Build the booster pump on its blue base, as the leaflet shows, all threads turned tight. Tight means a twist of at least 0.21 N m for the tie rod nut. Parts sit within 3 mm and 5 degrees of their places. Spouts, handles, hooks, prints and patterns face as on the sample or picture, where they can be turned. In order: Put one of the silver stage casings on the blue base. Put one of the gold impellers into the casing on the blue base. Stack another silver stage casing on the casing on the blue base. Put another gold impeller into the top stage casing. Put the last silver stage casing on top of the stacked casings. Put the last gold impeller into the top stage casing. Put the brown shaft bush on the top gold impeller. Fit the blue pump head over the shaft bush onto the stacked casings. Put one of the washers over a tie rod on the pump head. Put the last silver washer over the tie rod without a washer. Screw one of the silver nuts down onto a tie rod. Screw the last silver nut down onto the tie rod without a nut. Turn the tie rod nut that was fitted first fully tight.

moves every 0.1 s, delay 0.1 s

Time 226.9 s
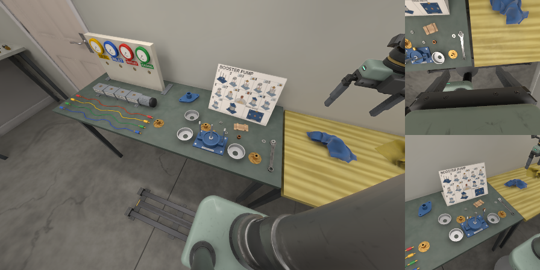C554 R612573330500600500594500466110e559519257

hold
B500503500
B500512500
B500523500
B500534500
B499544501
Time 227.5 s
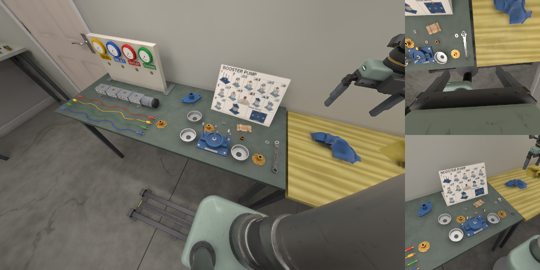C554 R612573330500600500594500466110e561519256

B499552501
B500558500
B500561500
B500563501
B499564501
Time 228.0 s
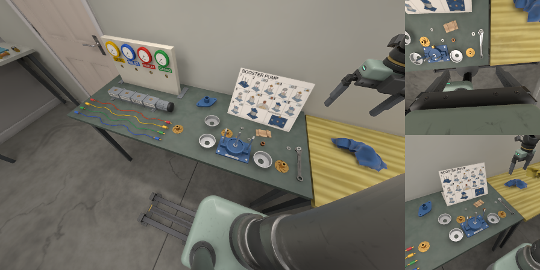C554 R612573330500600500594500466110e559519257

B499562500
B500557500
B500551500
B500543501
B500533501
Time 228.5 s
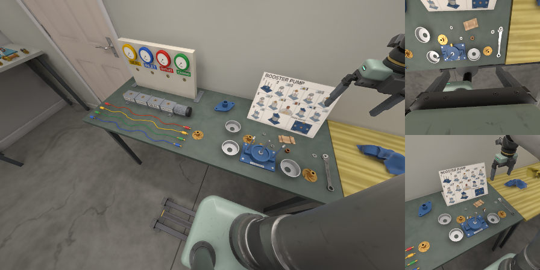C554 R613573329500600500594500466110e559519257

B500523500
B500512500
hold
hold
hold
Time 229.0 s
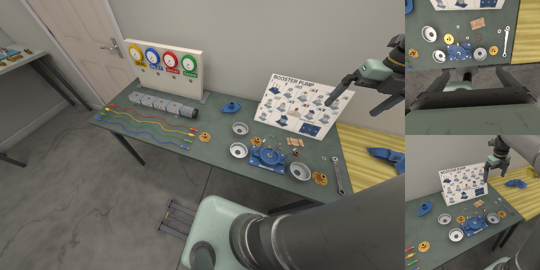C554 R612573330500600500594500466110e559519257

hold
hold
hold
R499490500500501500500
R498484502500503501500
R489501512500509504500
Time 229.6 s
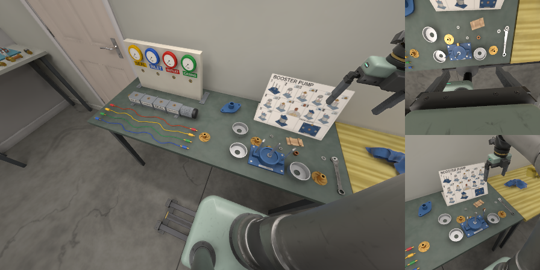C554 R612569330500600500593501464110e559519257

R481524523500514506500
R477534527500516506500
R477535526500516506500
R477536525500516506500
R477536525500517507460
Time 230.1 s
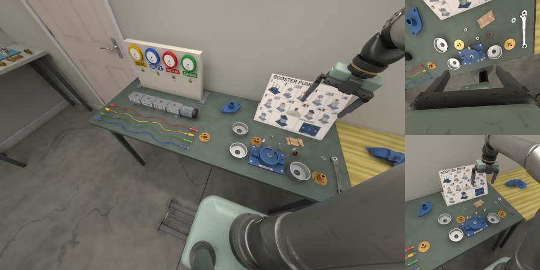C554 R600587343488599501578510438110e565521262

R477535525499517507460
R478535526499516506460
R478535526499516506460
R478535525498516507460
R478535525497516507487
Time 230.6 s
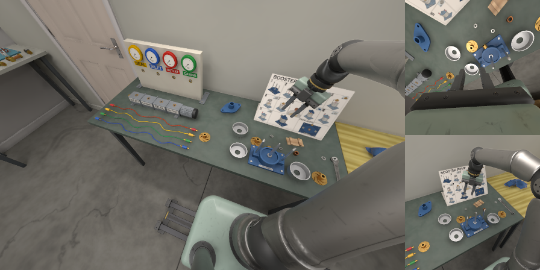C554 R587607358476597504553516416024e574525273

R478535526497516507500
R477535525497515507500e517515523
R478535525497515507500
R479535525496516507500
R478535525496516507500
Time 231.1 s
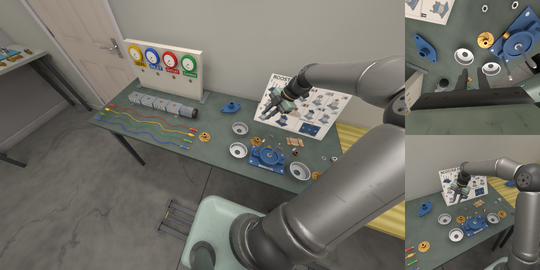C554 R575626372465593505523514404022e582534287

R478535525496515507500
R478535525495515507500
R478536526495515507500
R479535525495514507500
R481531522495513506500
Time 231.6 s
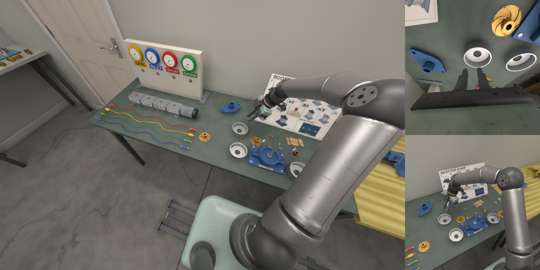C554 R562646386454589508493505400022e585547304

R484527518496510505500
R491521510498505503500
R498514503
R500507500
R500504500
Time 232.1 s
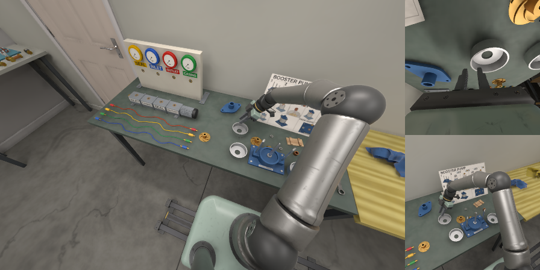C554 R558657391451587508483500401022e586555311

R500502500
hold
hold
R500506501500501500500
R499513501
R499516501e506510505
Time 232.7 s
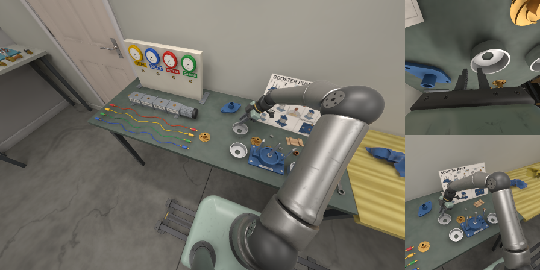C554 R558659391451587509482500402022e586557312

R500515501
R501512500
R500509500
hold
hold
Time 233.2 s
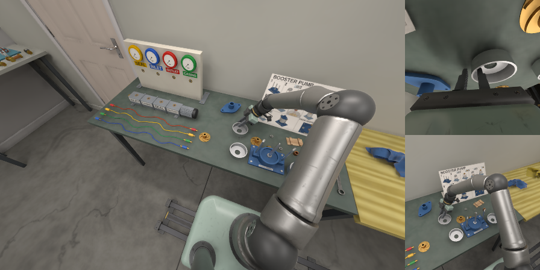C554 R557666391451587509482500402022e588560314

R500500499500500500497
hold
R500500500500500500497
hold
R500500500500500500497
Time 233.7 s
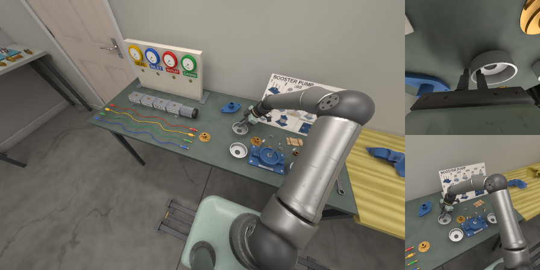C554 R557666391451587509482500402016e588560314

hold
R501500500500500500497
hold
R500500500500500500497
hold
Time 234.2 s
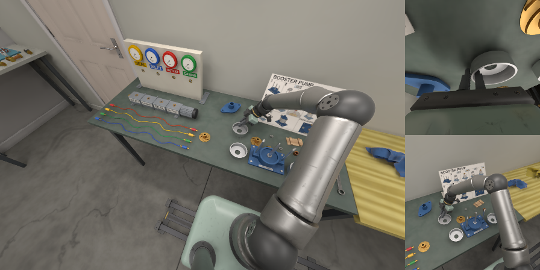C554 R557666391451587509482500402006e588560314

hold
hold
R500489500
R500477500
R500463500500498500500
R500454500500497500500
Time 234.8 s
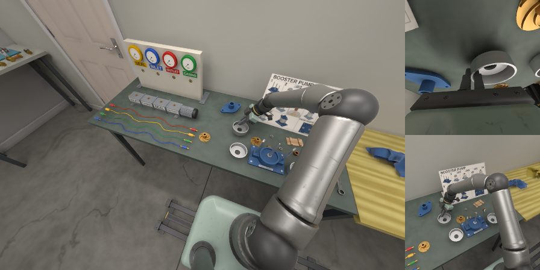C554 R557659391451587509483500401007e586555311

R501450499500496500500
R501450496500495500500
R506453489499495500500
R511457479499496500500
R516464471500496501500e502479471
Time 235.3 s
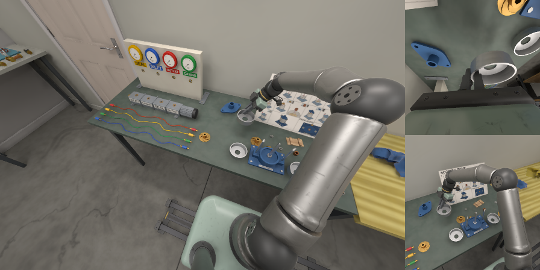C554 R560632387451587504491500400007e582543301

R519471465500495501500e503480468
R522477461500495500500e501481468
R522481458499495500500
R523485457499495500500
R524487457500495500500
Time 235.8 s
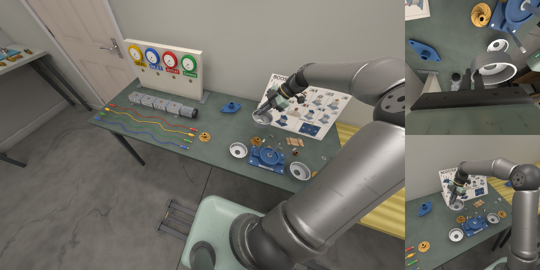C554 R571618366450587500500500400007e582532283

R524488456500495500500
R523491457499496500500
R519500465499496500500
R514508475499497500500
R508511487
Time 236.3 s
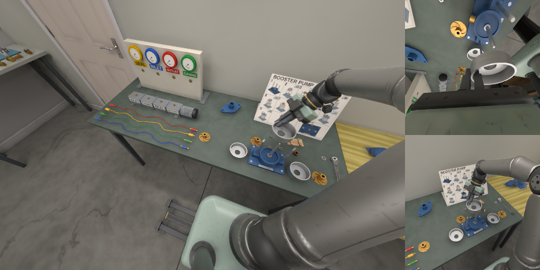C554 R583615345451587497508501400007e579527271

R503511496
R501508500
R500504500
hold
R500500500
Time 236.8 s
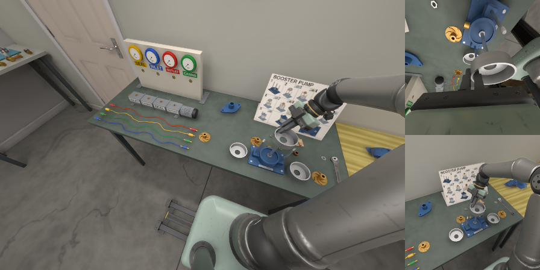C554 R584619343450587496508500400007e580527272

hold
hold
R500503501
R501508502499499501500
R501515502
R500523500
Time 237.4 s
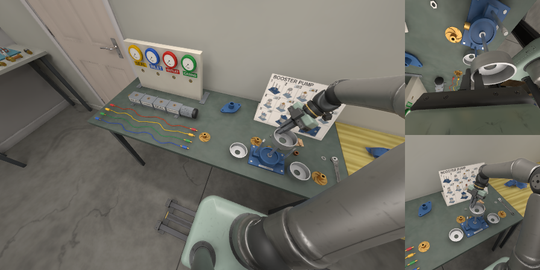C554 R584622344450586495509500400007e582529274

R500531499
R501536500e517511509
R500537500e518513510
R500537500
R500535500
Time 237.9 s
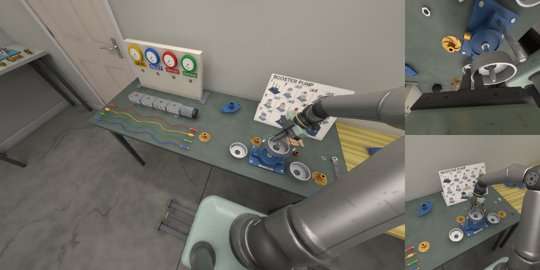C554 R584641343450586495509499400007e591536280

R500530500
R500522499
R500514499
R500509500
R500507500
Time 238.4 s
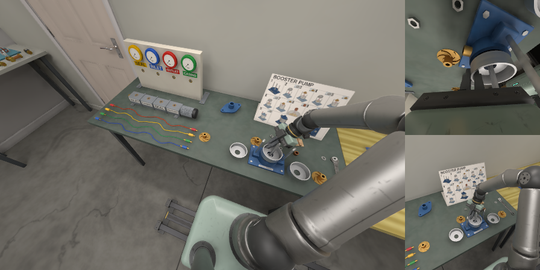C554 R584654343450586495509500400007e596541284

R501504500
hold
R500501500
hold
R500501500500501500512
hold
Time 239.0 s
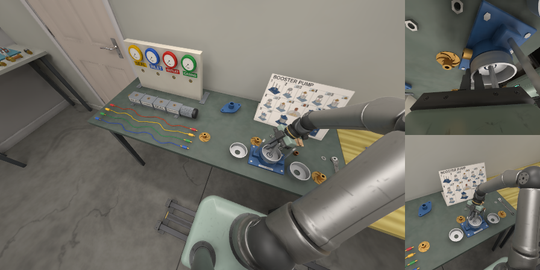C554 R584655343450587495509500400016e596541285

hold
hold
R500498500
R500489500
R500478500500499500500
R499466503500495500500
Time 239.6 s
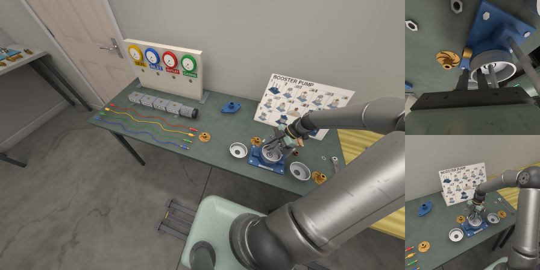C554 R584651343450586495509500400019e594539283

R498457508500490500500
R495456516500487500500e490494500
R492460525500486500522
R490468532500485500500
R489480534500485501500
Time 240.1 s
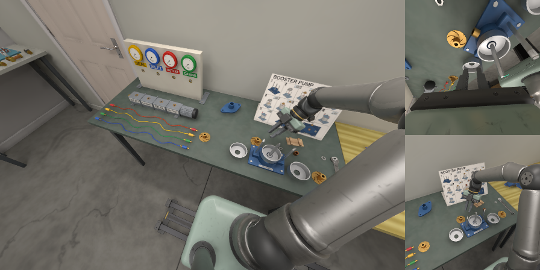C554 R581628354453587484532500405041e588537285

R493510524500485501500
R497538513500485500500
R499549505500486500500
R500550500500486500500
R501545498500488500500e511523518
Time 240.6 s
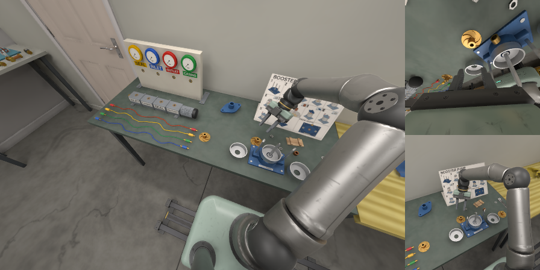C554 R579643361458586472555500417041e593550300

R501538499501491500500e510520514
R501526499501495499500e506514509
R500515500e502508505
R500507500500500500500
R500504500
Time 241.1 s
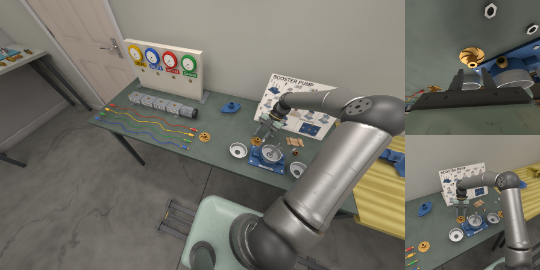C554 R579659361462587467565500424041e596557305

hold
hold
hold
R501502500500496500500
R501505500500492500500
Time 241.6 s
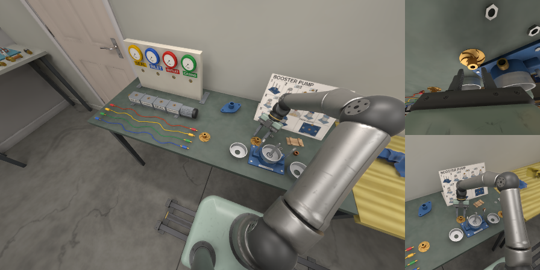C554 R579660361463586467567500425041e596558306

R500507500500490500500
R501508499500490500500
R500510499500494500500
R500511500
R500506500
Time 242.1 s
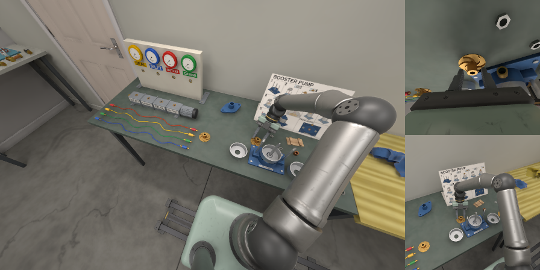C554 R580665360467586462576500435041e596561309

hold
R500500500500500499460
hold
hold
hold
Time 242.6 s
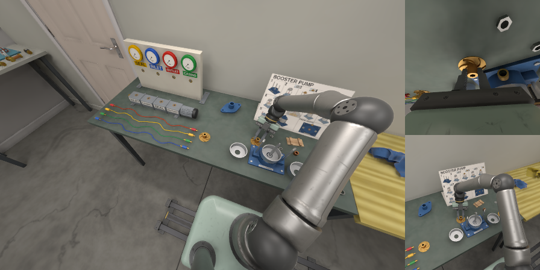C554 R580665361468587462576499435024e596561309

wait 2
R500490500
R500478500
R500466499500498500500
R501457499500496501500
R501452497500494501500
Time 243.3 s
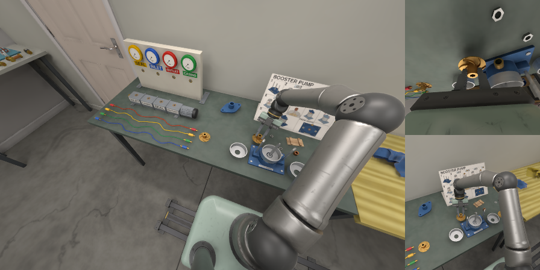C554 R580651360469587461578500437024e593554305

R502452494500492500500e492480485
R504456485500491500500e493479481
R506460476499490500500e492476476
R507463469499490500500
R507467465500490500500
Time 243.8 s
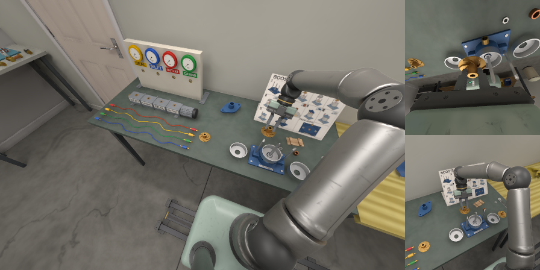C554 R582627350476587456587500452024e588541293

R508469463500491500500
R508473464499491500500
R507487471499492500500
R505500479499494500500
R502507490
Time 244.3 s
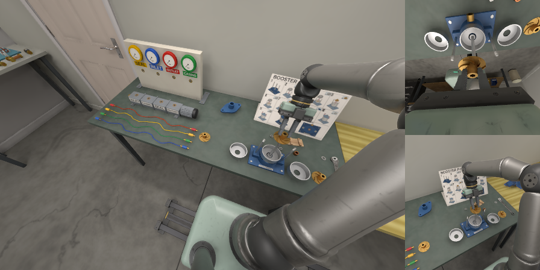C554 R586617333483587453594500466024e581530279

R500509497
R500507500
R501504501
hold
hold
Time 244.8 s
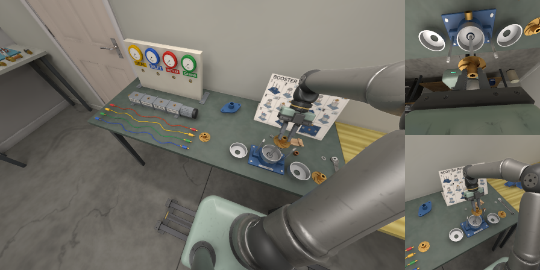C554 R587620332483586453594500466024e582531279

hold
R500503501
R501508501
R501511501
R500512500
R500511500
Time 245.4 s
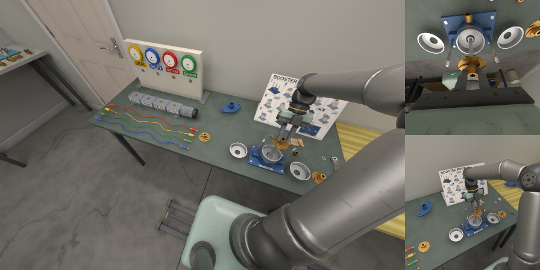C554 R587625332483586453594499466024e583532281

R500511500
R500515500
R500520501501500499500e509507505
R500528501
R500535501
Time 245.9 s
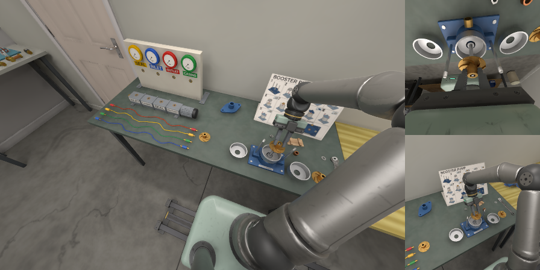C554 R587635333484587453594499466024e587536284

R500537501
R500533501
R500524501
R500515501
R500510501
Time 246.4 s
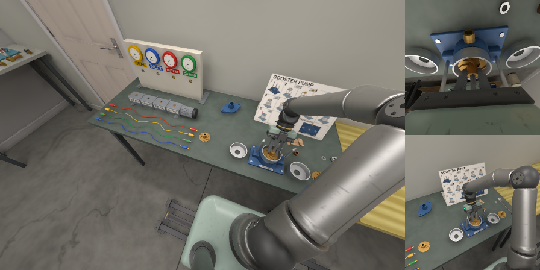C554 R587652332484587453594499466024e592542291

R500508501
R500504501
R500503501500500500500
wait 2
R500504501500500500513
hold
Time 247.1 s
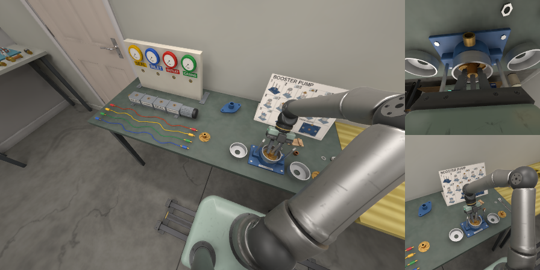C554 R587653333484587453594499466029e593543292

hold
hold
R500494499
R500483500
R500469500
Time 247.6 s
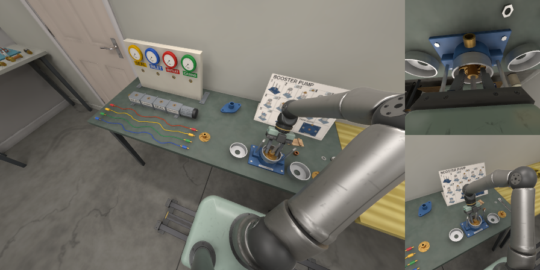C554 R587651332484587453594499466037e592542290

R500456500e487481481
R500449499501500499500e484479477
R500447500503501498500
R508452496505502498500
R521460487507503497500
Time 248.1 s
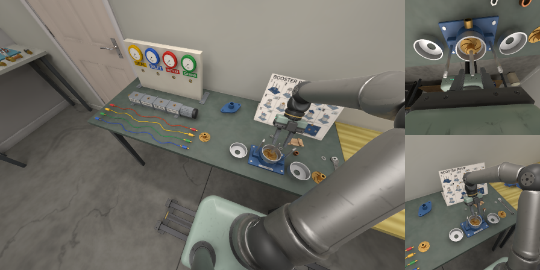C554 R587626333485589456594499465037e582530277

R533470480508503496500
R538478476507502496500
R541486474507503496540
R543493472508503496540
R539508475508503496540
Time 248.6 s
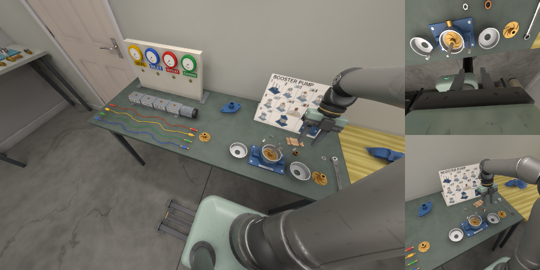C554 R607613320490595471591498460058e572523262

R531527481508503496535
R522542488508503496500
R512549494508503496500e515504497
R505552500509503496500
R501553502509503496500
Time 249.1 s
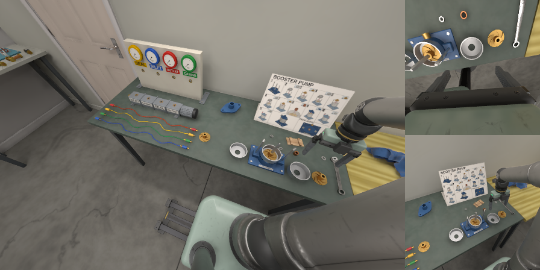C554 R620632313495599487589499454108e579524260

R500550502508502496500
R500544502507502497500
R500535502505502498500
R500523501503501499500
R500513500
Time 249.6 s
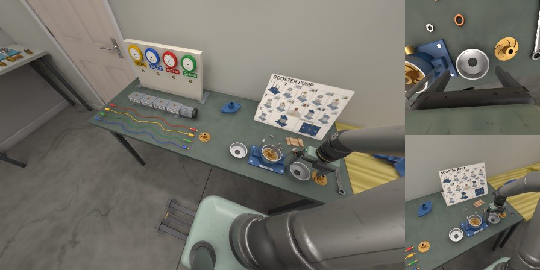C554 R620656314500600500587500450108e588529264

R500506500
R500503500
hold
hold
hold
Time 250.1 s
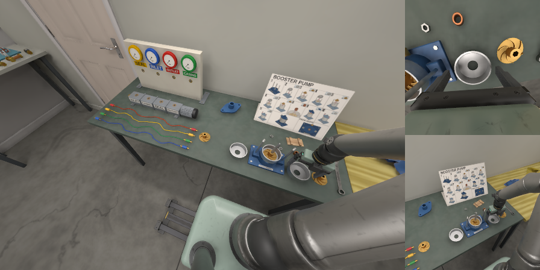C554 R620659314500600500587500450108e590530265

R501507500
R501515500499500500500
R501515501
R500510500
R500505500
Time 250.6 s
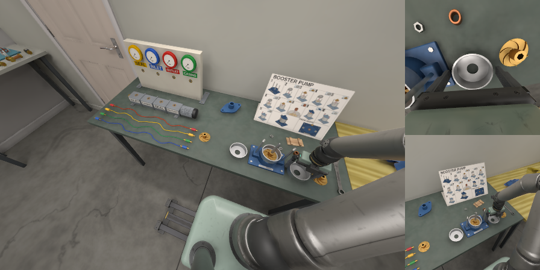C554 R621664314500600499587500450108e593533268

R500502500
hold
R500500500500500500460
R500500500500500500460
R500500500500500500460
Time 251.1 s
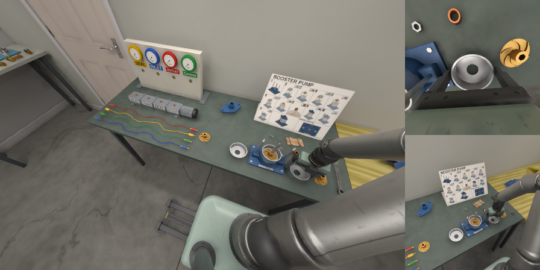C554 R621665314500600499587500450093e593533268

R500500500500500500490
R500500500500500500490
R500500500500500500490
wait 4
R500489500
R500477500
R500463500e480485482
R501453500500502500500
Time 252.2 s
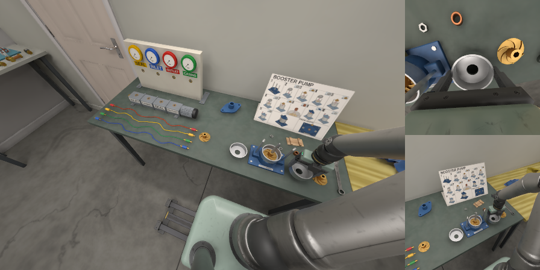C554 R620656314500600500587500450093e588529264

R501448500500503500500
R499449501500503500500
R498450501500503500500
R495451503500504500500
R487454508500504500500
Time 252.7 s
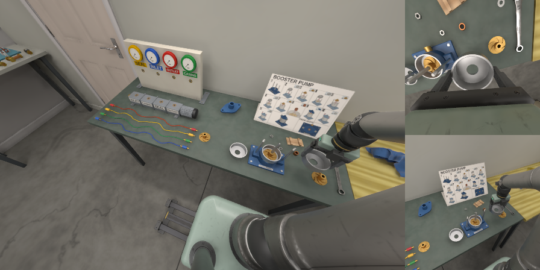C554 R619627315500600500583500445093e569521257

R477462514500504500500
R466475519500504500500
R460488523500503500500
R457497525500503501500
R457502525500503501500
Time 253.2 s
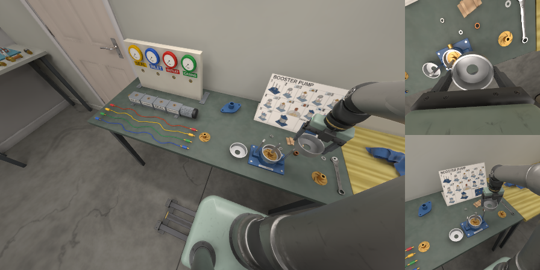C554 R601615325500600500579500439093e556519256

R462504522500503500500
R468505517501503500500
R481508510
R494510504
R500507501
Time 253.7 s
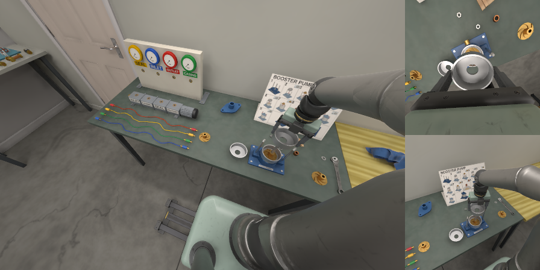C554 R587620333500600500577500436093e556519258

R500503500
hold
hold
hold
R501503500499500500500
R501508500
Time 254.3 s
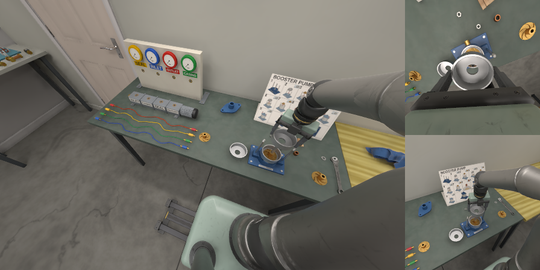C554 R587621333500600500577500436093e558519259

R501515500
R500522499e517503506
R500530500e522505509
R500535500e524508512
R499534500
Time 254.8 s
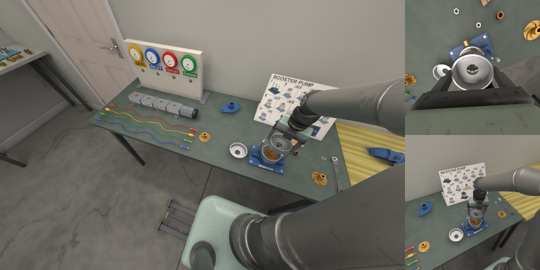C554 R587633333500600499577500436093e568522264

R500530500
R500522500
R500515500
R500509500
R500507500
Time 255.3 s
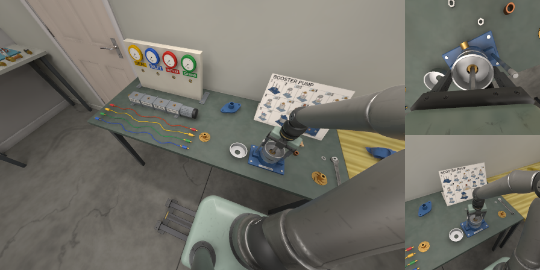C554 R587647333500600500577500436093e575525269

R500504500
hold
hold
R500503499500500500513
hold
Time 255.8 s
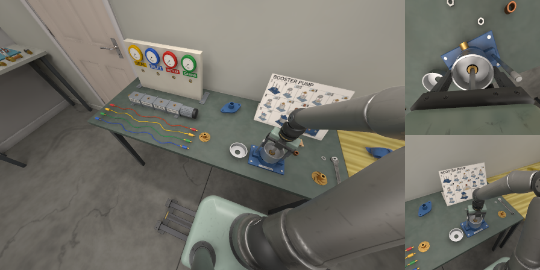C554 R587648333500600499577500436106e575525270

hold
hold
R500494500
R500484500
R500471500500501500500
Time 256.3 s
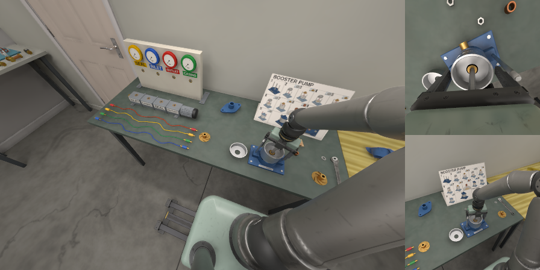C554 R587645333500600500577500436106e573524268

R500459500500502500500
R503453499500502500500
R508453497500502500500
R520465492500503500460
R535484485500503500460
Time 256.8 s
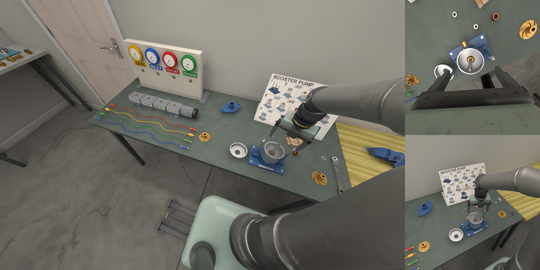C554 R592622331500600500574500433088e559519259

R544502481500503500460
R545512480499502500475
R543518481499502500500
R543522482500503500500e532507500
R541523482500503500500e533509498
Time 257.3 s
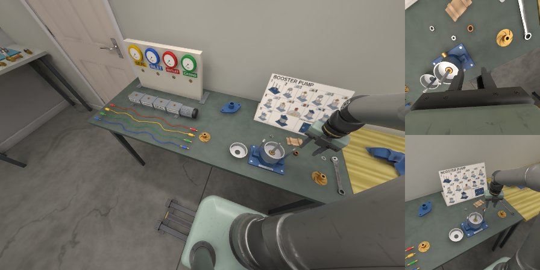C554 R616628321500600499570500429041e571522258

R541523482500503500500
R540524483
R540526483500502499500
R539528483500503499500
R537530484500503499500
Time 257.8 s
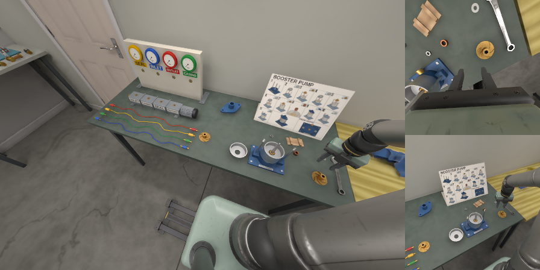C554 R638642311499600499567500426041e590529259

R529532488501502499500
R516534493501502500500
R506529497
R501519500
R499511500
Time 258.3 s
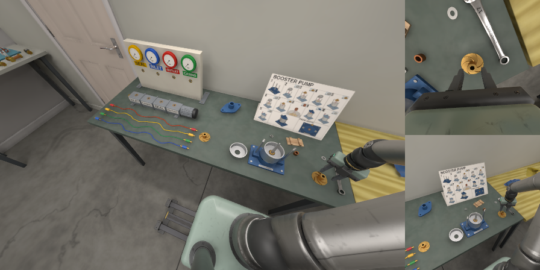C554 R647658307499600500565501424041e602537261

R499506500
hold
R500500500
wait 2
R500507500499500499500e505503501
R500513501
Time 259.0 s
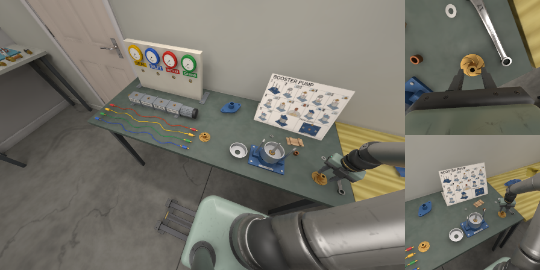C554 R647660308500600500565500424041e603538262

R500512501
R500508500500501500500
R500505499
R500502500
hold
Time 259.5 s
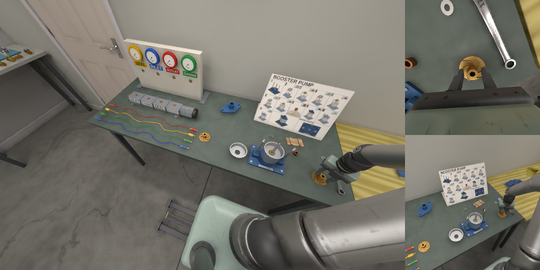C554 R647666308500600499564499423041e605540263

R500500500500500500460
hold
hold
hold
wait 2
R500488500500499500500
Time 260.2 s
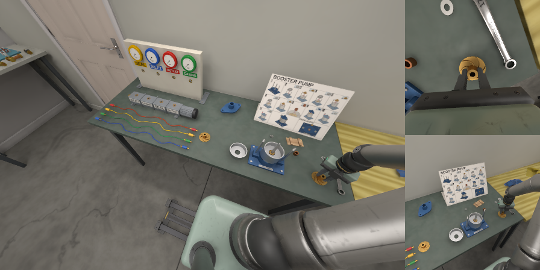C554 R647666308500600499564499423024e605540263

R500475500
R500461500500497500500
R499451501500495500500
R495448502500494500500
R488451505500494500500
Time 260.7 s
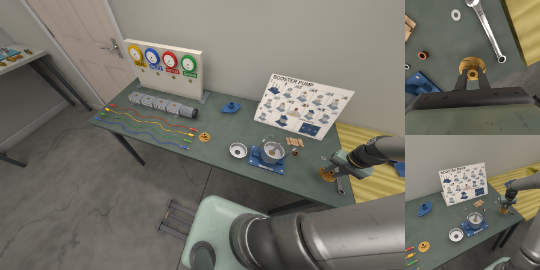C554 R646646308501600500569499427024e593531258

R478457510500494501500
R467464515500494501500
R460471518500494500500
R456477519500494500500
R455482519500495501500
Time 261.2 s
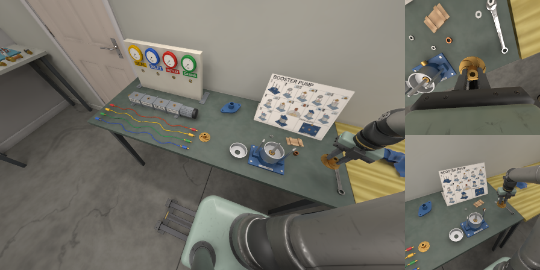C554 R630626315501600500577499436024e574522257

R454485520500495501500
R453486520500494500500
R453487520500494500500
R453488521500494501500
R454491520500494501500
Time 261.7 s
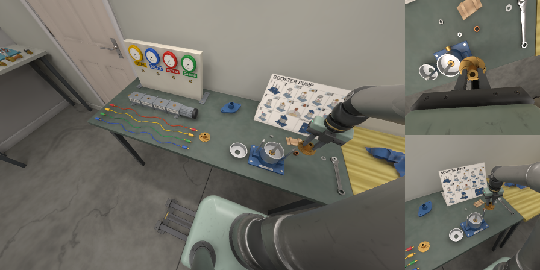C554 R601617327500600500584500446024e559519257

R460498518500495500500
R468505514500496500500
R483510508
R495512502
R500509500
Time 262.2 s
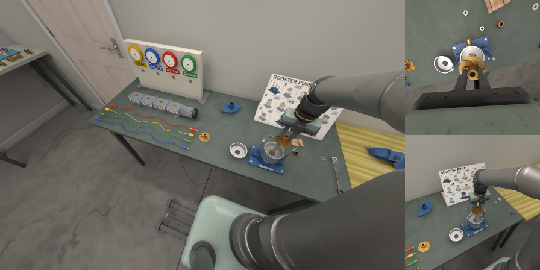C554 R587619333500600499587499451024e558519259

R500504500e505501499
hold
hold
hold
R501504499
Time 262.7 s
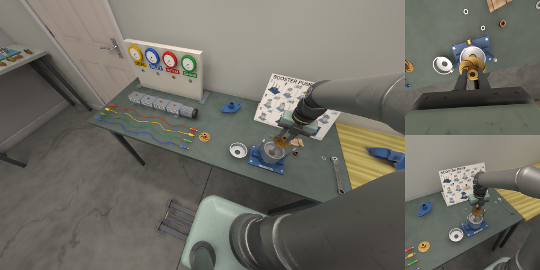C554 R587621333500600500587500451024e559519259

R501509499501499500500
R501511499
R500510500
R500510500
R500512500
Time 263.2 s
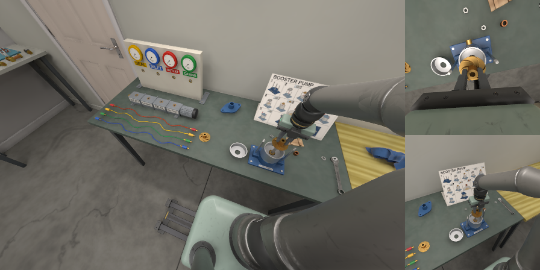C554 R587626333500600500587500451024e562520260

R500518500
R500524500
R500529500
R500529500
R500522500
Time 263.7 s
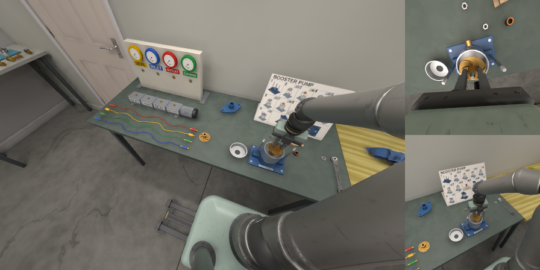C554 R587639333500600500587500452024e572523265

R500514499
R500509500
R500507500
R500504500
hold
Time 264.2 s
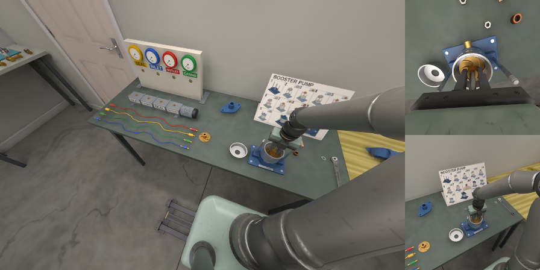C554 R587646333500600500587500452024e575525268

hold
R500502500500500501513
hold
R500501500500500500500
hold
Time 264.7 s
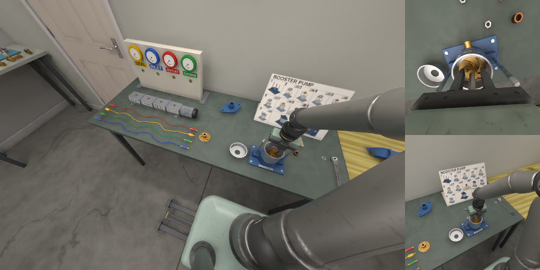C554 R587646333500600500587500452037e575525268

R500494500
R500485500
R500472500500501500500
R500460500500502500500
R498454500500504500500
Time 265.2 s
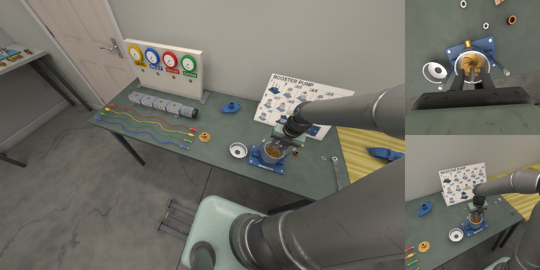C554 R587634333500600500587500450037e567521263

R496452501500507500500
R485461504500509500500
R469478508499510500500
R459496511499510501540
R457511512500510501540
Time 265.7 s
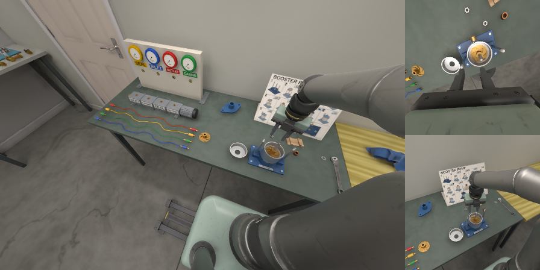C554 R575618336500600500577500436049e553518258

R458521511500510500540
R460527511500510500532e518504516
R463531510500510500500e523507522
R467535509500510500500
R475540507501510500500
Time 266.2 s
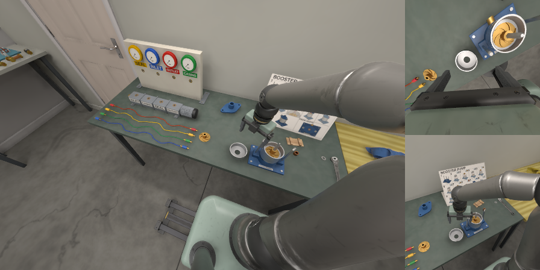C554 R553633341500600499563499423108e562522269

R485545504501511501500
R493543502500510501500
R498539501500507500500
R500529500500504500500
R500518499500502500500
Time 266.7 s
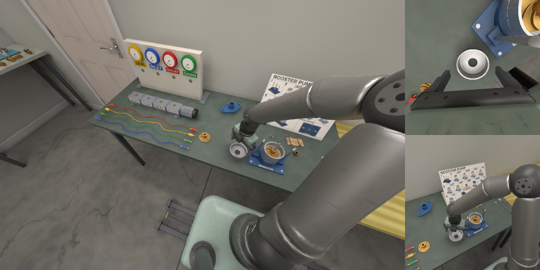C554 R549655342500600499551500414108e569529286

R500510500
R500505500
R501502500
hold
R500500500
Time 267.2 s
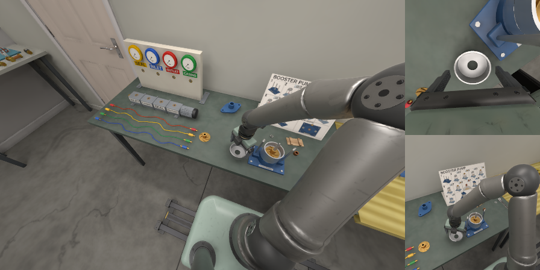C554 R549658342500600500550500414108e569530288

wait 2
R500508500
R501515501501500500500
R501515501e505507511
R500510500
R500506499
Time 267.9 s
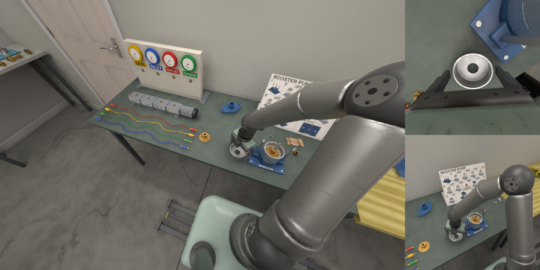C554 R549664343500600500550500414108e570533293

hold
hold
R500499500500500500460
R500499500500500500460
R500500500500500500460
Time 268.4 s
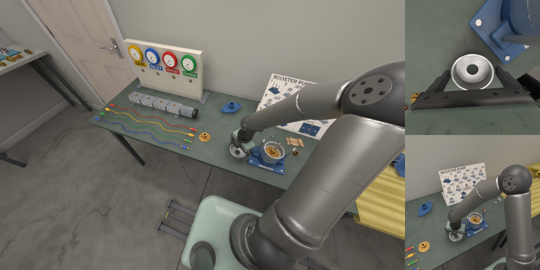C554 R549665342500600500550500414092e570533293

R500500501500500500490
R500500500500500500490
R500500500500500500490
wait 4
R500490500
R500477500
R500463500500499500500
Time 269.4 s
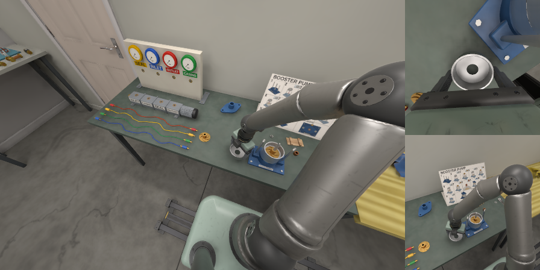C554 R549662342500600500550500414092e570531289

R500453501500497500500
R500449500500495500500
R500449500500493500500
R502450500500492500500
R506450499499493500500
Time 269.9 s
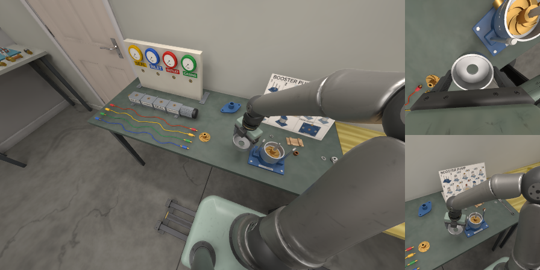C554 R549635342500600501558501419092e560521269

R516454496499493500500
R527461493500493500500
R537475490500493500500
R545488489500492500500
R549497488500492500500
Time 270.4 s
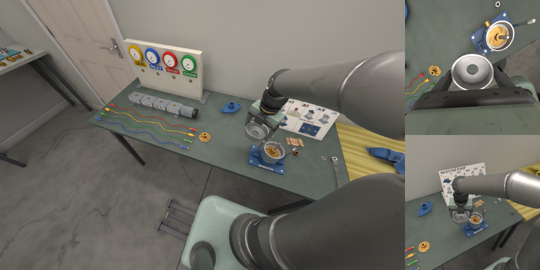C554 R563616339500600500569500428092e551518258

R548502487500493499500
R543505488500494499500
R535506491500495500500
R520507495
R507509498
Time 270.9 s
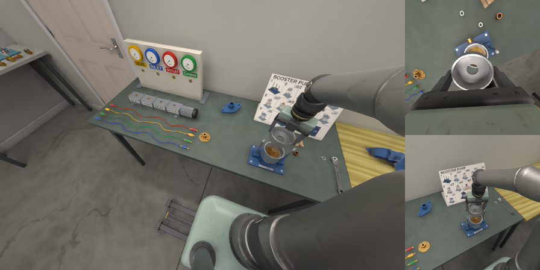C554 R586618333499600500577501436092e556519258

R500507500
R500504501
hold
hold
hold
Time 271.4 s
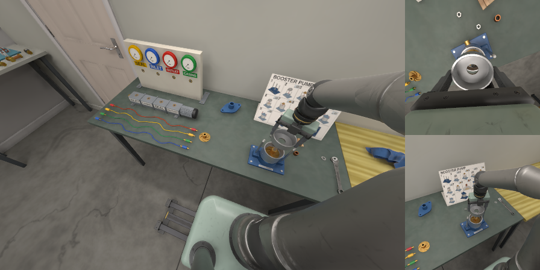C554 R587621333500600500577500436092e558519259

R500503499e505501499
R500508499
R500516499
R499525500
R500530500
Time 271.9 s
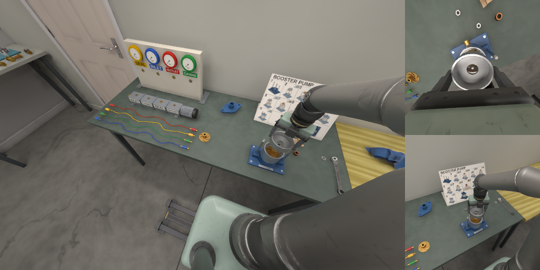C554 R587628333500600500577500436092e563520260

R500529500
R500522500500500499500
R500514500
R500509500500500500500
R500507500
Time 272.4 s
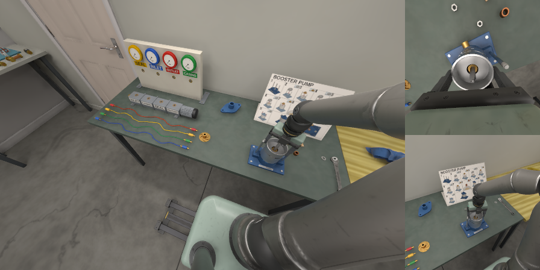C554 R587640333500600500577500436092e571523265

R500503500
hold
hold
R500502500499500500513
hold
R500502500
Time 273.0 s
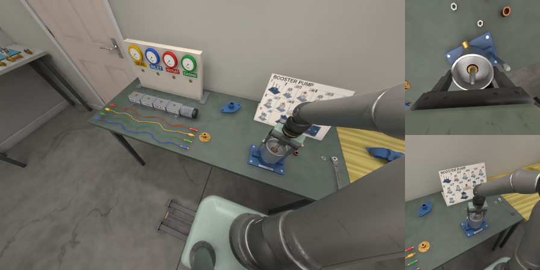C554 R587640333500600500577500436105e572523266

hold
R500494499
R500483500
R499470500
R500458500
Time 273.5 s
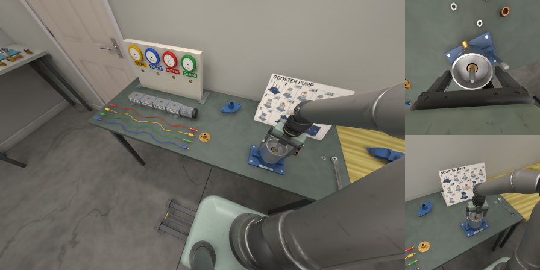C554 R587635333500600500577500436105e566521263

R491459504
R473471512
R461488518500500500460
R455503519500500500460
R455512520500500500460e512504515
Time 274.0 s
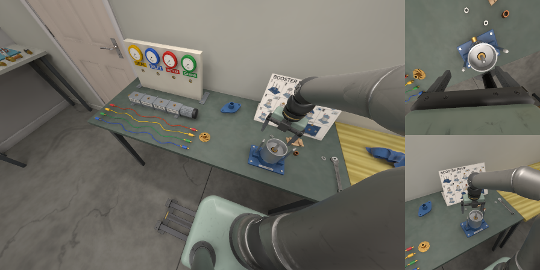C554 R574621338500600500577500436078e558519261

R455516520500500500475e517506520
R455517520
R455519520
R456520520
R457521520
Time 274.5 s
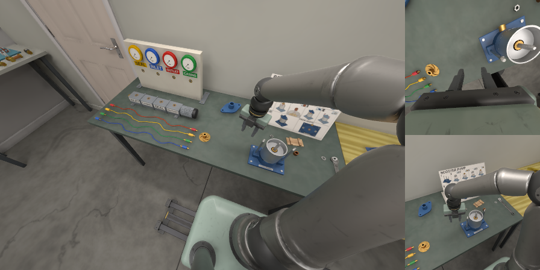C554 R549630349501600499577499436040e565524276

R457521519
R457521519
R457521519e494518538
R457521519e491520537
R457522519e486521536
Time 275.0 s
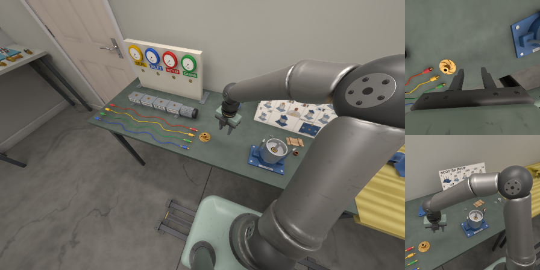C554 R524642360501600499577499436040e562534298

R457523519e482522535
R462524517
R471525513
R481522508
R492517503
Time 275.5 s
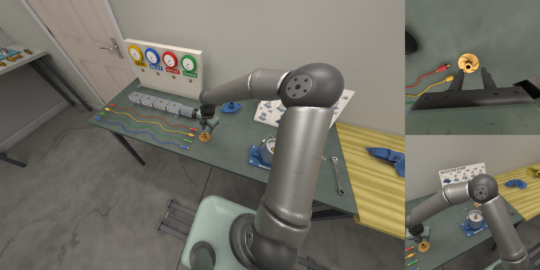C554 R504655368500600499577499436040e552545314

R499511500
R501506500
R500503500
hold
hold
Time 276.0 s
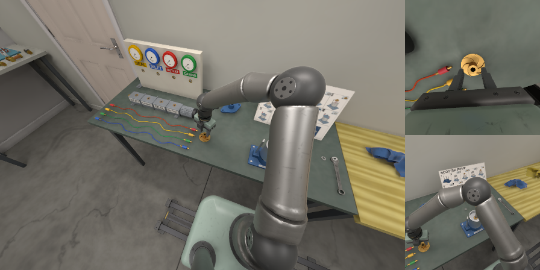C554 R503660369500600500577500436040e552547315

hold
hold
hold
R501500500
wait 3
R501506500
R502512500
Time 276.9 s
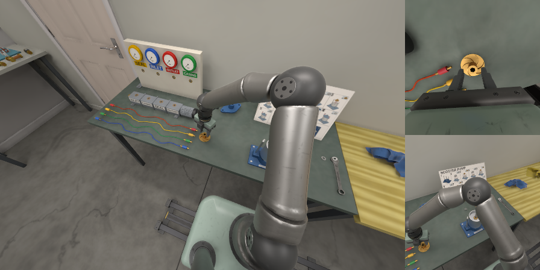C554 R503660369500600500577500436040e552547316

R501513500
R500509500
R499504500
R500501500
hold
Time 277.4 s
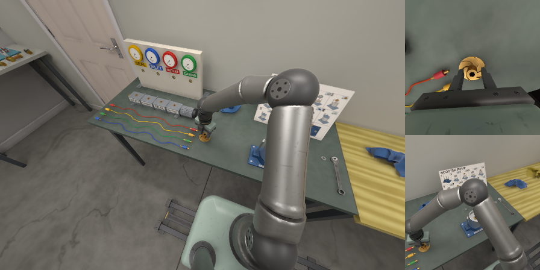C554 R504665369500600500577500436040e551549317

R500500500501500500460
hold
hold
hold
hold
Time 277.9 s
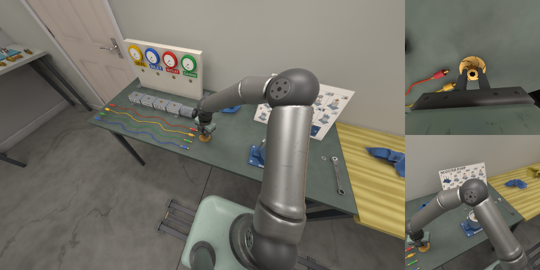C554 R504665369500600500577500436023e551549317

hold
R500489500
R502476499e508490490
R508466496500499500500
R516461493499498501500
R526463488499498500500
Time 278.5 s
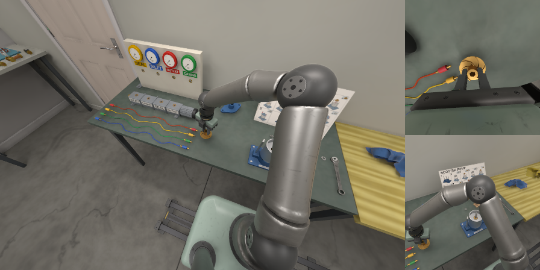C554 R509649366500600500578500438023e556542309

R536469484500498500500
R540473483500498500500
R541475482500498500500
R541476482499498500500e514482464
R542477481499498500500e511484464
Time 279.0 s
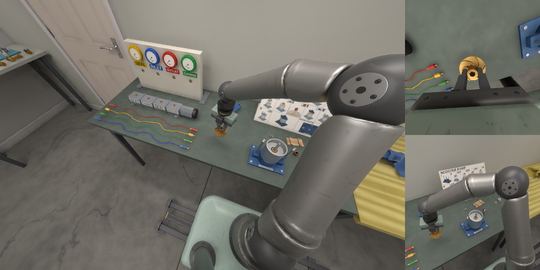C554 R529636358499600500580501440023e565530289

R543478482500498499500e504485462
R542478482500498499500
R542478481499498500500
R543478481499498500500
R542479481500498500500
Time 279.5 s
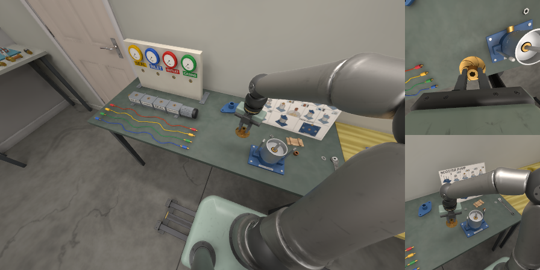C554 R553624347500600500582500443023e563522268

R543479481500497500500
R543480482
R544481482500498499500
R545483481500498499500
R542488481500498500500
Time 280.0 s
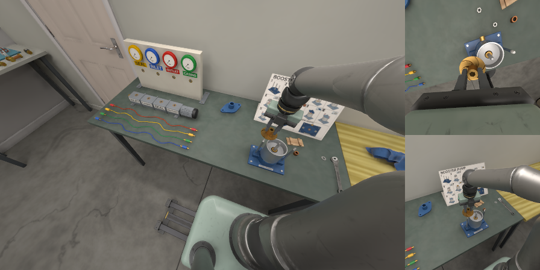C554 R578613337500600501585500447023e554518257

R531505486499498500500
R517520492
R507521497500499499500
R501514499
R500508500
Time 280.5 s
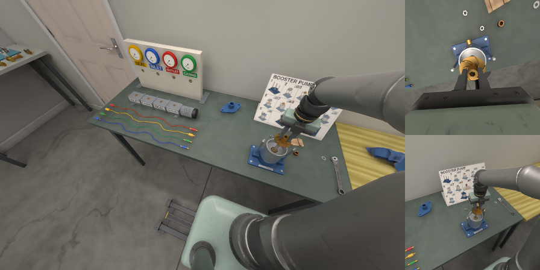C554 R587620333500600500586500449023e558519258

R501504501
hold
hold
hold
R499504500
R499509500500500501500
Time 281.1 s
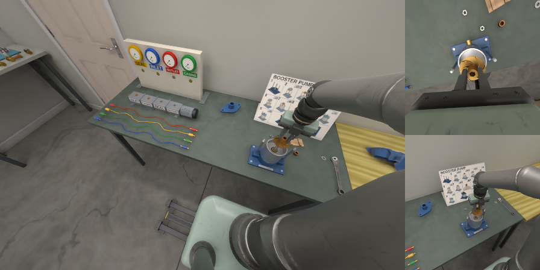C554 R587621333500600500586500449023e559519259

R500511500
R500511500e512502502
R500511500
R501512500
R499517500
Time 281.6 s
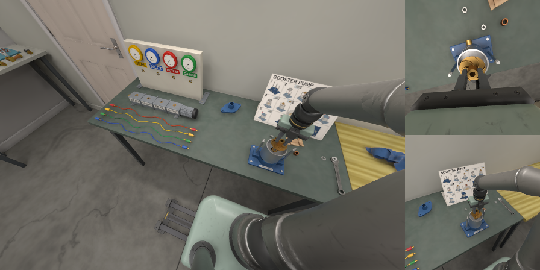C554 R587628333499600500586501449023e565520260

R499521500
R500519500
R500514500
R500510500
R500508500
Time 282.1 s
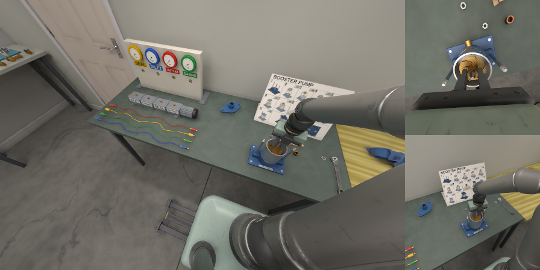C554 R587637333499600500586500449023e571523264

R500504500
hold
hold
R500503500500500500513
hold
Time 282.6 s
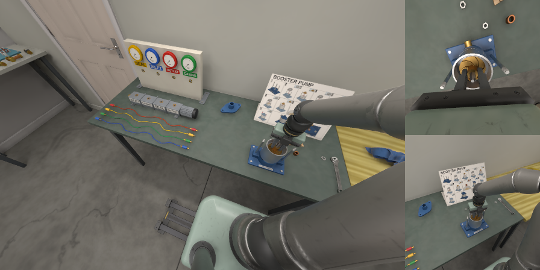C554 R587638333500600500586500449032e572523264

hold
hold
R500494499
R500484500
R501472500
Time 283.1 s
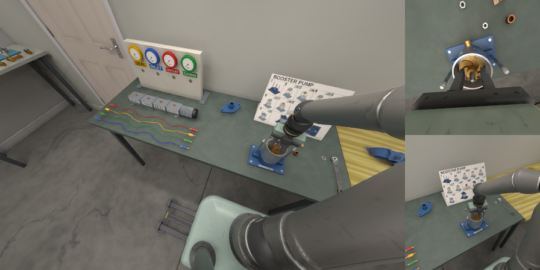C554 R587634333500600500586500449036e570522263

R502461500
R513466502
R531486506
R544506508499499501503
R545517508e545515511
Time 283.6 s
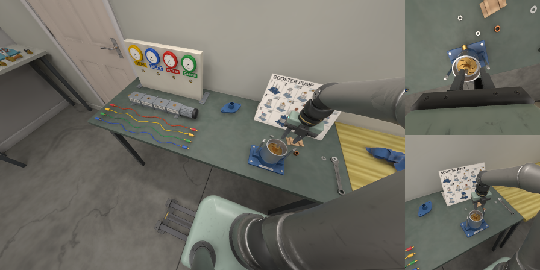C554 R599625335499600500586501450039e571522261

R543523508e544517511
R542526508e540518512
R539528508e536520512
R538530507e534522512
R533535506e532522513
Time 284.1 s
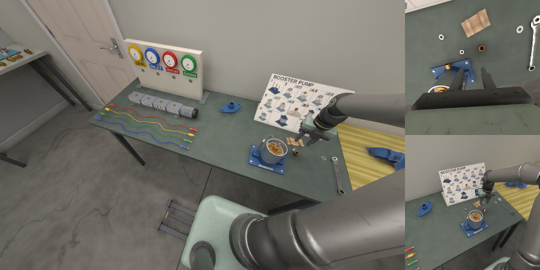C554 R622639340499600499586501450039e593533269

R526540505501499499500e529523514
R516541504e522521513
R506537502e516517512
R501529500500500499500
R500519499
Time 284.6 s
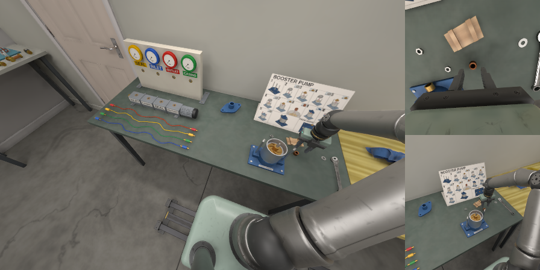C554 R630660341500600500587500450039e605544276

R499510500
R500505500
R500502500
hold
hold
hold
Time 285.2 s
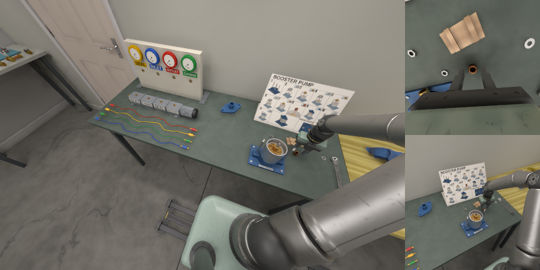C554 R629663341500600500587500450039e606545277

R500507500
R500513500
R500513500
R500509499
hold
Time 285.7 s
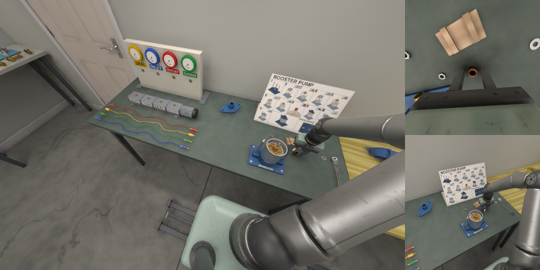C554 R630668341500600500587500450039e607547279

R500501500
R500500500500500500461
hold
hold
hold
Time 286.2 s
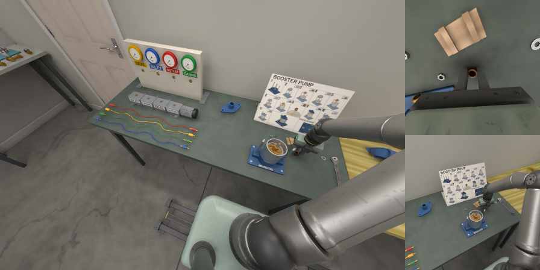C554 R630668341500600500587500450021e607547279

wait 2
R500489500
R500476500
R500463500
R499454500e485481483
R491451498
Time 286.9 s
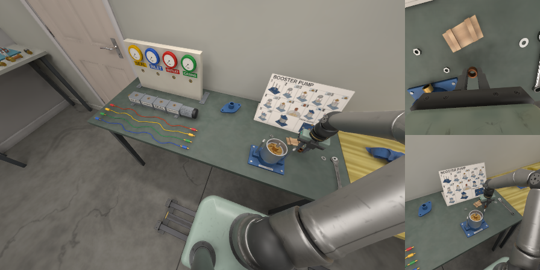C554 R629653341500600500587500450021e602540273

R481455497
R470461496
R463467493
R458472492
R455476492
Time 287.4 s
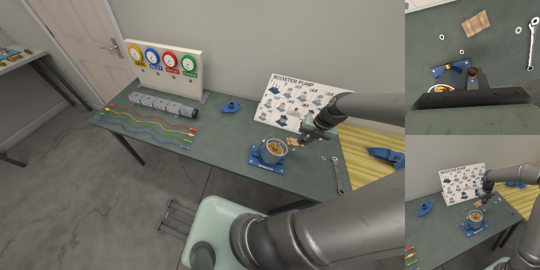C554 R612632338500600500587500450021e583527265

R454478492
R455480491
R459483492
R465487494
R479497497
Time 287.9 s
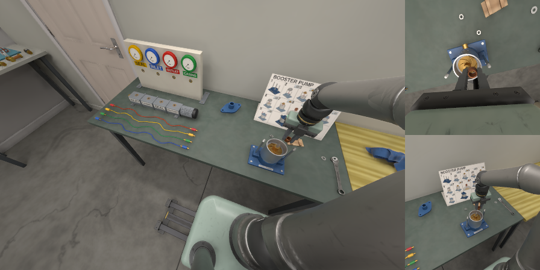C554 R589622333500600500587500450021e561519259

R492506499
R499507500
R500504500
hold
hold
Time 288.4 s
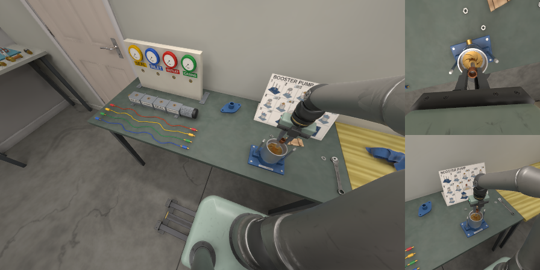C554 R587624333500600500587500450021e561520259

hold
R501504500
R501509500
R500511500
R500511500e510502502
R500510500e510502501
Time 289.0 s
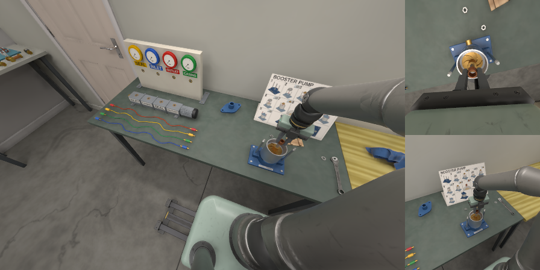C554 R587628333500600500587500450021e565520260

R501510500
R500510500
R500509500
R500508500
R500507500
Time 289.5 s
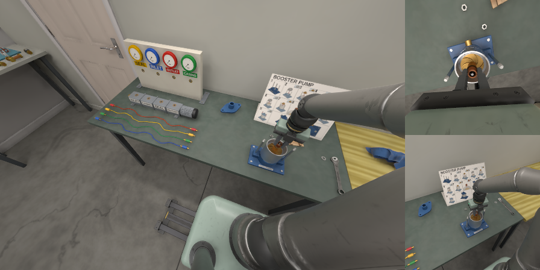C554 R587634333500600500587500450021e569522262

R500504500
hold
hold
R500502500500500500514
hold
hold
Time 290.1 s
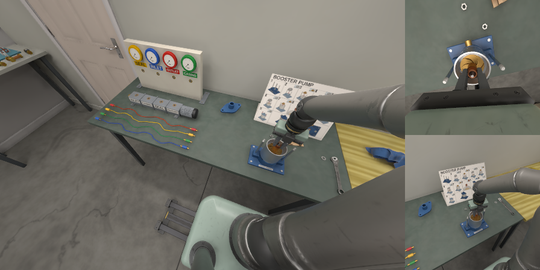C554 R587634333500600500587500450034e569522262

hold
R500494500
R500484500500499500500
R498476506501497500500
R494473517502494500500
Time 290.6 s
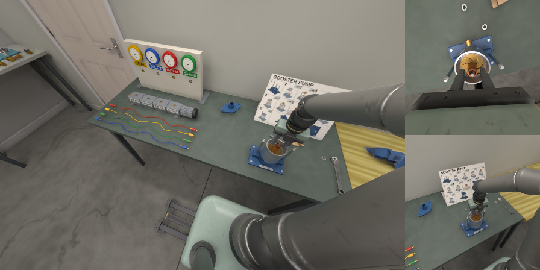C554 R587630333500600500587500451035e565521261

R489482530503491500500
R484497541503491501500
R483508547502491501519
R482512548503491500500
R482512547503491499500e525520535
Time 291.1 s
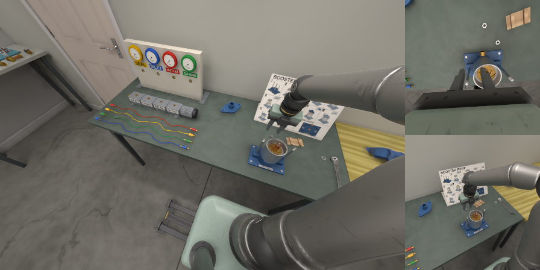C554 R579626353499600505594503467054e576526272

R482513547503491500500
R483515548504491500500
R482515547504491499500
R482514546503491499500
R483515547503491500500
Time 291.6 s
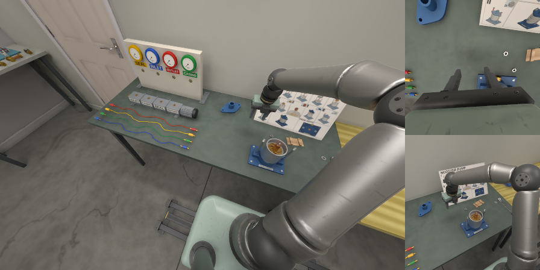C554 R568634382498599510599503485054e583539294

R483515547504491500500
R483515546504491499500
R483515546504491499500
R483515547504491499500e493534536
R483515547504491499500
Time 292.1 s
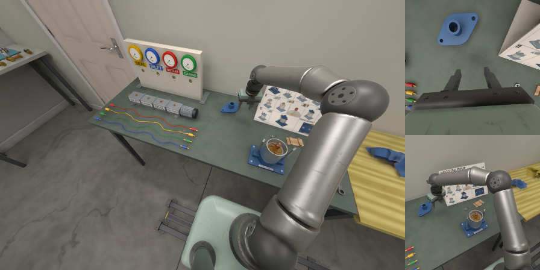C554 R558643408497599516600503503054e580557316

R483515546504491499500
R484515544503492498500
R486514539503493498500
R490512527503495499500
R496511513
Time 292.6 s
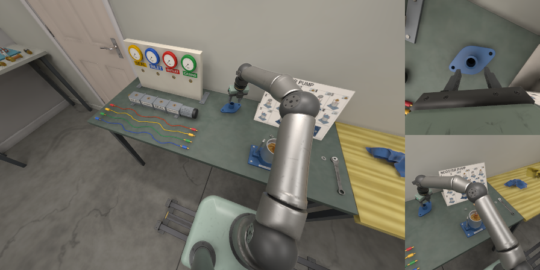C554 R550651429497598520599500517054e570576331

R500509504
R500505501
R500503500
hold
hold
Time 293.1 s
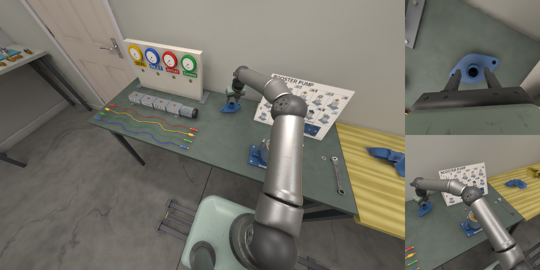C554 R549654431497598521598500518054e570578332

hold
R501505498
R502511497499500501500
R501513498
R500513500
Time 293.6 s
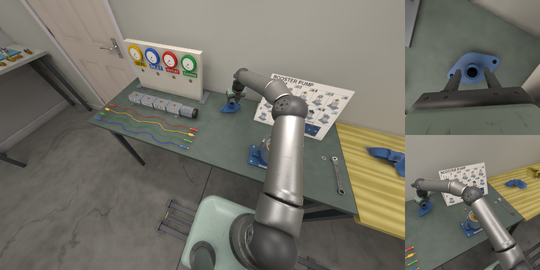C554 R550658430496598520598501517054e571579332

R500511500
R500508500
hold
hold
R500500500500500500460
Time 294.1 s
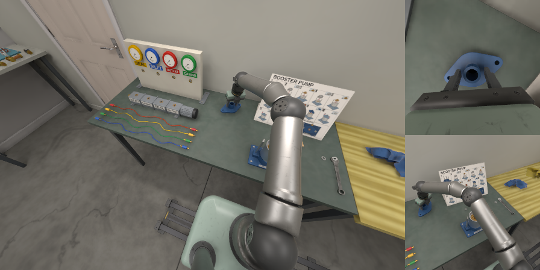C554 R550662430496598520598501517054e571581333

R500500500500500500460
R500500500500500500463
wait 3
R500489499
R502478496500502500500
R507472481501505500500e513470483
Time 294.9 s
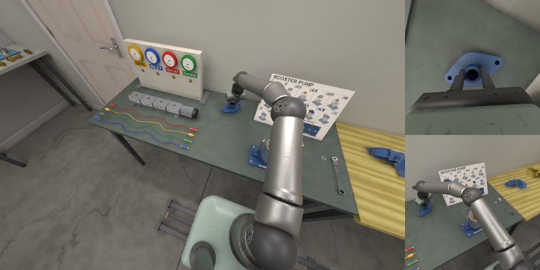C554 R550659429496598520599501517037e571578331

R514471465501508500500e522457472
R518472457500510500500
R517474455500510500500
R517477455500510500500
R518476455500510500500
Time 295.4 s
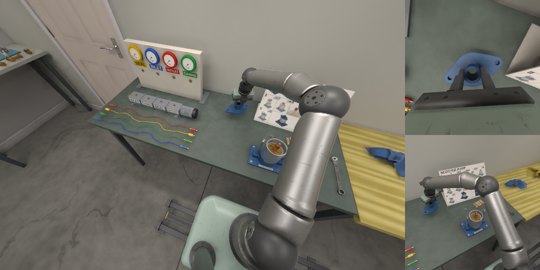C554 R559644407500598521600500499037e580553313

R517476455499510500500
R517476455499510500500
R517477455500510500500
R517477455500510499500
R517477455500510499500
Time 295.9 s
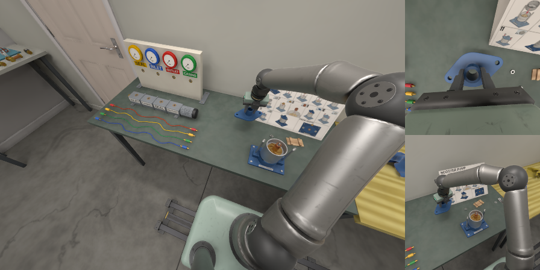C554 R567633384503598520598500481037e578534290

R517477455500510500500e488475456
R518477454500510500500
R518477455500510500500
R516477455500510500500
R517478455500510500500
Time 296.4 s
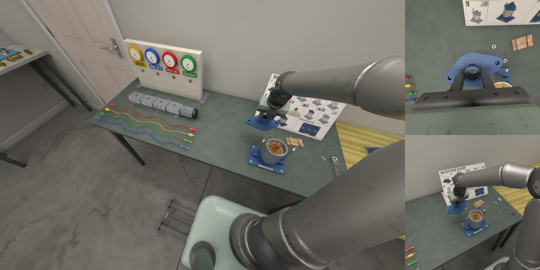C554 R577622359508598519593500463037e566521265

R518479454500510500500
R517481456500509500500
R515488462500508500500
R512496470500507499500
R507504483
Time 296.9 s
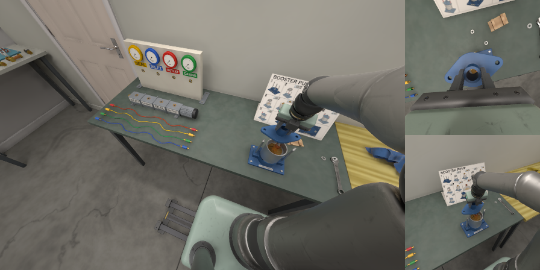C554 R586614336511598518585501447037e541518252

R502508495500501500500
R501507500
R500503500
hold
hold
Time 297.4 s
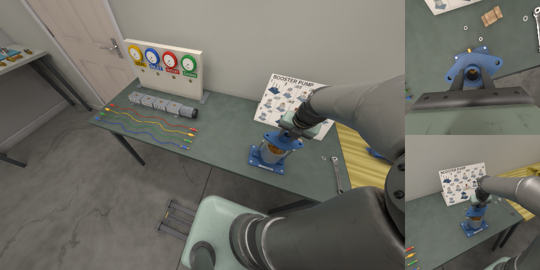C554 R587618333511598518584500445037e542518253

hold
hold
R500502500499501500500
R500506500
R500508500500501500500
R499508500
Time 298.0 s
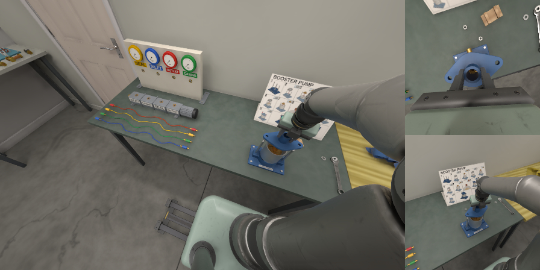C554 R587620333511598517583500444037e545518254

R499508500
R500509500
R500509499
R500510500
R500510500
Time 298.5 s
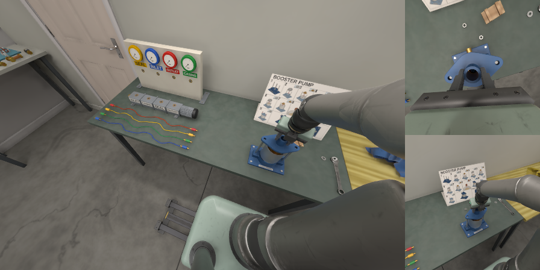C554 R587626333512598517583500444037e550518255

R500508500
R500506500
R500505500
R500502500
hold
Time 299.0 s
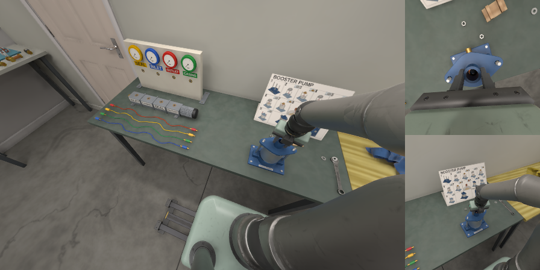C554 R587630334511598517583500444037e553518256

hold
R500502500500500499513
hold
hold
hold
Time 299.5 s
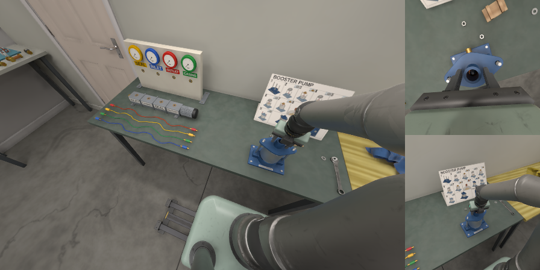C554 R587630333512598517583500444050e554518256

R500498499
R500489499500501500500
R501478500500503501500
R505467500499506502500
R513464500499509503500
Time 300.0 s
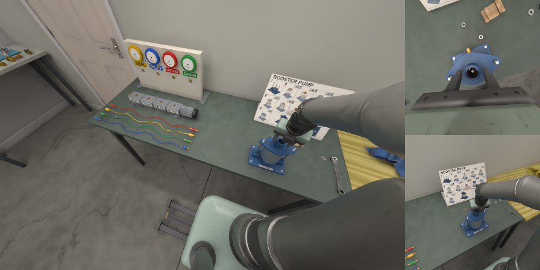C554 R588623333512598516581500441050e547518254

R527483500499511504500
R542508501498512504485
R548522501498512503500
R546525501499511503500e556511509
R543527501499511503500e554514509
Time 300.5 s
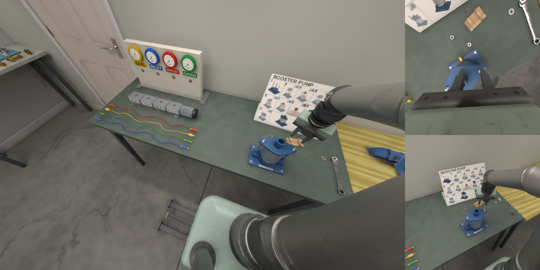C554 R607622334508599511566503425035e567521258

R544528500498512502500
R542528501498511502500
R542529501499511502500
R543530500498511502500
R543529500498512502500
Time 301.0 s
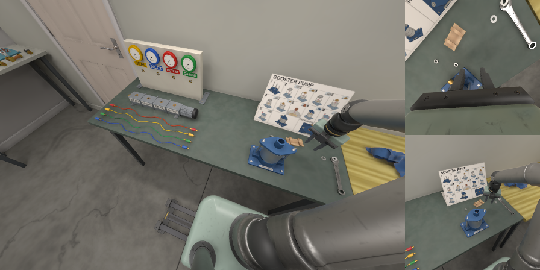C554 R631638334504600507548504412035e592532266

R542529501498512502500
R542530500498511501500e534529512
R541530501498511501500
R541529500498511502500
R537526501499510501500
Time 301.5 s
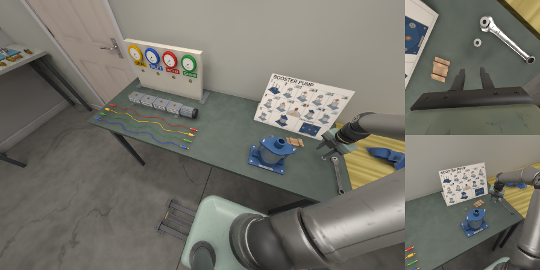C554 R655655335501600501527501404035e611548274

R532524500499508500500
R518519501499505500500
R506513501
R501507500
R500504499
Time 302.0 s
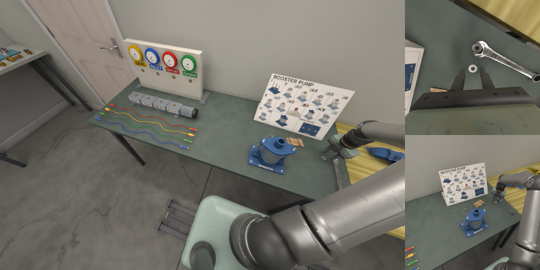C554 R666665335500600500517500401035e617557278

R500502500
hold
hold
hold
R500504500
R500508500
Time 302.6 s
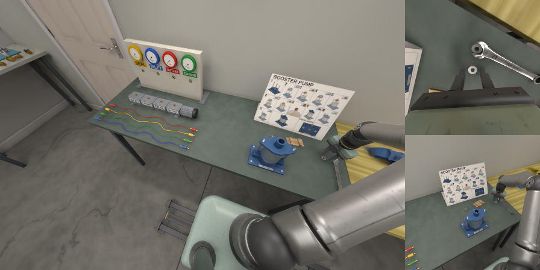C554 R666667335500600500517500402035e617558278

R499508500500499500500
R499505500
hold
R500501500
R500501500500500500465
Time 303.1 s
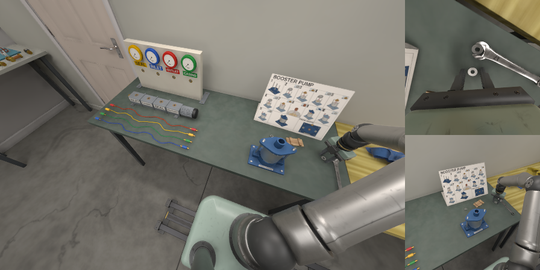C554 R666669335500600500518500402035e618559278

hold
hold
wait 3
R500490499500499500500
R497479499500498500500
R483471498500493500500e488479489
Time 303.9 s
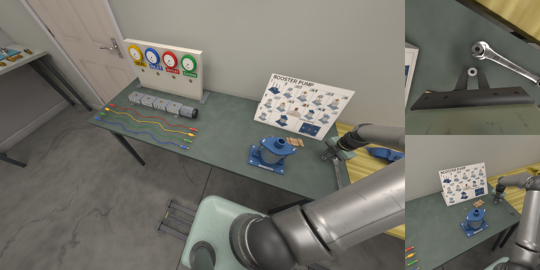C554 R665666335500600500519500402021e616556277

R468469497500489500500
R460468495500487500500
R458469496500487501500
R459470495500487501500
R459470495499487501500
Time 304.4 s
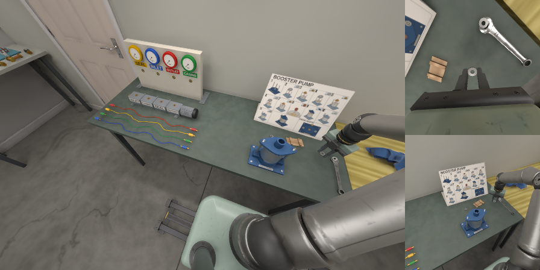C554 R647649333500600501540500408021e602539269

R458470496499487500500
R458470496500487500500e468477485
R458470495500487501500
R459471495500487501500
R458471496500487501500
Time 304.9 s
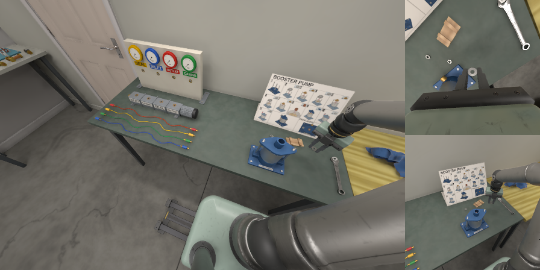C554 R623632330500600500562500421021e583526261

R458472496499487501500
R462475496499489500500
R468480497500491500500
R481492498
R493504499500499501500
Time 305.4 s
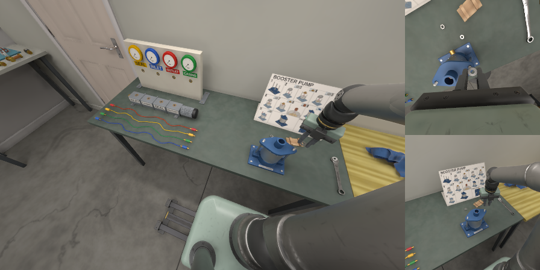C554 R603619328501600500577499436021e563520257

R499507500
R500504500
hold
R501501500
hold
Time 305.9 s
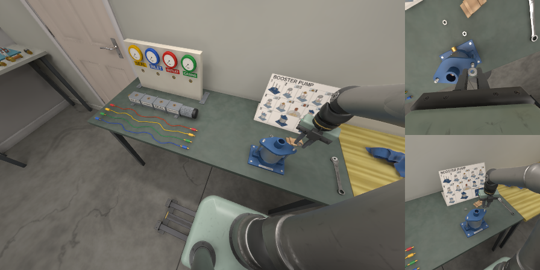C554 R602621327500600500577500436021e564520257

hold
hold
R500503500
R500508500
R500513500
R500515500
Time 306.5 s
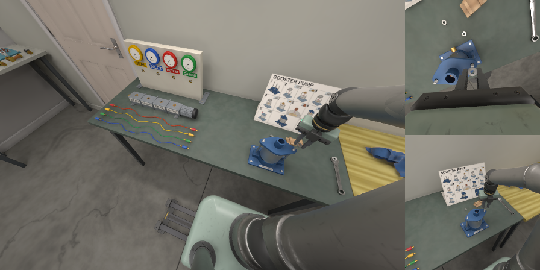C554 R602624327500600500577500436021e567520258

R500513500
R500509500
R500507500
R500507500
R500507500
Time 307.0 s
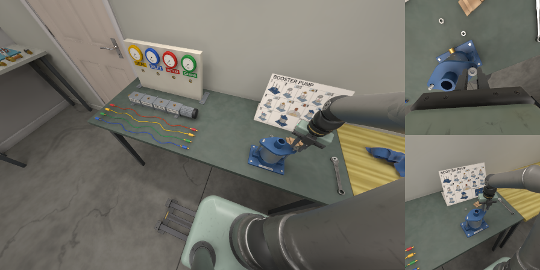C554 R602630327500600500577500436021e570522259

R500507500
R500506500
R500505500e507502500
R500504500
hold
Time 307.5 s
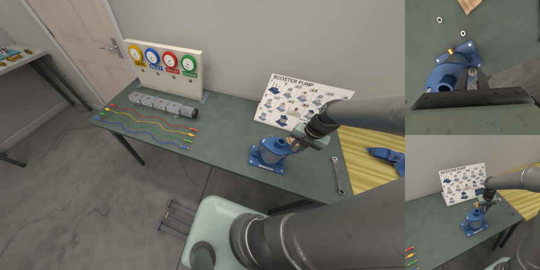C554 R602633327500600500577500436021e573522259

hold
R500502500500500500514
hold
R500502500
hold
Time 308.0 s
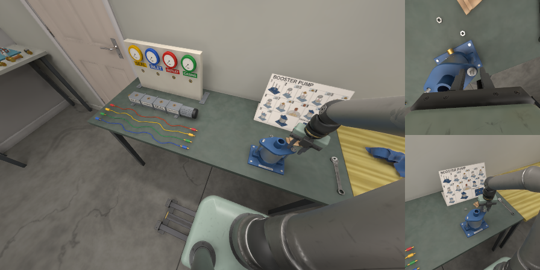C554 R602633327500600500577500436035e573522259

R500496501
R500486501500499500500
R506478499500498500500
R516476497500496500500
R528488496500495500500
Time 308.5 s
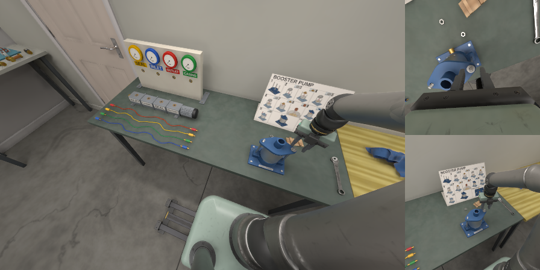C554 R606625327500600500579500439035e569521257

R539506494500495500500
R545519494500494500500
R545524494500494500500
R543525493500495500500e541518500
R543525493500495499500e539520499
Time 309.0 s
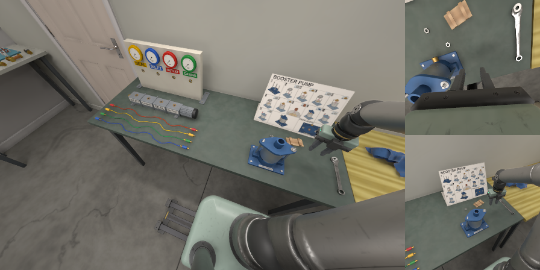C554 R629634323499600500585501447035e588528258

R543526494500494499500
R542526494500495499500
R543526494500495500500
R543526494500494500500
R543527494500494499500
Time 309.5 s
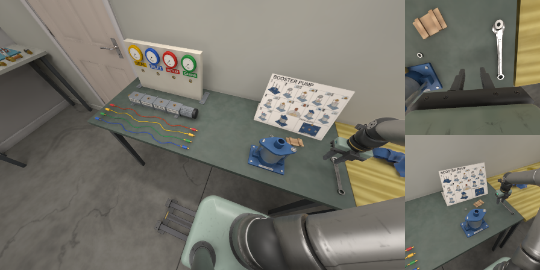C554 R653649320499600500590501457035e608542259

R542526493500495499500
R539525494500496500500e527529499
R534523495500496500500e524528498
R524519497500497499500
R510514499
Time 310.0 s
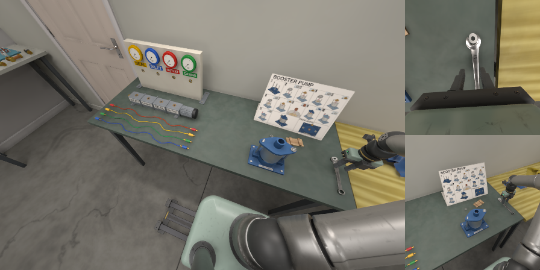C554 R673663318500600500594500465035e622557259

R502509500
R500506500
R500503500
hold
hold
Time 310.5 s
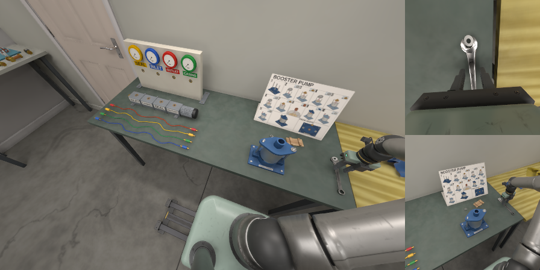C554 R674665318500600500593500464035e623558260

hold
R500505500
R500510500501501500500
R500510500
R499507500
hold
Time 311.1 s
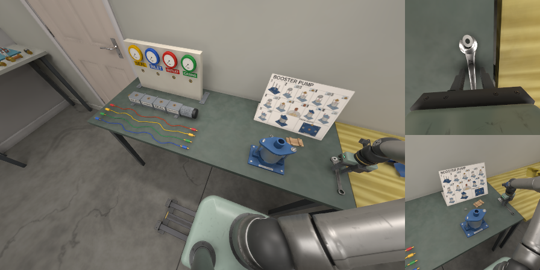C554 R674669317500600500593500464035e624560261

hold
R500500500500500500465
hold
hold
hold
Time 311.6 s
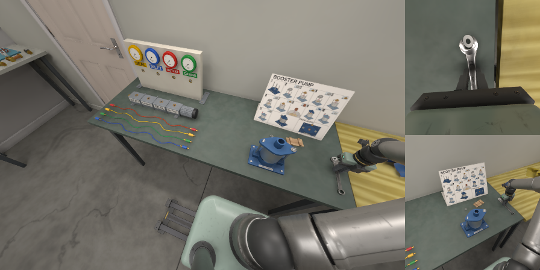C554 R673669318500600500593500464017e624560261

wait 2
R499499497
R498498493
R497497491
R496498491
R495499489
R495499488
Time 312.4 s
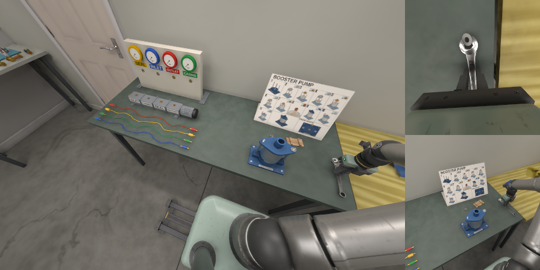C554 R672668313500600500593500464017e622557257

R496501490
R497502493
R498502496
R500500499
hold
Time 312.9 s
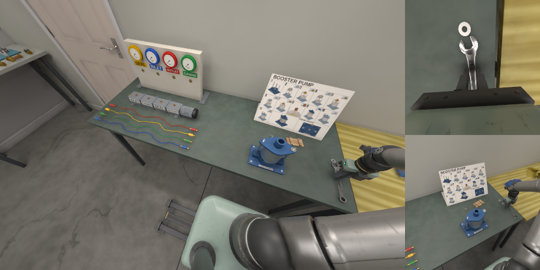C554 R670669309500600500593500464017e622556256

hold
R500500500500500500513
hold
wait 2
R500499500
R500491500
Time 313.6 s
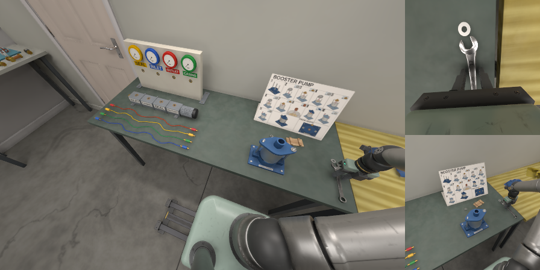C554 R670669309500600500593500464030e622556256

R501484503500499500500
R505485516500495500500
R510490531500491500500e508512513
R512495540499489500500e512520520
R513499540500490500500
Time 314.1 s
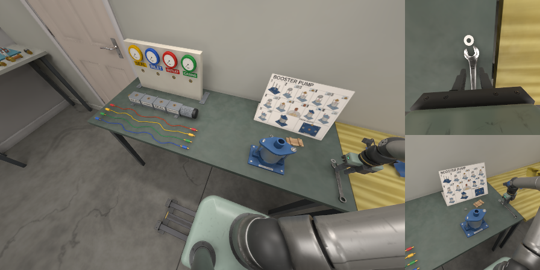C554 R673662319500600500596500473030e623559261

R510504534500492500500
R507506524500495500505
R504507513
R502508504
R501506500
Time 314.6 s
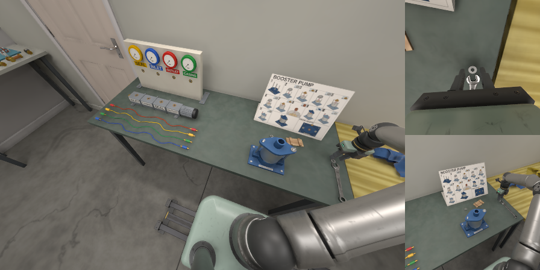C554 R677665333500600500599500483035e627567269

R500504500
hold
hold
hold
R499503498
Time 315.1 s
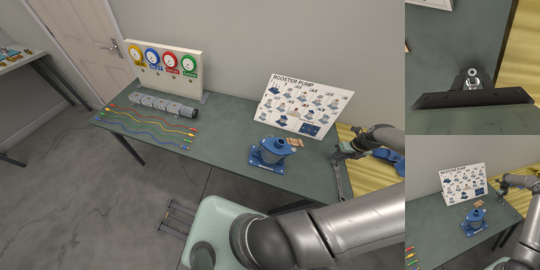C554 R677666333500600500598500483035e627568269

R498507497500499500500
R498508498
R499506499
R500503500
hold
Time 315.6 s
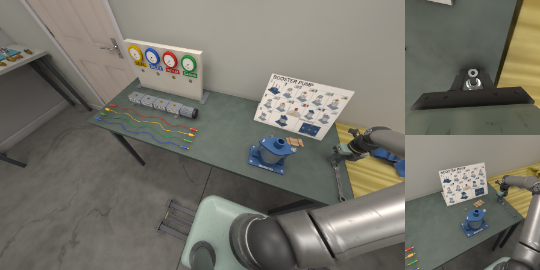C554 R677669332500600500599500483035e627568269

hold
R500501500500500500465
hold
hold
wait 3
R500490500
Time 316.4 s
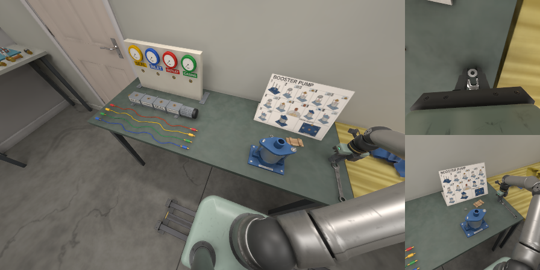C554 R677669332500600500599500483022e627568269

R498478500
R486470501
R472468502
R462469503
R457473504e477469493
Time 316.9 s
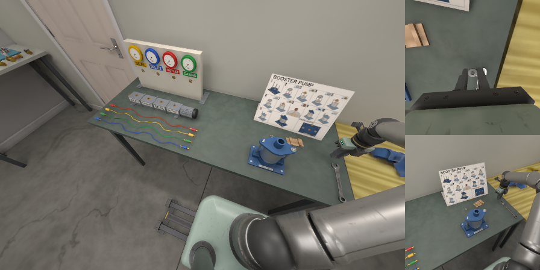C554 R666654332500600500599500483022e619555266

R455475504e476471493
R455476503e474472495
R454477504e472474496
R454477504e472475496
R454477504e471476496
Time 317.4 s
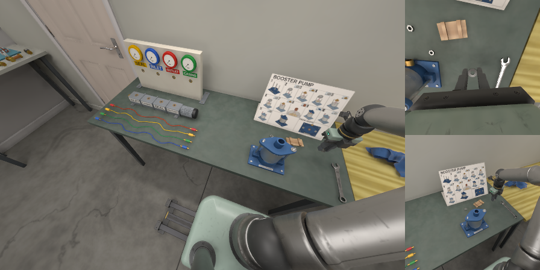C554 R640641334500600500599500484022e604539263

R454477504e470478496
R454477504e469480496
R454477503e468481496
R454478504e467483496
R453478504e466484496
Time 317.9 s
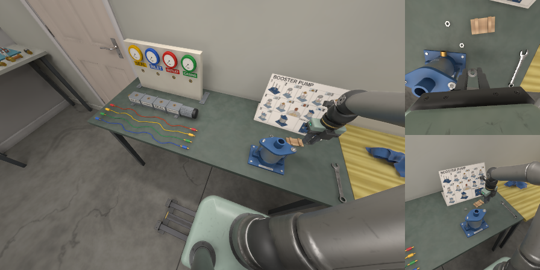C554 R614628336500600500599500483022e585527261

R453479504
R453479503
R453480504
R453481504
R452483504
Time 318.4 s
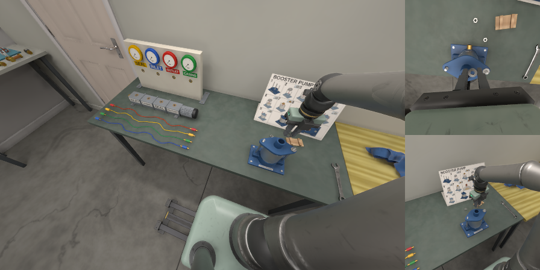C554 R588616338500600500599500483022e564520259

R454487504
R466503503
R480518502
R492520501
R497514500
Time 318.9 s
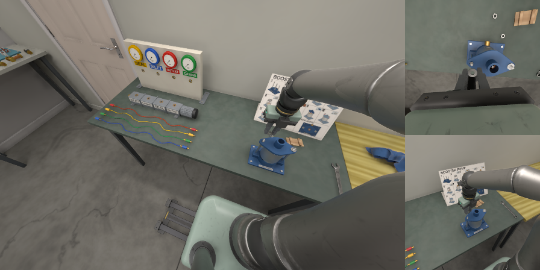C554 R572619339500600500599500484022e559519259

R500509500
R501505501
hold
hold
hold
R500503499e505501500
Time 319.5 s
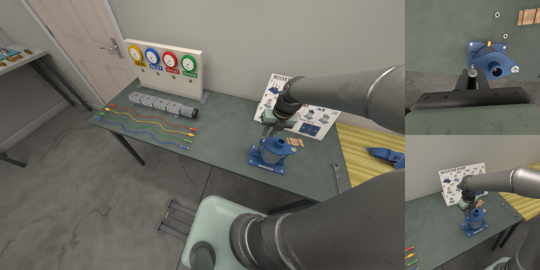C554 R572622339500600500599500484022e561520260

R500508499
R501513500
R500516500
R500513500
R500509500
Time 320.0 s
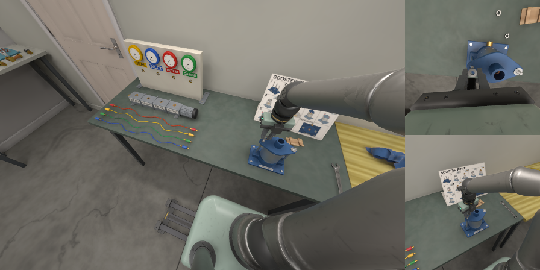C554 R572628339500600500599500484022e567521262

R501507500
R500507500
R500508500
R500507500
R500506500
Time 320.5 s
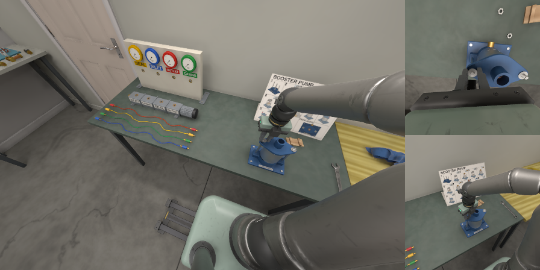C554 R572632339500600500599500484022e570522264

R500505500
R500503500
R500503500
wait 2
R500503500500500500513
hold
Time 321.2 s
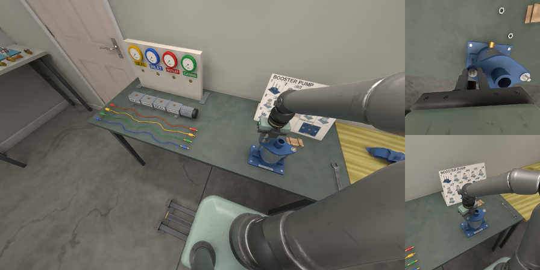C554 R572633339500600500599500484022e570522265

hold
hold
R499498500
R499488500
R500473501500499500500
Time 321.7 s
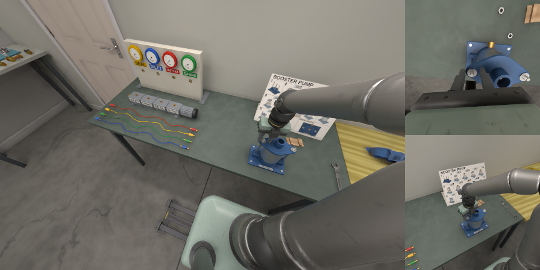C554 R572632339500600500599500484035e568522263

R502461503500496500500
R510472509500495500500
R521500519500495500500e534510513
R528523526500494500496e554519525
R528533526500494500500
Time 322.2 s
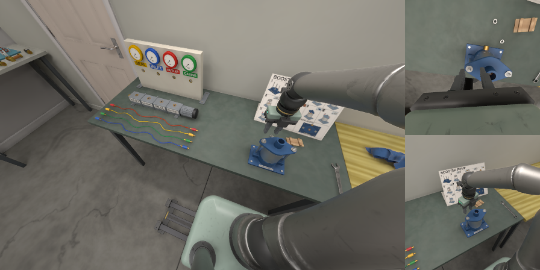C554 R578623345500600500600500491035e576524266

R525535524500495500500
R525536524500495500500
R524537523500494499500
R524537522501494499500
R524537523501495500500
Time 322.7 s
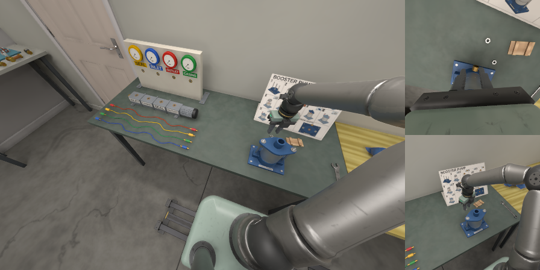C554 R594645360500600500600500503031e595539283

R525537523500495500500
R522534521500495500500e521531522
R518530517501496499500e517527517
R513523511501497499500
R505516505
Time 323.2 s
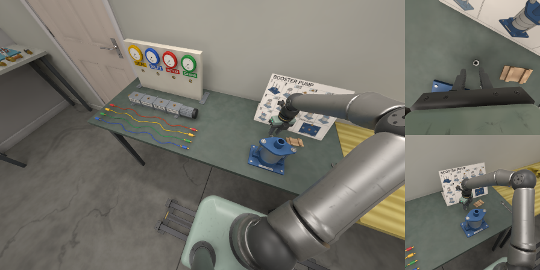C554 R604661370500600500599500511031e605555294

R501510501
R500505500
R500502500
hold
hold
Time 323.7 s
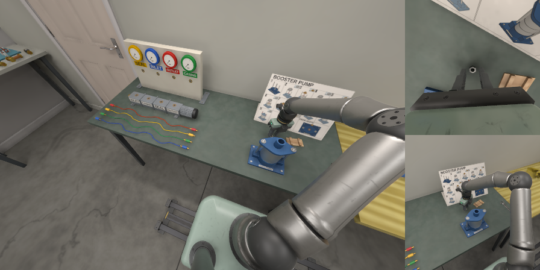C554 R605665370500600500599500512031e605556295

hold
R500505500500501500500
R500510500
R500511500
R501507500
R500503500
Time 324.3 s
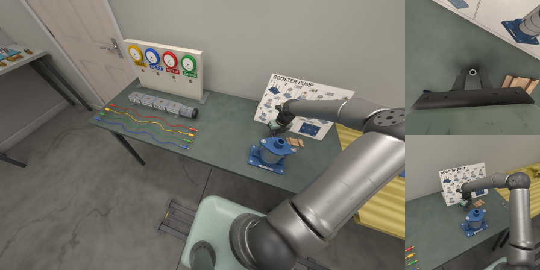C554 R605669370500600500599500511031e606558297

R500501500
R500501500500500501470
hold
hold
hold
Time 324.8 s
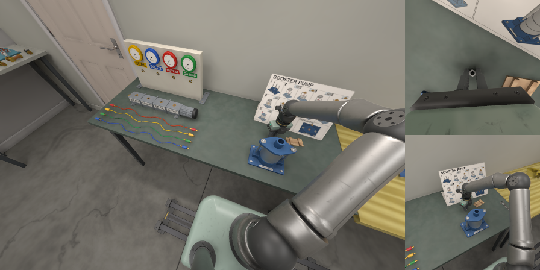C554 R605669370499600500599501511015e606558297

hold
hold
R500491500500499500500
R500478499500497500500
R500465495500491500500
R499458489500486500500
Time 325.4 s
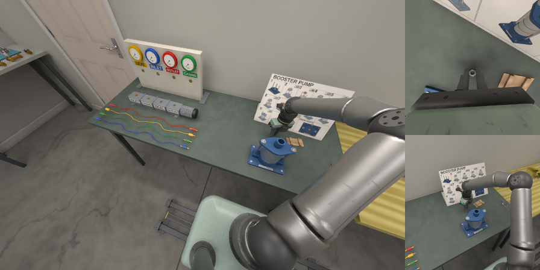C554 R605660369500600500598500518015e605554292

R498458478500484500500e496476469
R497462469499483500500e496475463
R498465464499483500500
R498466463500483500500
R497467462500483500500
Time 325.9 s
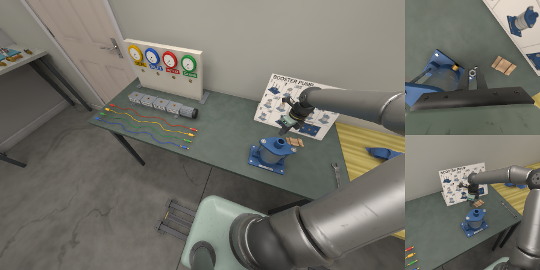C554 R604639353500600501588499548015e600539272

R497468461499483500500
R498469461499483501500e481481459
R498469462500483501500e479483459
R498473466500486500500e477485464
R498480471499489500500e479488472
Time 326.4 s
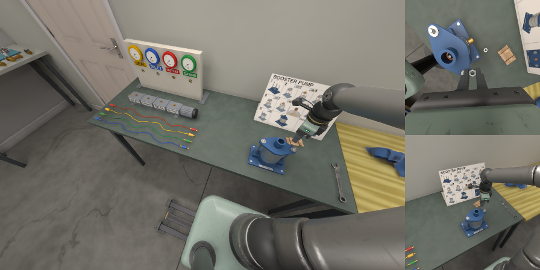C554 R603622332501600501568499573015e588527250

R499493483499494500500
R500504494
R500506500
R500504500
hold
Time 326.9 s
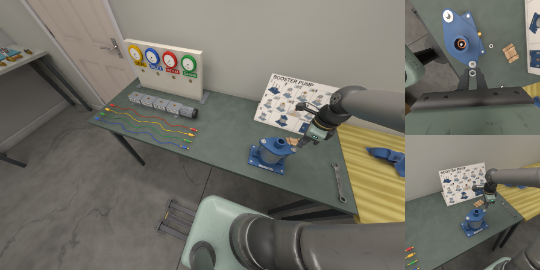C554 R602621327501600500564500577015e586526246

hold
hold
R501504501500500501500
R501508501
R501512500
R500514500
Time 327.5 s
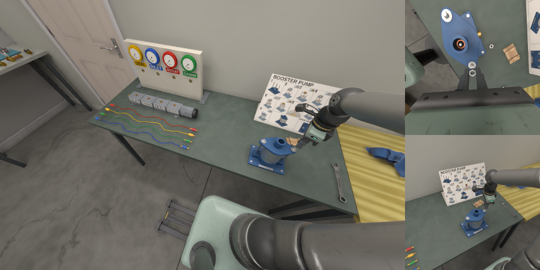C554 R603625327500600500564501577015e588527247

R500513500
R500509500501500500500
R500507500
R500507500
R500506500
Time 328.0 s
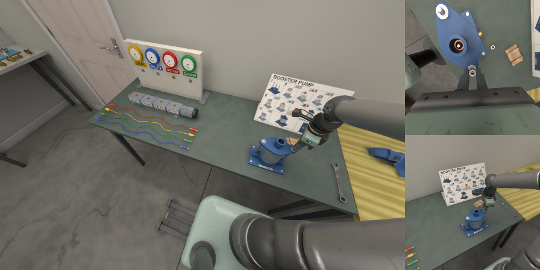C554 R603630327500600500564500577015e590528249

R501505501
hold
hold
R500504501500509500500
R500504501500520500500
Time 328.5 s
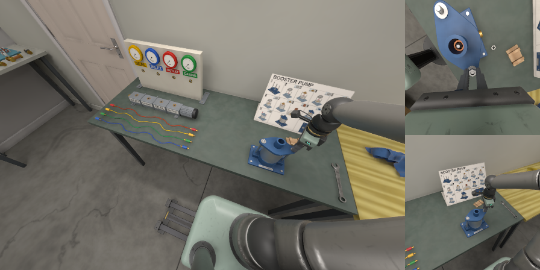C554 R603631327499600500566500575015e590528250

R500504500500531500500
R500504500500540500500
R500504500500547500500e483494511
R500504500500551500500e485495510
R500504500499553500500e485496511
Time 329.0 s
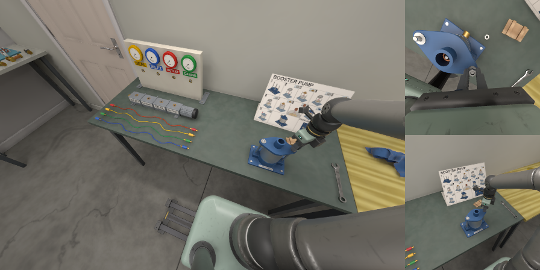C554 R603631327500600501599500514015e580524254

R500504500499553500500e487496510
R500504500500553500500e489497509
R500503500500553500500e491498508
R500503500500553501500
R500503501500553501500
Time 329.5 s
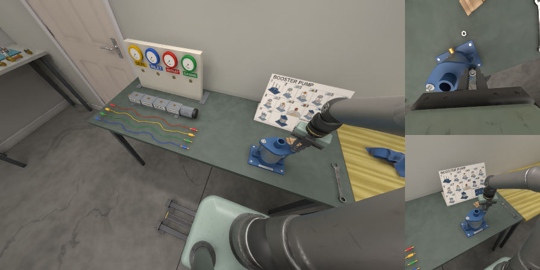C554 R602631327500600501564500423015e572522258

R500503501499553501500
R500503501500553501500
R500503501500554500500
R500502501500554500500
R500502501500553501500e499500502
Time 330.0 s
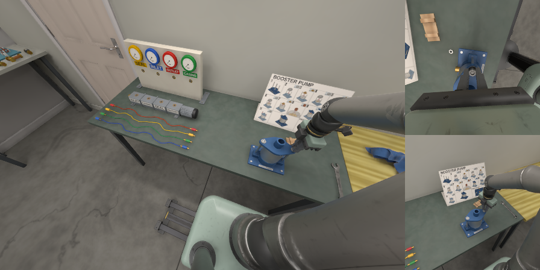C554 R602631327500600500468500405015e568521261

R500502501500552501500
R500502501500549500500
R500502501500544500500
R500502501500535501500
R500502501500525500500
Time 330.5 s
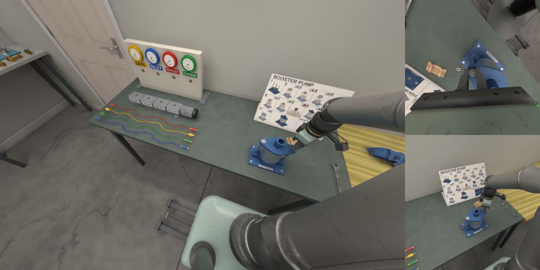C554 R602631327500600500406500466015e566521262

R500502501500514500500
hold
hold
R500502501500500500510
hold
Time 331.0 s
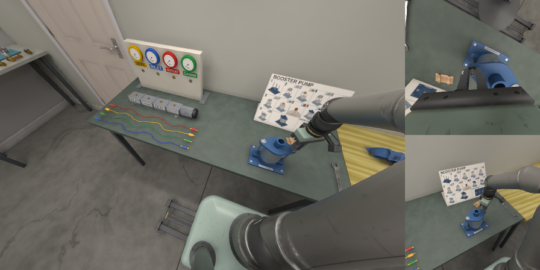C554 R602631327500600500401500483018e566521262

R500501500500499501500
R500499500500491500500
R500499500500480500500
R500500500500468500500
R500500500501459500500e506501496
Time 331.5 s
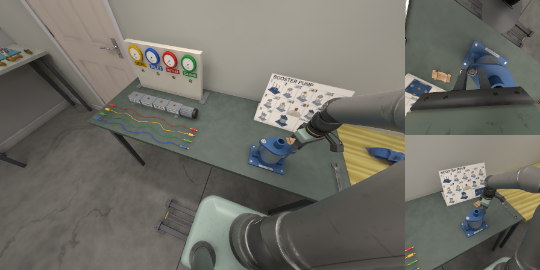C554 R602631327500600500408500462025e567521262

R500500500501452500500
R501500500500448500500
R500500500500446500500
R500500500500446500500
R500500500500446500500e507502495
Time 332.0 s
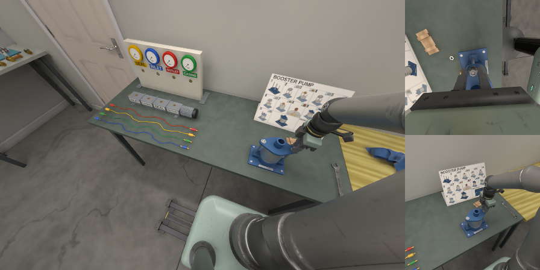C554 R603631327500600500479500402025e569521260

R500500500500446500500
R500499499500446500500
R499499500500445500500e509501495
R500500500500446500500
R501500500500446500500
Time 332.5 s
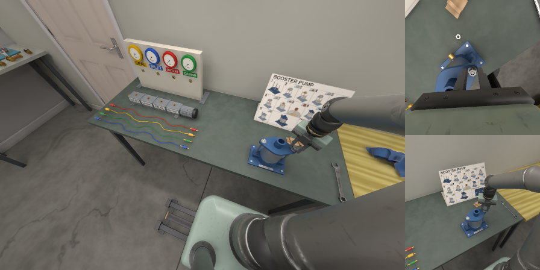C554 R602631327499600500574500433025e574522257

R500500500500446500500e513504492
R500500500501446500500
R500500500501446500500
R499500500500446500500e521507490
R500500500500446500500
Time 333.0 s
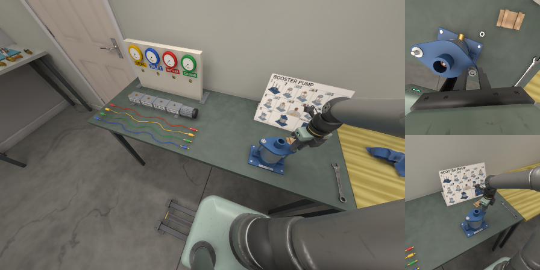C554 R602631327500600500595500530025e583525252

R501500500500446500500
R500500500500446499500e527514487
R500500500501446500500
R500500500500446500500
R500500500500447500500
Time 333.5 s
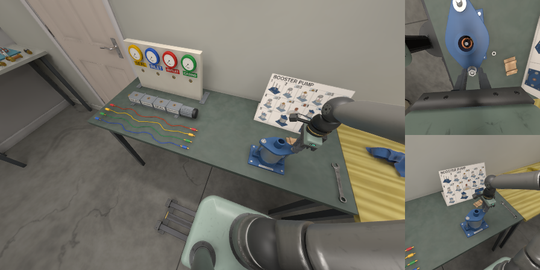C554 R602630327499600500521500598025e598533246

R500500500500451500500
R500500500500456500500
R500500501500464500500
R500500500500475500500
R500500499500487500500
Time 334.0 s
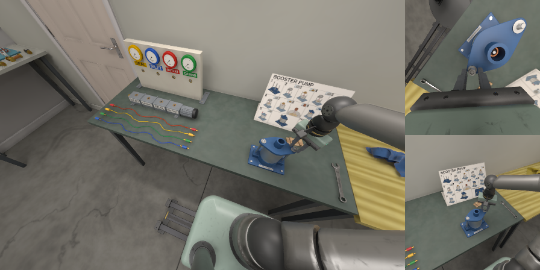C554 R602630328500600500442500582025e610542242

hold
hold
R499500500500500500475
hold
hold
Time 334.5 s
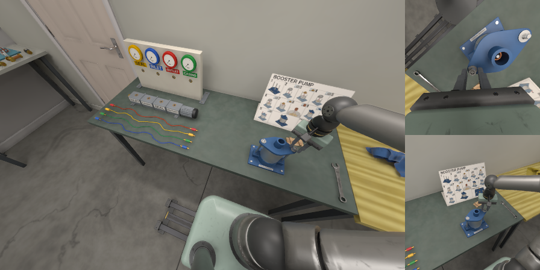C554 R602630327500600500436500577015e610543242

hold
R500500501500502500500
R500500501500510500500
R500500501501520500500e493493501
R500500501500532500500
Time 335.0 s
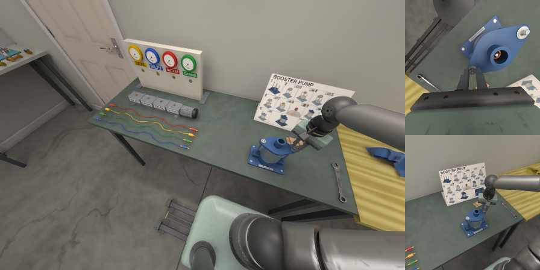C554 R603630327500600500449500586015e609541242

R500500501500541500500
R500500501500548500500
R500500501500553500500
R500500501500554500500
R500500501500554500500
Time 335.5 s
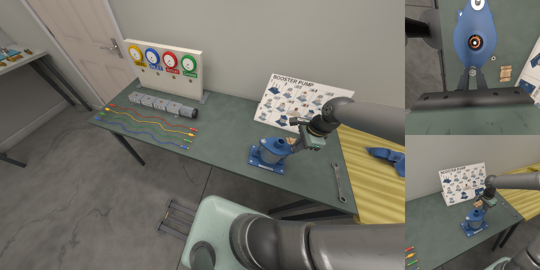C554 R603631327500600500538500592015e593530248

R500500501500554500500
R500500501500554500500e476489512
R500500501500554500500
R500500501500554500500
R500500501500553500500
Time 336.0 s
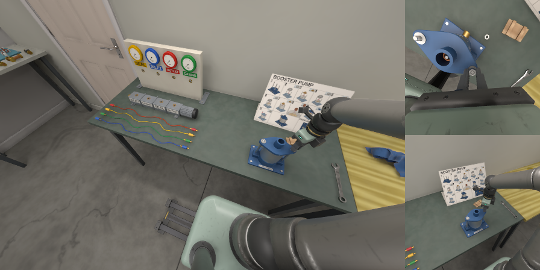C554 R602631327500600500599500513015e579524254

R500500501500553500500
R500500501500554500500e490498506
R500500501500554500500
R500500501500554501500
R500500501500554501500
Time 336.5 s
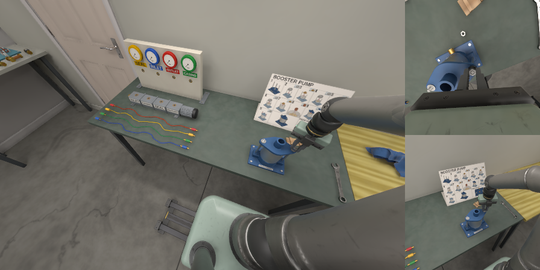C554 R602631327500600500561500421015e572522258

R500500501500554500500
R500500501500554500500
R500500501500553501500
R500500501500553500500e498500502
R500500501500554500500
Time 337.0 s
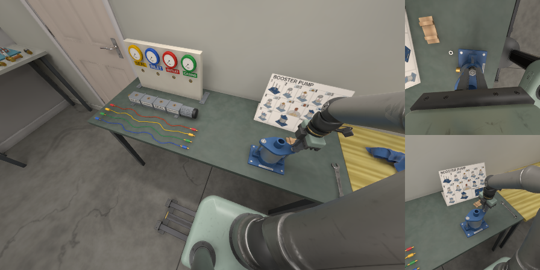C554 R602631327500600500463500407015e568521260

R500500501500554501500
R500500501500554500500
R500500501500553500500
R500500500500550500500
R500500500500545500500
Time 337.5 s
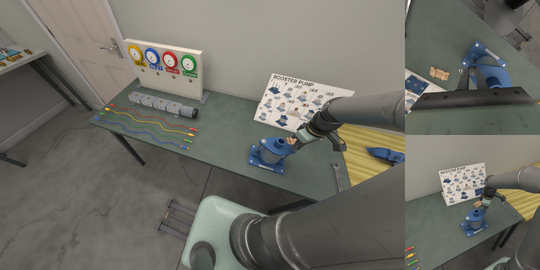C554 R602631327500600500401500484015e566521262

R500500500500535500500
R500500500500525500500
R500500500500513500500
R500500500500504500500
hold
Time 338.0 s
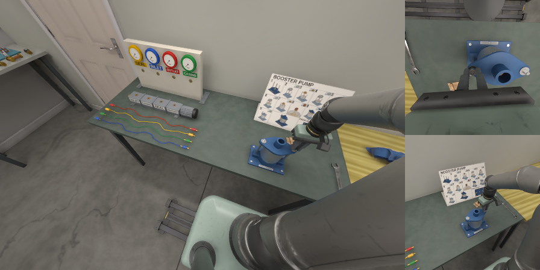C554 R602631327500600500403500524015e565521263

hold
R500500500500500500510
hold
hold
hold
R500500500500494500500
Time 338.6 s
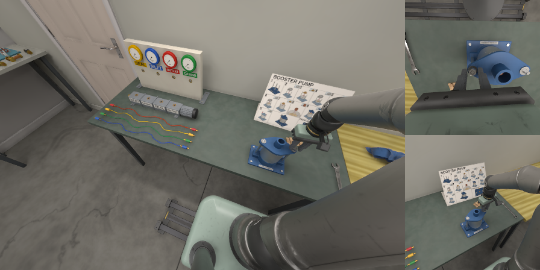C554 R602631327500600500403500524025e565521263

R500500500500485500500
R500500500500474500500e506500498
R500500500500463500500
R501500500500455500500
R500500501500450500500
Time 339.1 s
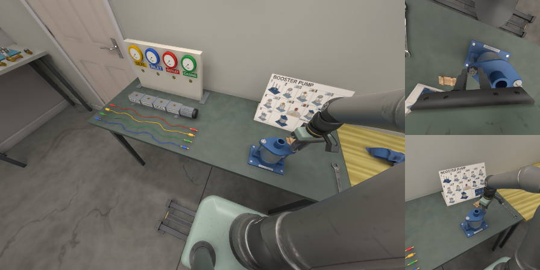C554 R602631327500600500403500476025e567521262

R500500500500447500500
R500500499500446500500
R499500500500446500500
R500500500500446500500e508502495
R500500500500446500500
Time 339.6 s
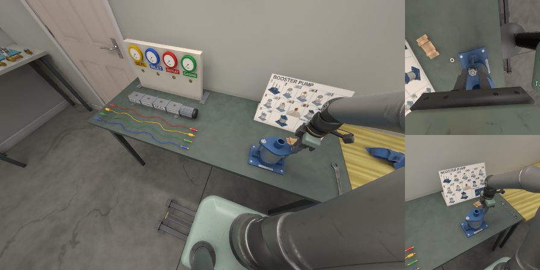C554 R602631327500600500480500402025e569521260

R501500500500446500500
R500500500500446500500
R500500500500446500500
R499500500500446500500e511502494
R500500500500446500500
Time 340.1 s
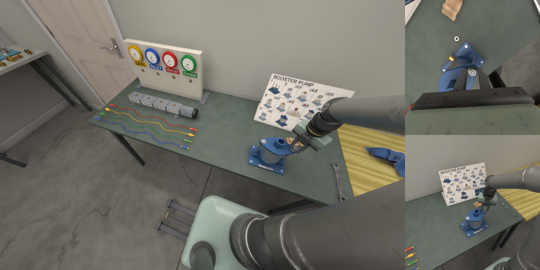C554 R602631327500600500567500426025e573522258

R501500500500446500500
R500500500500446500500
R500500500500446500500e516506491
R500500500500446500500
R500500500500446500500
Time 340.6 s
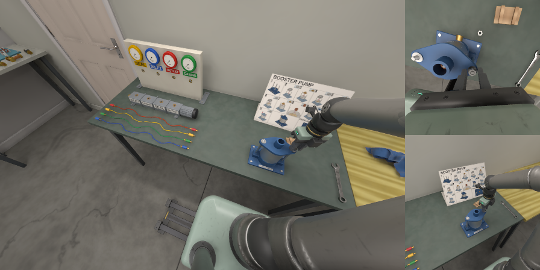C554 R602631327500600500598500521025e581525253

R499501500500446500500e524509488
R500501500500446500500
R501500500500446500500
R500500500500448500500
R500500500501452500500e529518488
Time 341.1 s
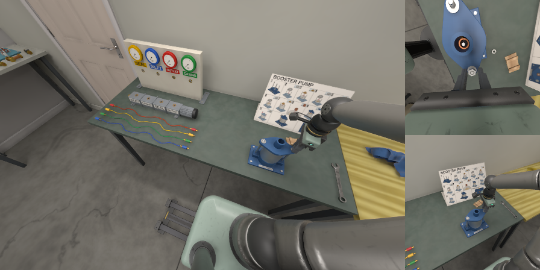C554 R603631327500600500530500595025e596531247

R500500500501460500500
R500500500500470500500
R499500500500482500500
R500500500500493500500
hold
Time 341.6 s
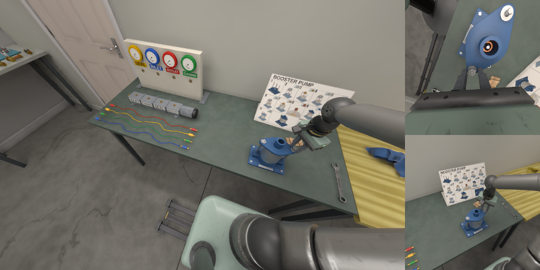C554 R602631327500600501472499596025e604537244

hold
R500500500500500500475
hold
hold
hold
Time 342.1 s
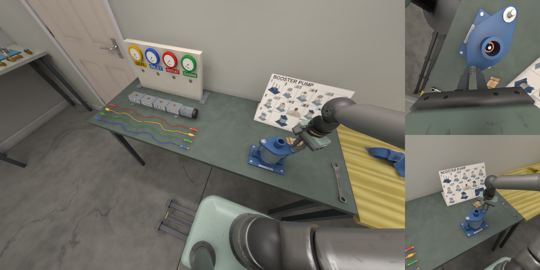C554 R603631327500600500472500596015e604537244

R500500501500505500500
R500500501500515500500
R500500501500526500500
R500500501500537500500
R500501501500545500500
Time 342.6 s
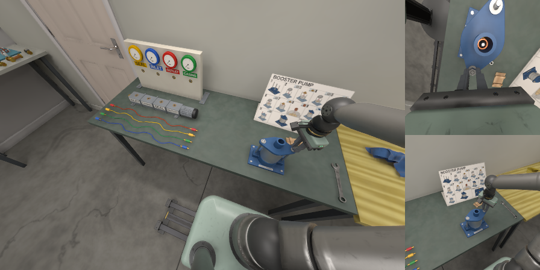C554 R603631327500600500510500600015e597533246

R500501501500551500500
R500501501500554500500e473487512
R500501501500554500500
R500501501500555500500
R500501501500555501500
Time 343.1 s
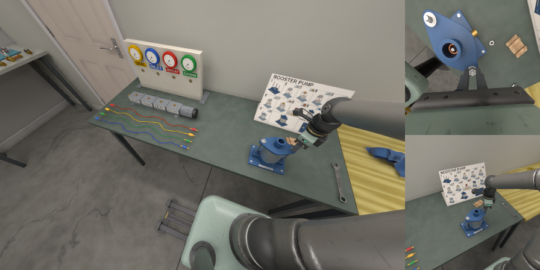C554 R603631327500600500590500544015e582525253

R500501501500554501500e484494510
R500501501500555500500
R500501501500555500500
R500501501500554501500
R500500501500555501500e493499505
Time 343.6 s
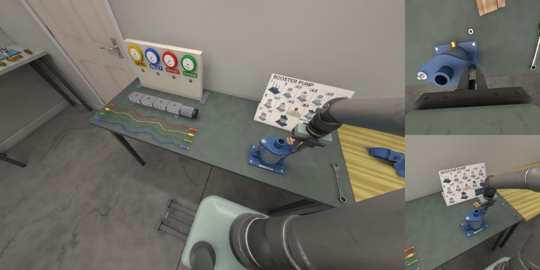C554 R602631327500600500583500445015e573522258

R500500501500555500500
R500500501500554500500
R500500501500554501500
R501500501500554500500
R501500501500555500500
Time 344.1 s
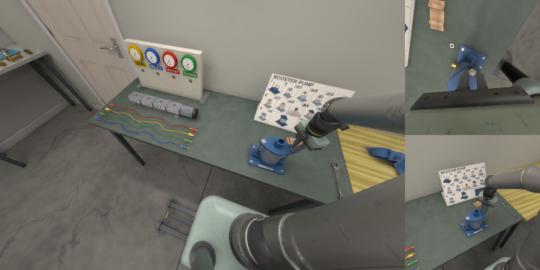C554 R602631327500600500494500400015e569521260

R501500501500555500500e498500502
R501500501500554500500
R500500501500554500500
R500500500500554500500
R500500500500552501500
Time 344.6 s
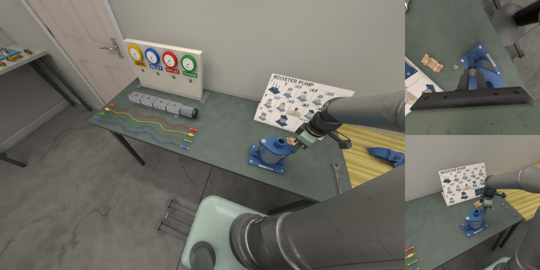C554 R602631327500600500410500456015e566521262

R500500500500548501500
R500500500500541500500
R500500500500531500500
R500500500500519501500
R500500500500508500500
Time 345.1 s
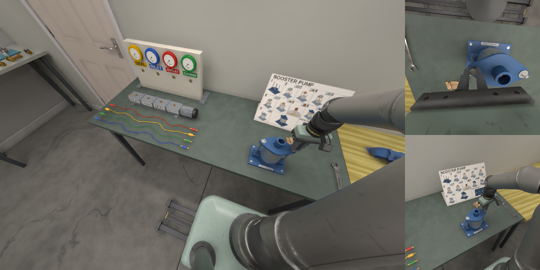C554 R602631327500600500402500522015e565521263

hold
hold
R500500500500500500510
hold
R500500500500498500500
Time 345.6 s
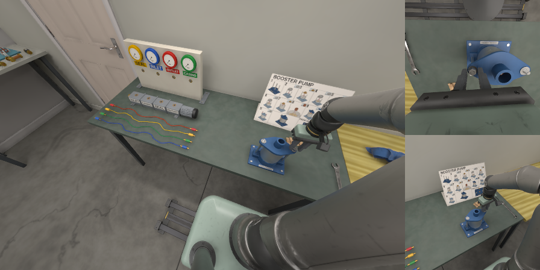C554 R602631327500600500403500524025e565521263

R500500500500490500500
R500500500500480500500
R500500500500468500500e506500497
R500501500500459500500
R501501500500452500500
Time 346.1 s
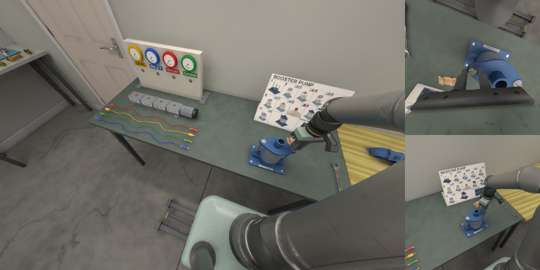C554 R602631327500600500403500477025e567521262

R500500501500448500500
R500499500500446500500
R500500499500446500500
R500500500500446500500
R500500500500446500500e508502495
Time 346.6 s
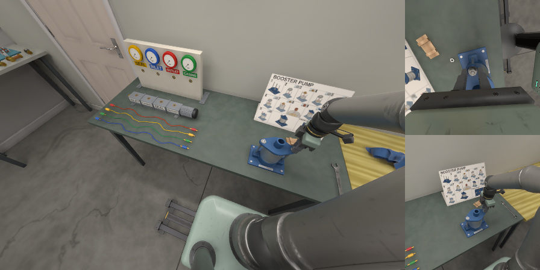C554 R602631327500600500470500405025e568521261

R500500500500446500500
R500500500500446500500
R499500500500446500500
R500500500500446500500
R500500500500446500500e512502494
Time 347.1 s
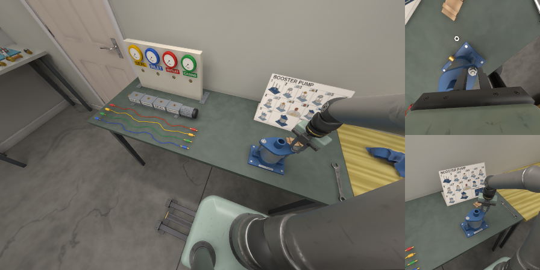C554 R602631327500600500568500426025e572522259

R500500500500446500500
R500500499500446500500
R500500500500446500500
R500500500500446500500e518506491
R500500500500446500500
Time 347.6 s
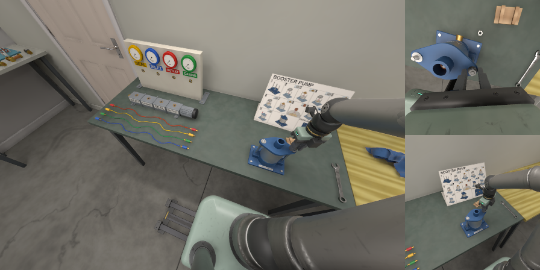C554 R602631327500600500598500521025e580524254

R500500500500446500500
R500500501500446500500
R500501500500446500500e528514487
R500501500501447500500
R500500500501450500500
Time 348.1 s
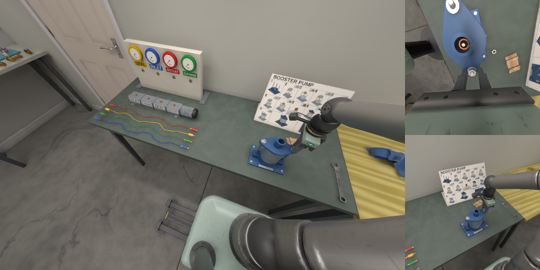C554 R602631328500600501521499598025e594530248

R500500500500455500500
R500500500500465500500
R500500500500475500500
R500500500500487500500
hold
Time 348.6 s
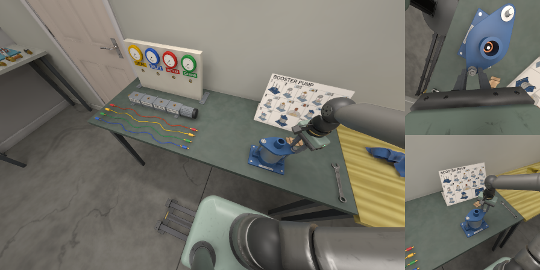C554 R602631327499600500472500596025e603536244

R500500500500500500500
R500500500500500500475
hold
hold
hold
R499500501500502500500
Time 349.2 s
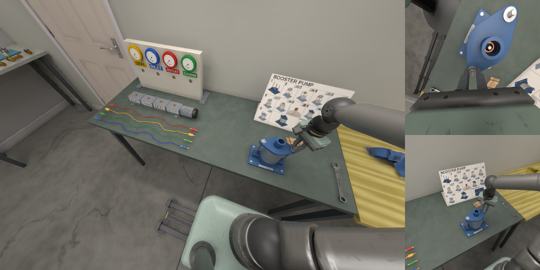C554 R603631327499600500472500596015e603537244

R499500501500510500500
R499500501500520500500
R499500501500531500500e484489506
R499500501500541500500
R499500501500549500500
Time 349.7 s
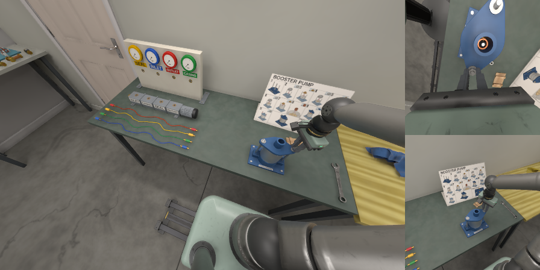C554 R602631327499600500509500600015e596531247

R499500501500553500500
R499500501500554500500
R499500501500555500500e477490513
R500500501500555500500
R500500501500555500500
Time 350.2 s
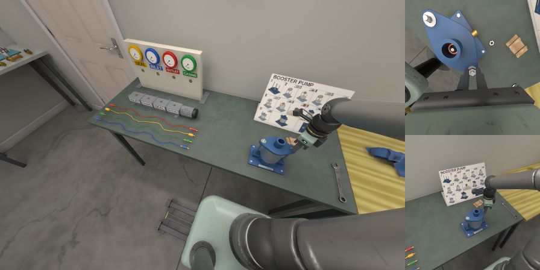C554 R602631327500600500590500544015e581524254

R500500501500554501500
R500500502500554501500
R500500502500555501500e491498507
R500500502500555501500
R500500501500555501500
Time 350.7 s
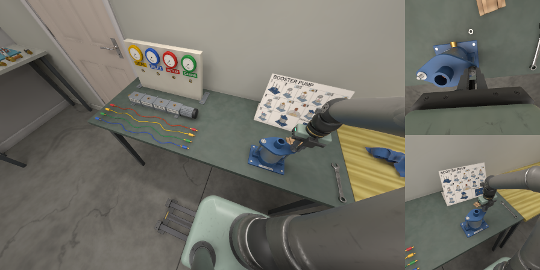C554 R602631327500600500583500445015e573522258

R501500501500555501500
R501500501500554501500
R501500501500554501500
R501500501500555501500e498500503
R501500501500555500500
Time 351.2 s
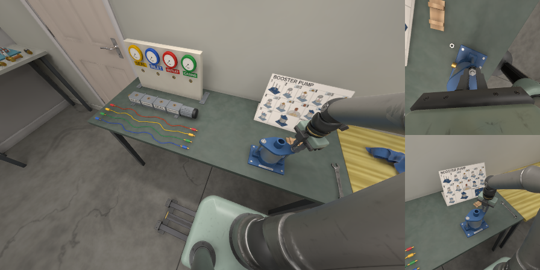C554 R602631327500600500494500400015e569521261

R501500501500555500500
R501500501500555500500
R501500500500555500500
R501500500500554500500
R500500500500551501500
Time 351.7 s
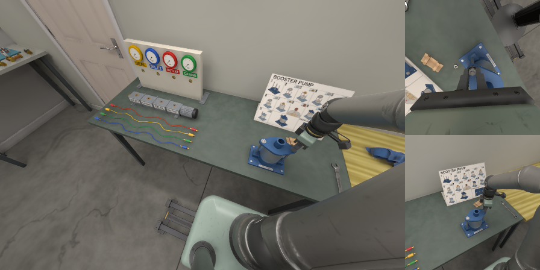C554 R602631327500600500411500455015e566521262

R500500500500546501500e501500501
R500500500500536500500
R500500500500525501500
R500500500500513501500
hold
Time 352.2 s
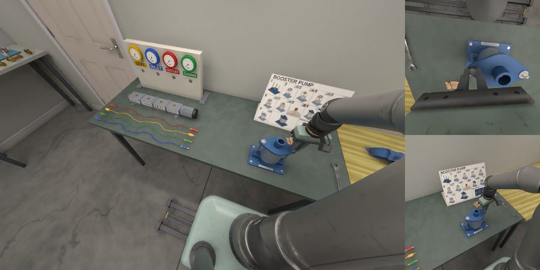C554 R602632327500600500403500522015e566521263

hold
R500500500500500500510
hold
hold
hold
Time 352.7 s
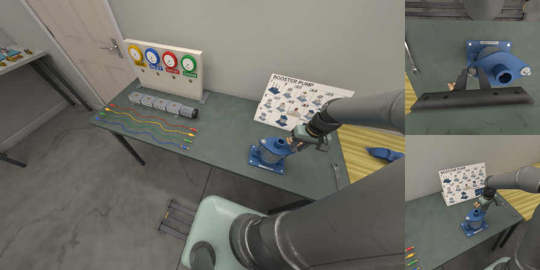C554 R602632327500600500403500524025e565521263

R500500500500498501500
R500500500500490500500
R500500500500480500500
R500500500500469500500
R500500500500459500500
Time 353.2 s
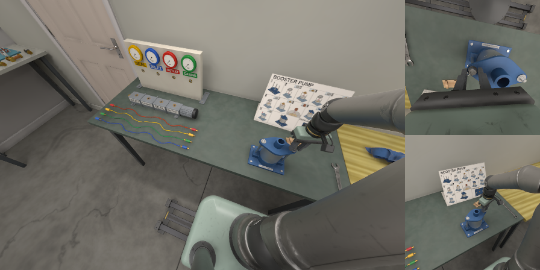C554 R602632327500600500400500494025e566521263

R500500500500452500500
R500500500500448500500
R500500500500446500500e506501495
R500500500500446500500
R501500500500446500500
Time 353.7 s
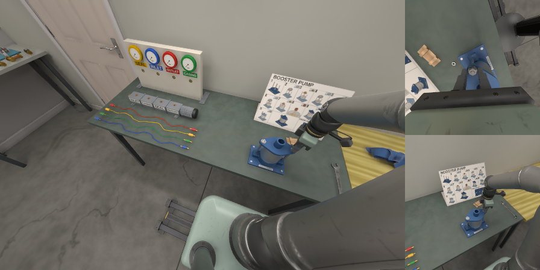C554 R603631327500600500451500413025e568521261

R500500501500446500500
R500500500500446500500
R500500499500446500500e507501495
R499500500500446500500
R500500500500446500500
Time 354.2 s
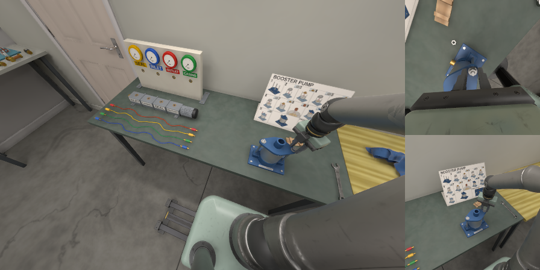C554 R602631327500600500550500414025e571522259

R500500500500446500500
R500500500500445500500e512503493
R500500500500446500500
R501500500500446500500
R500500500500446500500e516505491
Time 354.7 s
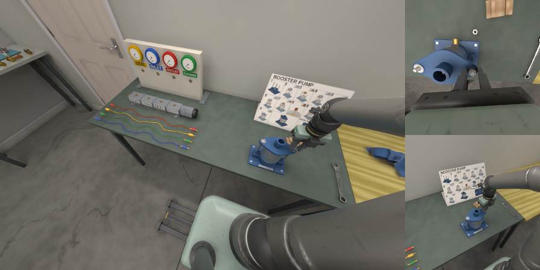C554 R603631327500600500600500501025e577523256

R500500500500446500500
R500501499500446500500
R499501500500446500500e524510488
R500500500500446500500
R501500500500447500500
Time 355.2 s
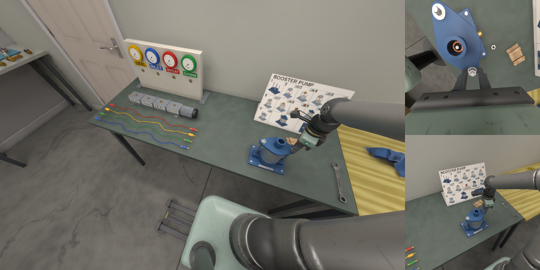C554 R602631327500600500549500587025e590528250

R500500500500450500500
R500500500500455500500
R500500500500465500500
R500500500500476500500e517512493
R500500500500487500500
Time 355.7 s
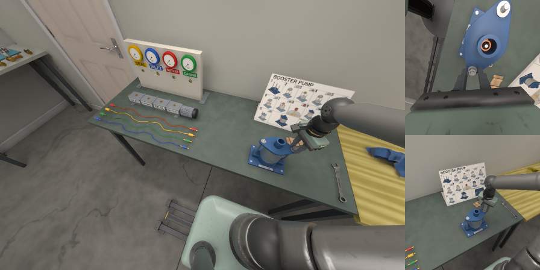C554 R603631327500600500476500597025e602536245

hold
hold
R499500500500500500475
hold
R500500501
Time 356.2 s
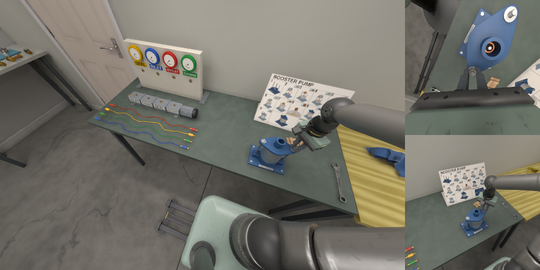C554 R602631327500600500472500596015e603536245

hold
R500500501501502500500
R500500501501510500500
R500500501500520500500
R500500501500532500500
R500500501500542500500
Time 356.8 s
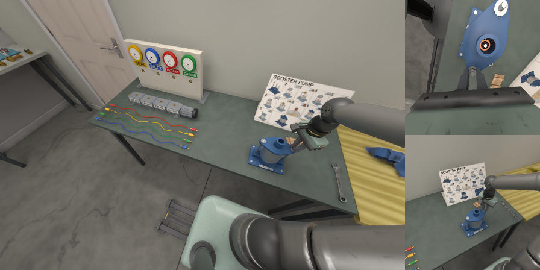C554 R602631327500600500502500600015e598533247

R500500501500548500500
R500500501500552500500
R500500501500554500500
R500500501500555500500e477490511
R500500501500555500500
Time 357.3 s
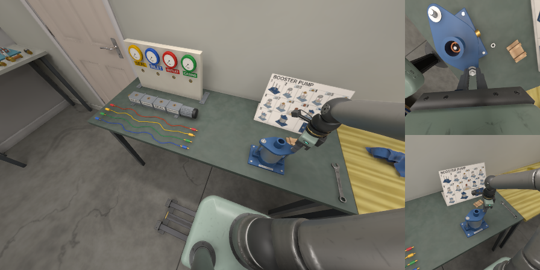C554 R603631327500600500585500553015e583525253

R500500501500554500500
R500500501500555500500
R500500501500554500500
R500500501500554500500e491497506
R500500501500554500500
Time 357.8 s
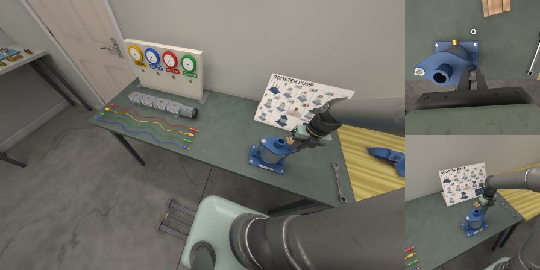C554 R602631327500600500589500454015e574522258

R500500501500554500500
R500500501500555500500
R500500501500555501500
R500500501500554501500
R500500501500554501500
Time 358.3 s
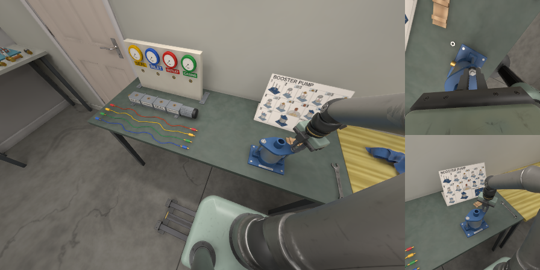C554 R602632327500600500494500400015e569521261

R500500501500554501500e499500502
R500500501500555501500
R500500501500555501500
R500500501500554501500
R500500501500553501500
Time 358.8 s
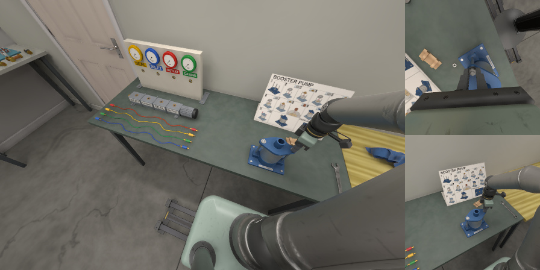C554 R602632327500600500415500447015e567521262

R500500501500550501500
R500500501500546501500
R500500501500536501500
R500500501500525501500
R500500501500513501500
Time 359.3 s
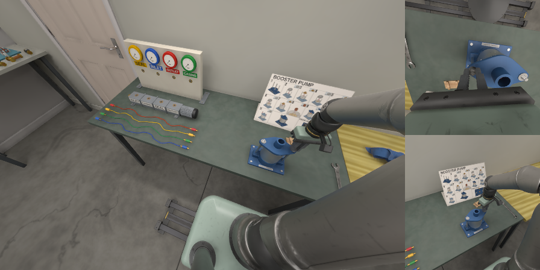C554 R602632327500600500402500520015e565521263

R500500501500504501500
hold
hold
R500500501500500501510
hold
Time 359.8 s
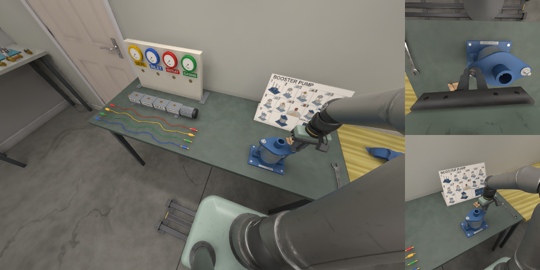C554 R602632328500600500403500524025e565521264

hold
R500501499500499500500
R500500499500494500500
R500500500500485500500
R500500500500474500500e504501497
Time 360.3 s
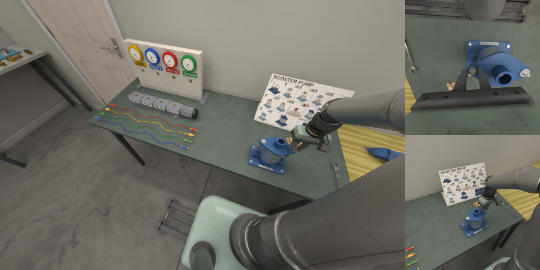C554 R602632327500600500401500513025e565521263

R500500500500463500500
R500500500500455500500
R500500501500449500500
R500500500501447500500
R500500499501446500500e505500496
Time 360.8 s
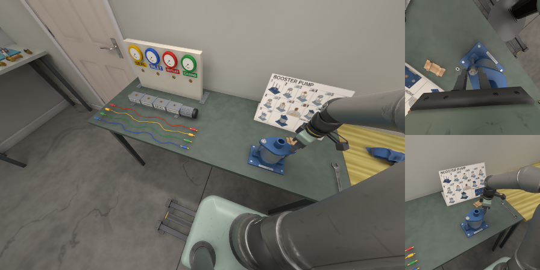C554 R602632327500600501434500425025e567521262

R500500500500446500500
R500500500500446500500
R500500500500446500500
R500500500500446500500e508502495
R500500500500446500500
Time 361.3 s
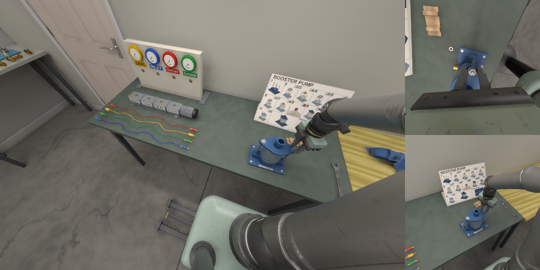C554 R602632328500600500521500402025e571522260

R500500500500446500500
R500500500500446500500
R500500500500446500500e510502494
R500500500500446500500
R500500500500446500500
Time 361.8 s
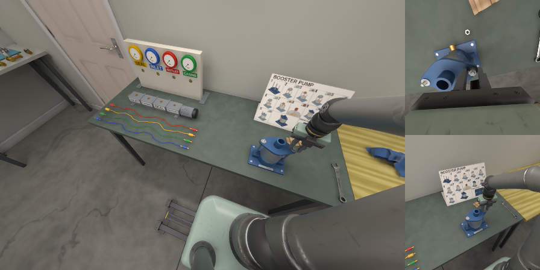C554 R602632327500600500595500470025e575523257

R500500500501446500500e514504491
R500500499501446500500
R500501500500446500500
R500501501500446500500e522509490
R500500500500446500500
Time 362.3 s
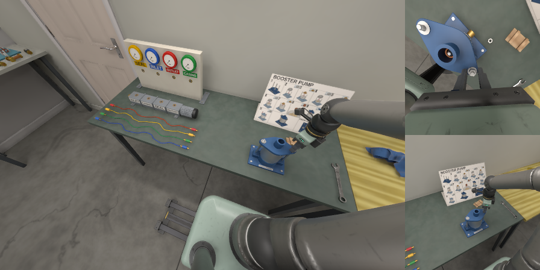C554 R602632327499600500574500568025e585526252

R500500499500446500500
R500500500500448500500e528514487
R501500500501452500500
R500500500501460500500
R499500500500470500500
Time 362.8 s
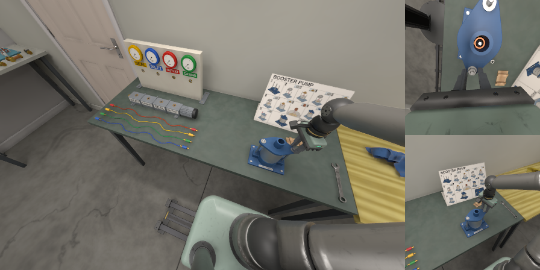C554 R602632327499600500483500599025e599534246

R500500500500481500500
hold
hold
R499500500500500500500
R500500500500500500475
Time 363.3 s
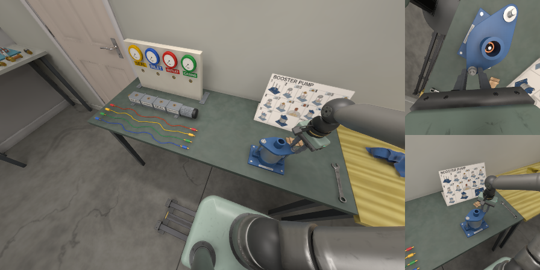C554 R602632327499600500472499596025e601535245

hold
hold
hold
R500500501500505500500
R500500501500513500500
R500500501500523500500
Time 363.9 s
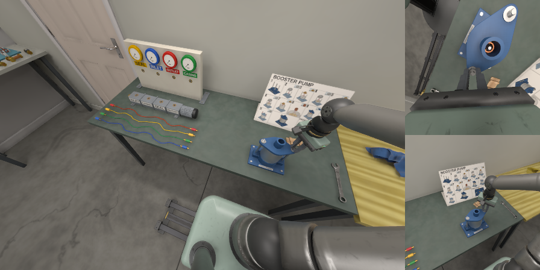C554 R602632327499600500478500597015e600534245

R500501501500532500500e484490507
R500501501500540500500
R500501501500545500500
R500501501499548500500
R500501501499548500500
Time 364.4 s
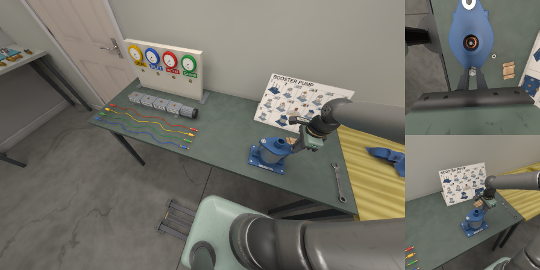C554 R602632327500600500546500589015e588527251

R500501501500548500500e481492511
R500501501500548500500
R500501501500547500500
R500501501500543500500
R500501501500536500500
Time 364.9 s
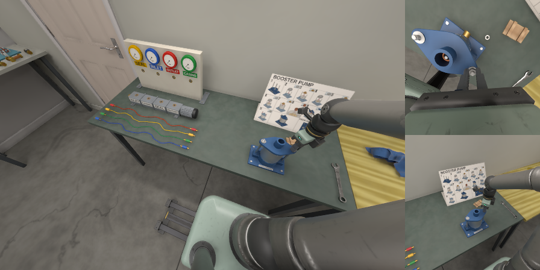C554 R602632327500600501598500519015e577523256

R500501501500528500500
R500500501500518501500
hold
hold
R500500501500500500513
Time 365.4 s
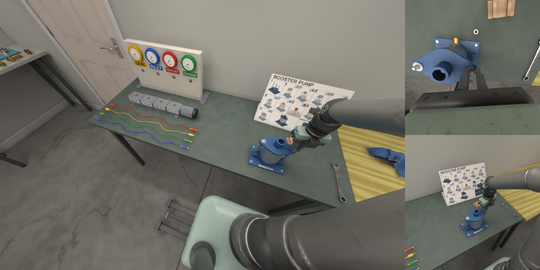C554 R602632327500600501599500483015e575523257

hold
hold
hold
R500499500
R500490500
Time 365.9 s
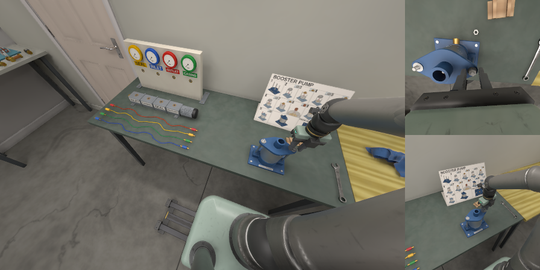C554 R602631327500600501599500483028e575523257

R501483503500498500500
R508489518500492500500e519507504
R515501535499488500500
R518514541500486500500
R515523538500485500503
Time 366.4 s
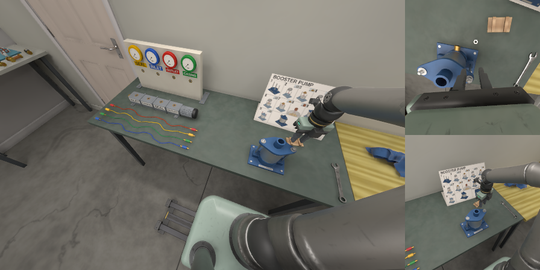C554 R608629340500600500600500499028e587529263

R512534528500485500500
R508543518500485500500
R504547509501485499500e526524517
R502548503501486499500e523523514
R500543500500489500500
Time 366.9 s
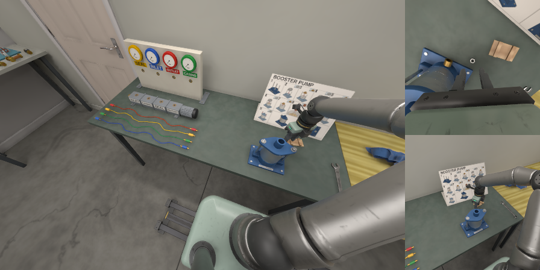C554 R612653349500600500596500527031e604543275

R499535500500491500500
R499524500
R500514499
R500507500
R500503500
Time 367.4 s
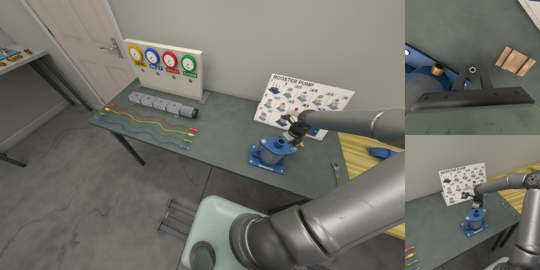C554 R611665349500600500594500535031e608549280

R500501500
hold
hold
R500505499500501500500
R500511499500502500500
R500511500
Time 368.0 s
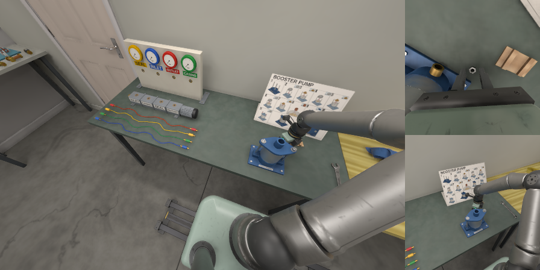C554 R612667349500600500594500534031e609550281

R500508500
hold
hold
R500502500500500500469
hold
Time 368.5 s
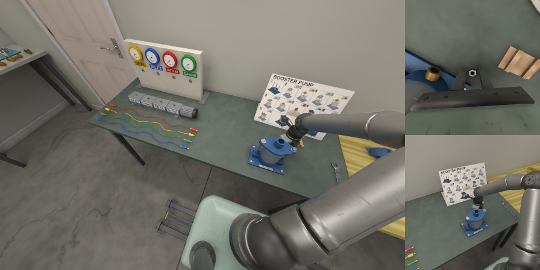C554 R612669349500600500594500533031e609550282

hold
hold
hold
hold
R501491500
R501479500
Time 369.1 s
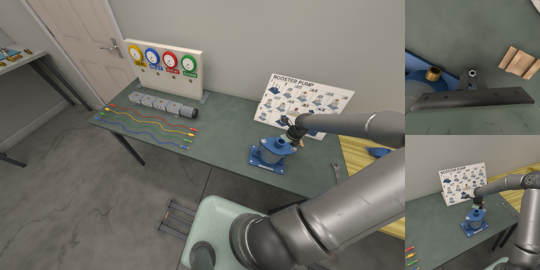C554 R611668349500600500594500533015e608550281

R500464499e492484484
R500455500500499500500e489481480
R500453500500493500500e489482481
R499455500500487500500e490485482
R498457499500484500500
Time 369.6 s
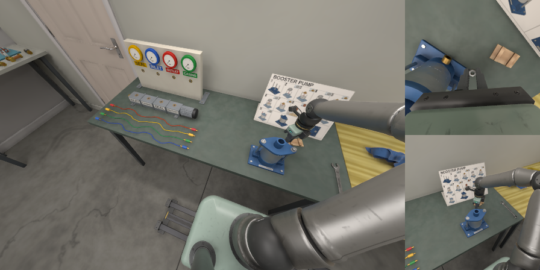C554 R611645349500600500590499543015e603540271

R495458499500483500500
R488460497500483500500
R480464495499482500500
R472472493499482500500
R465479492500483501500e484488486
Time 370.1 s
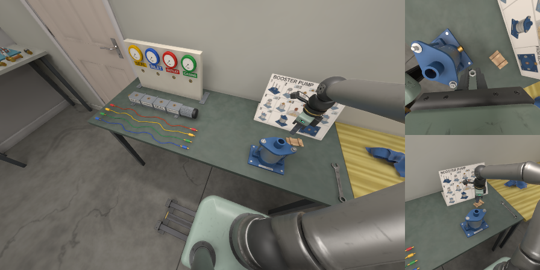C554 R602624347501600500571499571015e594532263

R461486490500483501500e485490487
R460492490500483500500e484490490
R459495490500483500500
R459496489500483501500
R463497491499486501500
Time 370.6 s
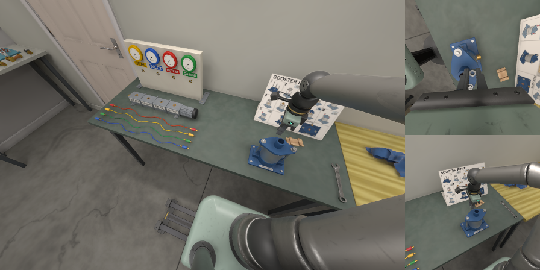C554 R580619341500600501544499590015e585526256

R469500493499489500500
R482505496500494500500
R494508498
R500507500
R500505500
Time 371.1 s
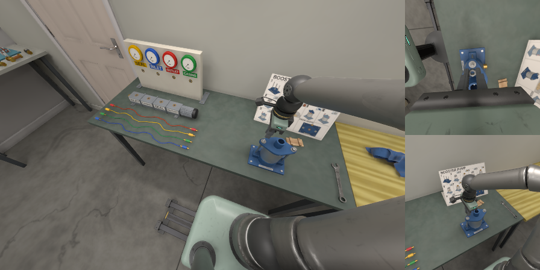C554 R571621338500600500534500594015e583525256

hold
hold
hold
R501503500
R501507500
R500511500
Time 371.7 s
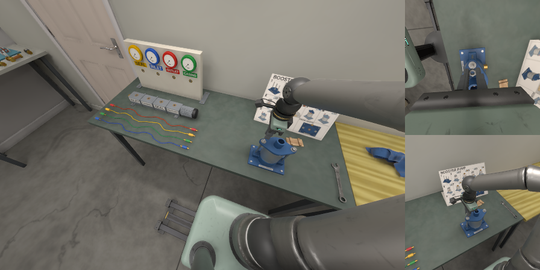C554 R572623338500600500534500594015e583526257

R500514500
R500513500
R500509500
R500507500
R500507500
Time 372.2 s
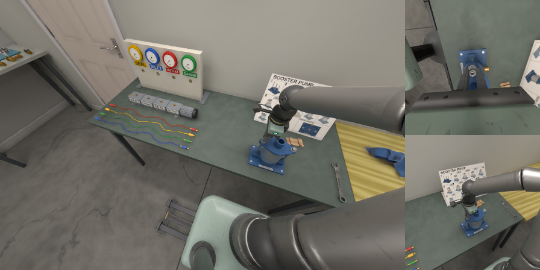C554 R572630338500600500534500594015e585527260

R500506500
R500505500
R500503500
hold
hold
R501503500500509500500
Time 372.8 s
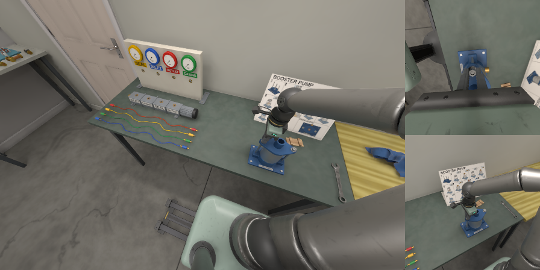C554 R571631339500600500534500594015e586527261

R501503500500520500500
R501503500500531500500
R500503500500540500500e481493504
R500503500500547500500
R500503500500552500500
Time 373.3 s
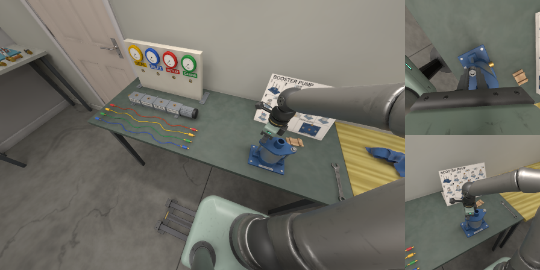C554 R571631339500600500578500563015e576524262

R500503500500553500500
R500503500500553500500
R500503500500553500500e489498503
R500503500500553500500
R500502500500553500500
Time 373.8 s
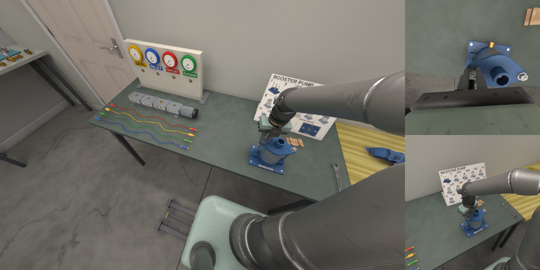C554 R571631339500600500595500468015e566521264

R500502500500554500500
R500502500500554500500
R500502500500553500500
R500502500500553500500
R500502500500553500500
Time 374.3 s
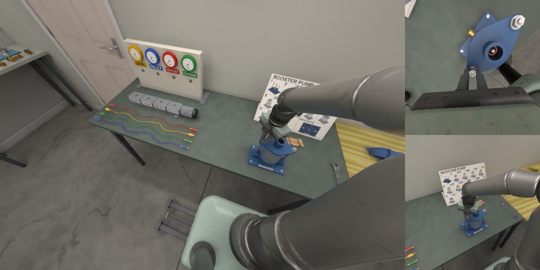C554 R572631338500600500522500403015e561521265

R500502500500553500500e499500501
R500502500500553500500
R500502500500549500500
R500502500500544500500
R500502500500535500500
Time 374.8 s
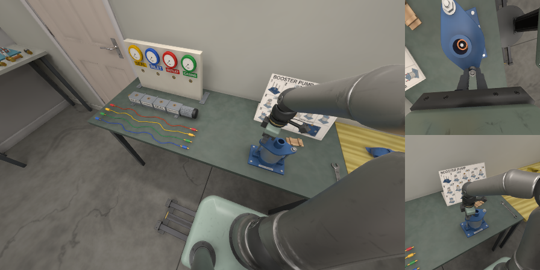C554 R572631338500600500433500426015e559520265

R500502500500526500500
R500502501500514500500
hold
hold
R500502500500500500510
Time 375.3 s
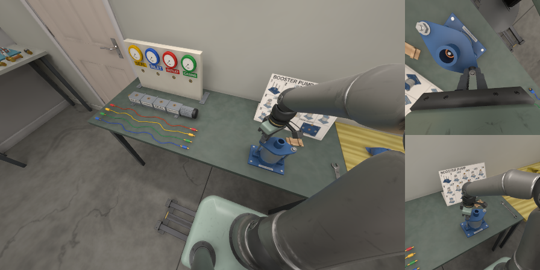C554 R572631338500600500413500451015e559520266

hold
R500501501
hold
R500499500500499500500
R500500500500491500500
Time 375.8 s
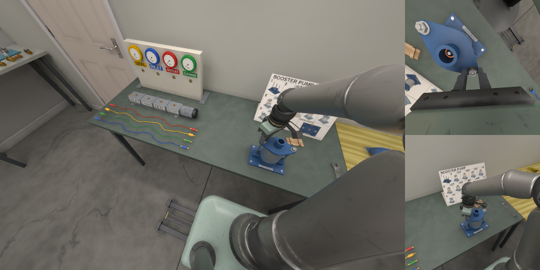C554 R571631338500600500413500450025e559520266

R500500500500480500500
R500500500500468500500
R500500500500459500500
R500500500500452500500e506501498
R500500500500448500500
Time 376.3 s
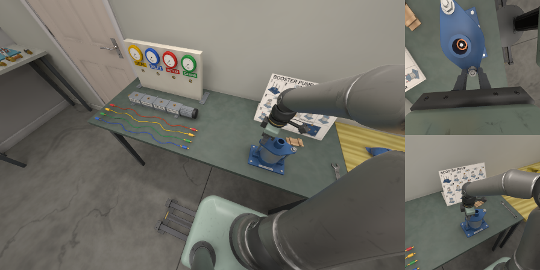C554 R571631338500600500462500408025e561520265

R500499500500446500500
R500500500500446500500
R500500500500446500500
R500500500500446500500e509501498
R500500500500446500500
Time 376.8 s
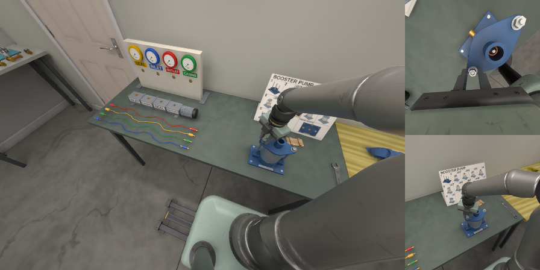C554 R571631339500600500561500421025e564521264

R501500500500446500500
R500500500500446500500
R500499500500446500500e513503497
R500499500500446500500
R500500500500446500500
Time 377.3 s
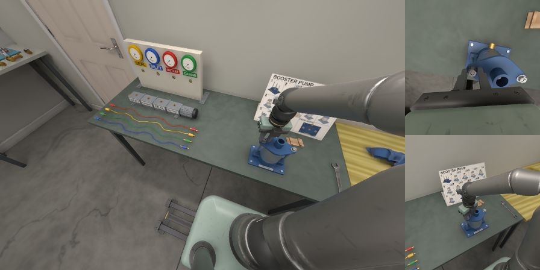C554 R572631339500600500599500513025e570522263

R499500500500446500500e520505497
R500500500500446500500
R501500500500446500500
R500500500500446500500e530511497
R500500500500446500500
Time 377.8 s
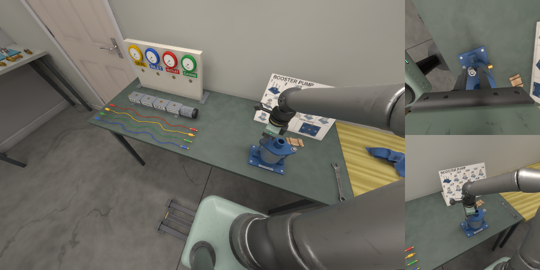C554 R572631339500600500539500592025e583526261

R500500500500446500500
R500500500500446500500e536520498
R500500500500447500500
R500500500500451500500
R499500500500456500500
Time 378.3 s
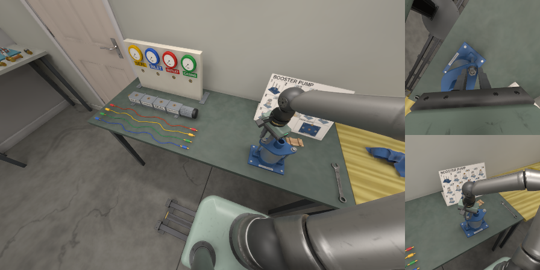C554 R571631339500600500441500581025e602537261

R500500500500465500500
R500500500500475500500
R500500500500487500500
R500500499500496500500
hold
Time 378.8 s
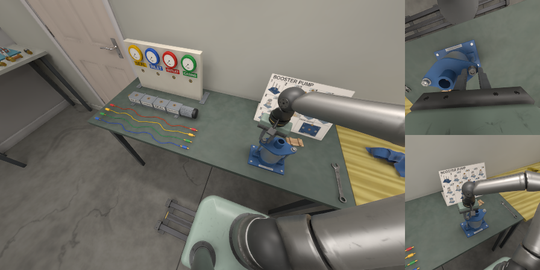C554 R572630338500600500414500551025e609543261

R500500500500500500475
hold
hold
hold
R500500500500502500500
R500500500500510500500
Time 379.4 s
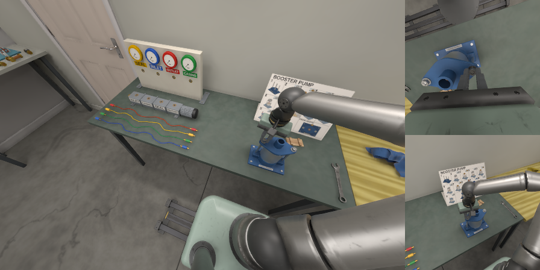C554 R571630338500600500415500552015e609543261

R500500500500520500500
R500500500500532500500
R500500500500541500500e477482498
R500500500500548500500
R500500500500552500500
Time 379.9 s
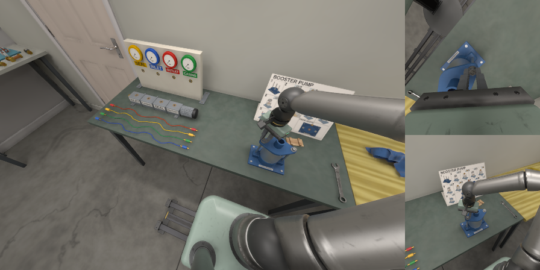C554 R571630338500600500465500594015e597534260

R500500500500553500500
R500500500500554500500
R500500500500554500500
R500500500500553500500e471489504
R500500500500554500500
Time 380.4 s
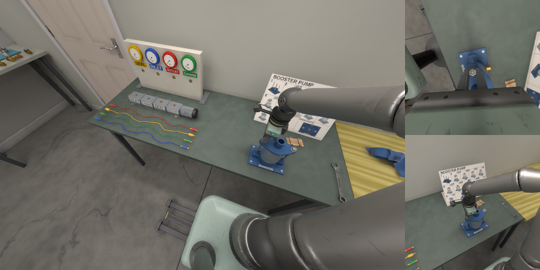C554 R572631338500600500563500578015e578524261

R500500500500554500500
R500500500499553500500
R500500500500554500500
R500500500500554500500
R500500500500554500500e492499503
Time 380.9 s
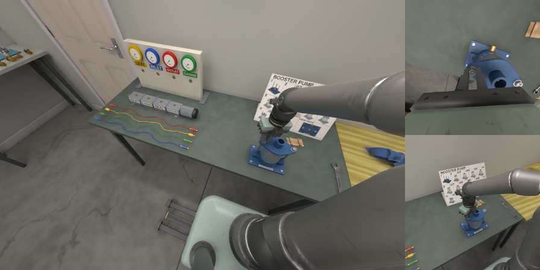C554 R572631338500600500599500485015e566521263

R500500500500554500500
R500500500500554500500
R500500500500554500500
R500500500500554500500
R500500500500554500500
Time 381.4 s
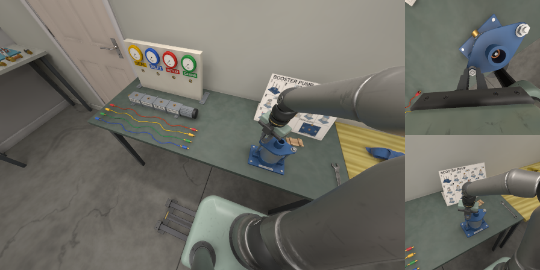C554 R571631338500600500536500407015e562521264

R500500500500553500500
R500500500500554500500
R500500500500554500500
R500500500500554500500
R500500500500554500500e500500500
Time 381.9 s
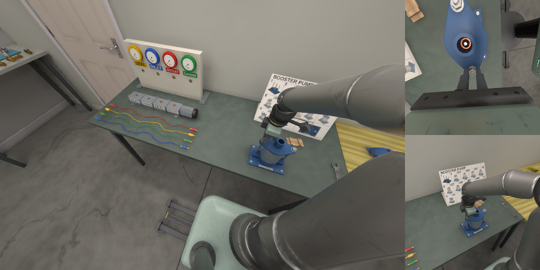C554 R571631338500600500438500422015e559520265

R500500500500550500500
R500500500500545500500
R500500500500535500500
R500500500500525500500
R500500500500513500500
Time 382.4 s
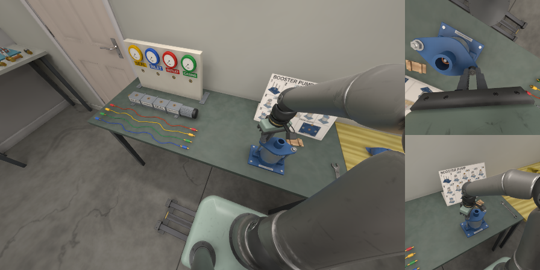C554 R571631338500600500401500486015e558520265

R500500500500504500500
hold
hold
R500500500500500500510
hold
hold
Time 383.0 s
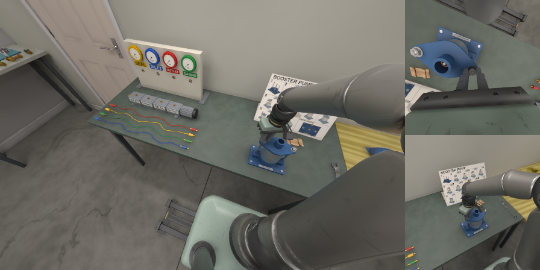C554 R571631338500600500400500490025e558520266

hold
R500500500500495500500
R500500500500486500500
R500500500500474500500
R500500500500463500500
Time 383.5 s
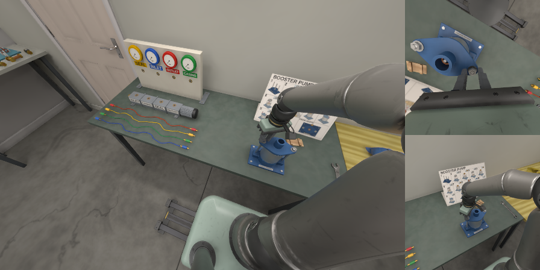C554 R571631338500600500405500468025e558520265

R500500500500455500500
R500500500500449500500
R500500500500447500500e506501498
R500500500500446500500
R501500500500446500500
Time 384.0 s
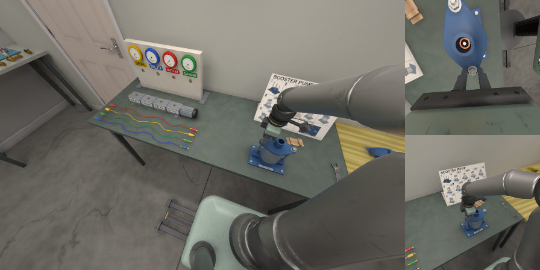C554 R572631338500600500472500404025e560520265

R499500500500446501500
R500500500500446501500
R500500500500446500500e509501499
R500500500500446500500
R501500500500446500500
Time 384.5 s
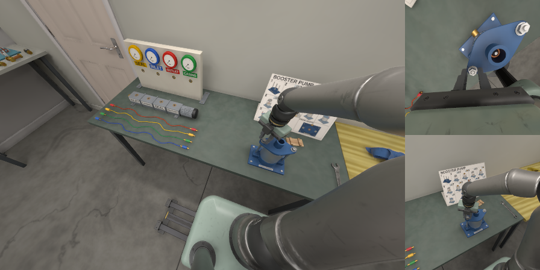C554 R572631338500600500569500428025e564521264

R500500500500446500500
R500500500500446500500
R500500500500446500500e514503497
R500500500500445500500
R500501500500446500500
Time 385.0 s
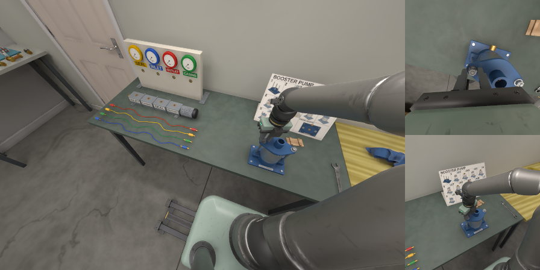C554 R572631338500600500597500524025e570522263

R499500500500446500500e520505496
R500500500500446500500
R501500500500446500500
R500500500500446500500e531512496
R500500500500446500500
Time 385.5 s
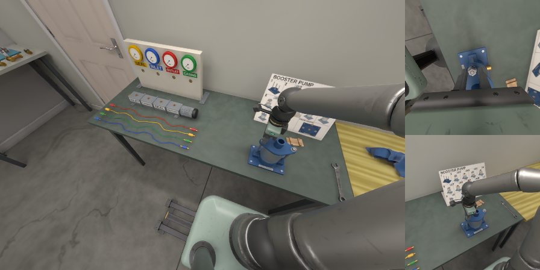C554 R572631338500600500517500598025e584527261

R500501500501448500500
R499500500500452500500
R500500500500460500500
R501501501500470500500
R500500500500481500500
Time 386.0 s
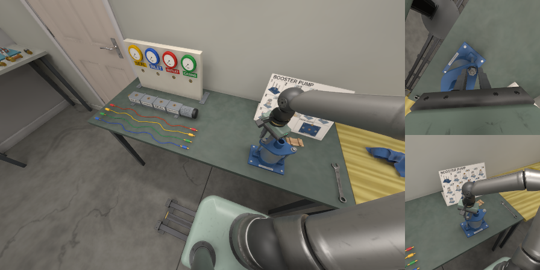C554 R572631339500600500448500585025e599535261

R499500500500492500500
hold
hold
R500500500500501500475
hold
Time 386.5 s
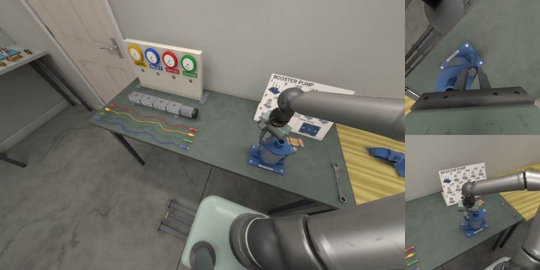C554 R572631338500600500442500581015e601536261

hold
hold
R500500500500505500500
R500500500500514500500
R500500500500526500500e487491499
R500500500500537500500
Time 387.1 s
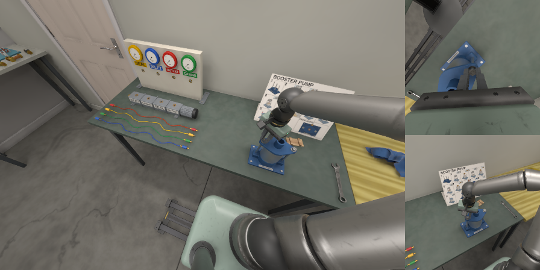C554 R572631338500600500455500589015e597534261

R500500500500545500500
R500500500500550500500
R500500500500553500500
R500500500500554500500
R500500500500554500500
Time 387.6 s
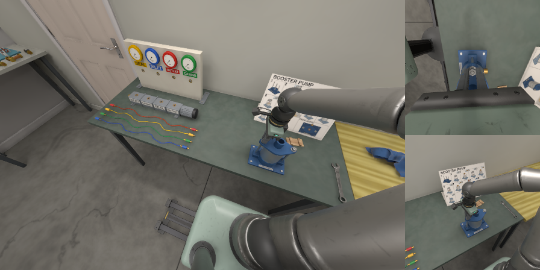C554 R572631338500600500545500589015e579525262

R500500500500554500500e477493504
R500500500500554500500
R500500501500554500500
R500500501500554500500
R500500501500554500500
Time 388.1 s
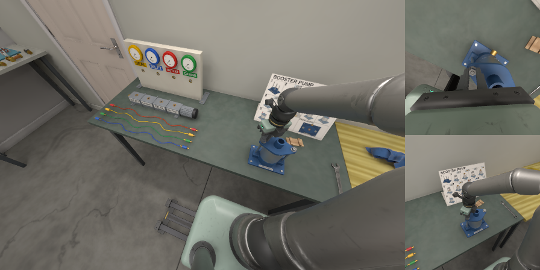C554 R571631338500600500600500505015e567522264

R500500501500553500500
R500500501500553500500e494499501
R500500501500554500500
R500500500500554500500
R500500500500554500500
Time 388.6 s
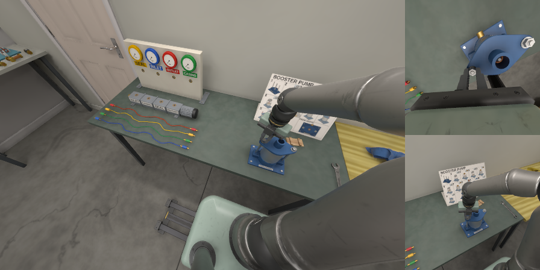C554 R571631338500600500546500411015e562521264

R500500500500554500500
R500500500500554500500
R500500500500554500500
R500500500500554500500
R500500500500554500500
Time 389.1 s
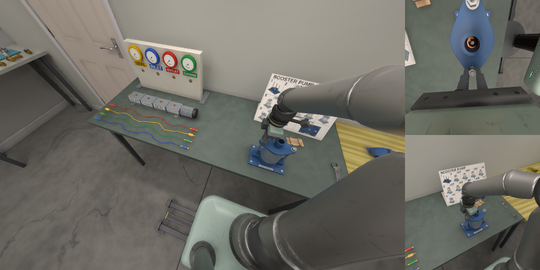C554 R571631338500600500455500411015e559520265

R500500500500552500500
R500500500500548500500e501500500
R500500500500540500500
R500500500500531500500
R500500500500519500500
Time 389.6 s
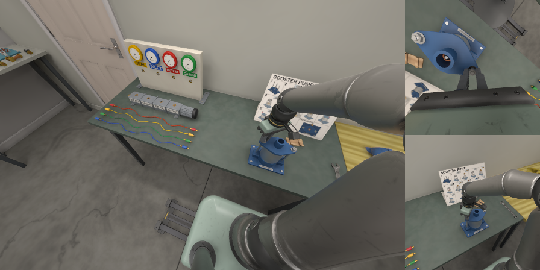C554 R571631338500600500402500478015e558520265

R500500500500508500500
hold
hold
R500500500500500500510
hold
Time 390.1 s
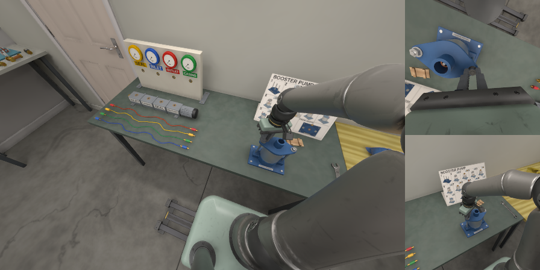C554 R571631338500600500400500490025e558520266

hold
hold
R500500500500498500500
R500500500500490500500
R500500500500480500500
R500500500500469500500
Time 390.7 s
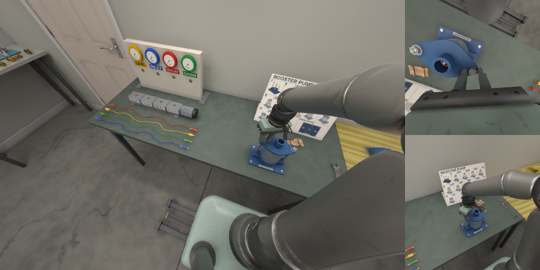C554 R571631338500600500402500479025e558520265

R500500500500459500500
R500500500500452500500
R500500500500447500500
R500500500500446500500
R500500500500446500500e507501499
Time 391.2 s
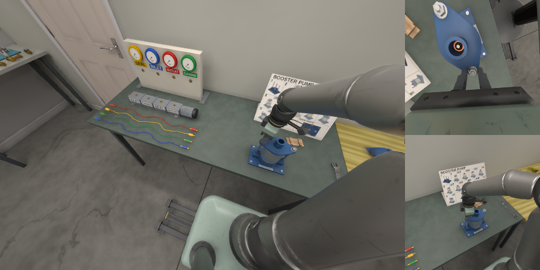C554 R571631338500600500453500412025e560520265

R500500500500446500500
R501500500500446500500
R499500500500446500500
R500500500500446500500
R500500500499446500500e510502499
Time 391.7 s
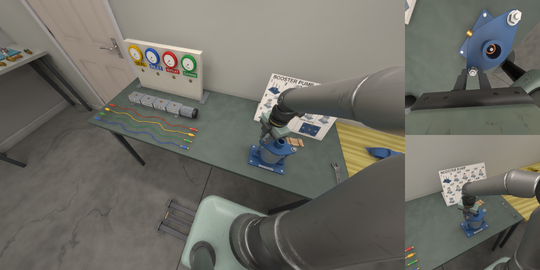C554 R571631338500600501553501415025e563521264

R500500500500446500500
R501500500500446500500
R500500500500446500500e513502498
R500500500500446500500
R500500499500446500500
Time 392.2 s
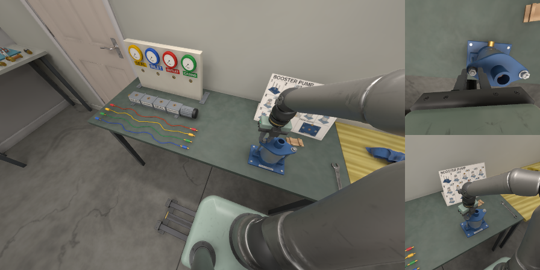C554 R572631338500600500600500503025e569522263

R499500500500446500500e519505497
R500500500500446500500
R501500500500446500500
R500500500500446500500e529510497
R500500500500446500500
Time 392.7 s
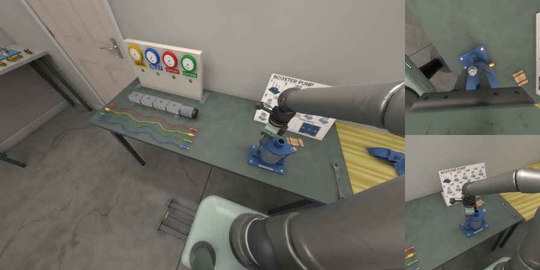C554 R572631338500600500547500588025e582526262

R500501500500447500500
R500501500500450500500
R501500500500455500500e531518498
R500500500500465500500
R500500500500475500500
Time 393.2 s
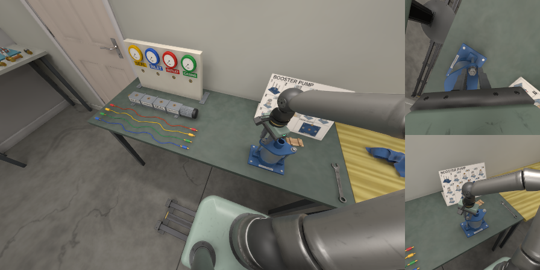C554 R572631338500600500456500590025e598534261

R499500500500487500500
hold
hold
R500500500500500500475
hold
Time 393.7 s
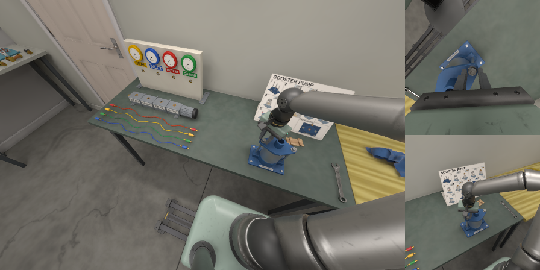C554 R571631338500600500442500581024e600536261

hold
hold
R500500500500502500500
R500500500500510500500
R500500500500520500500
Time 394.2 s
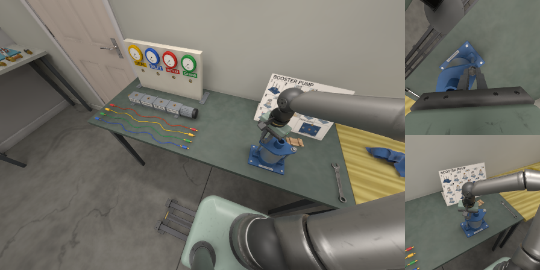C554 R571631338500600500447500585015e599535261

R500500500500531500500
R500500500500541500500
R500500500500548500500
R500500500500552500500
R500500500500554500500
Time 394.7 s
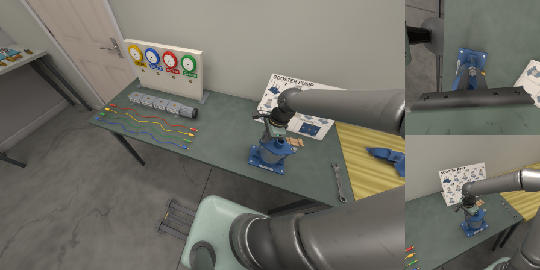C554 R571631338500600500525500597015e584526261

R500500500500554500500e473490503
R500500500500553500500
R500500500500554500500
R500500500500554500500
R500500500500554500500
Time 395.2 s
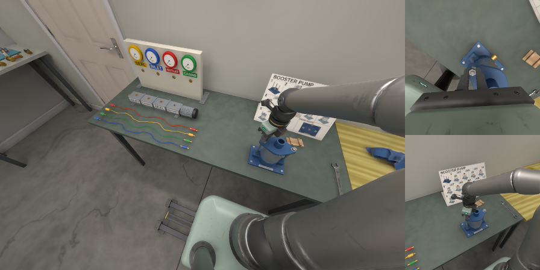C554 R571631338500600500596500526015e569522263

R500500500500554500500
R500500500500554500500e492498502
R500500500500554500500
R500500500500554500500
R500500500500553500500
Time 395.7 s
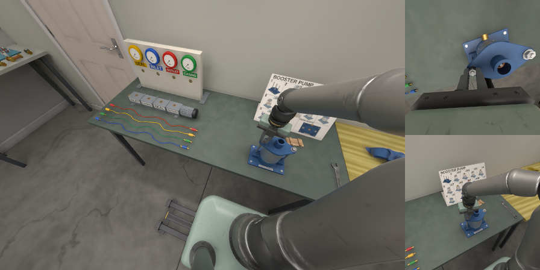C554 R571631338500600500571500430015e564521264

R500500500500554500500
R500500500500554500500
R500500500500554500500
R500500500500554500500
R500500500500554500500
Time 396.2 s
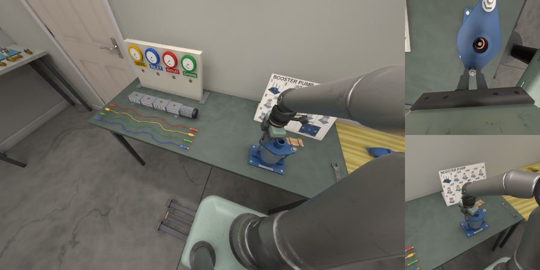C554 R571631338500600500475500403015e560520265

R500500500500554500500
R500500500500554500500e500500500
R500500500500551500500
R500500500500545500500
R500500500500535500500
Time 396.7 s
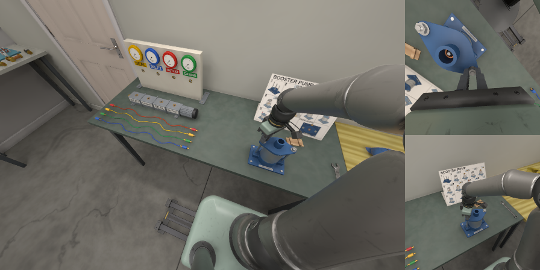C554 R571631338500600500404500473015e559520266

R500500500500525500500
R500500500500514500500
hold
hold
R500500500500500500510
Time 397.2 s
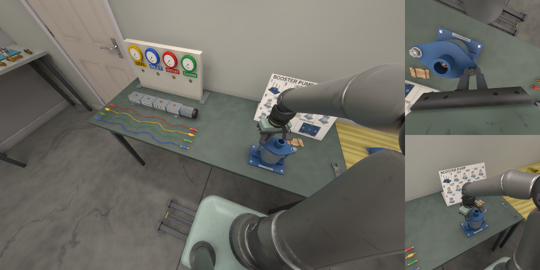C554 R571631338500600500400500490015e558520266

hold
R500500500500498500500
R500500500500490500500
R500500500500480500500
R500500500500468500500
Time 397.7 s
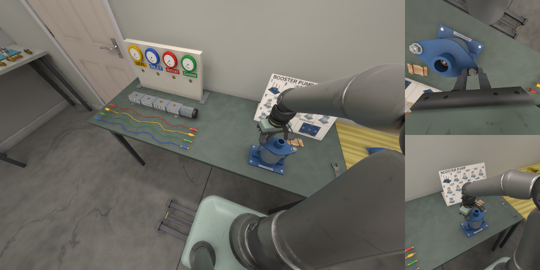C554 R571631338500600500403500475025e558520266

R500500500500458500500
R500500500500452500500
R500500500500448500500
R500500500500446500500e507501499
R500500500500446500500
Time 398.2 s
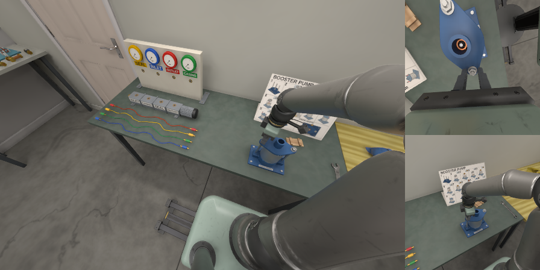C554 R571631338500600500462500407025e560520265

R501500500500446500500
R500500500500446500500
R500500500499446500500
R500501500499446500500
R500500500500446500500e510502498
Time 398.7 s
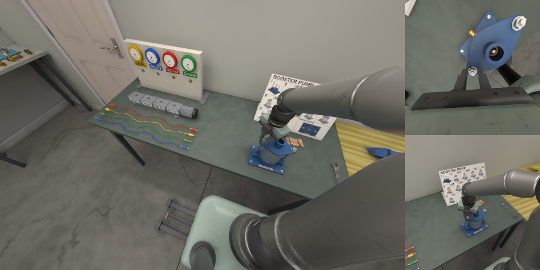C554 R572632338500600500561500421025e563521265

R500500500500446500500
R500500500500446500500
R500500500500446500500
R500500500500446500500
R500500500500446500500e517504497
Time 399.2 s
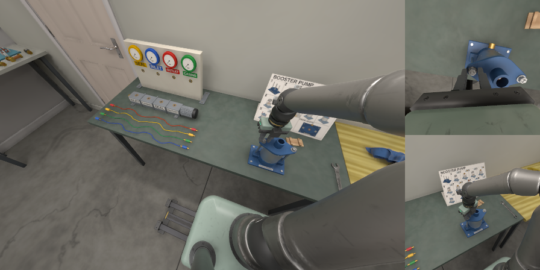C554 R572631339500600500599500513025e568522264

R500500500500446500500
R500500499500446500500
R500500500500446500500
R500500500500446500500e529510497
R500500500500446500500
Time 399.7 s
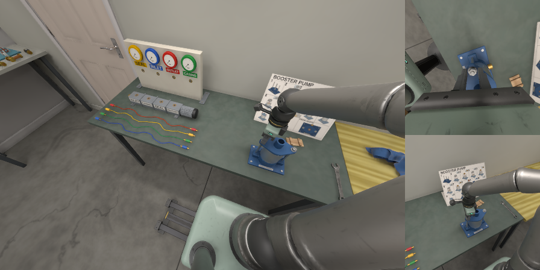C554 R571631338500600500537500593025e581525262

R500501500500447500500
R500500500500450500500
R500500500500455500500
R500500500500465500500
R500500500500475500500
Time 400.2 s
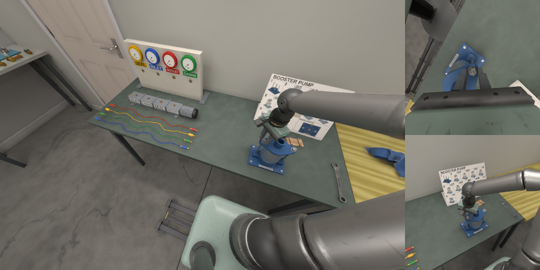C554 R571631338500600500452500588025e597533261

R500500500500487500500
hold
hold
R500500500500500500475
hold
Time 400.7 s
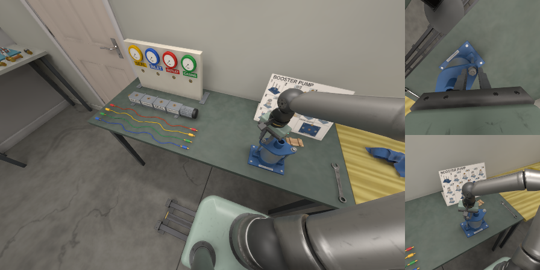C554 R572631338500600500442500581015e599535261

hold
hold
R500500500500502500500
R500500500500510500500
R500500500500520500500
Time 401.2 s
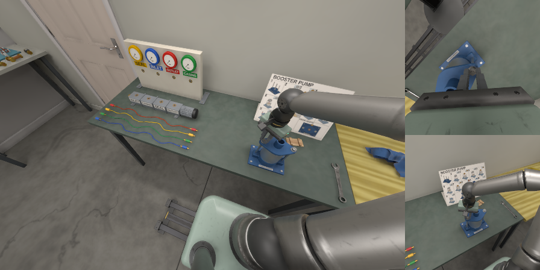C554 R571631338500600500447500585015e598534261

R500500500500531500500e482490500
R500500500500541500500
R500500500500548500500
R500500500500552500500
R500500500500554500500
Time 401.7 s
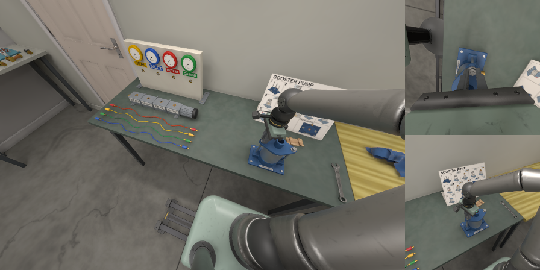C554 R572631338500600500525500597015e583526261

R500500500500554500500
R500500500500553500500
R500500500500554500500e482495504
R500500501500554500500
R500500501500554500500
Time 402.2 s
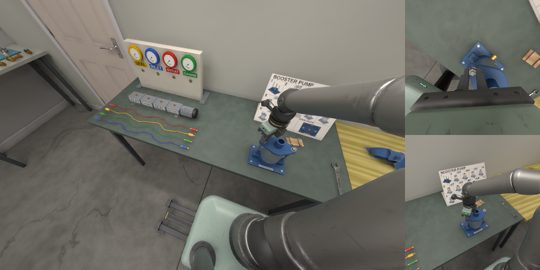C554 R571631338500600500596500526015e569522263

R500500501500554500500
R500500501500554500500
R500500501500553500500
R500500501500554500500
R500500501500554500500
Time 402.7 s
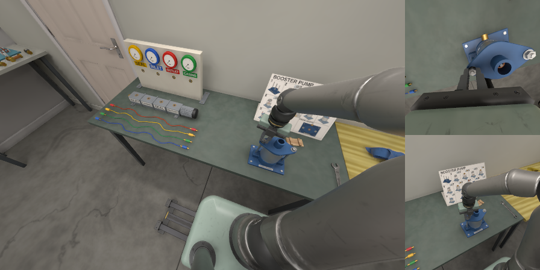C554 R571632338500600500571500430015e563521265

R500500501500554500500
R501500500500554500500e499500501
R501500500500554500500
R501500500500554500500
R500500500500554500500
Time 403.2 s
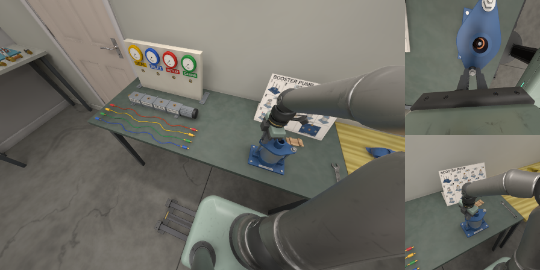C554 R571632338500600500475500403015e561521265

R500500500500554500500
R500500500500553500500
R501500500500550500500
R500500500500545500500
R500500500500536500500
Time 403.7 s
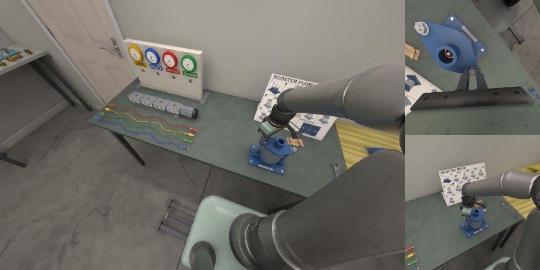C554 R571632338500600500406500467015e558520266

R500500500500525500500
R500500500500513500500
hold
hold
R500500500500500500510
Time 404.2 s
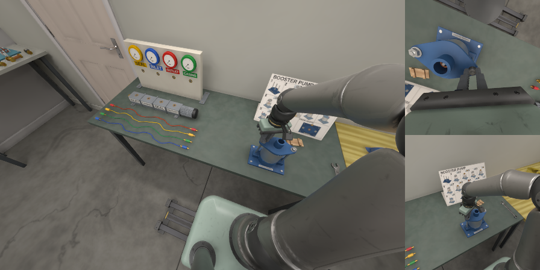C554 R571632338500600500400500490015e558520266

hold
R500500500500498500500
R500500500500490500500
R500500500500480500500
R500500500500469500500
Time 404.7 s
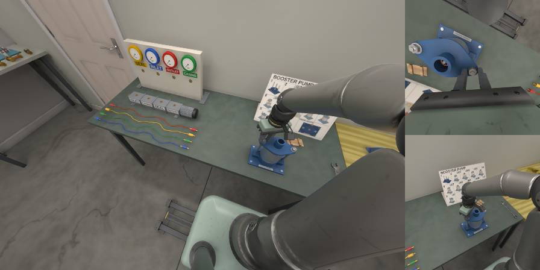C554 R571632338500600500403500475025e558520266

R500500500500459500500e505501498
R500500500500452500500
R501500500500448500500
R500500500500446500500
R500500500500445500500
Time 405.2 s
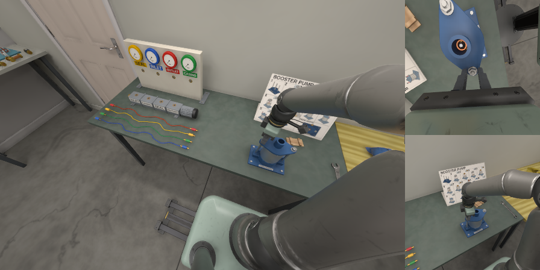C554 R572631338500600500462500407025e560520265

R500500500500446500500
R500501500500446501500e508501499
R500501500500446501500
R500500500500446500500
R499499500500446499500e508501498
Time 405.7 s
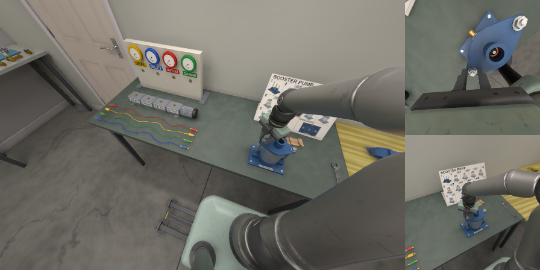C554 R571632339500600500561500421025e563521265

R500500500500446500500
R501500500500446500500
R500500500500446500500
R500500500500446500500
R500500500500446500500e515503497
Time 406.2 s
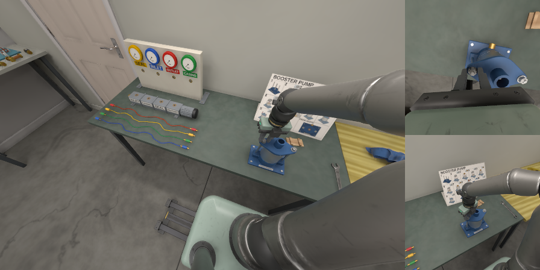C554 R572632339500600500599500514025e568522264

R500500500500446500500
R500500499500446500500
R500500500500446500500e523507496
R500501500500447500500
R501501500500446500500
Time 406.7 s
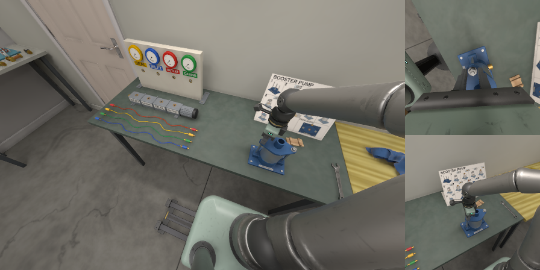C554 R572632338500600500538500593025e580525262

R499500500500447500500e533514497
R500500500500450500500
R501500500500455500500
R499500500500465500500
R500500500500475500500
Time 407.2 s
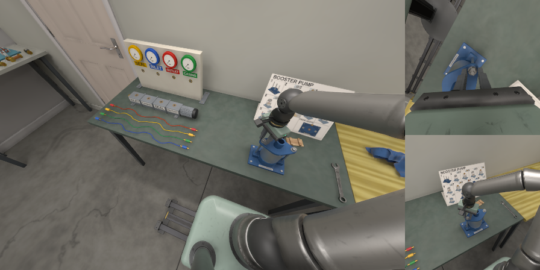C554 R571632338500600500452500588025e596533261

R500500500500487500500
hold
R500500500500500500500
R500500500500500500475
hold
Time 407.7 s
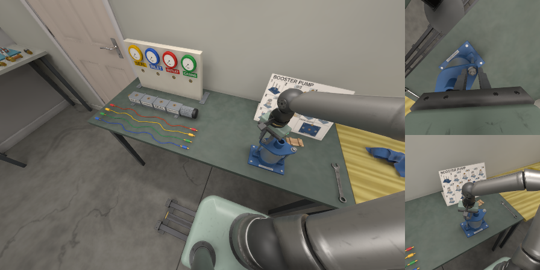C554 R572632338500600500442500581023e598535261

hold
hold
R500500500500502500500
R500500500500509500500
R500500500500519500500
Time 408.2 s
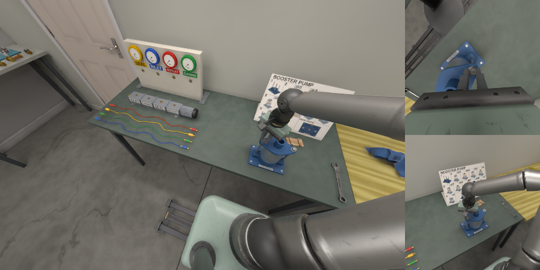C554 R572632338500600500447500585015e597534261

R500501500500530500500
R500501500500539500500
R500501500500545500500
R500501500500549500500
R500501500500551500500
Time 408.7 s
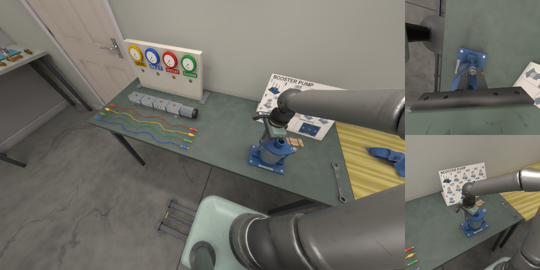C554 R572632338500600500520500598015e583526262

R500501500500551500500e475491504
R500501500500551500500
R500501501500551500500
R500501501500550500500
R500501501500551500500
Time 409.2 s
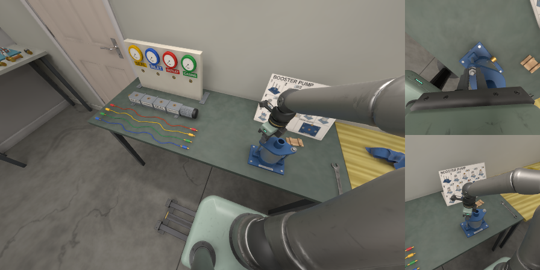C554 R572632338500600500593500537015e570522264

R500501501500551500500
R500501501500551500500e493499502
R500501501500551500500
R500501501500551500500
R500501501500551500500
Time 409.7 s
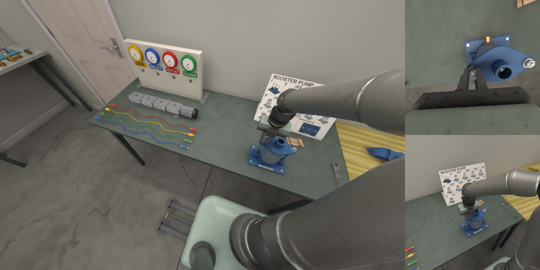C554 R571632338500600500582500442015e564521265

R501501501500551500500
R501501501500552500500
R501501501500552500500
R500501500500549500500
R500501500501545500500
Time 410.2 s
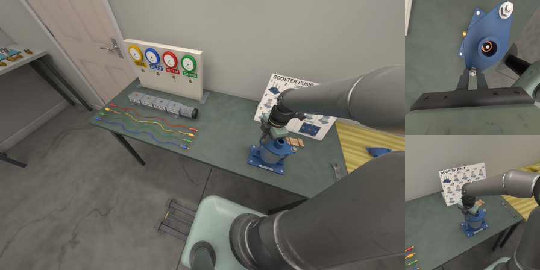C554 R571632338500600500502500400018e560521266

R500501500501536500500
R500501500500526500500
R500501500500515500500
hold
hold
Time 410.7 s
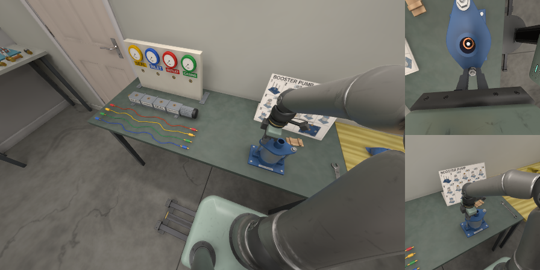C554 R572632338500600500463500407017e559520266

R500500500500501500511
hold
hold
hold
R500501500500491500500e505501500
R500500500500482500500
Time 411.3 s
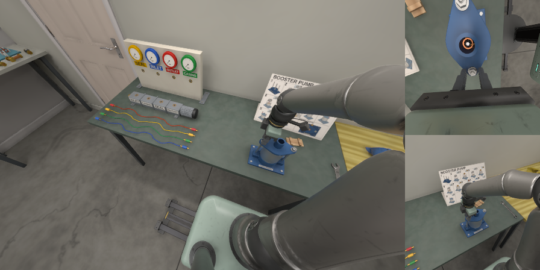C554 R572632338500600500464500407028e560520266

R500500500500472500500
R499500500500464500500
R500500500500462500500
R501500500499463500500
R500500500499469500500
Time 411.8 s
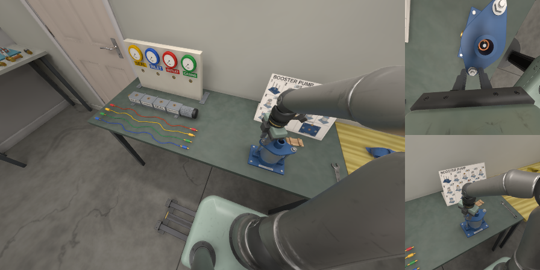C554 R572632338500600500524500403028e562521265

R500499500500478500500
R500492500500487500500
R500483500500493500500
R501476500500491500500
R503472499500486500500
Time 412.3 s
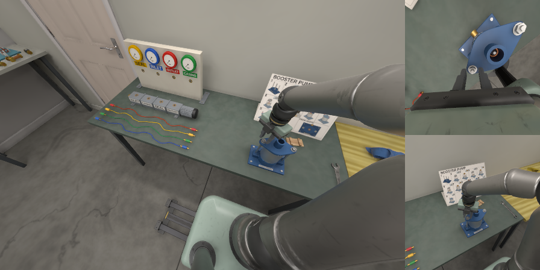C554 R572627338500600500554500416028e558520262

R512476496500484500500
R522483492500484500496
R527490490500484501500
R529494489500483501500
R530498489500483500500
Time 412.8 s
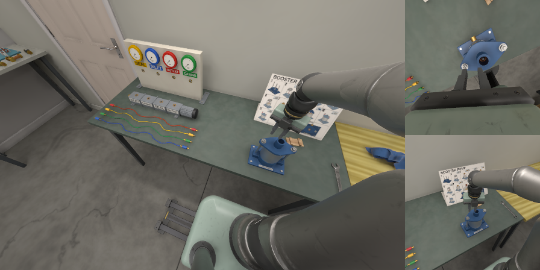C554 R582617335499600500577501436024e555519258

R530500489500484499500
R530502489500483499500
R529505489500483500500
R526512491500483500500e518503500
R521519493500484500500
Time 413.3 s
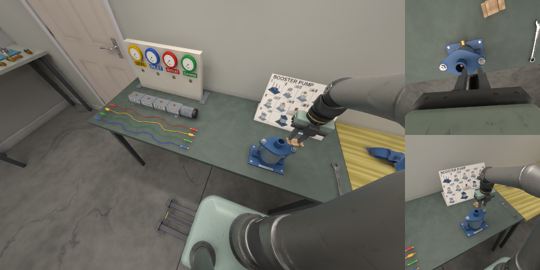C554 R598618329499600500594501465024e561519258

R512524495500487500500
R503527499500490499500
R499523500500495499500
R499516500
R500508500
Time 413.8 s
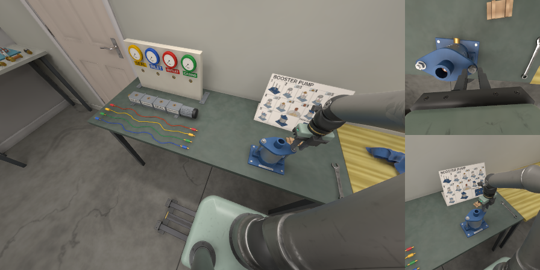C554 R602630327500600500598500483024e569521260

hold
hold
R500500500500500500476
hold
hold
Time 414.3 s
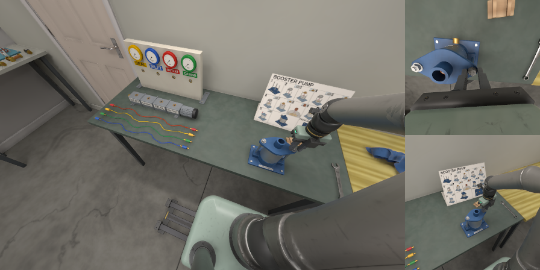C554 R602632327500600500598500483015e570522260

hold
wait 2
R500500500500509500500
R500500500500519500500
R500500500500530500500
R500500500500538500500
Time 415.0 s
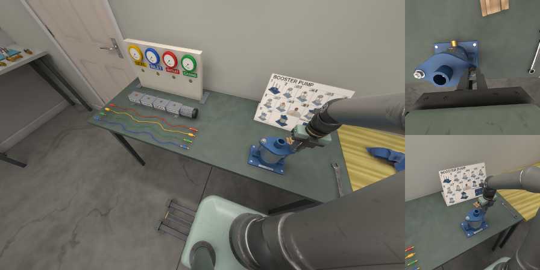C554 R602632327500600500590500457015e569521261

R500500500500541500500
R500500500500540500500
R500500500500533500500
R500500500500524500500
R500500500500514500500
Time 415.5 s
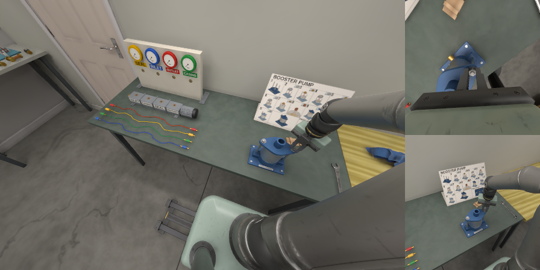C554 R602632327500600500547500412015e567521262

hold
hold
R500500500500502500513
hold
hold
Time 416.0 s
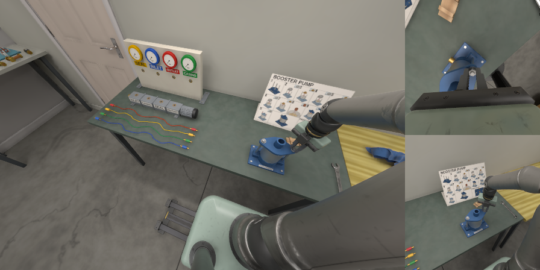C554 R602632327500600500543500410028e567521262

hold
R500498500
R500489500
R499478499500500500532
R497466496
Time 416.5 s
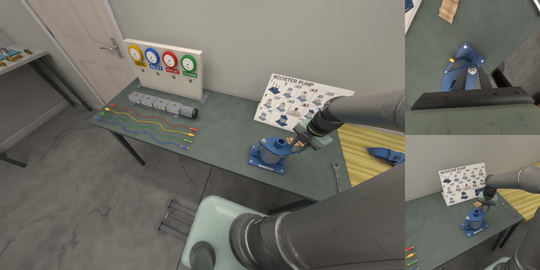C554 R602627327500600500542500409058e564520260

R495458493
R493457490
R492462488
R494473490
R495485493
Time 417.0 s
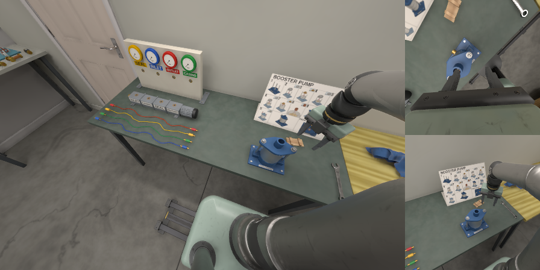C554 R599606322500600501542500409060e548518253

R498493497
hold
hold
hold
hold
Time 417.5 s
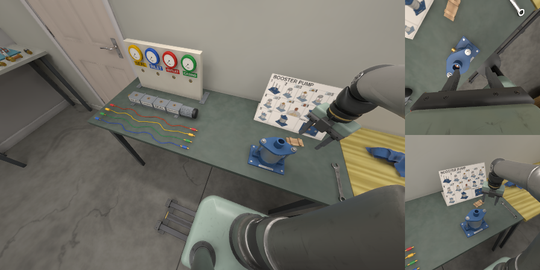C554 R598604321500600500542500409060e547518252

hold
hold
hold
hold
hold
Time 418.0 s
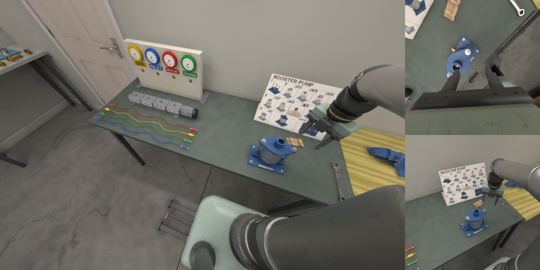C554 R598604321500600500542500409060e547518252

done
